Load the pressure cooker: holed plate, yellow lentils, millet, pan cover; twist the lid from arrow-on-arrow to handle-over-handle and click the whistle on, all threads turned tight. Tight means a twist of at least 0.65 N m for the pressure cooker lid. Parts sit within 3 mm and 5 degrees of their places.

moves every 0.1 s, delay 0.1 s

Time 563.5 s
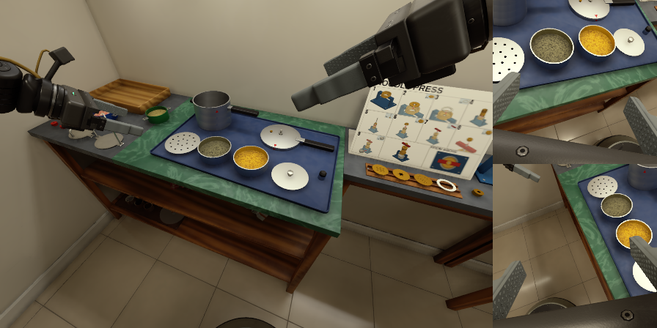C546 R524529310434563542553498585110e629503276 L431568347560563549566496425110e352550273

hold
R500497500 L500497500
R500491500e500491500 L500491500e500491500
R500482500e500482500 L500482500e500482500
R500474499e500475500 L500474500e500475500
R500470499e499474499 L500470499e501474501
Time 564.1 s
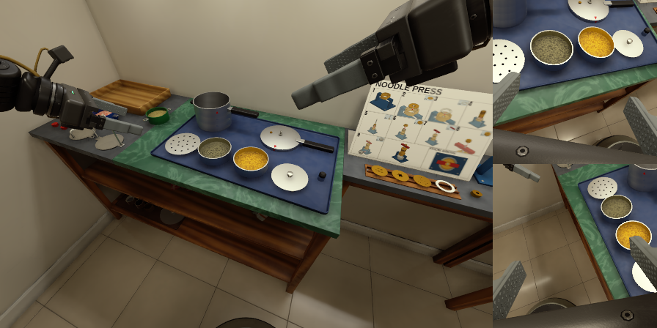C546 R524528310434563542553498585110e629503276 L431567347560563549566496425110e352550273

R500471499e499475499 L500472499e501475501
R500477500e500477500 L500477500e500477501
R500479500e501477500 L500479500e500478500
R500477501e501476500 L500476500e500476500
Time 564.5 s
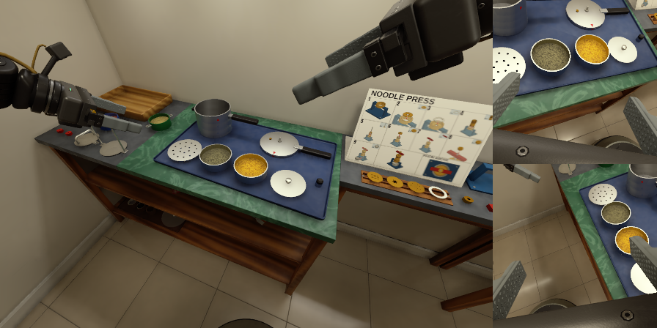C545 R523527309434563542553498585110e628502276 L431566347560563549566496425110e352549273

R501478500e501477500 L500478500e499476499
R501486499e501482502 L500485500e499481498
L500494500
hold
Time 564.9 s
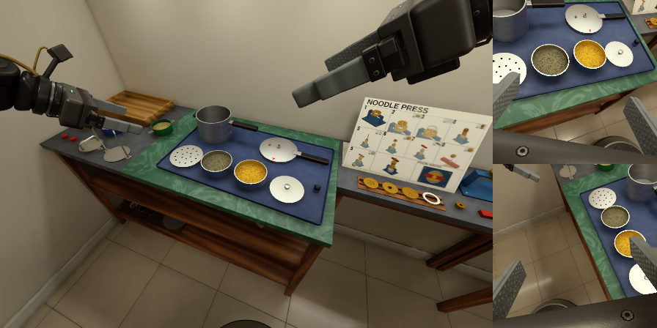C545 R524528310434563542553498585110e629503276 L431567347560563549566496425110e352550273

hold
hold
hold
hold
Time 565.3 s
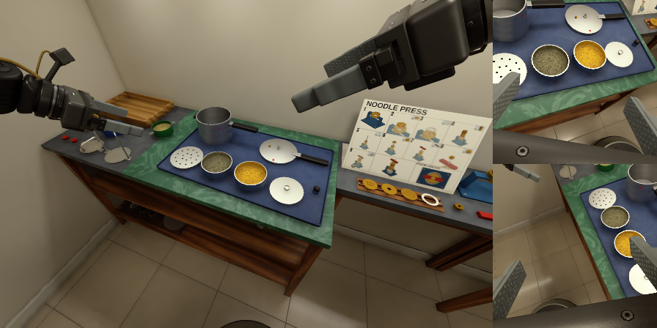C546 R524529309434563542553498585110e629503276 L431568347560563549566496425110e352550272

R500499500 B503500507
B508500521
B514500538
R497501503 L498502502 B519501552
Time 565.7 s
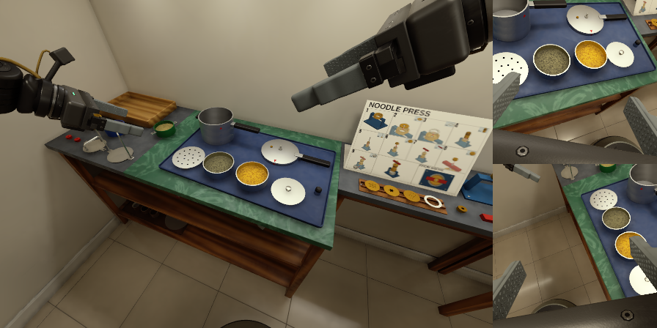C545 R524529310434562542553498585110e628503277 L431567347560563549566496425110e351550274

L497502501 B524501564
R497500501 L497501500 B528502573
B529502575
B529502576
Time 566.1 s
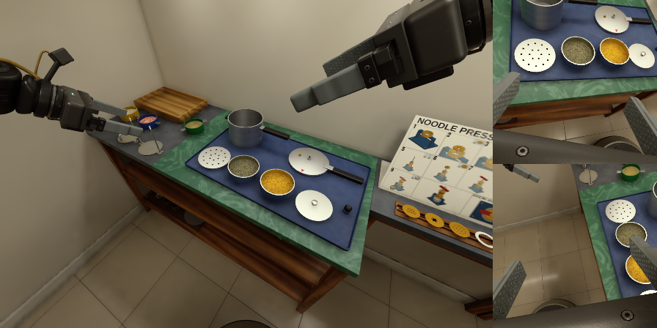C546 R523529310434563542553498585110e628503276 L431568347560563549566496425110e352550272

B526502570
B523502562
B519501551
B515501537
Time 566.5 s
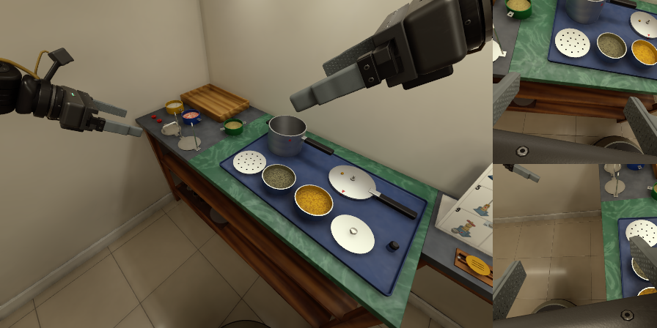C546 R523529310434563542553499585110e628503276 L431568347560563549566496425110e352550272

L502499499 B508500520
R503499498 B507500504
L503498499 B516500488
B532500476
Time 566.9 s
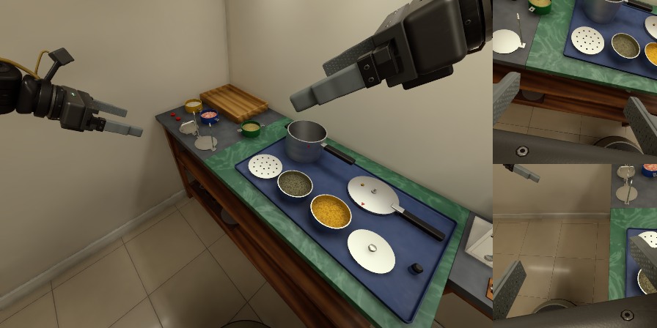C546 R523529310434563542553498585110e629503276 L431568347560563549566496425110e352550272

R502502505 L503501505 B546499466
B553498460
R502503509 B553498461
B543499470
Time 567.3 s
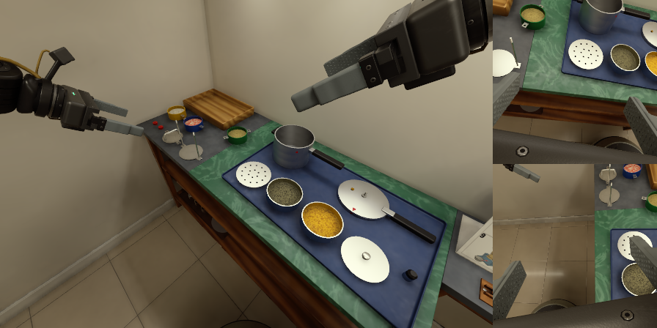C545 R524529310435563542553498585110e629503277 L432568347560563549566496425110e352550273

B527500482
R498496488 L498495489
hold
hold
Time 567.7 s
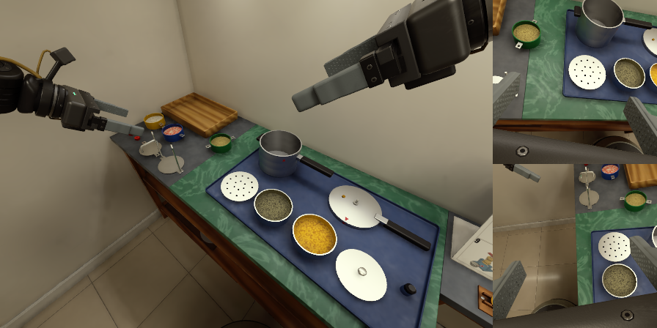C546 R524529309434563542553499585110e628503274 L431568347560564548566496425110e351550271

hold
hold
hold
hold
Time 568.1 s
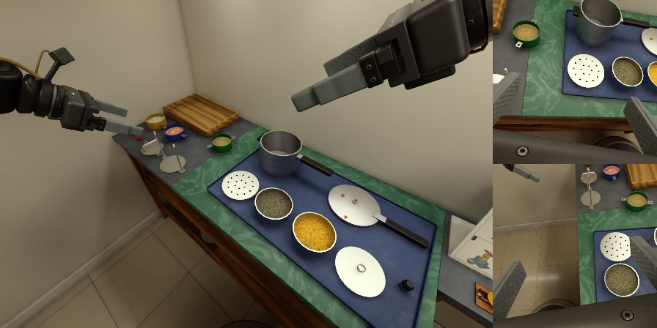C545 R524529310434563542553498585110e629503276 L431568347560563549566496425110e352550273

hold
hold
hold
hold
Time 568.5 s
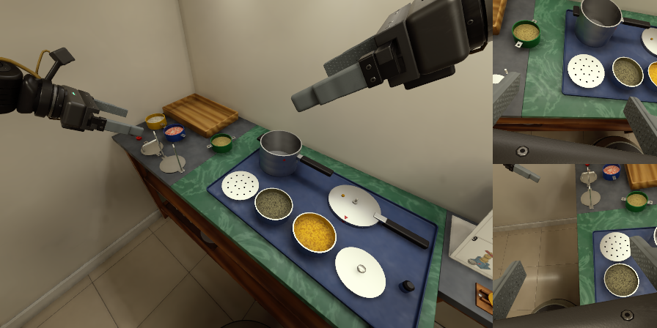C545 R524529310434563542553498585110e629503277 L431568347560563549566496425110e352550273

R500512508499502499493 L509507506495499496494
R498524514497505498480 L517513510490497493486
R496540523495508497500 L524520515485496490500
R496549530494510497481 L526523518484495489485
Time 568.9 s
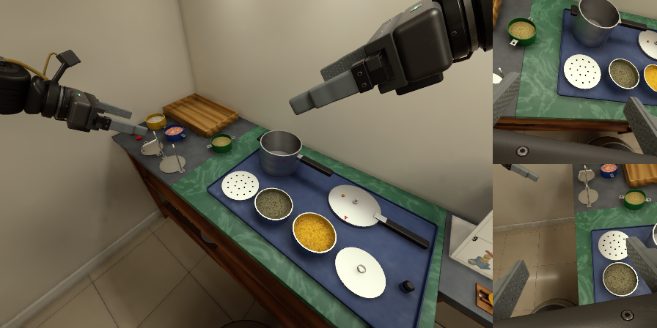C545 R523533312436564543555499583096e627504279 L434570349562563546566489426103e353551276

R496556534494511496500 L528527519482494488500
R496556534494511496487e479514530 L528528518482493489491
R496556533494511496500 L529529516482493489500
R496555532494511496487 L528530514482493490492
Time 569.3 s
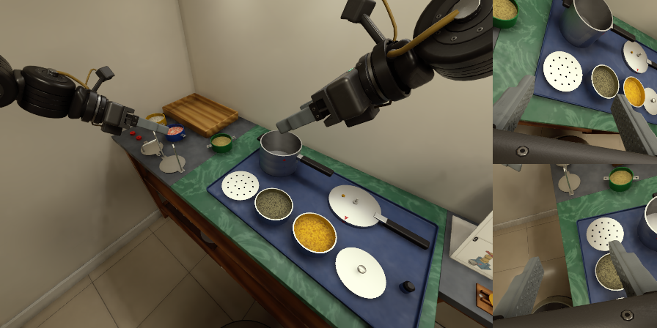C546 R521552323445570545566502575064e620509289 L444579355568563537568463436079e359556285

R496555532495512496500 L528532514482492491500
R496556534494512496487 L528535514481492492491
R496556534494512496500 L528538514481492492500
R496555534494511496487e474527526 L528540513481492493491
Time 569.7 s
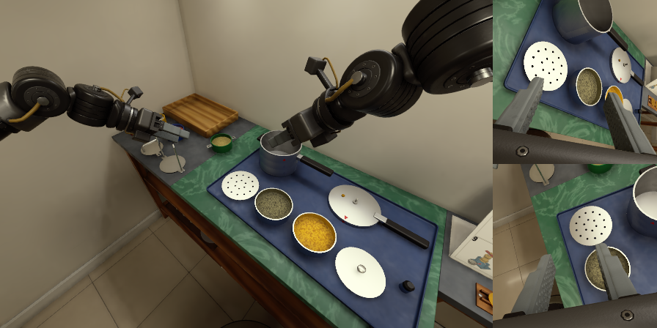C545 R520573336456576547576504565038e611517301 L455591361573562528567442455062e366563295

R496555532495511496500e474526523 L529542511482491494500
R496555532495511496487 L530544510482490494497
R496555532494512496500 L530549508481490495500
R496555532494512496488 L531551508481490496500
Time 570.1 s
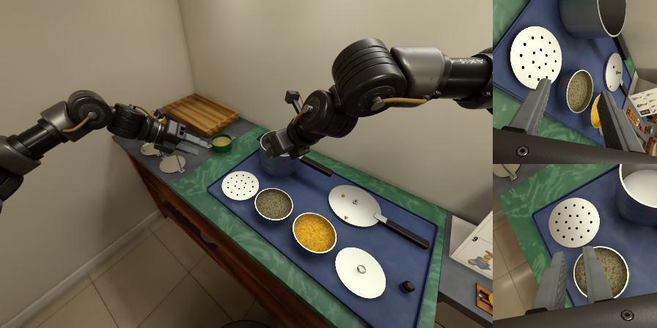C546 R518594348467582546585504553012e600528310 L466607366576561522565427478050e375572302

R496556532494512497500 L530552507483491497500
R496556532494511497500 L527548506485492498500
R496555531494511497500 L521539504489494498500
R496555530494511496500 L516529502492495499500
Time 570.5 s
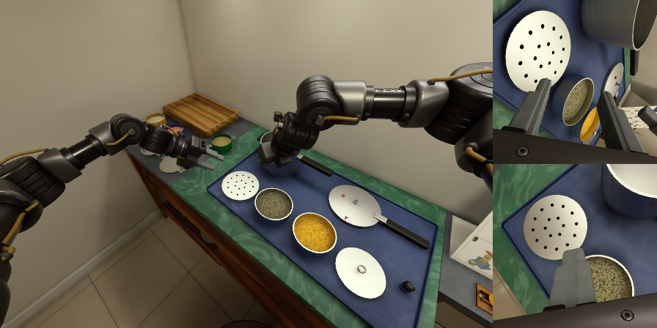C546 R516615360478587543592504539000e589541316 L477627368577562516562422504050e386583307

R496555529495512496500 L509517500
R495554528495511496500
R496551525496509497500
R496544520497506498500 L500499500500500500500
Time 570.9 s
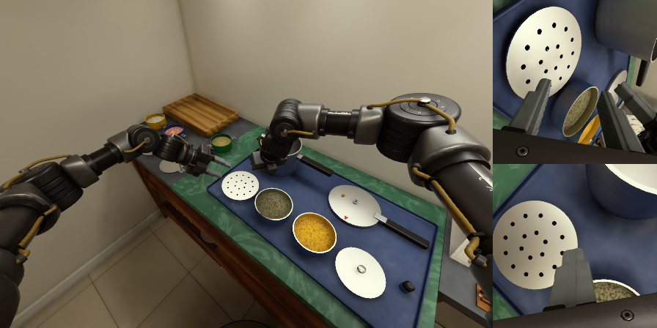C546 R515637371489592539597501525000e575554320 L481635369577562515561422512050e391587309

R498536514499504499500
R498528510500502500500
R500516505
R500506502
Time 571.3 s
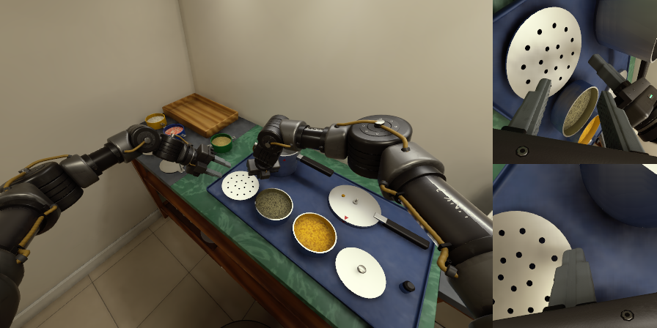C546 R514652377493593536598500519000e565565320 L481635369577562515561422512050e391587309

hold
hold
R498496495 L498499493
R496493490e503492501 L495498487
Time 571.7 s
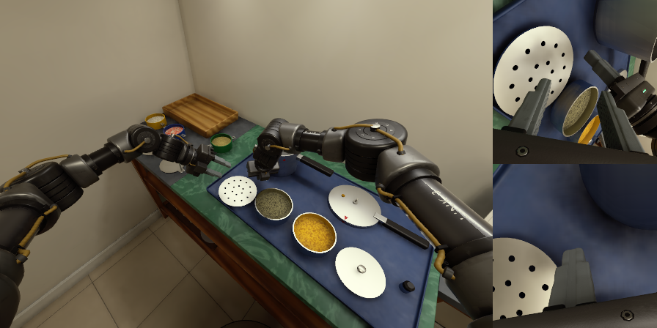C546 R514653378493593537598500519000e565566320 L481635369577562515561422512050e391587309

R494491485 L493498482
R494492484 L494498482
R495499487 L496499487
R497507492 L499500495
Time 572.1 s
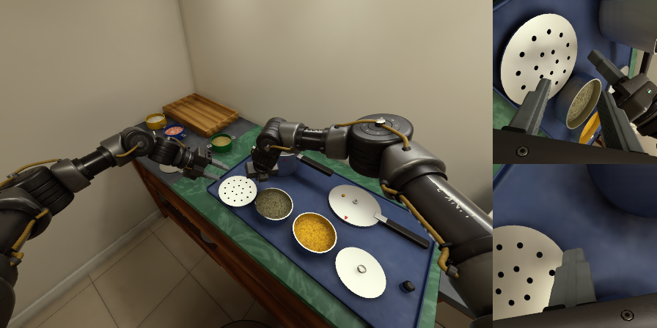C546 R512650373493593537598500519000e566563320 L479634364577562515561422512050e387588305

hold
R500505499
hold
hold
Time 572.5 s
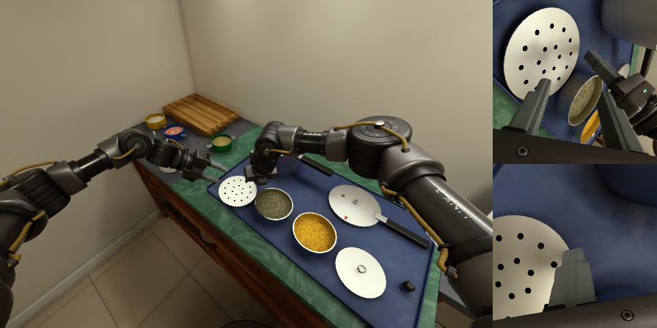C546 R511652371493593537598500519000e566564320 L479634362577562515561422512050e386588304

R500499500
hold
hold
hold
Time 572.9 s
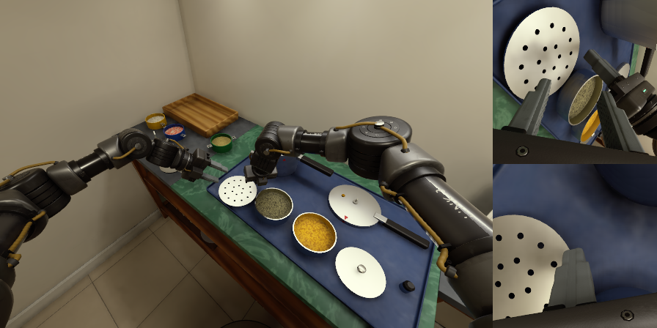C546 R511652371493593537598500519000e566564320 L479634362577562515561422512050e386588305

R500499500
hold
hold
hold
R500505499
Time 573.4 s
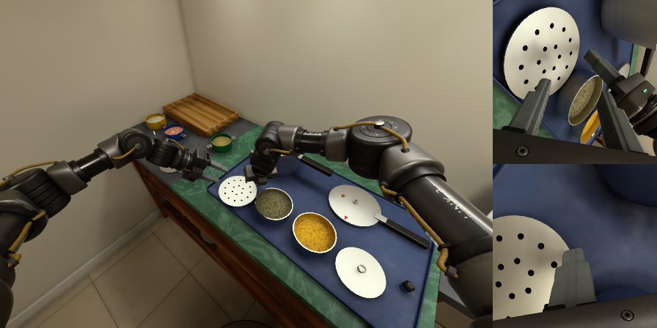C546 R511652371493593537598500519000e566564320 L479634362577562515561422512050e386588305

R500510497
R501513497
R502511498
R504509500
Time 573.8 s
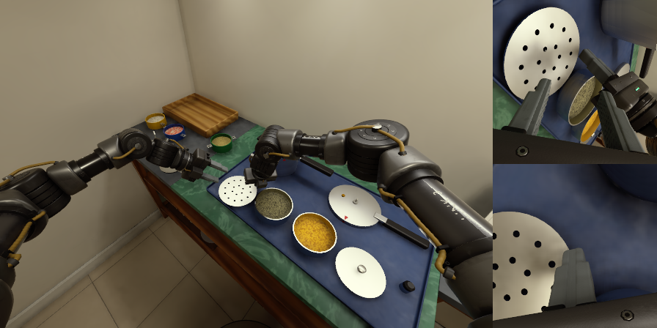C546 R511656371493593537598500519000e566566320 L479634362577562515561422512050e386588305

R505507500
R507507501
R508508501
hold
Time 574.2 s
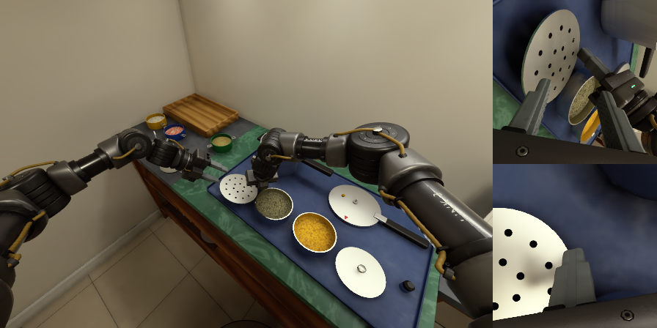C545 R512658371492593537598500519000e567568320 L479634363577562515561422512050e386588305

hold
hold
hold
R500502500
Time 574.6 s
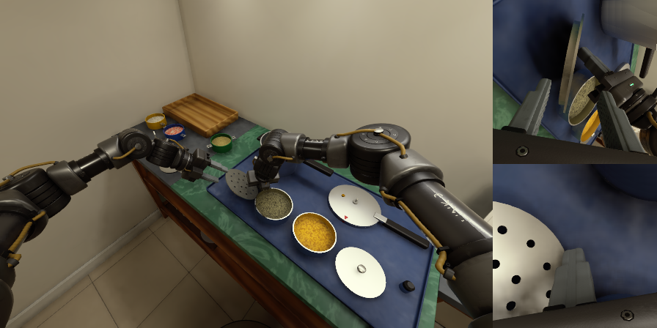C545 R513658371493593537598500519000e568568320 L479634362577562515561422512050e386588305

hold
L502503501500501499500
L506510502500502499500
L510516502500503498493
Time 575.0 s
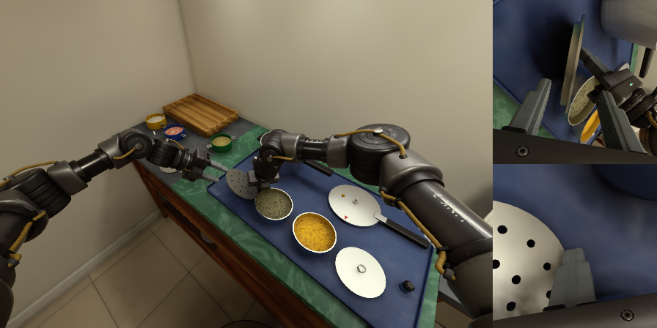C545 R513659371493593537598500519000e568568320 L479634363577562515561421512050e386588305

L514518502501503499500
L514516502501502499489
L514512502
L510508502
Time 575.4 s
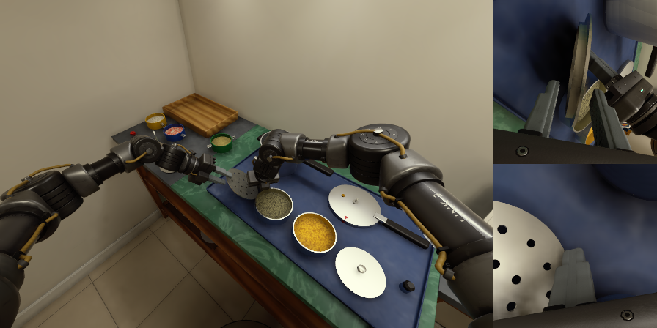C546 R513659371493593537598500519000e568568319 L484640363579561512560420509034e390591306

L505504501
hold
hold
L500500500500500500466
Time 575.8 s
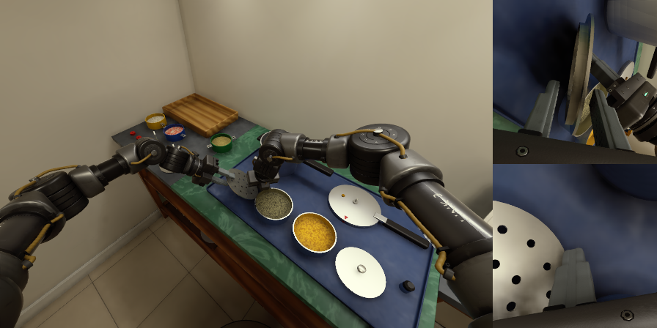C545 R513659371493593537598500519000e568568320 L486642364579560512560420509034e393593307

hold
hold
hold
hold
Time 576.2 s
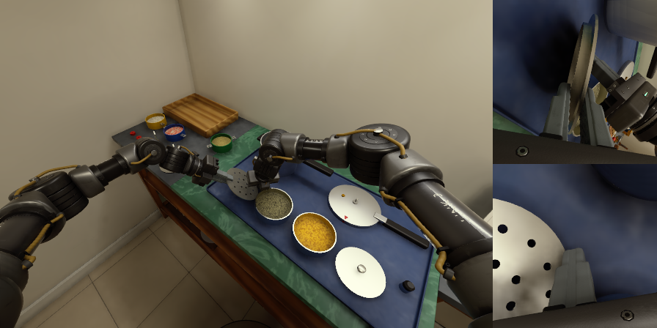C545 R513658371493593537598500519000e568568320 L486642364579560512560420509012e393593307

hold
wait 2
R504490500
R508477500500500500510 L500498500
R513459498500502500500 L496488500e494490501
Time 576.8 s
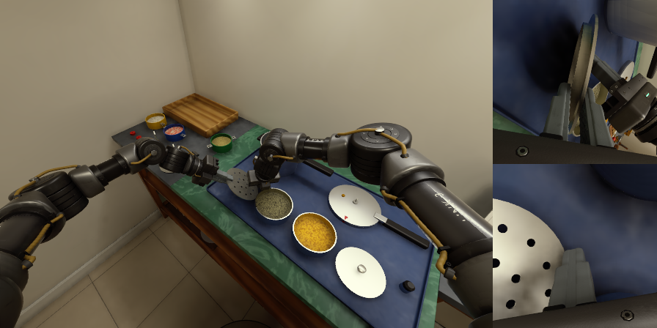C546 R514657371493593537598500519000e568568319 L486642364579560512560420509011e393593307

R517450493501503500527 L490475499500499501500
R522446486501506500500 L481459500499496501500
R527449480502507500519 L472451500499493502500
R530451476501508500500e532463494 L463449502498490503500
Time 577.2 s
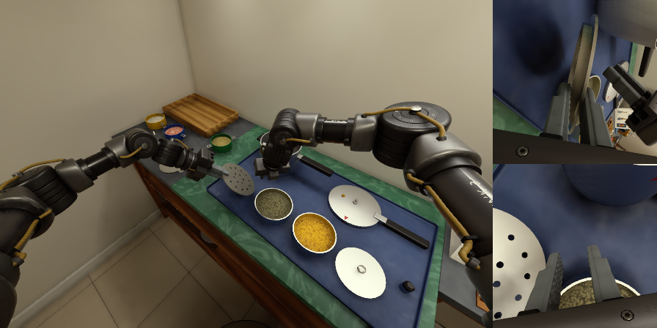C546 R521639368495592538599500514034e577557320 L481632364577562514561421511011e388588307

R533453474502508500519e529452491 L456453502498489503500
R535454472501508500500e526443487 L451458503498489504500
R535457471501508500500e526444483 L447463502498489504500
R534458471501508500500e524446480 L444464503498489504500
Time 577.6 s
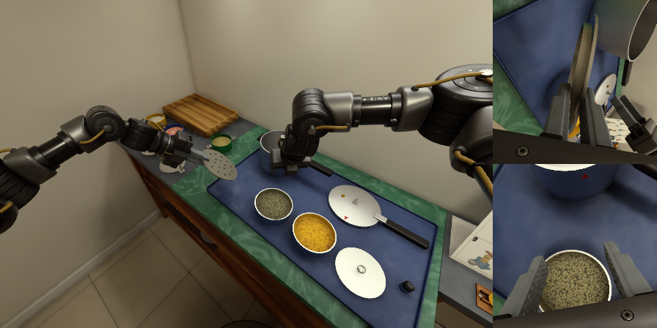C546 R533621358498591541600500504060e588540317 L464615364572566523562425522011e377577302

R533460473501508500500e523453479 L443467503498489504500
R527466477e518459479 L442469504498489504500
R520475483499503500500e512467482 L442472504498488504500
R512486490e506478488 L440475504498488504500
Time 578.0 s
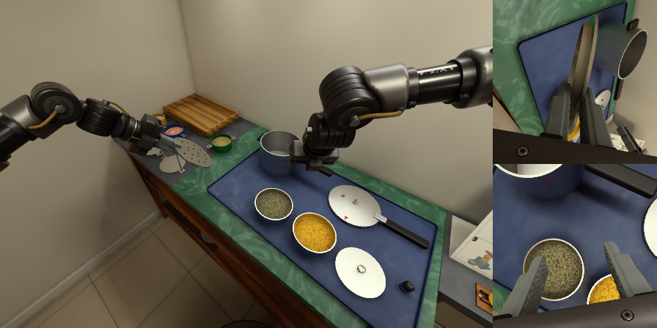C545 R545607349501590543600500496060e597522309 L443603365564570531562429533011e367567294

L439476504498488503500
L437478503498489503500
R500501500500500500500 L437480503498489504500e485480482
R500500500 L437482503498488504500e486477481
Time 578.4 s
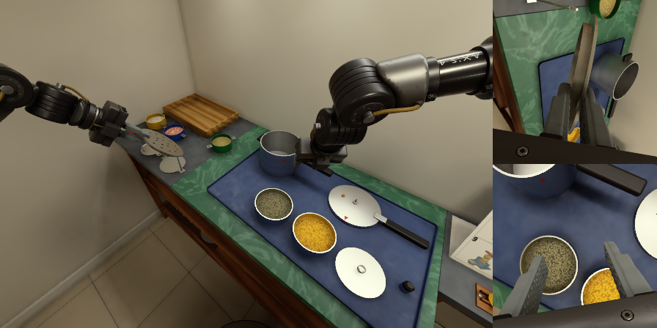C546 R547605347502591542600500495060e599517306 L420594366556574538559432544011e360560286

L437484503498488504500e488475481
L438488502498489504500e490477483
L442492502498491504500e493481487
L453495502499494502500e496486491
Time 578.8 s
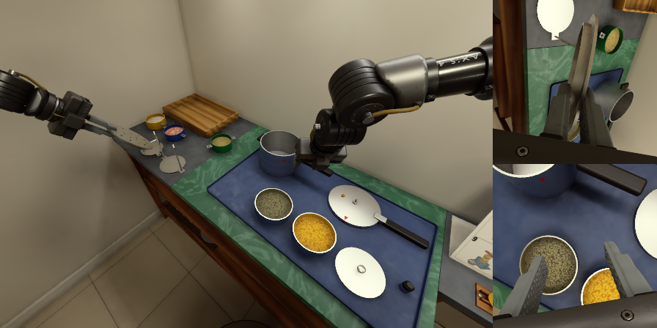C546 R547605347502591542600500495060e599517306 L396589367546578544555437555011e355552279

L464499502500497501500e497490493
L479500501
hold
hold
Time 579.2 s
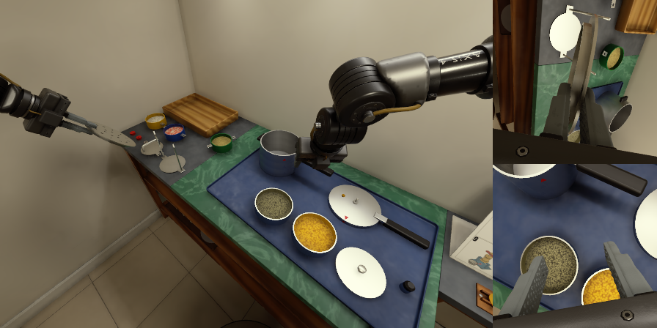C546 R547605347502591542600500495060e599516306 L384588367543578545554438557011e354547277

L501499500
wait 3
R500500499
hold
R500500499
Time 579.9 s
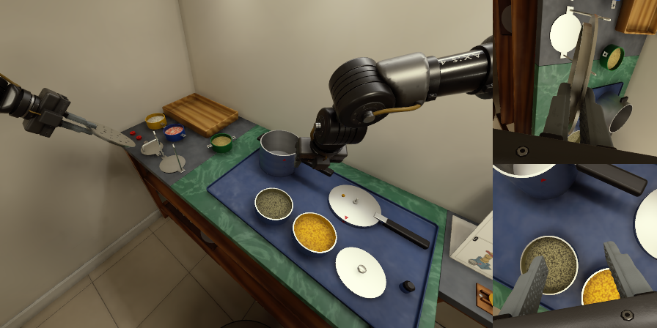C546 R547605347502591542600500495060e599516306 L384588367543578545554438557011e354547277

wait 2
B500500497
B500500490
B500500478
L502499500 B500500465
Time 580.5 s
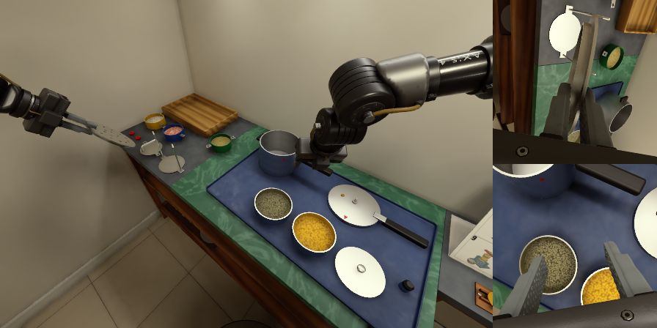C546 R547605347502591542600500495060e599516306 L384588367543578545554438557011e354547277

R503501500 L504499501 B500500453
B500500444
R503500499500501500500 B500500435
L501499500 B500500429
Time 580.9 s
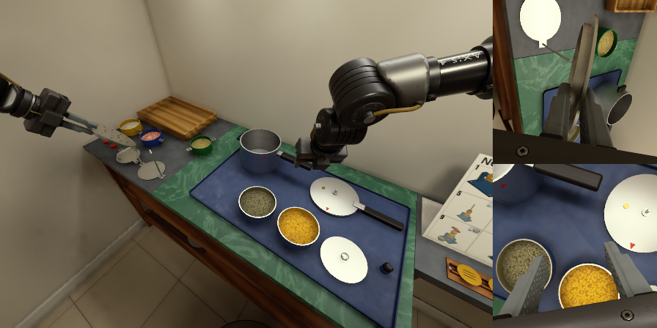C546 R547605347502591542600500495060e599517306 L384588368543578545554438557011e354547277

L501499500 B500500422
R501500499 B501500420
B501500417
B501500416
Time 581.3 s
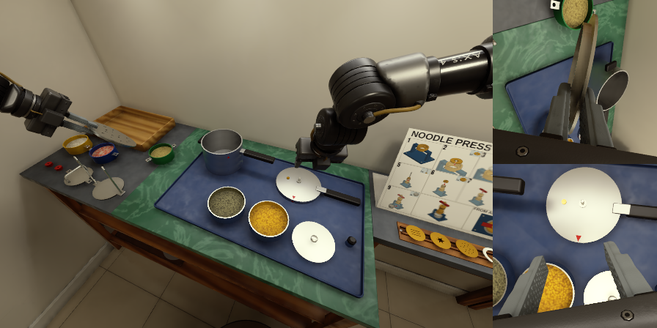C546 R547605347502591542600500494060e599516306 L384588368543578545554438557011e355547277

B500500418
B501500422
B501500429
B501500434
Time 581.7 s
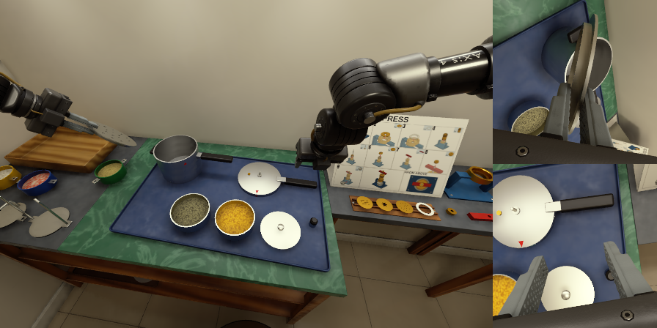C546 R547605347502591542600500494060e599516306 L384588368543579545554438557011e354547277

B500500442
L499499499 B500500453
B501500466
R498499499 B501500477
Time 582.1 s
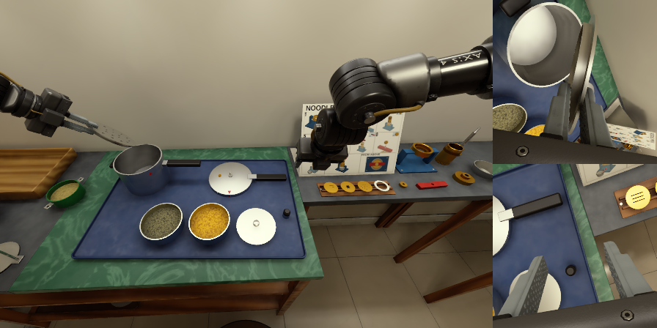C546 R547605347502591542600500494060e599516306 L384588368543579545554438557011e354547277

L497500499 B500500489
R497500501500499500500 L497500499
hold
hold
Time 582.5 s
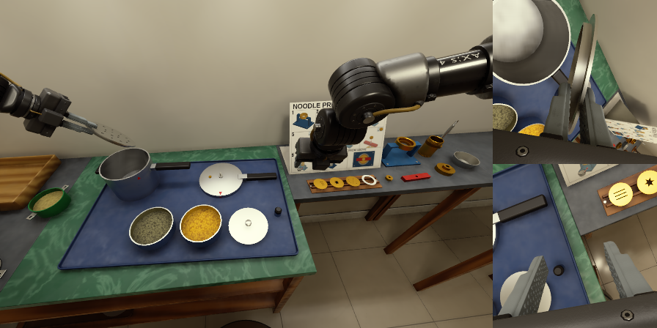C546 R547605347502591542600500495060e599516306 L384588368543579545554438557011e354547277

hold
hold
L501509501
L501519502
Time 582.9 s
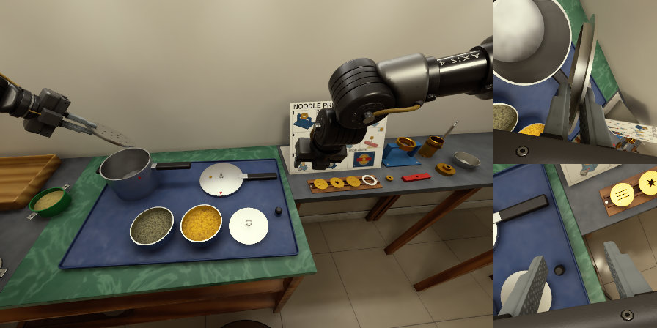C546 R547605347502591542600501495060e599517306 L384588367543579545554438557011e354547277

L500530503
L500534504500500500500
L501541503
L501545501
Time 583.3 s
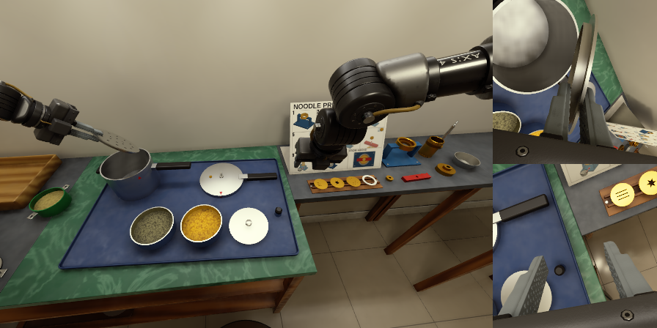C546 R547605347502591542600500495060e599517306 L384597369543579545554438557011e354551277

L500548500
L500549500
L500548500
L500546499
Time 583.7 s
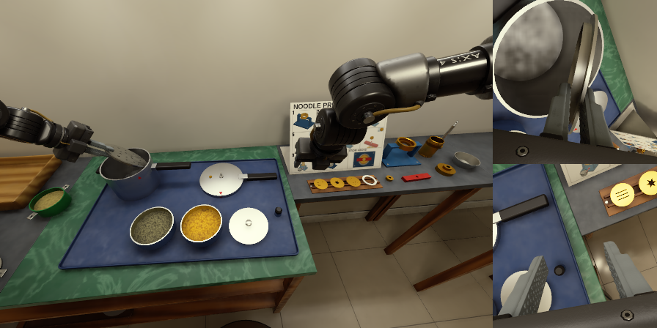C546 R547605347502591542600501495060e599517306 L384615369543579545554438557011e353558276

L500536499
L500527499
L500518500
L500515499
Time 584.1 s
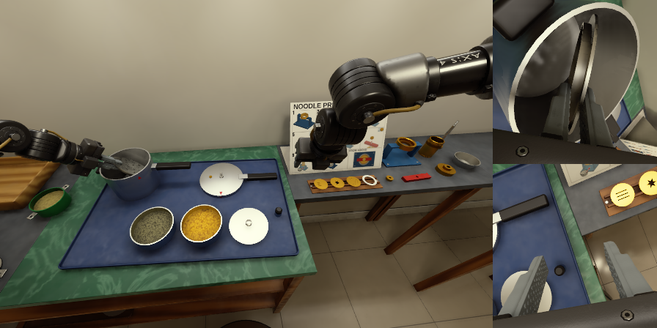C546 R547605347502591542600500495060e599517306 L384630369543579545554438557011e354563276

hold
hold
L500499500
hold
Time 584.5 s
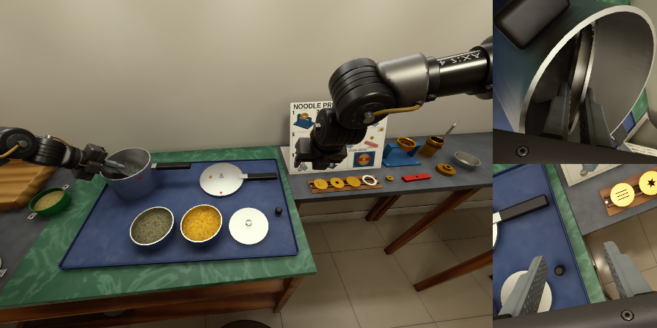C546 R547605347502591542600500495060e599517306 L384634369542579545554438557011e354565277

hold
L501500500500500500510
L501500500500500500509
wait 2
L501500501498500502507
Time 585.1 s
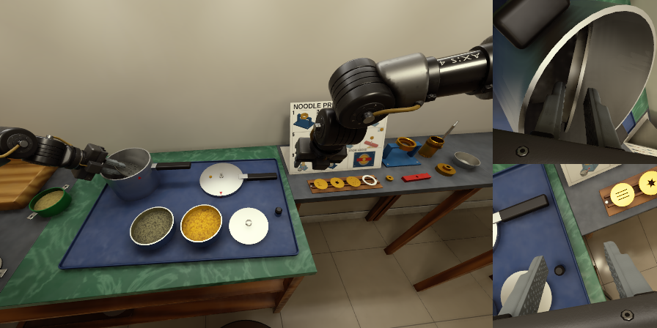C546 R547605347502591542600500495060e599517306 L384634369542579545554438557020e354565277

L503501503494500506500
L505502505490501510516
L506504505487501513500
L505506504485500514512e527486539
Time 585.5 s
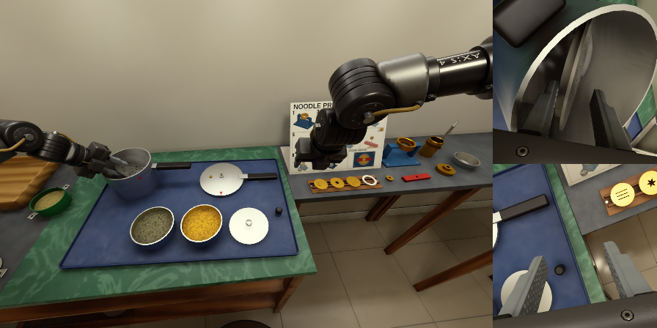C545 R547605347502591542600500495060e599517306 L385635370538584539558446561041e357564282

L504509503485500515500
L501511502485500515512
L501514501485500515500
L500516500486500514510e539493538
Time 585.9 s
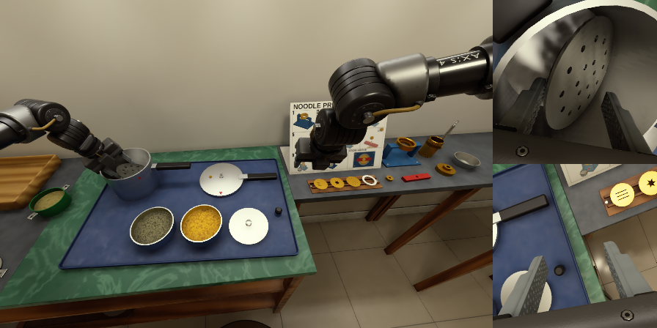C546 R547605347502591542600500495060e599517306 L386638371522595522566469569065e368560296

L500517499487500513500e539494533
L498516498489500511509e536497528
L498516498491500510500e534501523
L497515497492500508507
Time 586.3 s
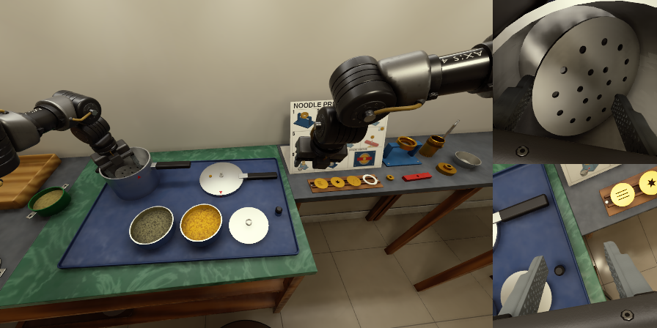C546 R547604347502591542600500495060e599516306 L386642371505600505569493572084e382556309

L497516497493500507500
L497510498495500506503
L499503499497500504500
L500497499
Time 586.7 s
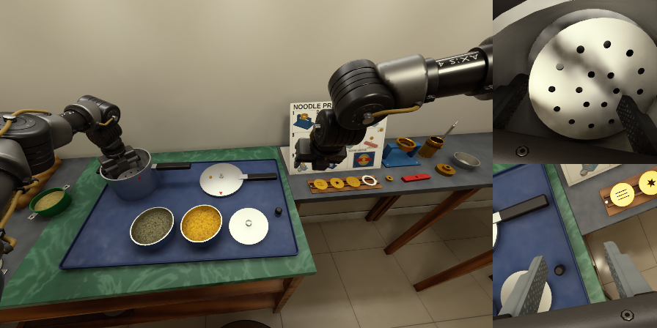C546 R547605347502591542600500495060e599517306 L385649370496600495569506572094e393560316

L500493499
L500493500
hold
L500498500
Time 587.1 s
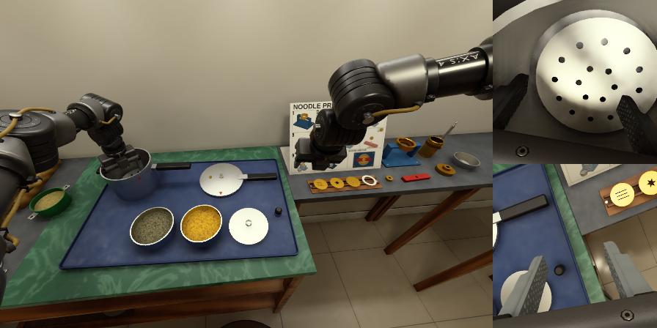C545 R547605347502591542600500495060e599517306 L384648370494600494569508572094e394560316

hold
hold
L504506503
L507512507
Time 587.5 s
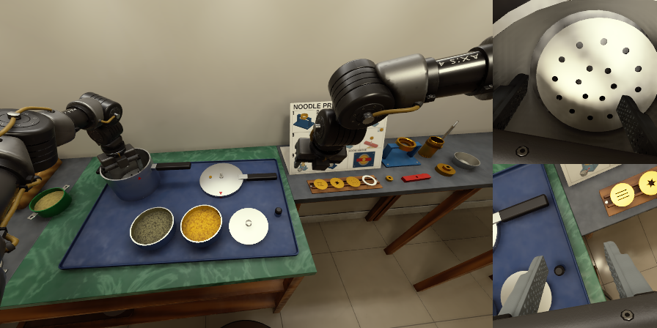C546 R547605347502591542600501495060e599517306 L384647370494600494569508572094e394559316

L510518509500500499500
L508518509501500499500
L505516505
L502512501
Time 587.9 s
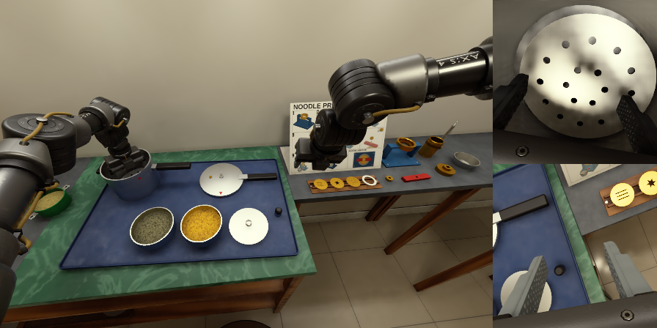C546 R547605347502591542600501495060e599517306 L387652373495600494569507572094e400564319

L498506499
L498502497
L496502496
L496502495
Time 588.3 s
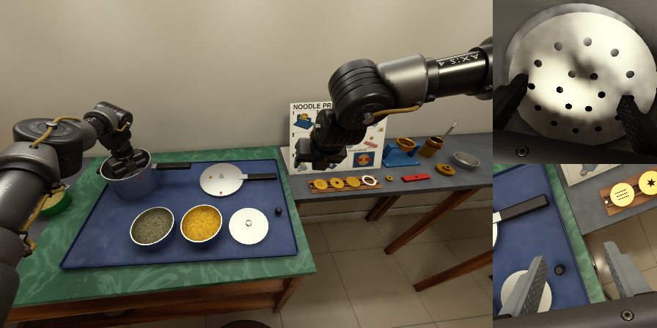C545 R547605347502591542600501495060e599517307 L387655373496600496569506572094e401566320

hold
hold
hold
hold
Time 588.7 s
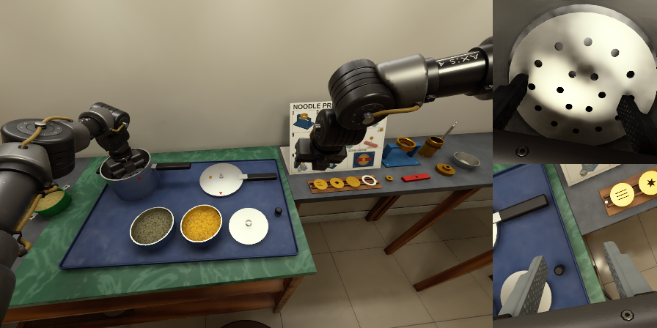C545 R547605347502591542600501495060e599517307 L387655372496600496569506572094e398566318

L500493499
L500483499
L501464500e491473498
L501450501e491461498
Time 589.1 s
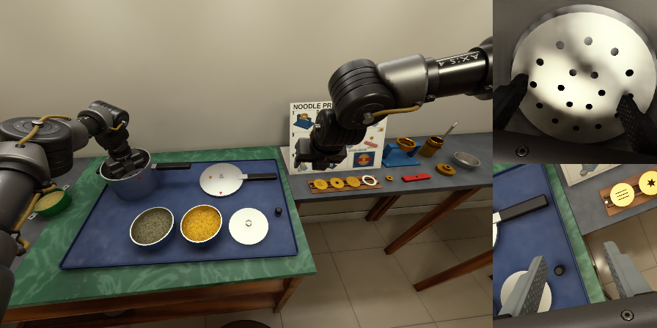C546 R547605347502591542600500495060e599517306 L387653372496600495569507572094e398564318

L502441500e492453496
L504440499500501500500e494455495
L512451493500503500500e490460491
L523462487500505499500e487462488
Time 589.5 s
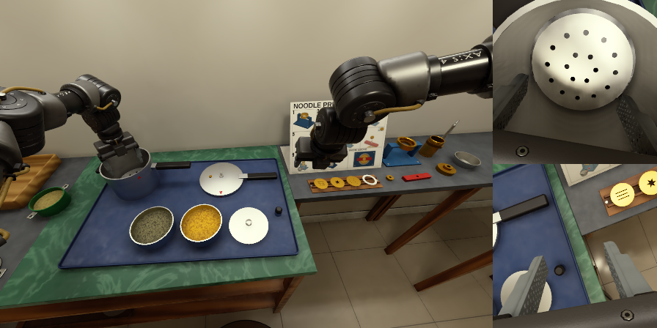C546 R547604347502591542600501495060e599516306 L387632372495600496569507572094e394547316

L536478476500507499500e483468485
L547487469500509499500e484474485
L553496465500510499500e486486488
L556502464500510498500e492493493
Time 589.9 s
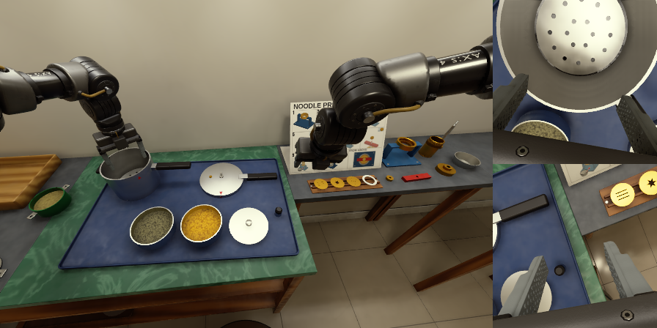C546 R547605347502591542600500495060e599517306 L399622365495600496575506566094e388535311

L555508465500510498500
L555511466500510498500
L554514466500510498500
L554516466500509498500
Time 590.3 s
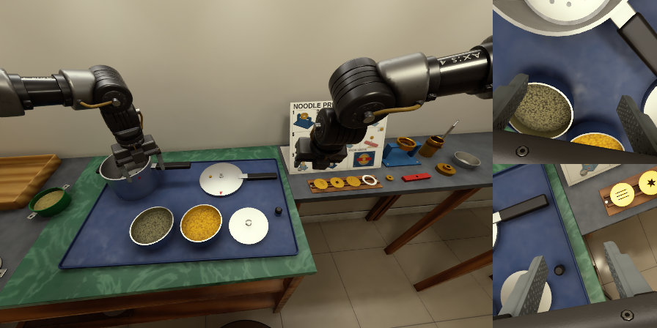C546 R547605347502591542600500495060e599516306 L420624352496600498583504556094e387534309

L554518466500509498500
L553519467500510499500e524510516
L552522466500510499500e528509517
L551524467500510498500
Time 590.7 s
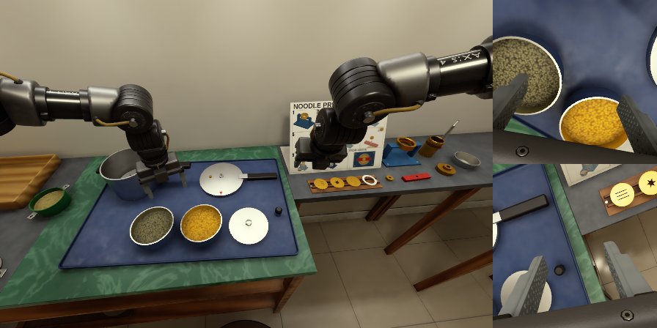C546 R547605347502591542600500495060e599516306 L440630340498600498589503545094e393537314

L548527469500509498500
L544528472500508498500
L532528479500505499500
L521526486
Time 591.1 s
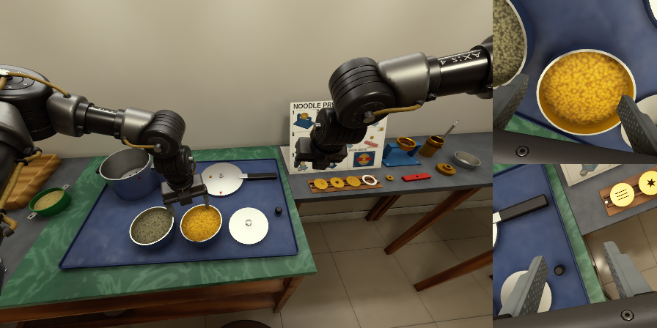C546 R547605347502591542600500495060e599516306 L458640328499600499594501534094e405543321

L510516493500501500500
L503507497
hold
hold
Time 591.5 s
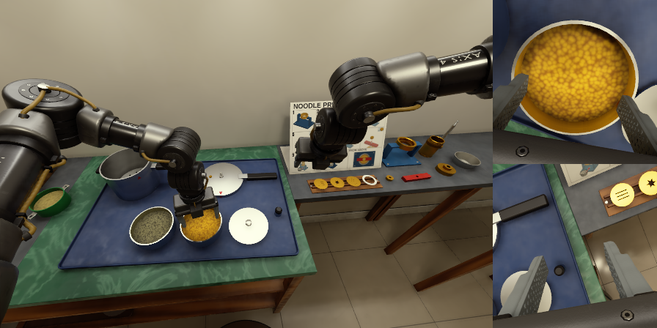C546 R547605347502591542600500495060e599516306 L464647324499600499595501532094e411549323

hold
L500506501501500499500
L500512502
L500517501
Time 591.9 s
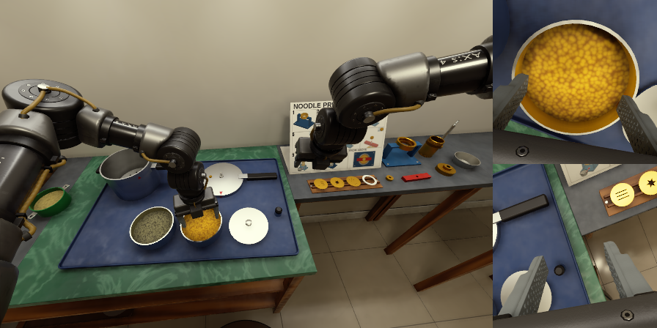C546 R547605347502591542600501495060e599516306 L464647325500600499595500532094e411549323

L500516501
L500511500
L500505500
hold
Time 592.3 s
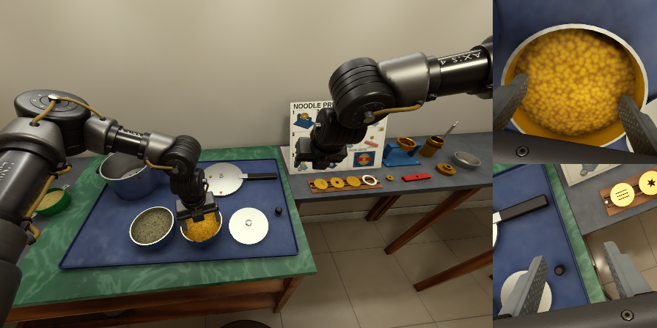C546 R547605347502591542600501495060e599516306 L464653325500600500595500532094e411554323

hold
hold
L500500500500500500516
hold
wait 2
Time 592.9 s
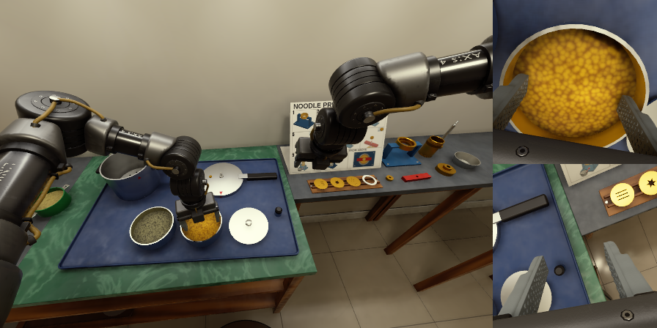C546 R547605347502591542600501495060e599516306 L464653325500600500595500532094e411554323

hold
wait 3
L499489502
L496478506e496480498
L491465516
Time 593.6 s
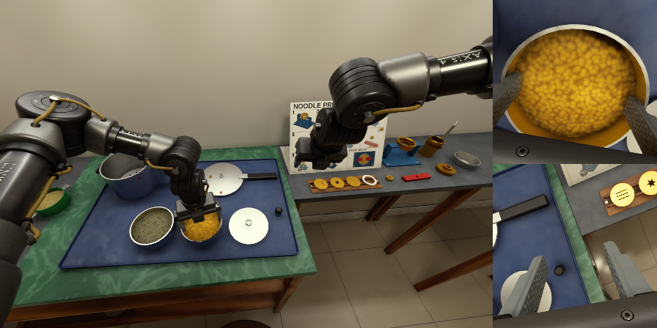C546 R547605347502591542600501495060e599516306 L464653325500600500595500532108e411554323

L484459524
L476457530
L470459531
L465464531
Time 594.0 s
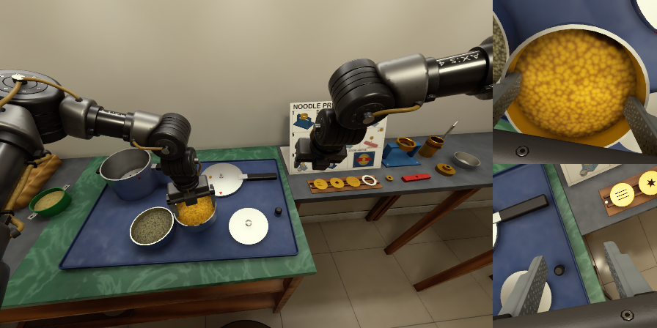C546 R546605347502591542600501495060e599517306 L458639333500600500595500532108e405543321

L462466532
L460469530
L458472529e480481485
L455474529
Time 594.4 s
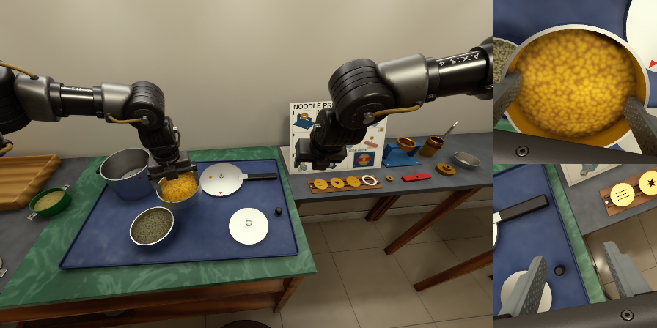C546 R547605347502591542600500495060e599517306 L444626344501600500595500532108e396535315

L453477529
L451479528
L451483527
L450485527
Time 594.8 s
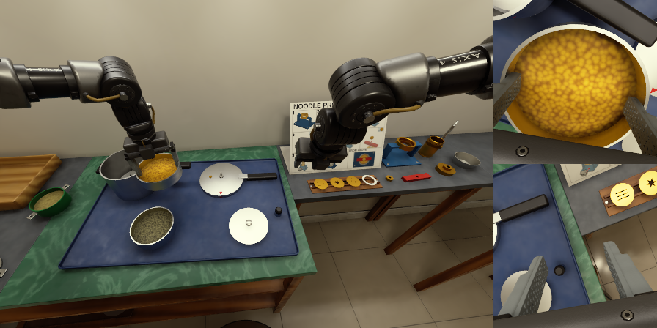C546 R547605347502591542600501495060e599517306 L427618355501600500595499532108e390530310

L450488527
L448491526
L447494525
L450499523
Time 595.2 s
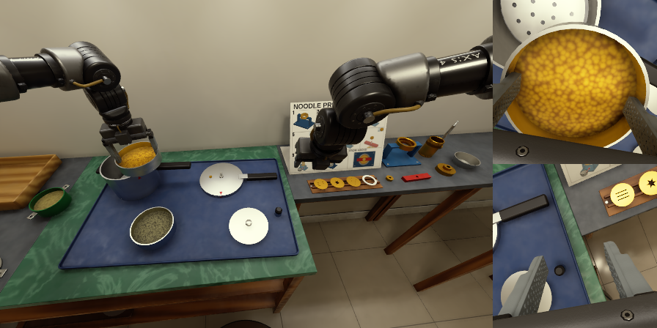C546 R547605347502591542600501495060e599517306 L408613365501600499595499532108e388529309

L455505521
L467511515
L479514510
L491510504
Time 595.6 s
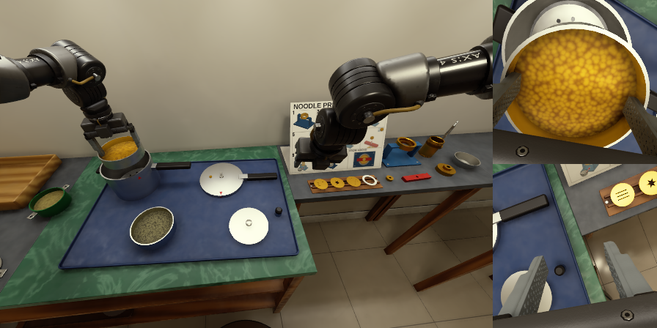C546 R547605347502591542600500495060e599517306 L390615373501600500595499532108e392533312

L497504501
hold
hold
hold
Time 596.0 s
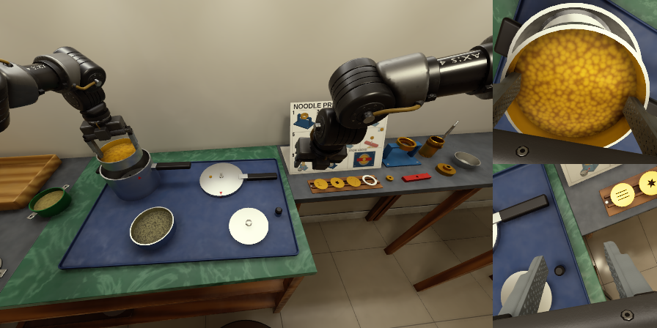C546 R547605347502591542600500495060e599517306 L388618374500600500595500532108e392535313

hold
L500510499
L500524498501500501500
L500541498
L500549500
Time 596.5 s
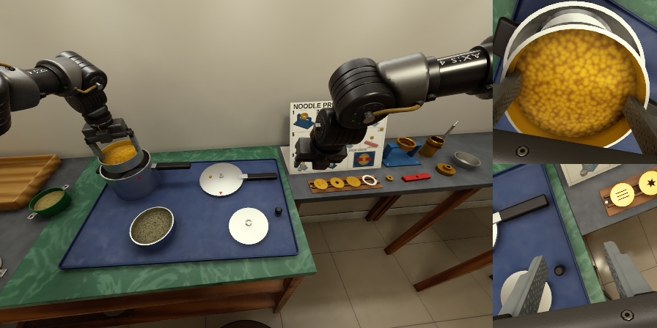C546 R546605347502591542600501495060e599517306 L388622374500600500595500532108e391537313

L500553500
L500550500
L501537500e503531504
L501523500
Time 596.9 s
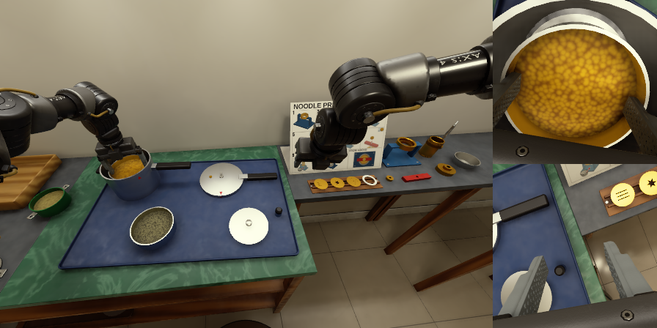C546 R547605347502591542600500495060e599517306 L388641373500600500595500532108e391549314

L500513499
L500510499
L500505500
L501502500
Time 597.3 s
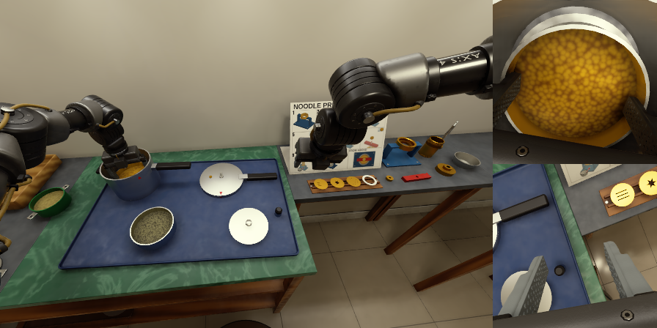C546 R547605347502591542600500495060e599517306 L388649374500600501595500532108e392556315

hold
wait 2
L500501500500501500490
hold
hold
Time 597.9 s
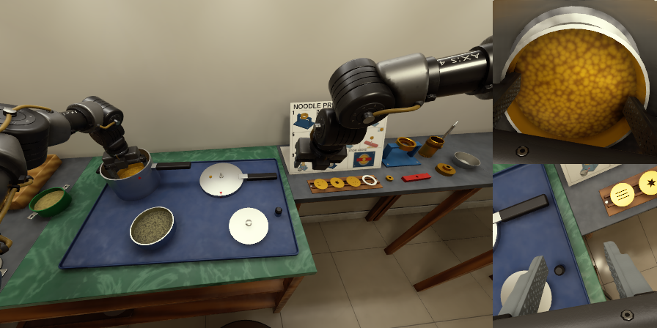C546 R547605347502591542600500495060e599517306 L388649374500600501595500532108e392556316

hold
hold
hold
L500488499
L500475499
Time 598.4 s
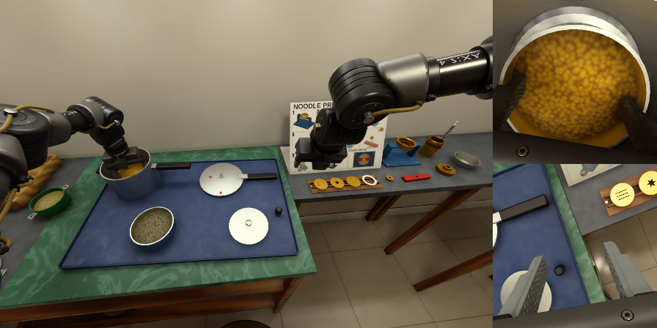C546 R547605347502591542600500495060e599517306 L388649374500600501595500531098e392557316

L500457500
L501447499
L503446496
L506452491
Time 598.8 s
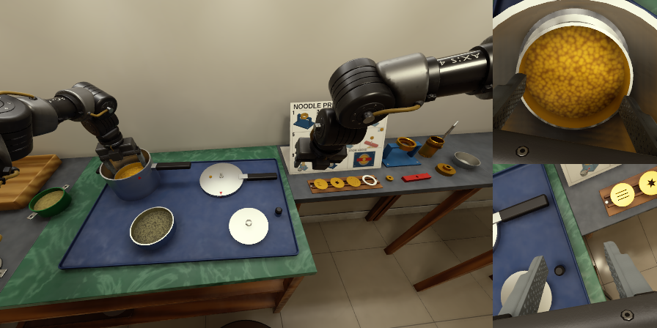C546 R547605347502591542600500495060e599517306 L388636374500600501595500531098e390548314

L513465480
L520477470e475478479
L527491459e472482476
L531501453e474491478
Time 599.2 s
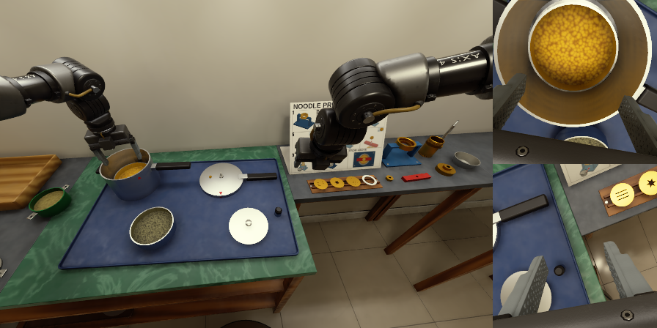C546 R547605347502591542600501495060e599517306 L392622367500600501595500531098e383538308

L534510450499499500500e477500481
L534515451e482506486
L533520453
L532524453
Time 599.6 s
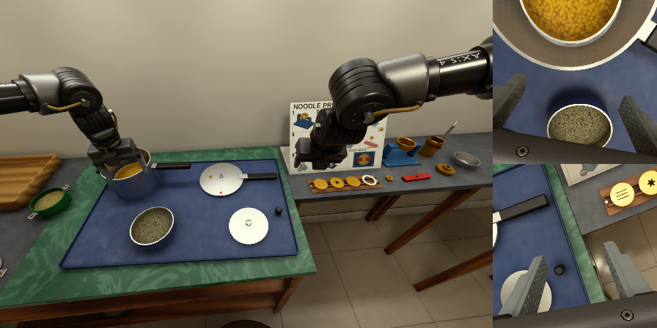C545 R547605347502591542600501495060e599517306 L404624350499600501595501532098e374536301

L531528454
L530530455
L528532459
L524533465
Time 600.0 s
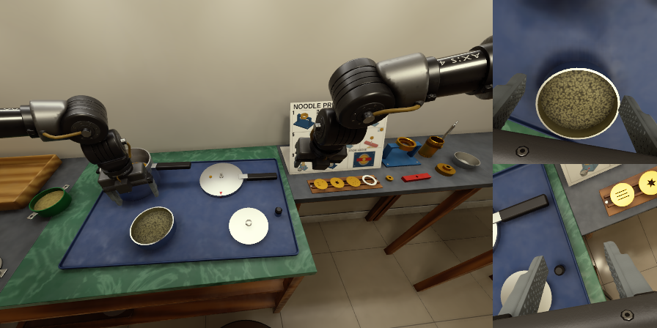C545 R547605347502591542600500495060e599517306 L416634333499600501595501532098e372542299

L518532475e507517509
L511527484
L505517493
hold
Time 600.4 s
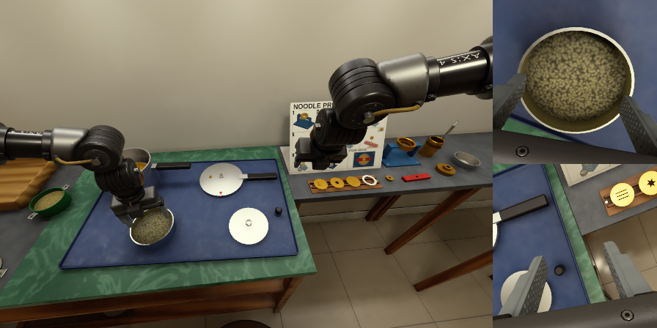C546 R547605347502591542600501495060e599517306 L423645323499600501595501532098e374548302

hold
hold
L501505500
L501512500
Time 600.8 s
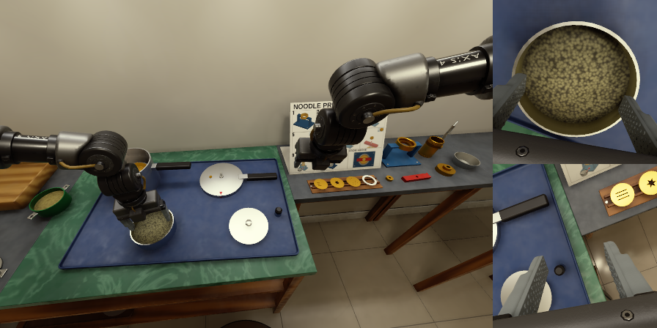C546 R547605347502591542600500495060e599517306 L424647322500600500595500532098e374550303

L501517500
L500516500500501499500
L500510500
L499504499500500500500
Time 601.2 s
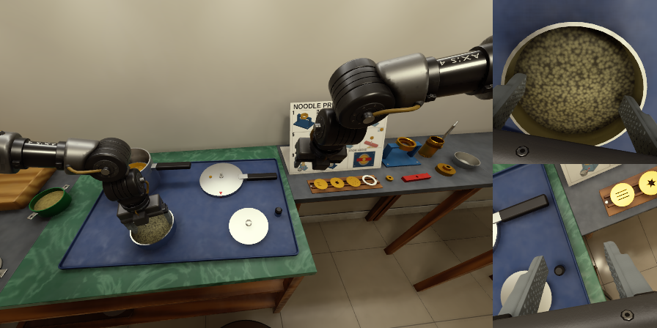C546 R547605347502591542600501495060e599517306 L424653322500600500595500531098e375553303

L500500500
hold
hold
hold
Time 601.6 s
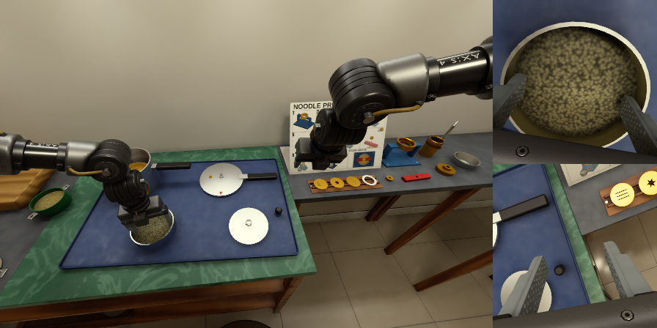C546 R547605347502591542600501495060e599517306 L424654322500600500595500531098e375554304

L500500500500500500512
hold
hold
hold
hold
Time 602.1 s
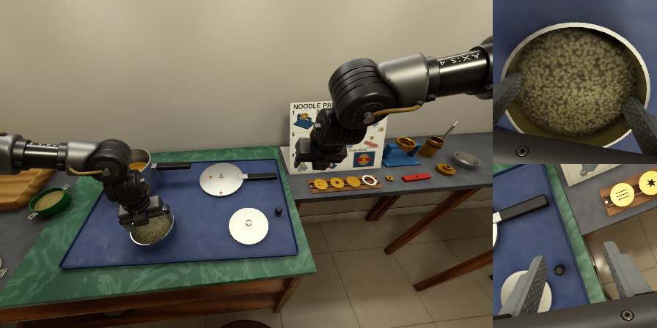C546 R547605347502591542600500495060e599517306 L424654322500600500595500531108e375554304

hold
L500488501
L499474502
L496456506
L493447509e494465490
L489442516
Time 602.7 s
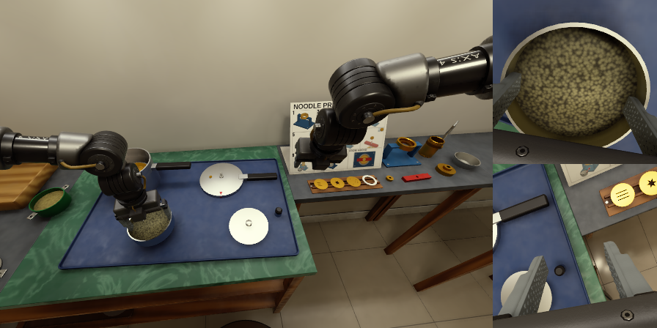C546 R547605347502591542600500495060e599517306 L424646323500600500595500531108e374549302

L486444521e495459487
L481449528e498462488
L477454534e501468491
L473460540e503477495
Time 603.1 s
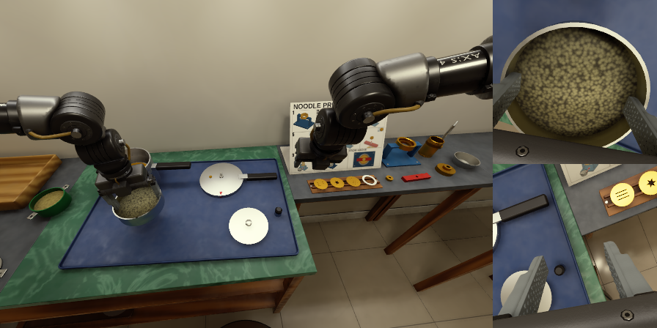C546 R547605347502591542600500495060e599517306 L418625330500600500595500531108e372535298

L472467542e509478500
L469474546e515478505
L468480548
L466488550
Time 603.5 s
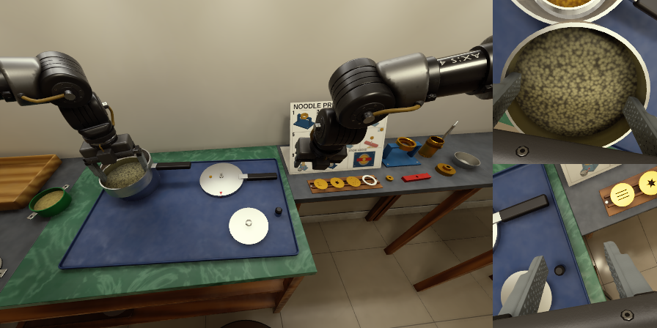C546 R547605347502591542600500495060e599517306 L408612346500600500595500531108e375526297

L466496550
L467506548
L471513543
L478519533
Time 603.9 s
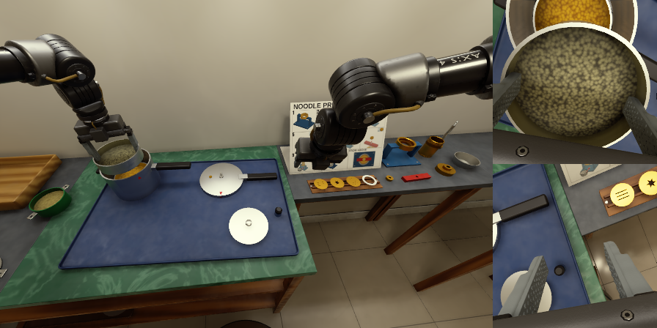C546 R547605347502591542600500495060e599517306 L395610364501600500595500531108e384526305

L486521521
L494516509
hold
hold
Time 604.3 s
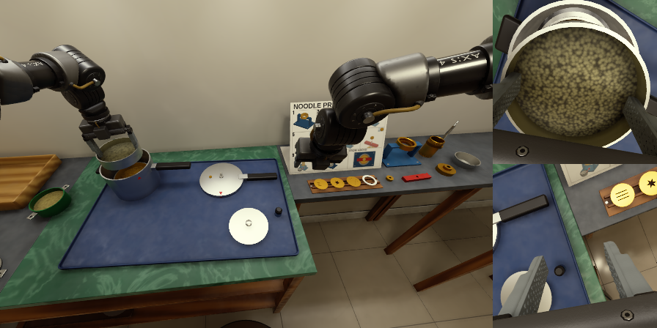C546 R547605347502591542600500495060e599517306 L388617373500600500595500531108e392533312

hold
hold
hold
L500512499
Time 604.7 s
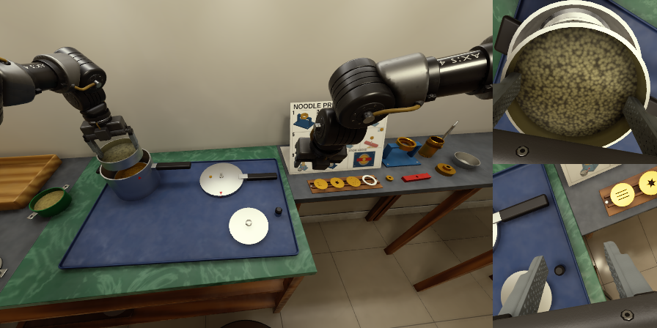C546 R547605347502591542600500495060e599517306 L388617373500600500595500531108e392533313

L500525499
L499541498e494530503
L500546499
L500540499
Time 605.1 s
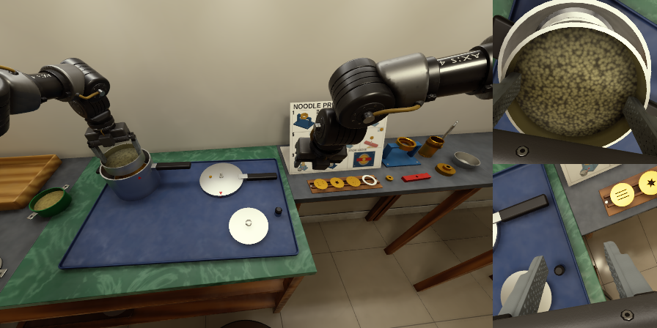C546 R547605347502591542600501495060e599517306 L388625373500600500595500531108e391539313

L501528500
L501516500
L501510499
L500505499
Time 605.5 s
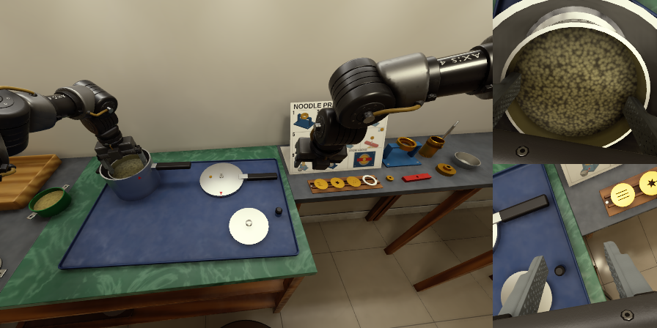C546 R547605347502591542600500495060e599517306 L388638373500600500595500532108e391547314

hold
L500501500
hold
hold
L500501500500500500490
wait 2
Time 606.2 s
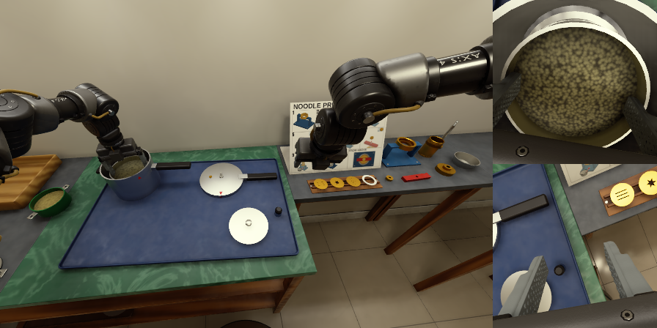C545 R547605347502591542600501495060e599517306 L388639373500600500595500532108e391548315

hold
hold
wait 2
L500488500
L501475499501500500497
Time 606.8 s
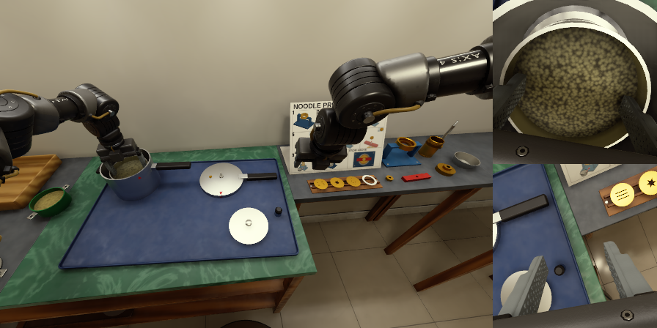C546 R547605347502591542600501495060e599517306 L388640373500600500595500532098e391548315

L503462498
L508459495501502500500
L520465491502504500495
L534476485504506500489
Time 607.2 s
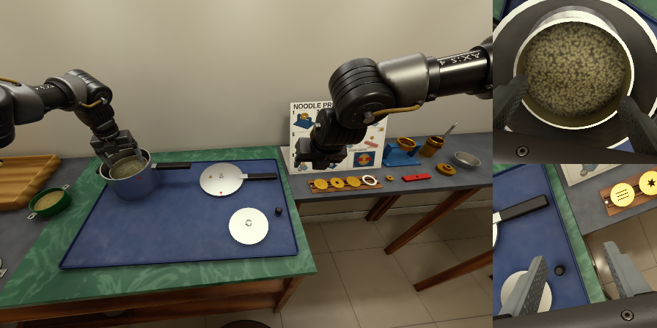C546 R547605347502591542600500495060e599517306 L389628373500600501595500531095e389541312

L546487479505508500500
L552493477506509500493
L556498475506509500500
L557502475506509499494
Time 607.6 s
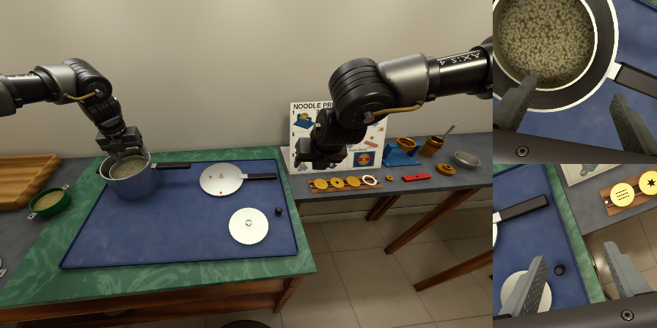C546 R547605347502591542600500495060e599517306 L404621366500600508598499522077e382535307

L556505475505509499500
L557507475505509499493
L556509476506509500500
L555510476506509500494
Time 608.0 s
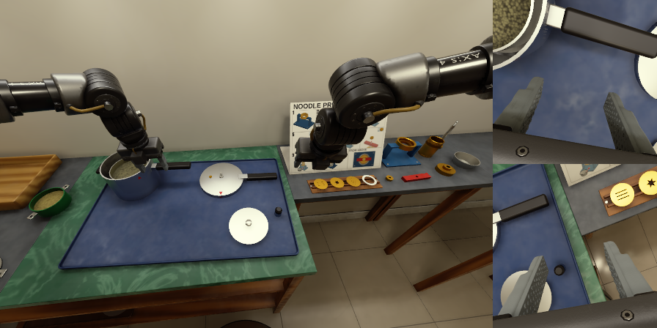C546 R547605347502591542600500495060e599517306 L426623357501599516599497510064e383535307

L555511476506509499500
L556512476506509499493e529503518
L555513476506510499500e537504520
L554514476506510500494e543504521
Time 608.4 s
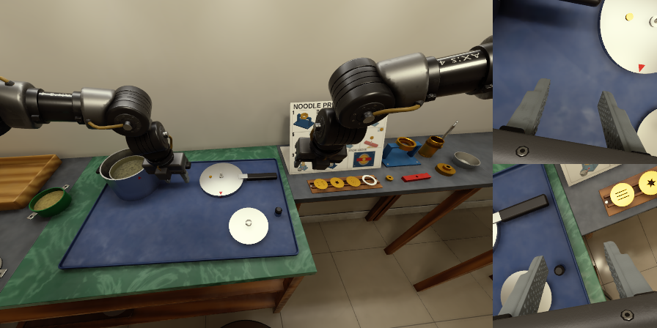C546 R547605347502591542600500495060e599517306 L447627349504597524600497498051e391537313

L555515476506509500500
L555515477506509500500
L555516477506509499500
L553518478506509499500
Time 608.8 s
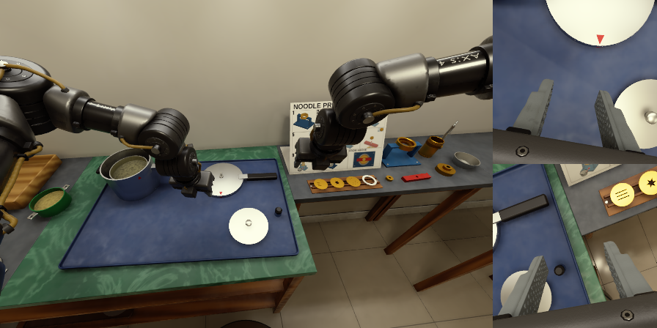C546 R547605347502591542600500495060e599517306 L468632340507595531599498486045e409540321

L553520478506509500500
L553521478506509500500e564516508
L550523480505508500500
L545524483504507500500
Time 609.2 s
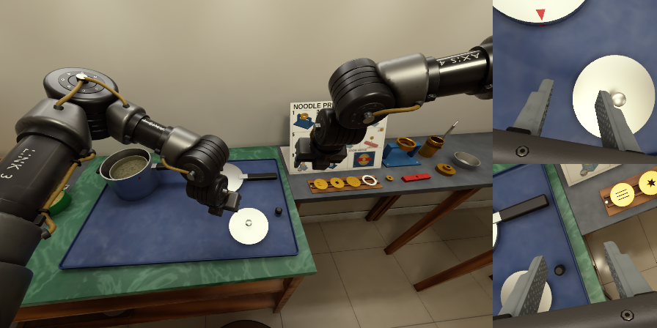C546 R547605347502591542600500495060e599517306 L488639332511592537597499474045e432546326

L534523488503504500500
L522521492
L511513497
hold
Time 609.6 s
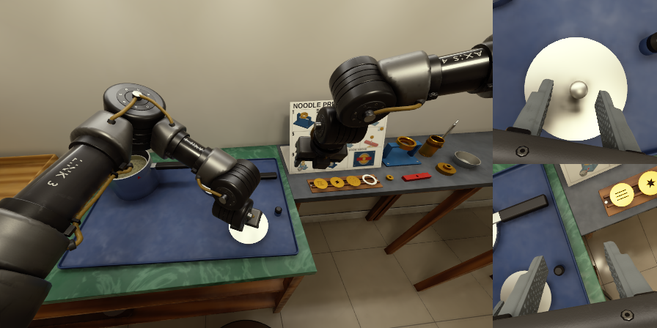C546 R546604347502591542600501495060e599516306 L502648327513591540595501468045e448553327

hold
hold
L500506501
L500512502499501499500
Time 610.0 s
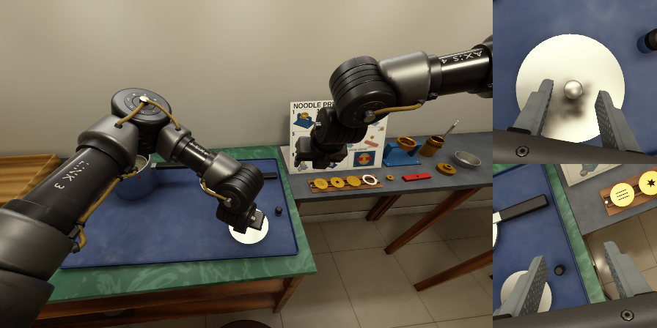C546 R547604347502591542600501495060e599516306 L503649327513591540595500468045e449555326

L500517503
L500516504
L500511502
hold
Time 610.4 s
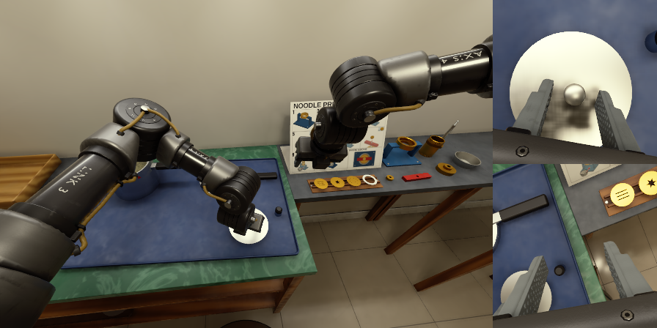C546 R547604347502591542600500495060e599516306 L503655328514591539595499467045e448560326

hold
hold
hold
L499500500500500500460
L500500500500500500460
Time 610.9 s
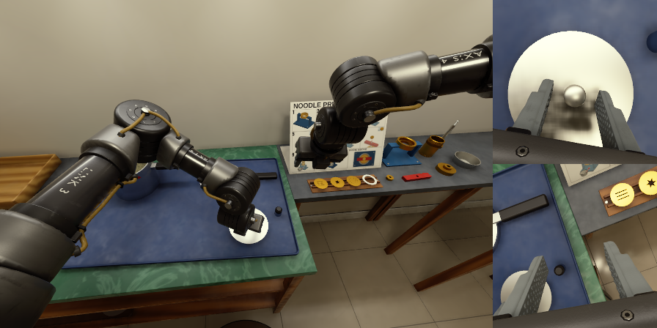C546 R547604347502591542600501495060e599516306 L503655328514591539595499467045e447561327

L500500500500500500460
L500500500500500500460
hold
hold
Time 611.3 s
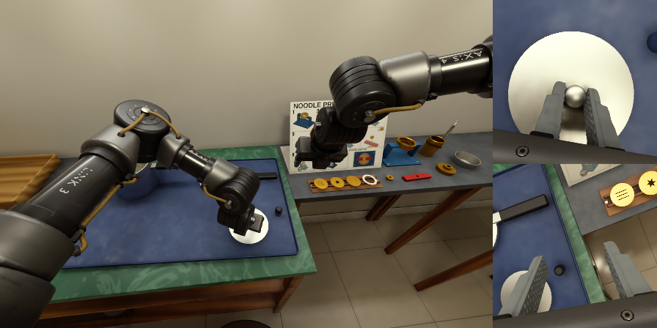C546 R546604347502591542600501495060e599516306 L503655328514591539595499467021e447561327

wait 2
L497489501500499500500
L492478503500498500500
L480467509500497500500
L467464513500495500500
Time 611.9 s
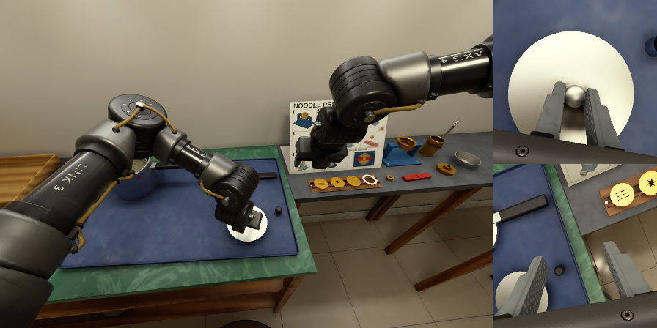C546 R546604347502591542600501495060e599516306 L501651329514591540595499469021e446558327

L456465518500494500500e457467500
L451469520500494500500e451470497
L448473522500494501500e445475494
L448476522500494500500e444481490
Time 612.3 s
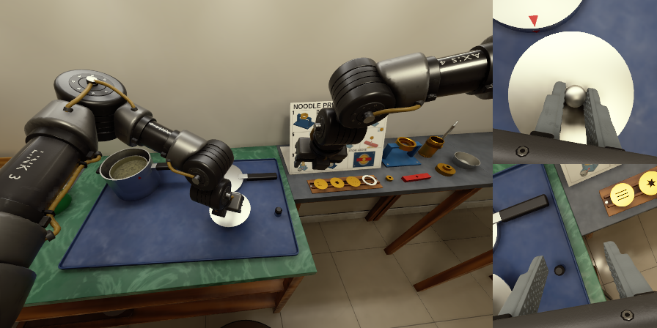C546 R547605347502591542600501495060e599517306 L485639335511591540597499476021e431547327

L447477523500494500500e442483486
L447479522500494500500e441485482
L445481522500494500500e444488479
L445482522500493500500
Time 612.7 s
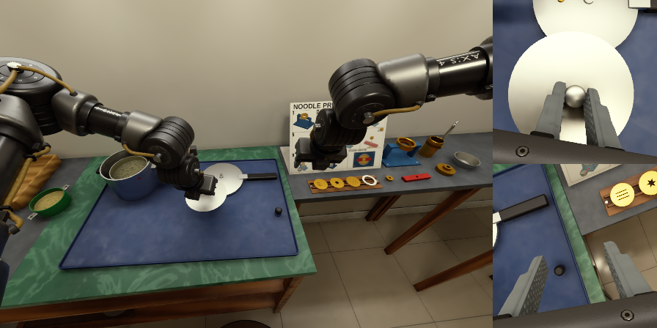C546 R547605347502591542600501495060e599517306 L465630343507591541599500483021e409540321

L445483522500493500500
L444484523500494500500
L445486523500494501500
L445486523501494501500
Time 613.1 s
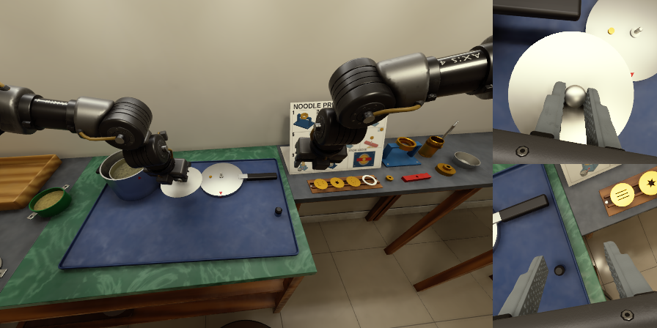C546 R547605347502591542600501495060e599517306 L444624352504591541600499491021e389537312

L445487523501494500500e467497474
L444488523500494500500
L444489523500494500500
L443491523500493500500
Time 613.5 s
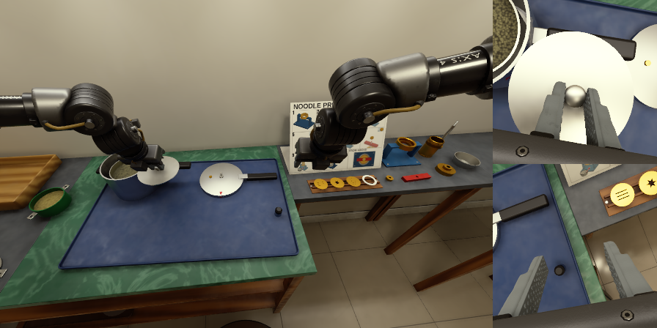C546 R547605347502591542600501495060e599517306 L423620360501591541600500499021e376536302

L444493523501493500500
L444495523501494500500
L447498522500495501500e490503490
L451501520500496501500e494502494
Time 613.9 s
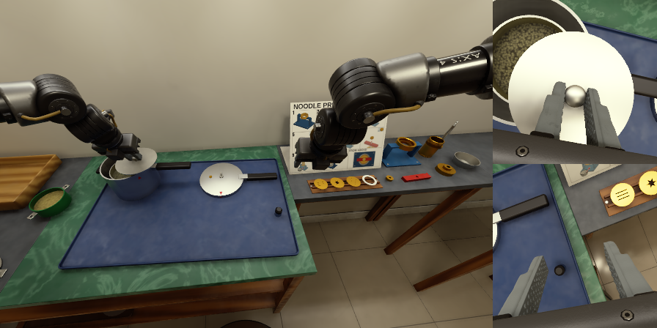C546 R547605347502591542600501495060e599517306 L402618369498591542600499507021e368538294

L463506516
L475510511
L488509505
L495504501
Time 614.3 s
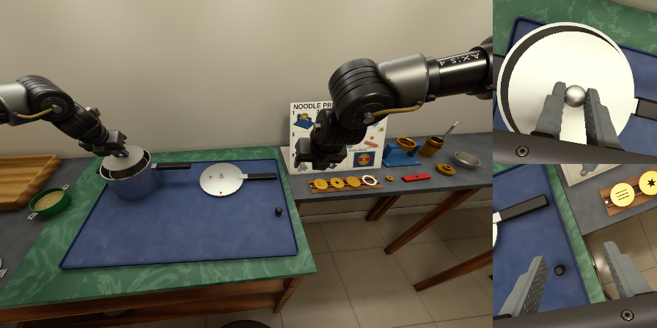C546 R547605347502591542600500495060e599517306 L388620374496591541599500510021e366540292

hold
hold
hold
hold
L501511500500499499500
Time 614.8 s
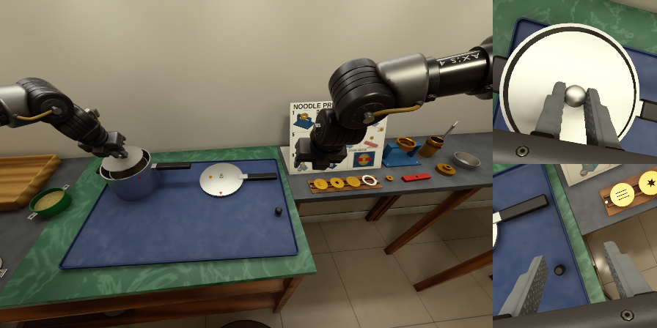C546 R547605347502591542600501495060e599517306 L388621374496591541599500510021e365541292

L502522499
L502528499
L501523499
L500517500
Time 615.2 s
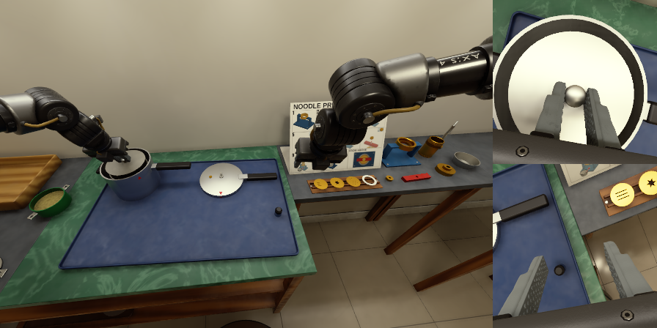C546 R547605347502591542600500495060e599517306 L388627374496591541599499511021e366544293

L500512499
L500507499
hold
hold
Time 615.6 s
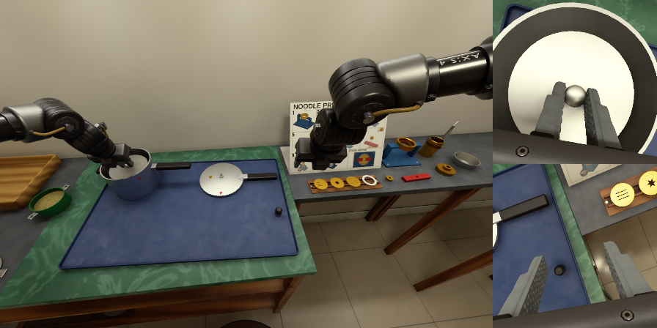C546 R547605347502591542600500495060e599517306 L388633374496591541599499511021e366547294

L500501500500500500521
hold
hold
hold
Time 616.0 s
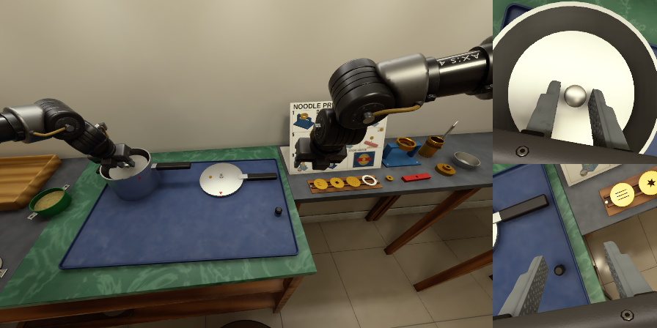C546 R547605347502591542600501495060e599517306 L388633374496591541599499511038e366547294

hold
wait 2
L501488497
L503476495
L509469495500503500500
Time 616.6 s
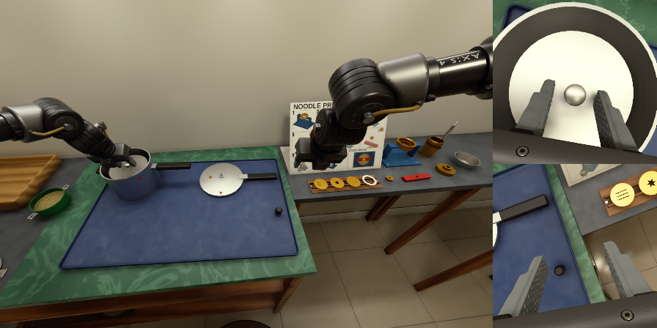C546 R547605347502591542600500495060e599517306 L388631373496591541599499511042e366547293

L518473497500507500500
L533482500500513500500e508488507
L546491504500518501503e514488513
L554497505499521501500
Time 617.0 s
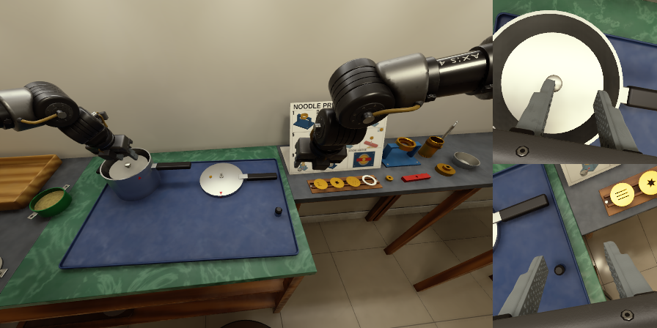C545 R547605347502591542600500495060e599517307 L396622373501591542600499500042e366542293

L557500506499522501503
L557501505499522500500
L556503505500522500500
L556505504500522500500
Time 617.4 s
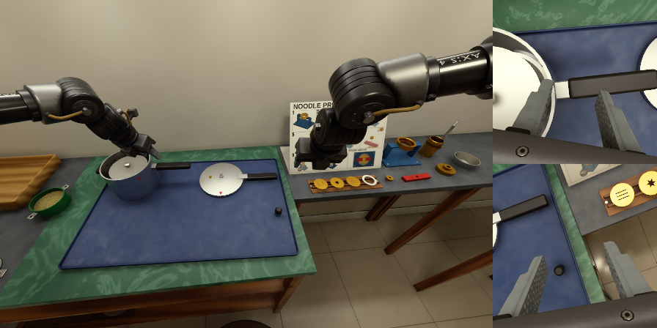C546 R546605347502591542600500495060e599517306 L417622375511591539596500472046e373540300

L557506504500522500500
L556506504499521500503
L555507504499521500500e533500522
L556508504500522500500
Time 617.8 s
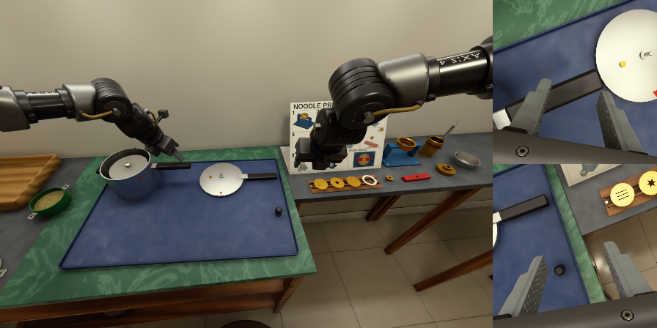C546 R547605347502591542600500495060e599517306 L439624377521592534584500446049e383541309

L554509504500522501500
L555510504500522500500
L555511504500522500503
L554512503500522500500
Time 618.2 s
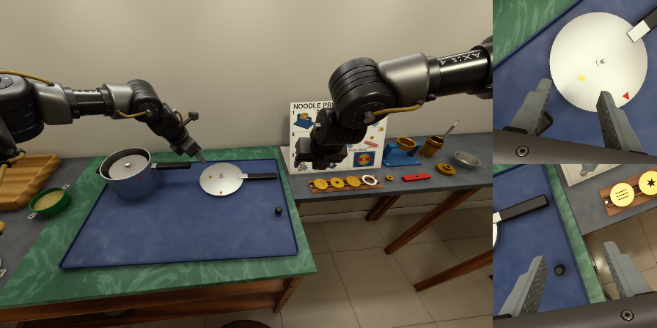C546 R547605347502591542600500495060e599516306 L459628379529592526565501424052e397541317

L554514503500522501500
L553515503500522501500
L552517503499521501500
L551519503499521500500
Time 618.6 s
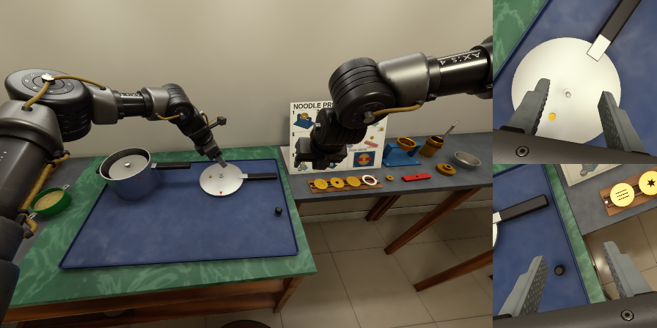C546 R547605347502591542600500495060e599516306 L479633380535592516541501409052e415545324

L550522503500522500500
L546526503500520500500
L541529503500518500500
L530530502500511500500
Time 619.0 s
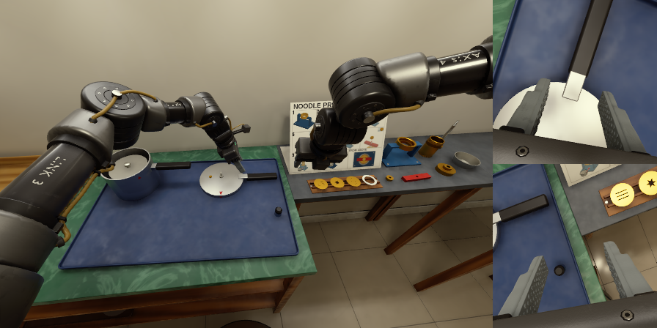C546 R547605347502591542600500495060e599516306 L498642382538593505515500401052e437552327

L518527501
L507518500
hold
hold
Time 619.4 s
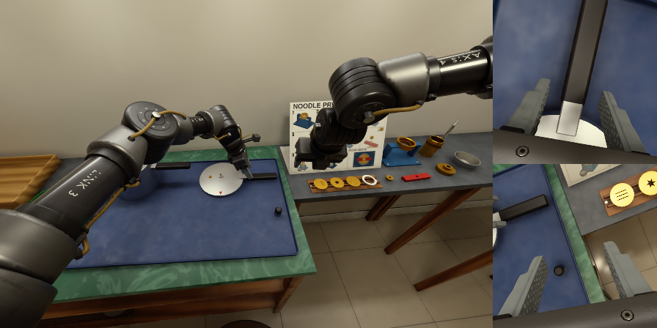C546 R546605347502591542600501495060e599516306 L504651382538593503508500400052e450561326

hold
hold
L500507500501500501500
L499515499
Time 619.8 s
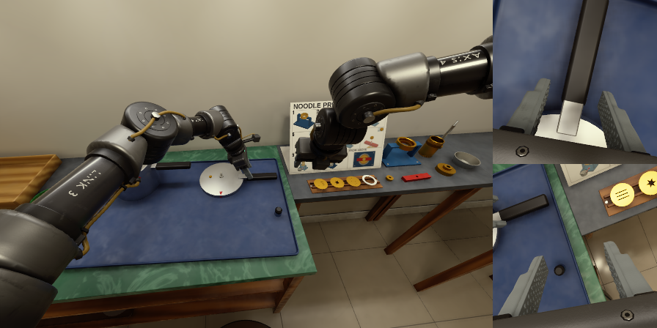C546 R546605347502591542600501495060e599516306 L504651382538593503508500400052e450562326

L499521498
L499520499
L500513499
hold
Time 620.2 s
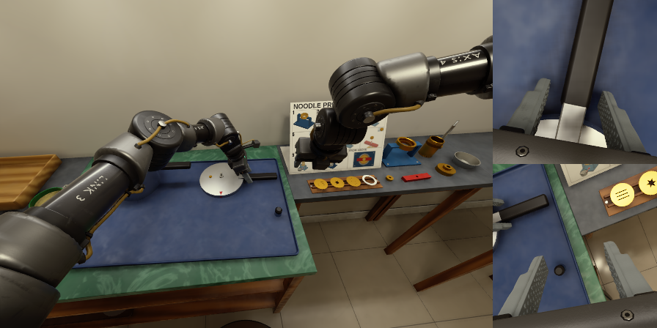C546 R547605347502591542600500495060e599516306 L504658382537593503508501400052e451566326

L500500500
hold
L500500500
hold
L500500500500500500460
L500500500500500500460
L500500500500500500460
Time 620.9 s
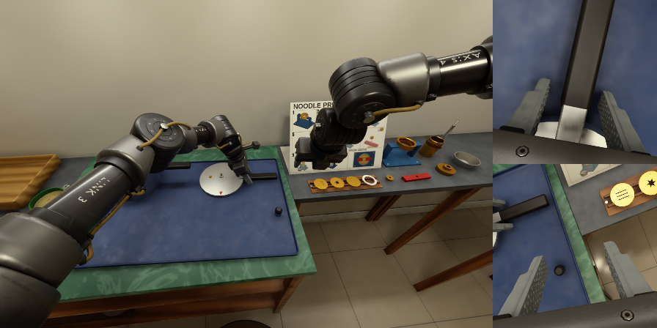C546 R547605347502591542600501495060e599516306 L504659382537593504508501400052e452567325

L500500500500500500461
hold
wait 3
L500487499500499500500
L500474498500498500500
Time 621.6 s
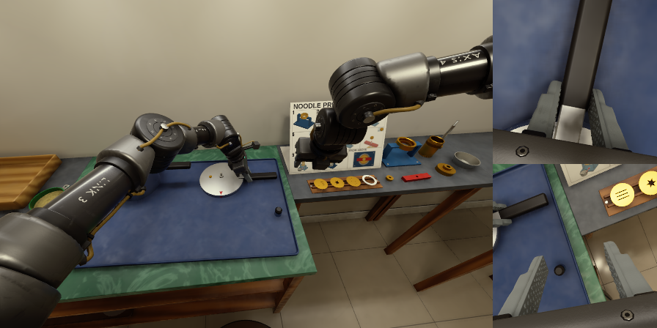C546 R547605347502591542600501495060e599516306 L504659382537593503508501400030e452567325

L499454498500494500500
L498442495500491501500
L499435494500490501500
R498500499501500500495 L499437493500490501500
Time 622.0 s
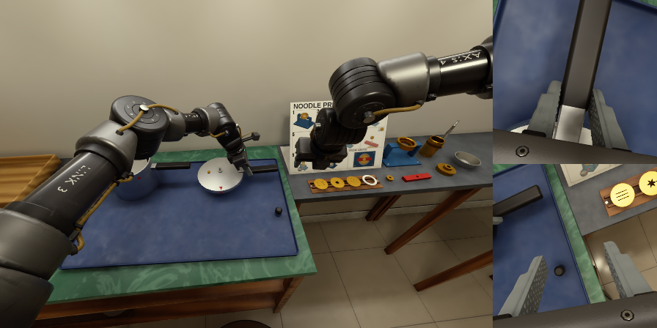C546 R547605347502591542600501495060e599516306 L504645381537592506515501401030e444556327

R488503502502497501500 L495445495499491501500
R476507505504493502486 L487456497499491501500
R459510508507489503500 L475470501499492501500
R446513511510486504490 L463480505500492500500
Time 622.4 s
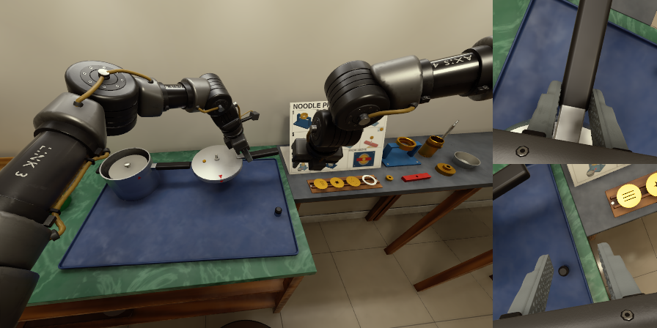C546 R542606348499590544600502499046e597518308 L502625379536593511527500404030e436542326

R439514511511485504500e469519517 L450490509500491500500
R438515511512484505491e469522516 L441496511500489500500
R438514511512484505500e469525515 L437498512500488501500
R439514510512484505491e473528513 L438499511499489502500
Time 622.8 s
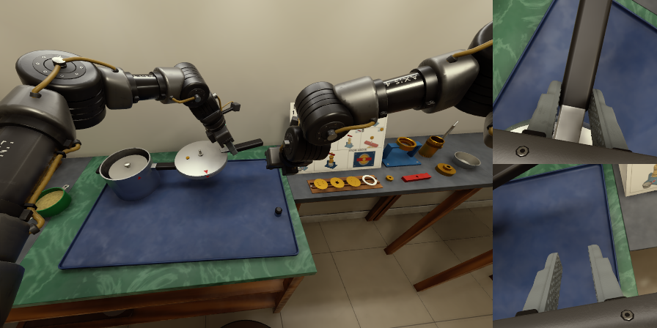C546 R521611352485583554598506518027e586525313 L485620382535592516539501408030e422538324

R438514510512484505500e473530512 L438498511499489502500e465496490
R439514510512484505491e475531510 L438498511499489501500e466497489
R439514510512484505500e477532509 L438498511500488501500e467498488
R439514510512484505492e478534507 L437499511500488501500e469500488
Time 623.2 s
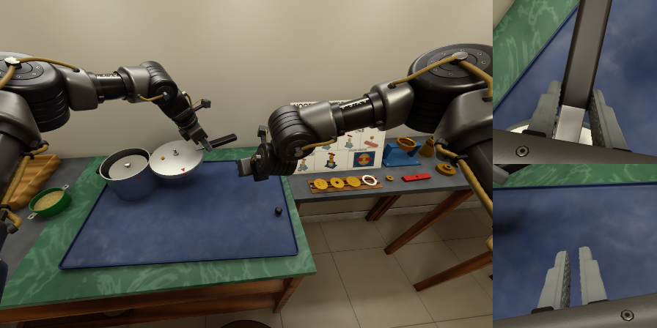C546 R498617356468573561592508539008e575536318 L462620386532593520552500415030e408538321

R439514510512483505500e477533505 L438498511500488501500e473500489
R439515510512483505500e475533503 L437498511499488501500e477501490
R440515511512483505500e472532502 L437498512499488501500e481501491
R441516511511484506500e469531500 L439498511500489501500e483502492
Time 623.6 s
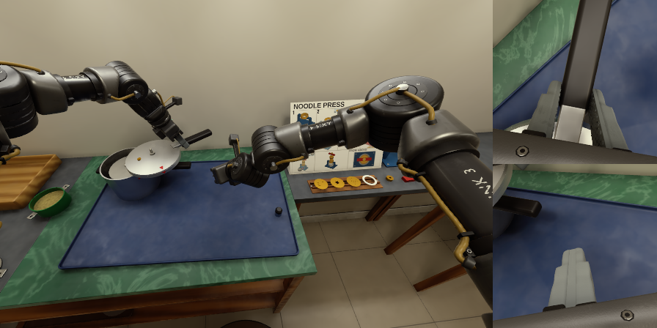C546 R475622359451561562581505558000e566548320 L438620390529593525565500424030e397538316

R444517512511485505500 L441498511500490501500e486503493
R448517512510486505500e468536495 L445499509500492501500e491505496
R459516511507491503500e475537494 L456503507499494501500e496506499
R471514510e480531494 L468507505e499506501
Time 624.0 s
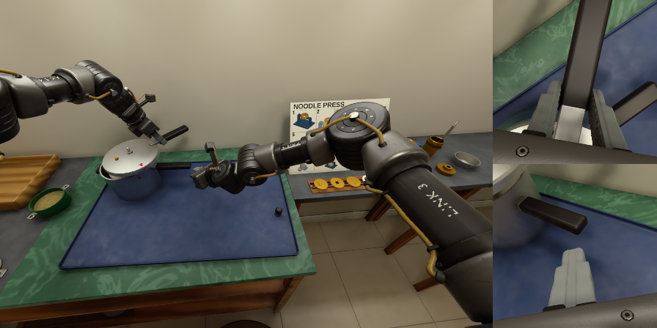C546 R454629364436550559568501573000e553559319 L416620394525592529574500433030e391540313

R486508507 L485506502e500505501
Le501502501
L500498499
hold
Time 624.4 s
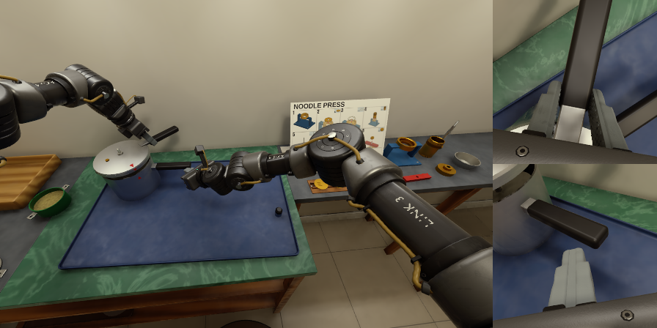C546 R446633366434547558566500575000e548567317 L408622396524593529576500435030e390543313

R501500499
hold
hold
hold
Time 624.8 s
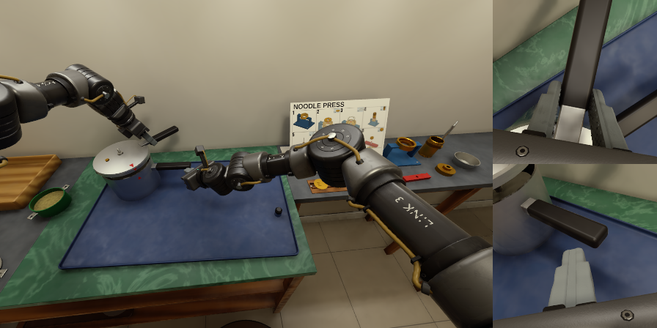C546 R446633366433547558566500575000e547568317 L407622396524593529576501435030e390543313

L501497498
hold
hold
hold
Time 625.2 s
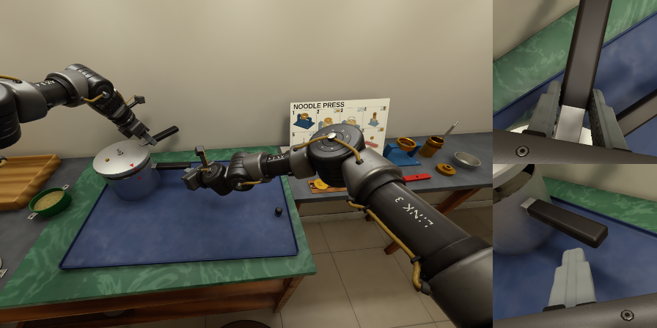C546 R446633366433547558566500575000e547568317 L408622396524593529576501435030e390542313

R497502503501499500500 L500503499
R493506506e493514497 L500508499499501501500
R490509508e491520495 L499512499
R491510508 L499512500
R493507506 L500511499
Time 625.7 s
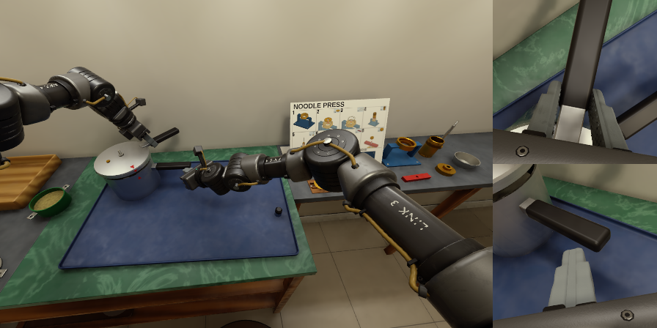C546 R443635368433547558565500576000e545571316 L407625396524593529575501434030e391544314

R494505504 L501509499
R496503503 L501507498
R497503502 L500506499
L500504499
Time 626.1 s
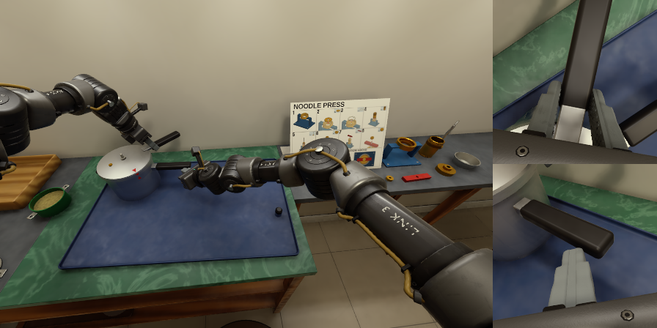C546 R441637371433547558565500576000e542575315 L407629396524593528575501434030e391547314

hold
hold
L505501494499506500500
L510501489499513500500
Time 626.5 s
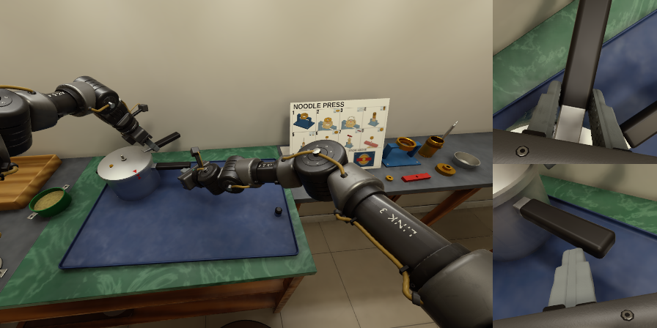C546 R440638371433547558565499576000e541575314 L407630396524593528575501434030e391547315

L513502484499518500500
L514502482499520500500
L513502480499521500500
L512501479499522500500
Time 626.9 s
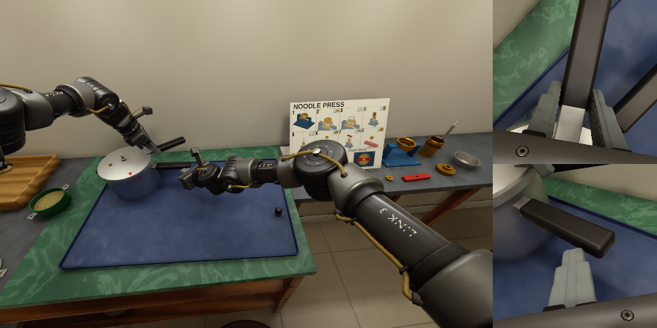C545 R440638371433547558565500576000e541575314 L412630391530593522557501418030e390546314

L510502479499522500500e495499498
L509501478499521500500e495502498
L507501477499522500500
L506501478499520500500
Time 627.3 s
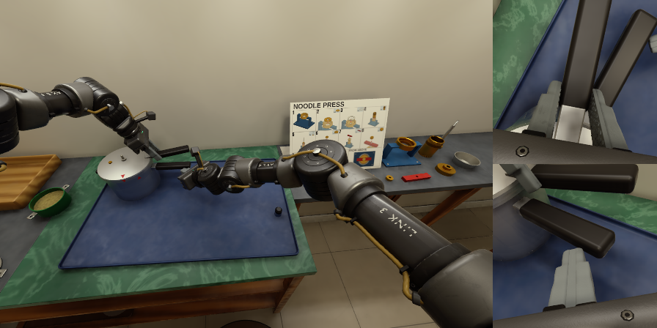C546 R440638371433547558565500576000e541575314 L416630383535593512531501405030e388545313

R500500500 L504501482499517500500
L502501486499513500500
L502501488499510500500
L501501489499509501500
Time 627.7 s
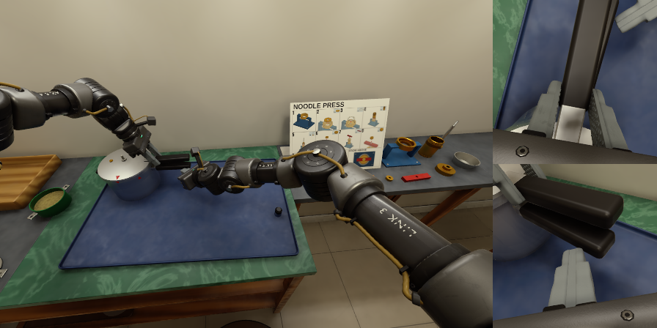C546 R440638371433547558565500576000e541576314 L417630377537593505511501401030e388543312

L501501489499509501500
L501501490499508501500
L501501491499507500500
hold
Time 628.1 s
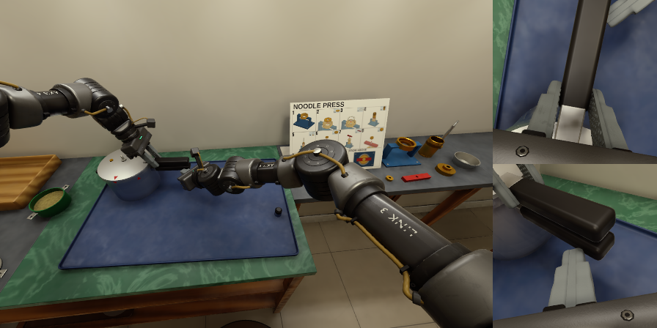C546 R440638370433547557565500576000e541575314 L417630375537593502503501400030e387542312

hold
R501499502 L500500496499502500500
R503497500 L501500499500501500524
R504496498 L501499499500500500500
R505495498500500501500
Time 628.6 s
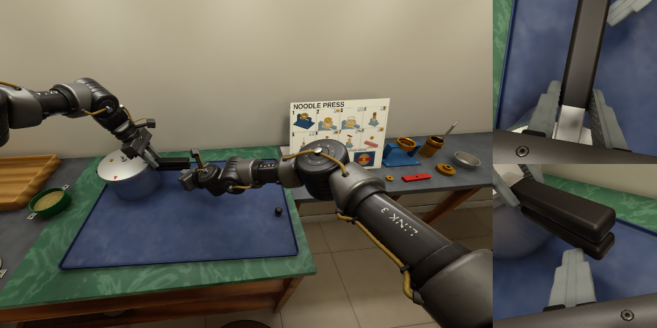C546 R441638369433547557564500576000e542575314 L418630374537593502503501400030e387542311

R504496498500500501500
hold
R500499499
hold
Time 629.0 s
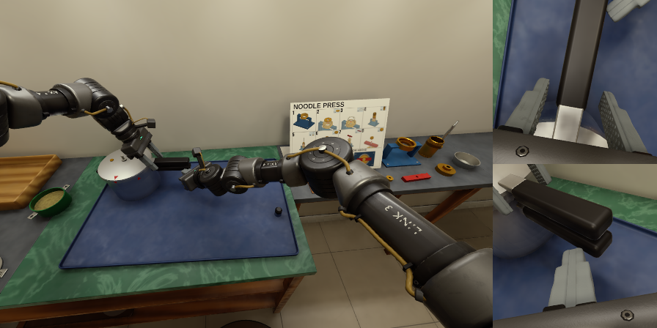C546 R442637369432546557565500576000e544574315 L418630374537593502503501400054e387542312

hold
L500500500
hold
hold
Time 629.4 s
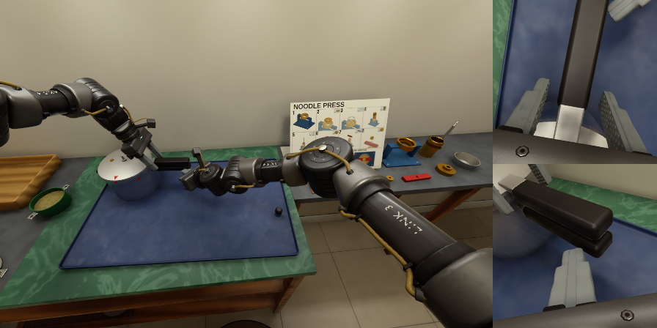C546 R442637369432547557565500576000e544574315 L418630374537593502503501400054e387542312

hold
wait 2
R508492494 L501487500
R518483488499501500512 L502476499
R533474486497504499500 L509467497500498500500
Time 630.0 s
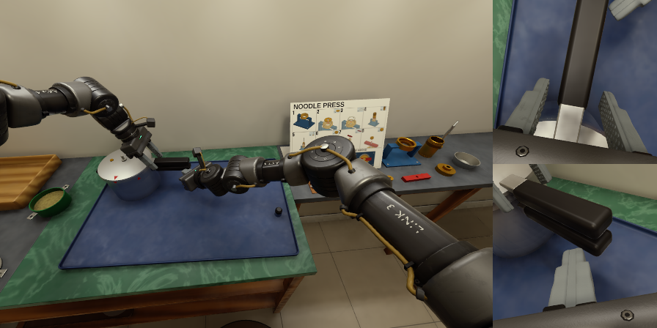C546 R444635368433547557565500576000e545574315 L418628374537593502503501400054e388541311

R544473487495508497525 L519469492500496500500
R554475490493511496500 L535476488500493499500
R560479491491512496539 L547485483500490499500
R564483492490513496500e544474502 L555495480500489499500
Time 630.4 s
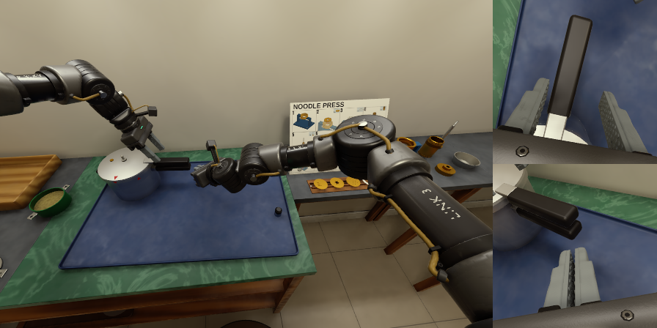C545 R460626363440553561572503569010e559564320 L426618372537593505509501400054e385535309

R565485492491513496535e541474500 L558500480500488499500
R565487491491513496500e538475498 L559505480500489498500
R566489490491513496520e536475497 L559507479500488498497
R566489491490514496500 L558509479501488498497
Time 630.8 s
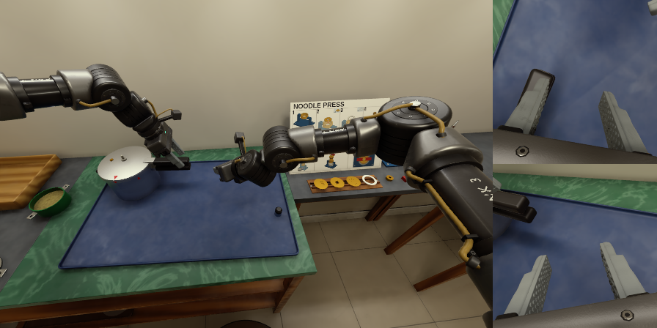C546 R484620360453562563583507556060e575555320 L448618364537592510524501403054e385536309

R566490490490513496514 L557511480501488499500e523506515
R567490490490514496500 L557513480500489499500e527506517
R567490490490514495514 L557514480500489499500e534507519
R567491490490514495500 L557516480500489498500e537511519
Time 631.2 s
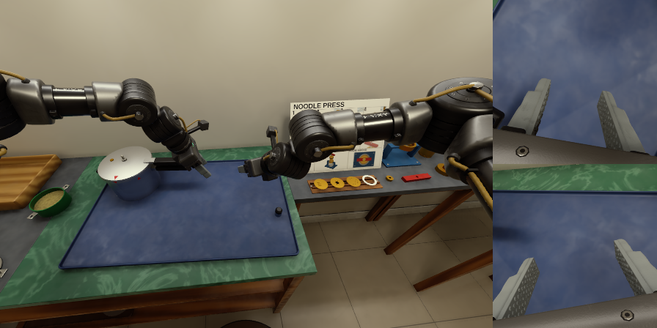C546 R509616357467571561591508540087e589545317 L470622357536592517539501408051e393538314

R567491490490513495513 L556516480500488498500
R567492489490513496500 L556518480500488498500
R566492489490513496503 L555518481501488499500
R568491489490514496500e534480478 L556520481501488499500
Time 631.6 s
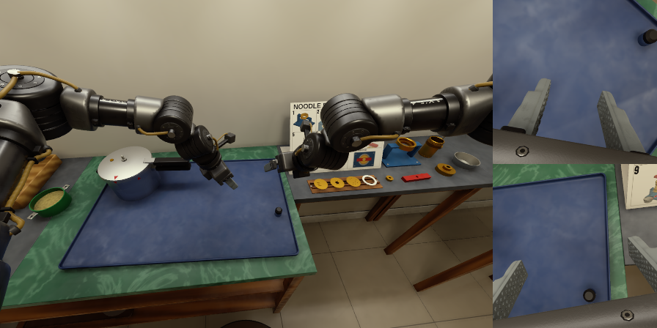C546 R533612353480580557597507524110e603537312 L491629350535591522553501415051e408543322

R568490489490514495500 L555520481501488499500
R567490488491514495500 L554522482500489499500
R564490488491513496500e532486474 L552523482500489499500
R561491489492511496500e529480472 L549526484500490499500
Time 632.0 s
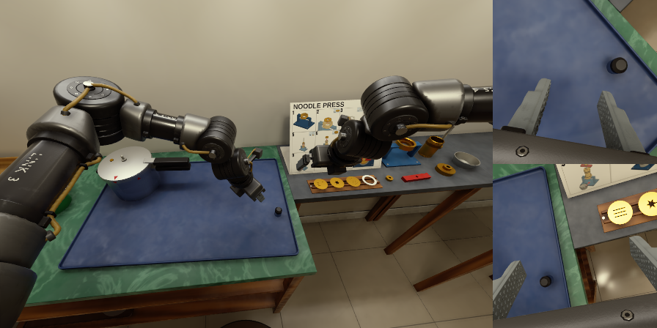C546 R558609349494587549600503505110e616530303 L511637343532591528565501424051e430549327

R556490490493509497500e527482471 L545526486501491499500
R545492492e525490474 L535525491
R534493494498503499500 L525522494
R519496497 L512514498
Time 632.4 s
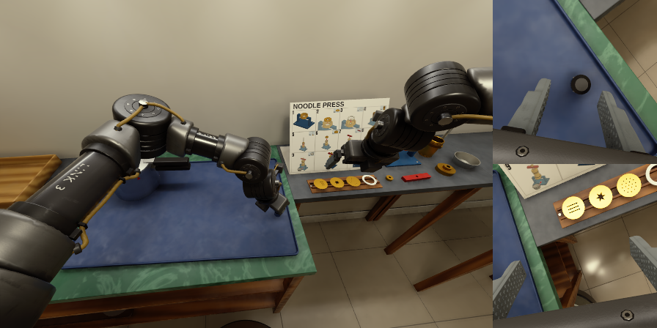C546 R578605346502590543600500495110e627525293 L527646339530590531572500431051e449557326

R507498499 L503506499
L499501500
hold
hold
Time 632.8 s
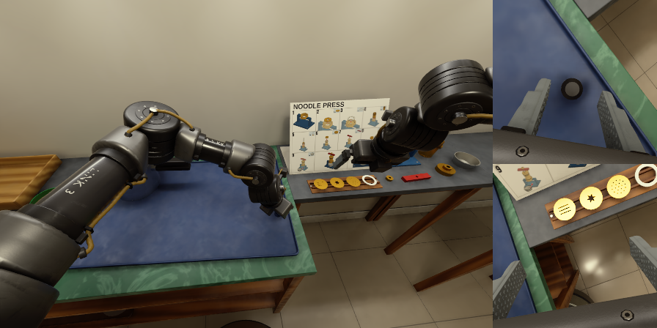C546 R581605346502590543600500495110e631525289 L530649338530590531572500430051e453561326

hold
hold
R500500500
hold
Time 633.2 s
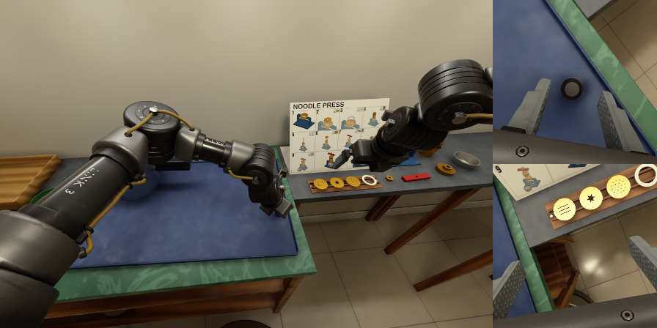C546 R581605346502590543600500495110e631525289 L529649338530590531572500430051e453561326

hold
hold
L501507502500499499500
L502514505
L502520505
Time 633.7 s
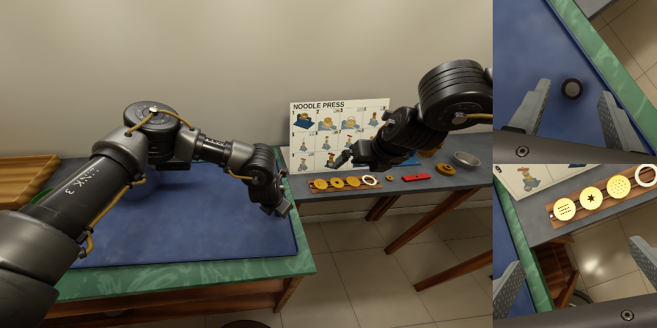C546 R581605346502590543600500495110e631525289 L530649339530590532572500431051e453561326

L503518504
L502513502
hold
L500501499
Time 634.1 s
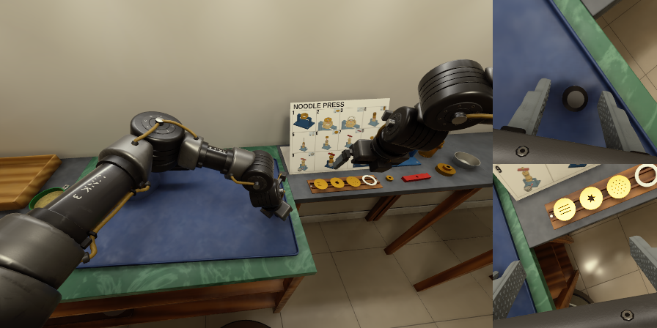C546 R581605346502590543600500495110e631525289 L531656340530590532572500431051e454566325

hold
hold
L500500500500500500460
L500500500500500500460
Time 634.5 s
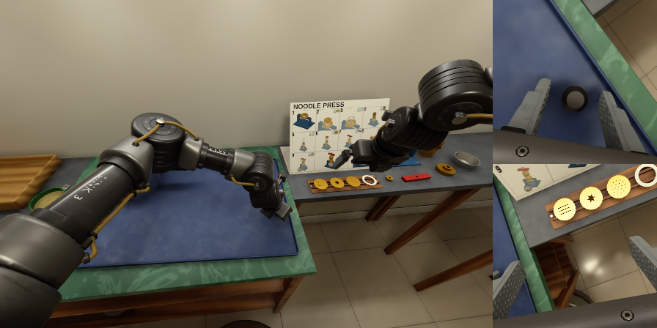C546 R581605346502590543600500495110e631525289 L531656340530590532572500431051e454567325

L500500500500500500460
L500500500500500500460
L500500500500500500466
hold
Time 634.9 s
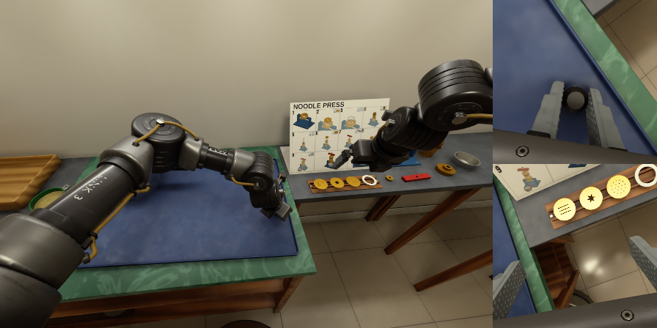C546 R581605346502590543600500495110e631525289 L531657340530590532572500431024e454567325

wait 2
L495490501500499500500e497488502
L488480503500497500500
L473472507500494500500
L458472510500491500500
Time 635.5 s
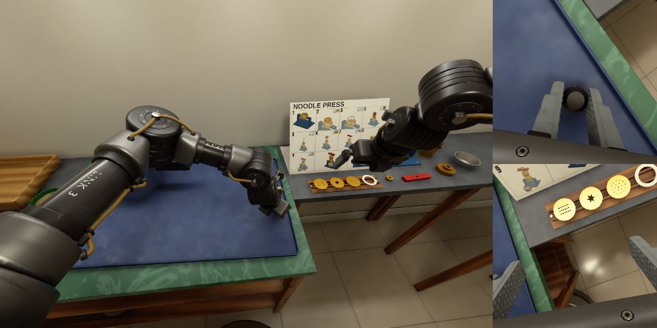C546 R581605346502590543600500495110e631525289 L528652341530590532574500433024e453563325

L446472514500490500500
L442474515500489500500
L441476515500489500500
L440477515500488501500
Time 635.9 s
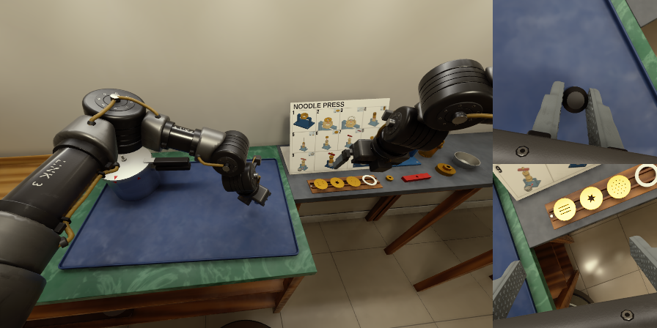C546 R581604346502590543600500495110e631525289 L509642346525590536582500443024e438555327

L440478515500489501500e451480494
L440478515500489500500e451480491
L439480515500489500500e450482488
L439481515499489500500e451483485
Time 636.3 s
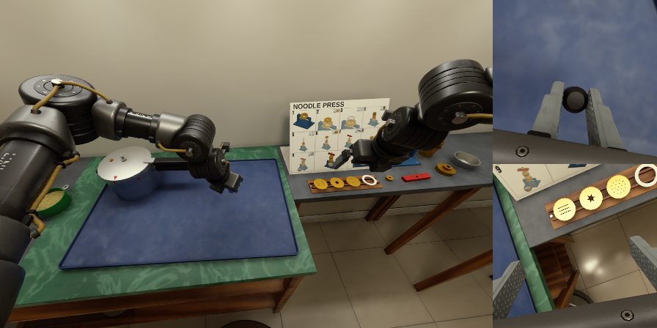C546 R581605346502590543600500495110e631525289 L486634351520590540590500456024e418548325

L439481515499489500500
L438481516500488500500
L439481515500488500500
L439482515500489500500
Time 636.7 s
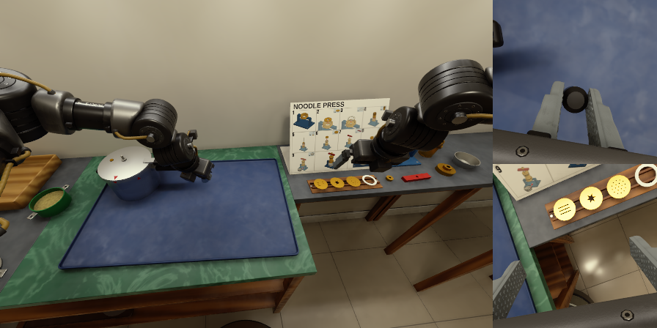C546 R581605346502590543600500495110e631525289 L463627357514590542595499470024e399542318

L438482515500489501500
L438483515500489501500e462491474
L439484515500488500500e467492475
L439485515500488500500e468494474
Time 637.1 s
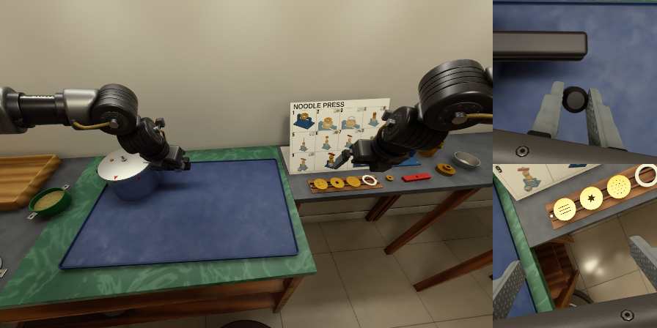C546 R581604346502590543600500495110e631525289 L439620362507590543599500484024e384539309

L438485515500488500500e471497475
L437486515500489501500e474498476
L437488515500489501500e478498478
L438489515500489500500
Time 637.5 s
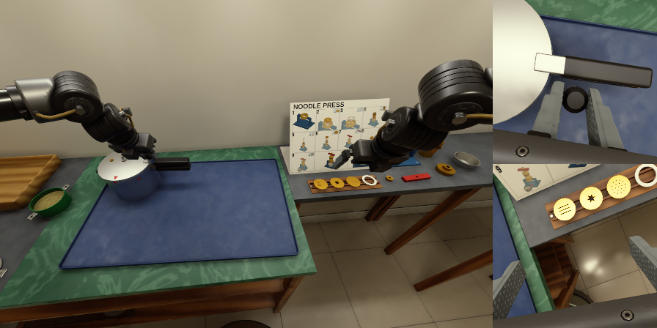C546 R581605346502590543600500495110e631525289 L416615367501590543600499499024e372538299

L440491515501490500500
L445495514501492500500
L456502511
L468507508500498501500
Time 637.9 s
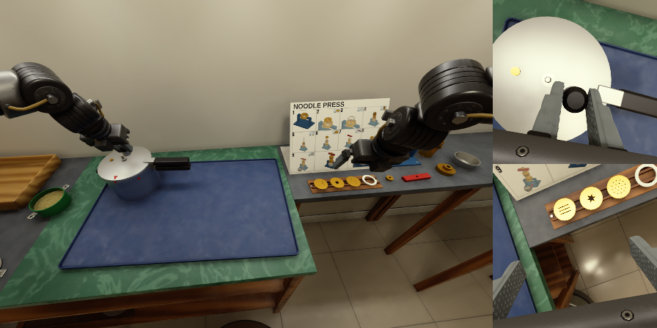C546 R581604346502590543600500495110e631525289 L394612373496590543599499510024e366538292

L483507504
R501500500
L500500500
hold
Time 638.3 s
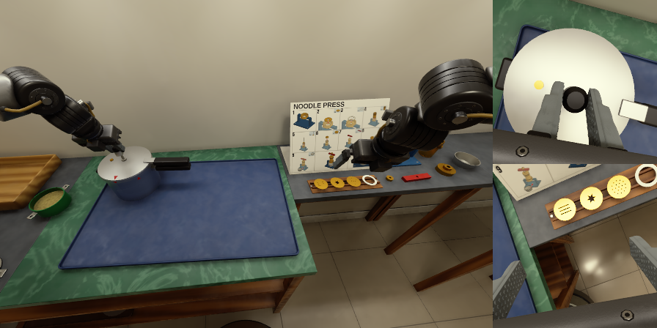C546 R581604346502590543600500495110e631525289 L387614374495590543599500511024e364540290

hold
L501504501
L502508502500500499500
L502511501
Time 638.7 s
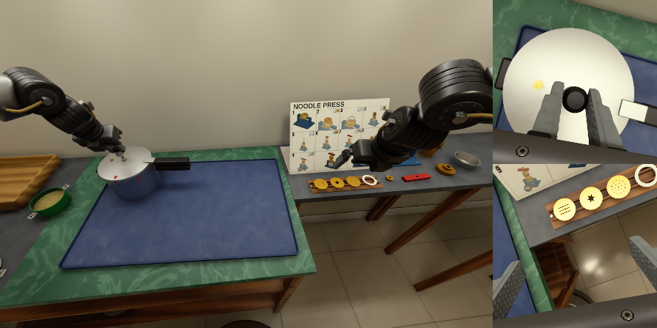C546 R581604346502590543600500495110e631525289 L388615374495590543599500511024e364540291

L501510500
L500511499
L500511500
L500508500
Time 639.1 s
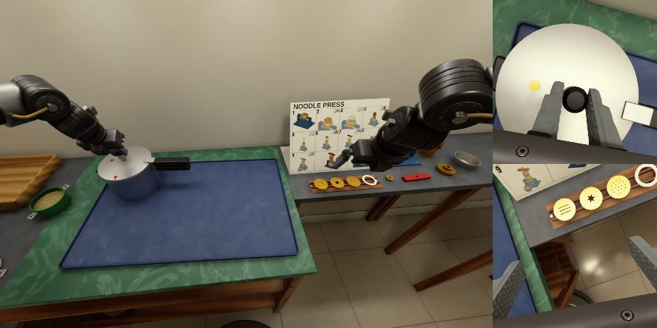C546 R581604346502590543600500495110e631525289 L388619375496590543599499511024e364543291

hold
hold
L500505499
L500509500
L500513500
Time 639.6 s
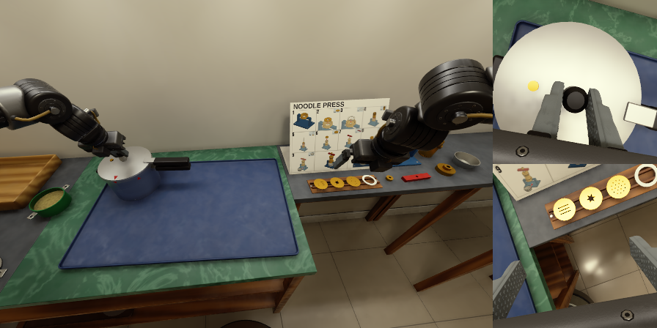C545 R581604346502590543600500495110e631525289 L388620375496590544599499511024e364544291

L500516500
R499501502499500500500 L500517500
hold
hold
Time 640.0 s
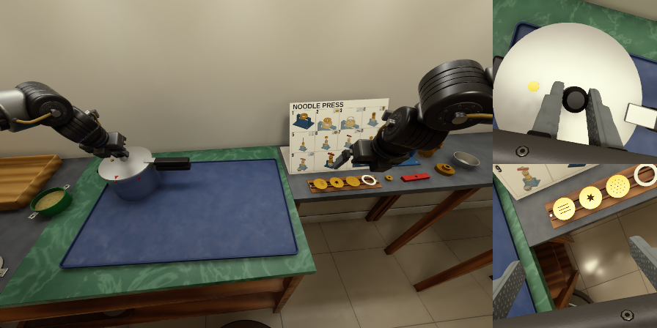C545 R581604346502590543600500495110e630525290 L387621376495589545599499512024e364544292

L500510499
L500504499e501495500
L500500499
L501497499
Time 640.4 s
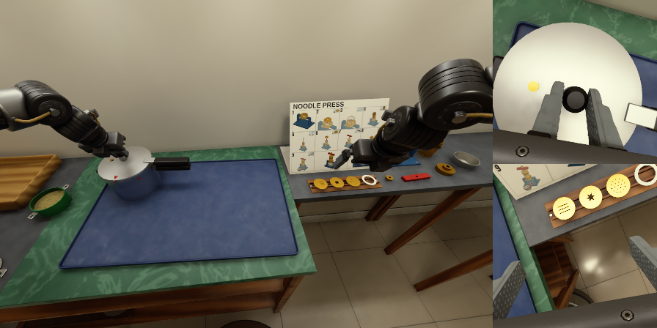C545 R581604346502591542600500495110e631525289 L388621375495589545599499512024e364544291

L501496500
hold
L501496500
hold
hold
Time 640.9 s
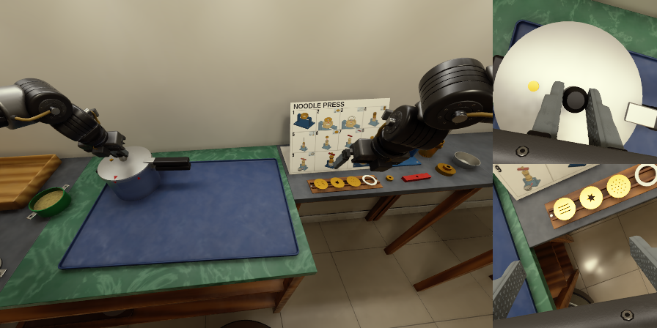C546 R581604346502591542600500495110e631525289 L388621374496590543599499511024e365543291

L501497500
L501499500500500500532
hold
hold
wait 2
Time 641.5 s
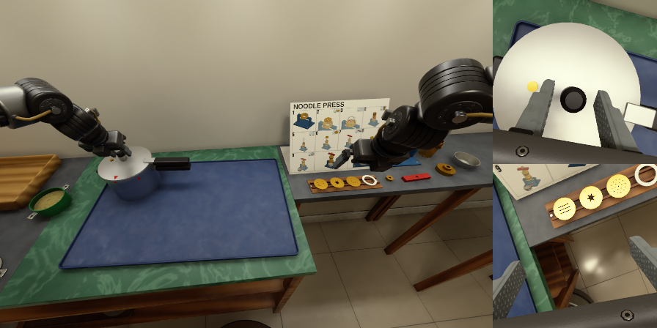C545 R581604346502591542600500495110e631525289 L388620375496590543599499511050e365542292

hold
L499501499
hold
hold
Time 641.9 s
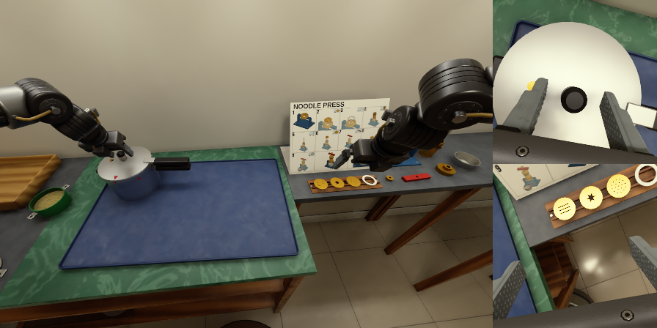C546 R581604346502591542600500495110e631525289 L388620375496590543599499511056e365543292

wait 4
L500500500
hold
hold
L500490498
L500479495500500500509
L498466492
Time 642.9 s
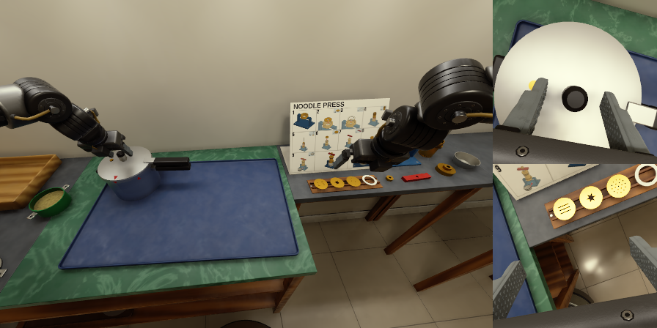C546 R581604346502591542600500495110e631525289 L388619374496590543599499511056e365542291

L495461488500501500527
L488463484
L480471479500500500522
L474480476
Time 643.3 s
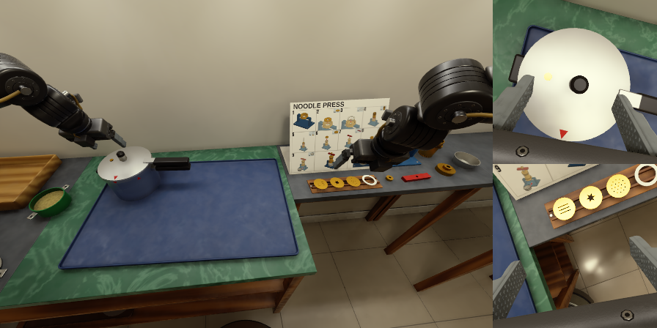C546 R581604346502591542600500495110e631525289 L385605370496590544599499510090e361537286

L471485473500500500513
L469489471
L470490471
L474491475
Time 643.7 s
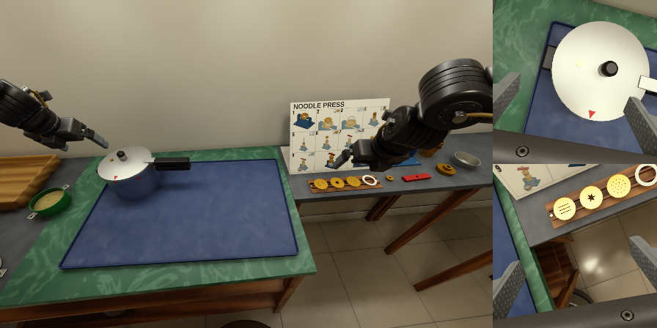C546 R581604346502591542600500495110e631525289 L374600359496590544599499511110e355538275

L480492481
L488495489
hold
hold
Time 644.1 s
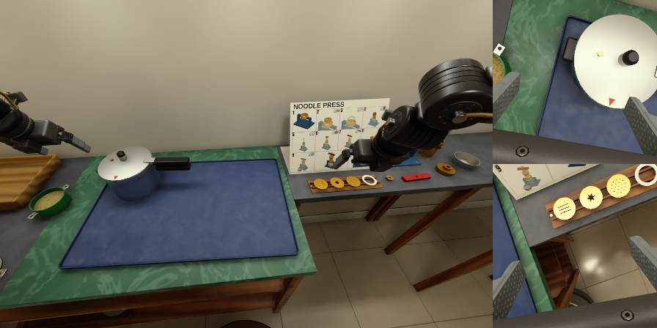C545 R581604346502591542600500495110e631525289 L367597353496590544599499511110e350540266

hold
L500500500
hold
hold
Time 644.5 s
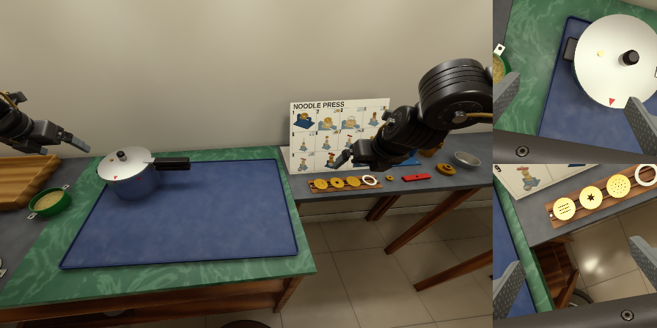C546 R581604346502591542600500495110e631525289 L367597353496590544599499511110e350540266

hold
hold
hold
hold
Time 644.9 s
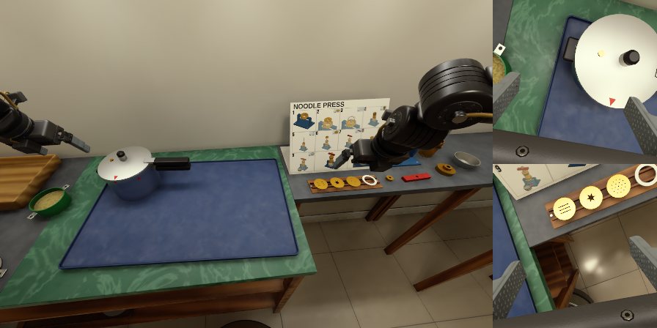C546 R581604346502591542600500495110e631525289 L367597353496590544599499511110e350540266

hold
hold
hold
hold
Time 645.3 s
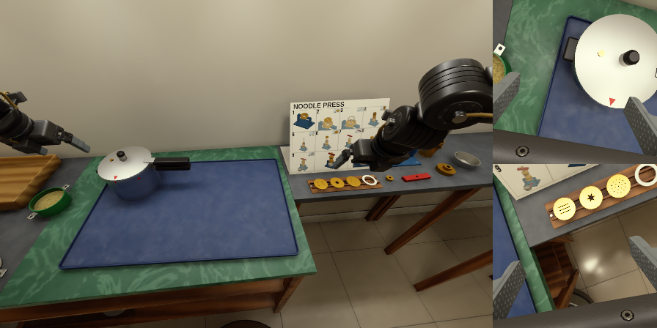C546 R581604346502591542600500495110e631525289 L367597353496590544599499511110e350540266

done
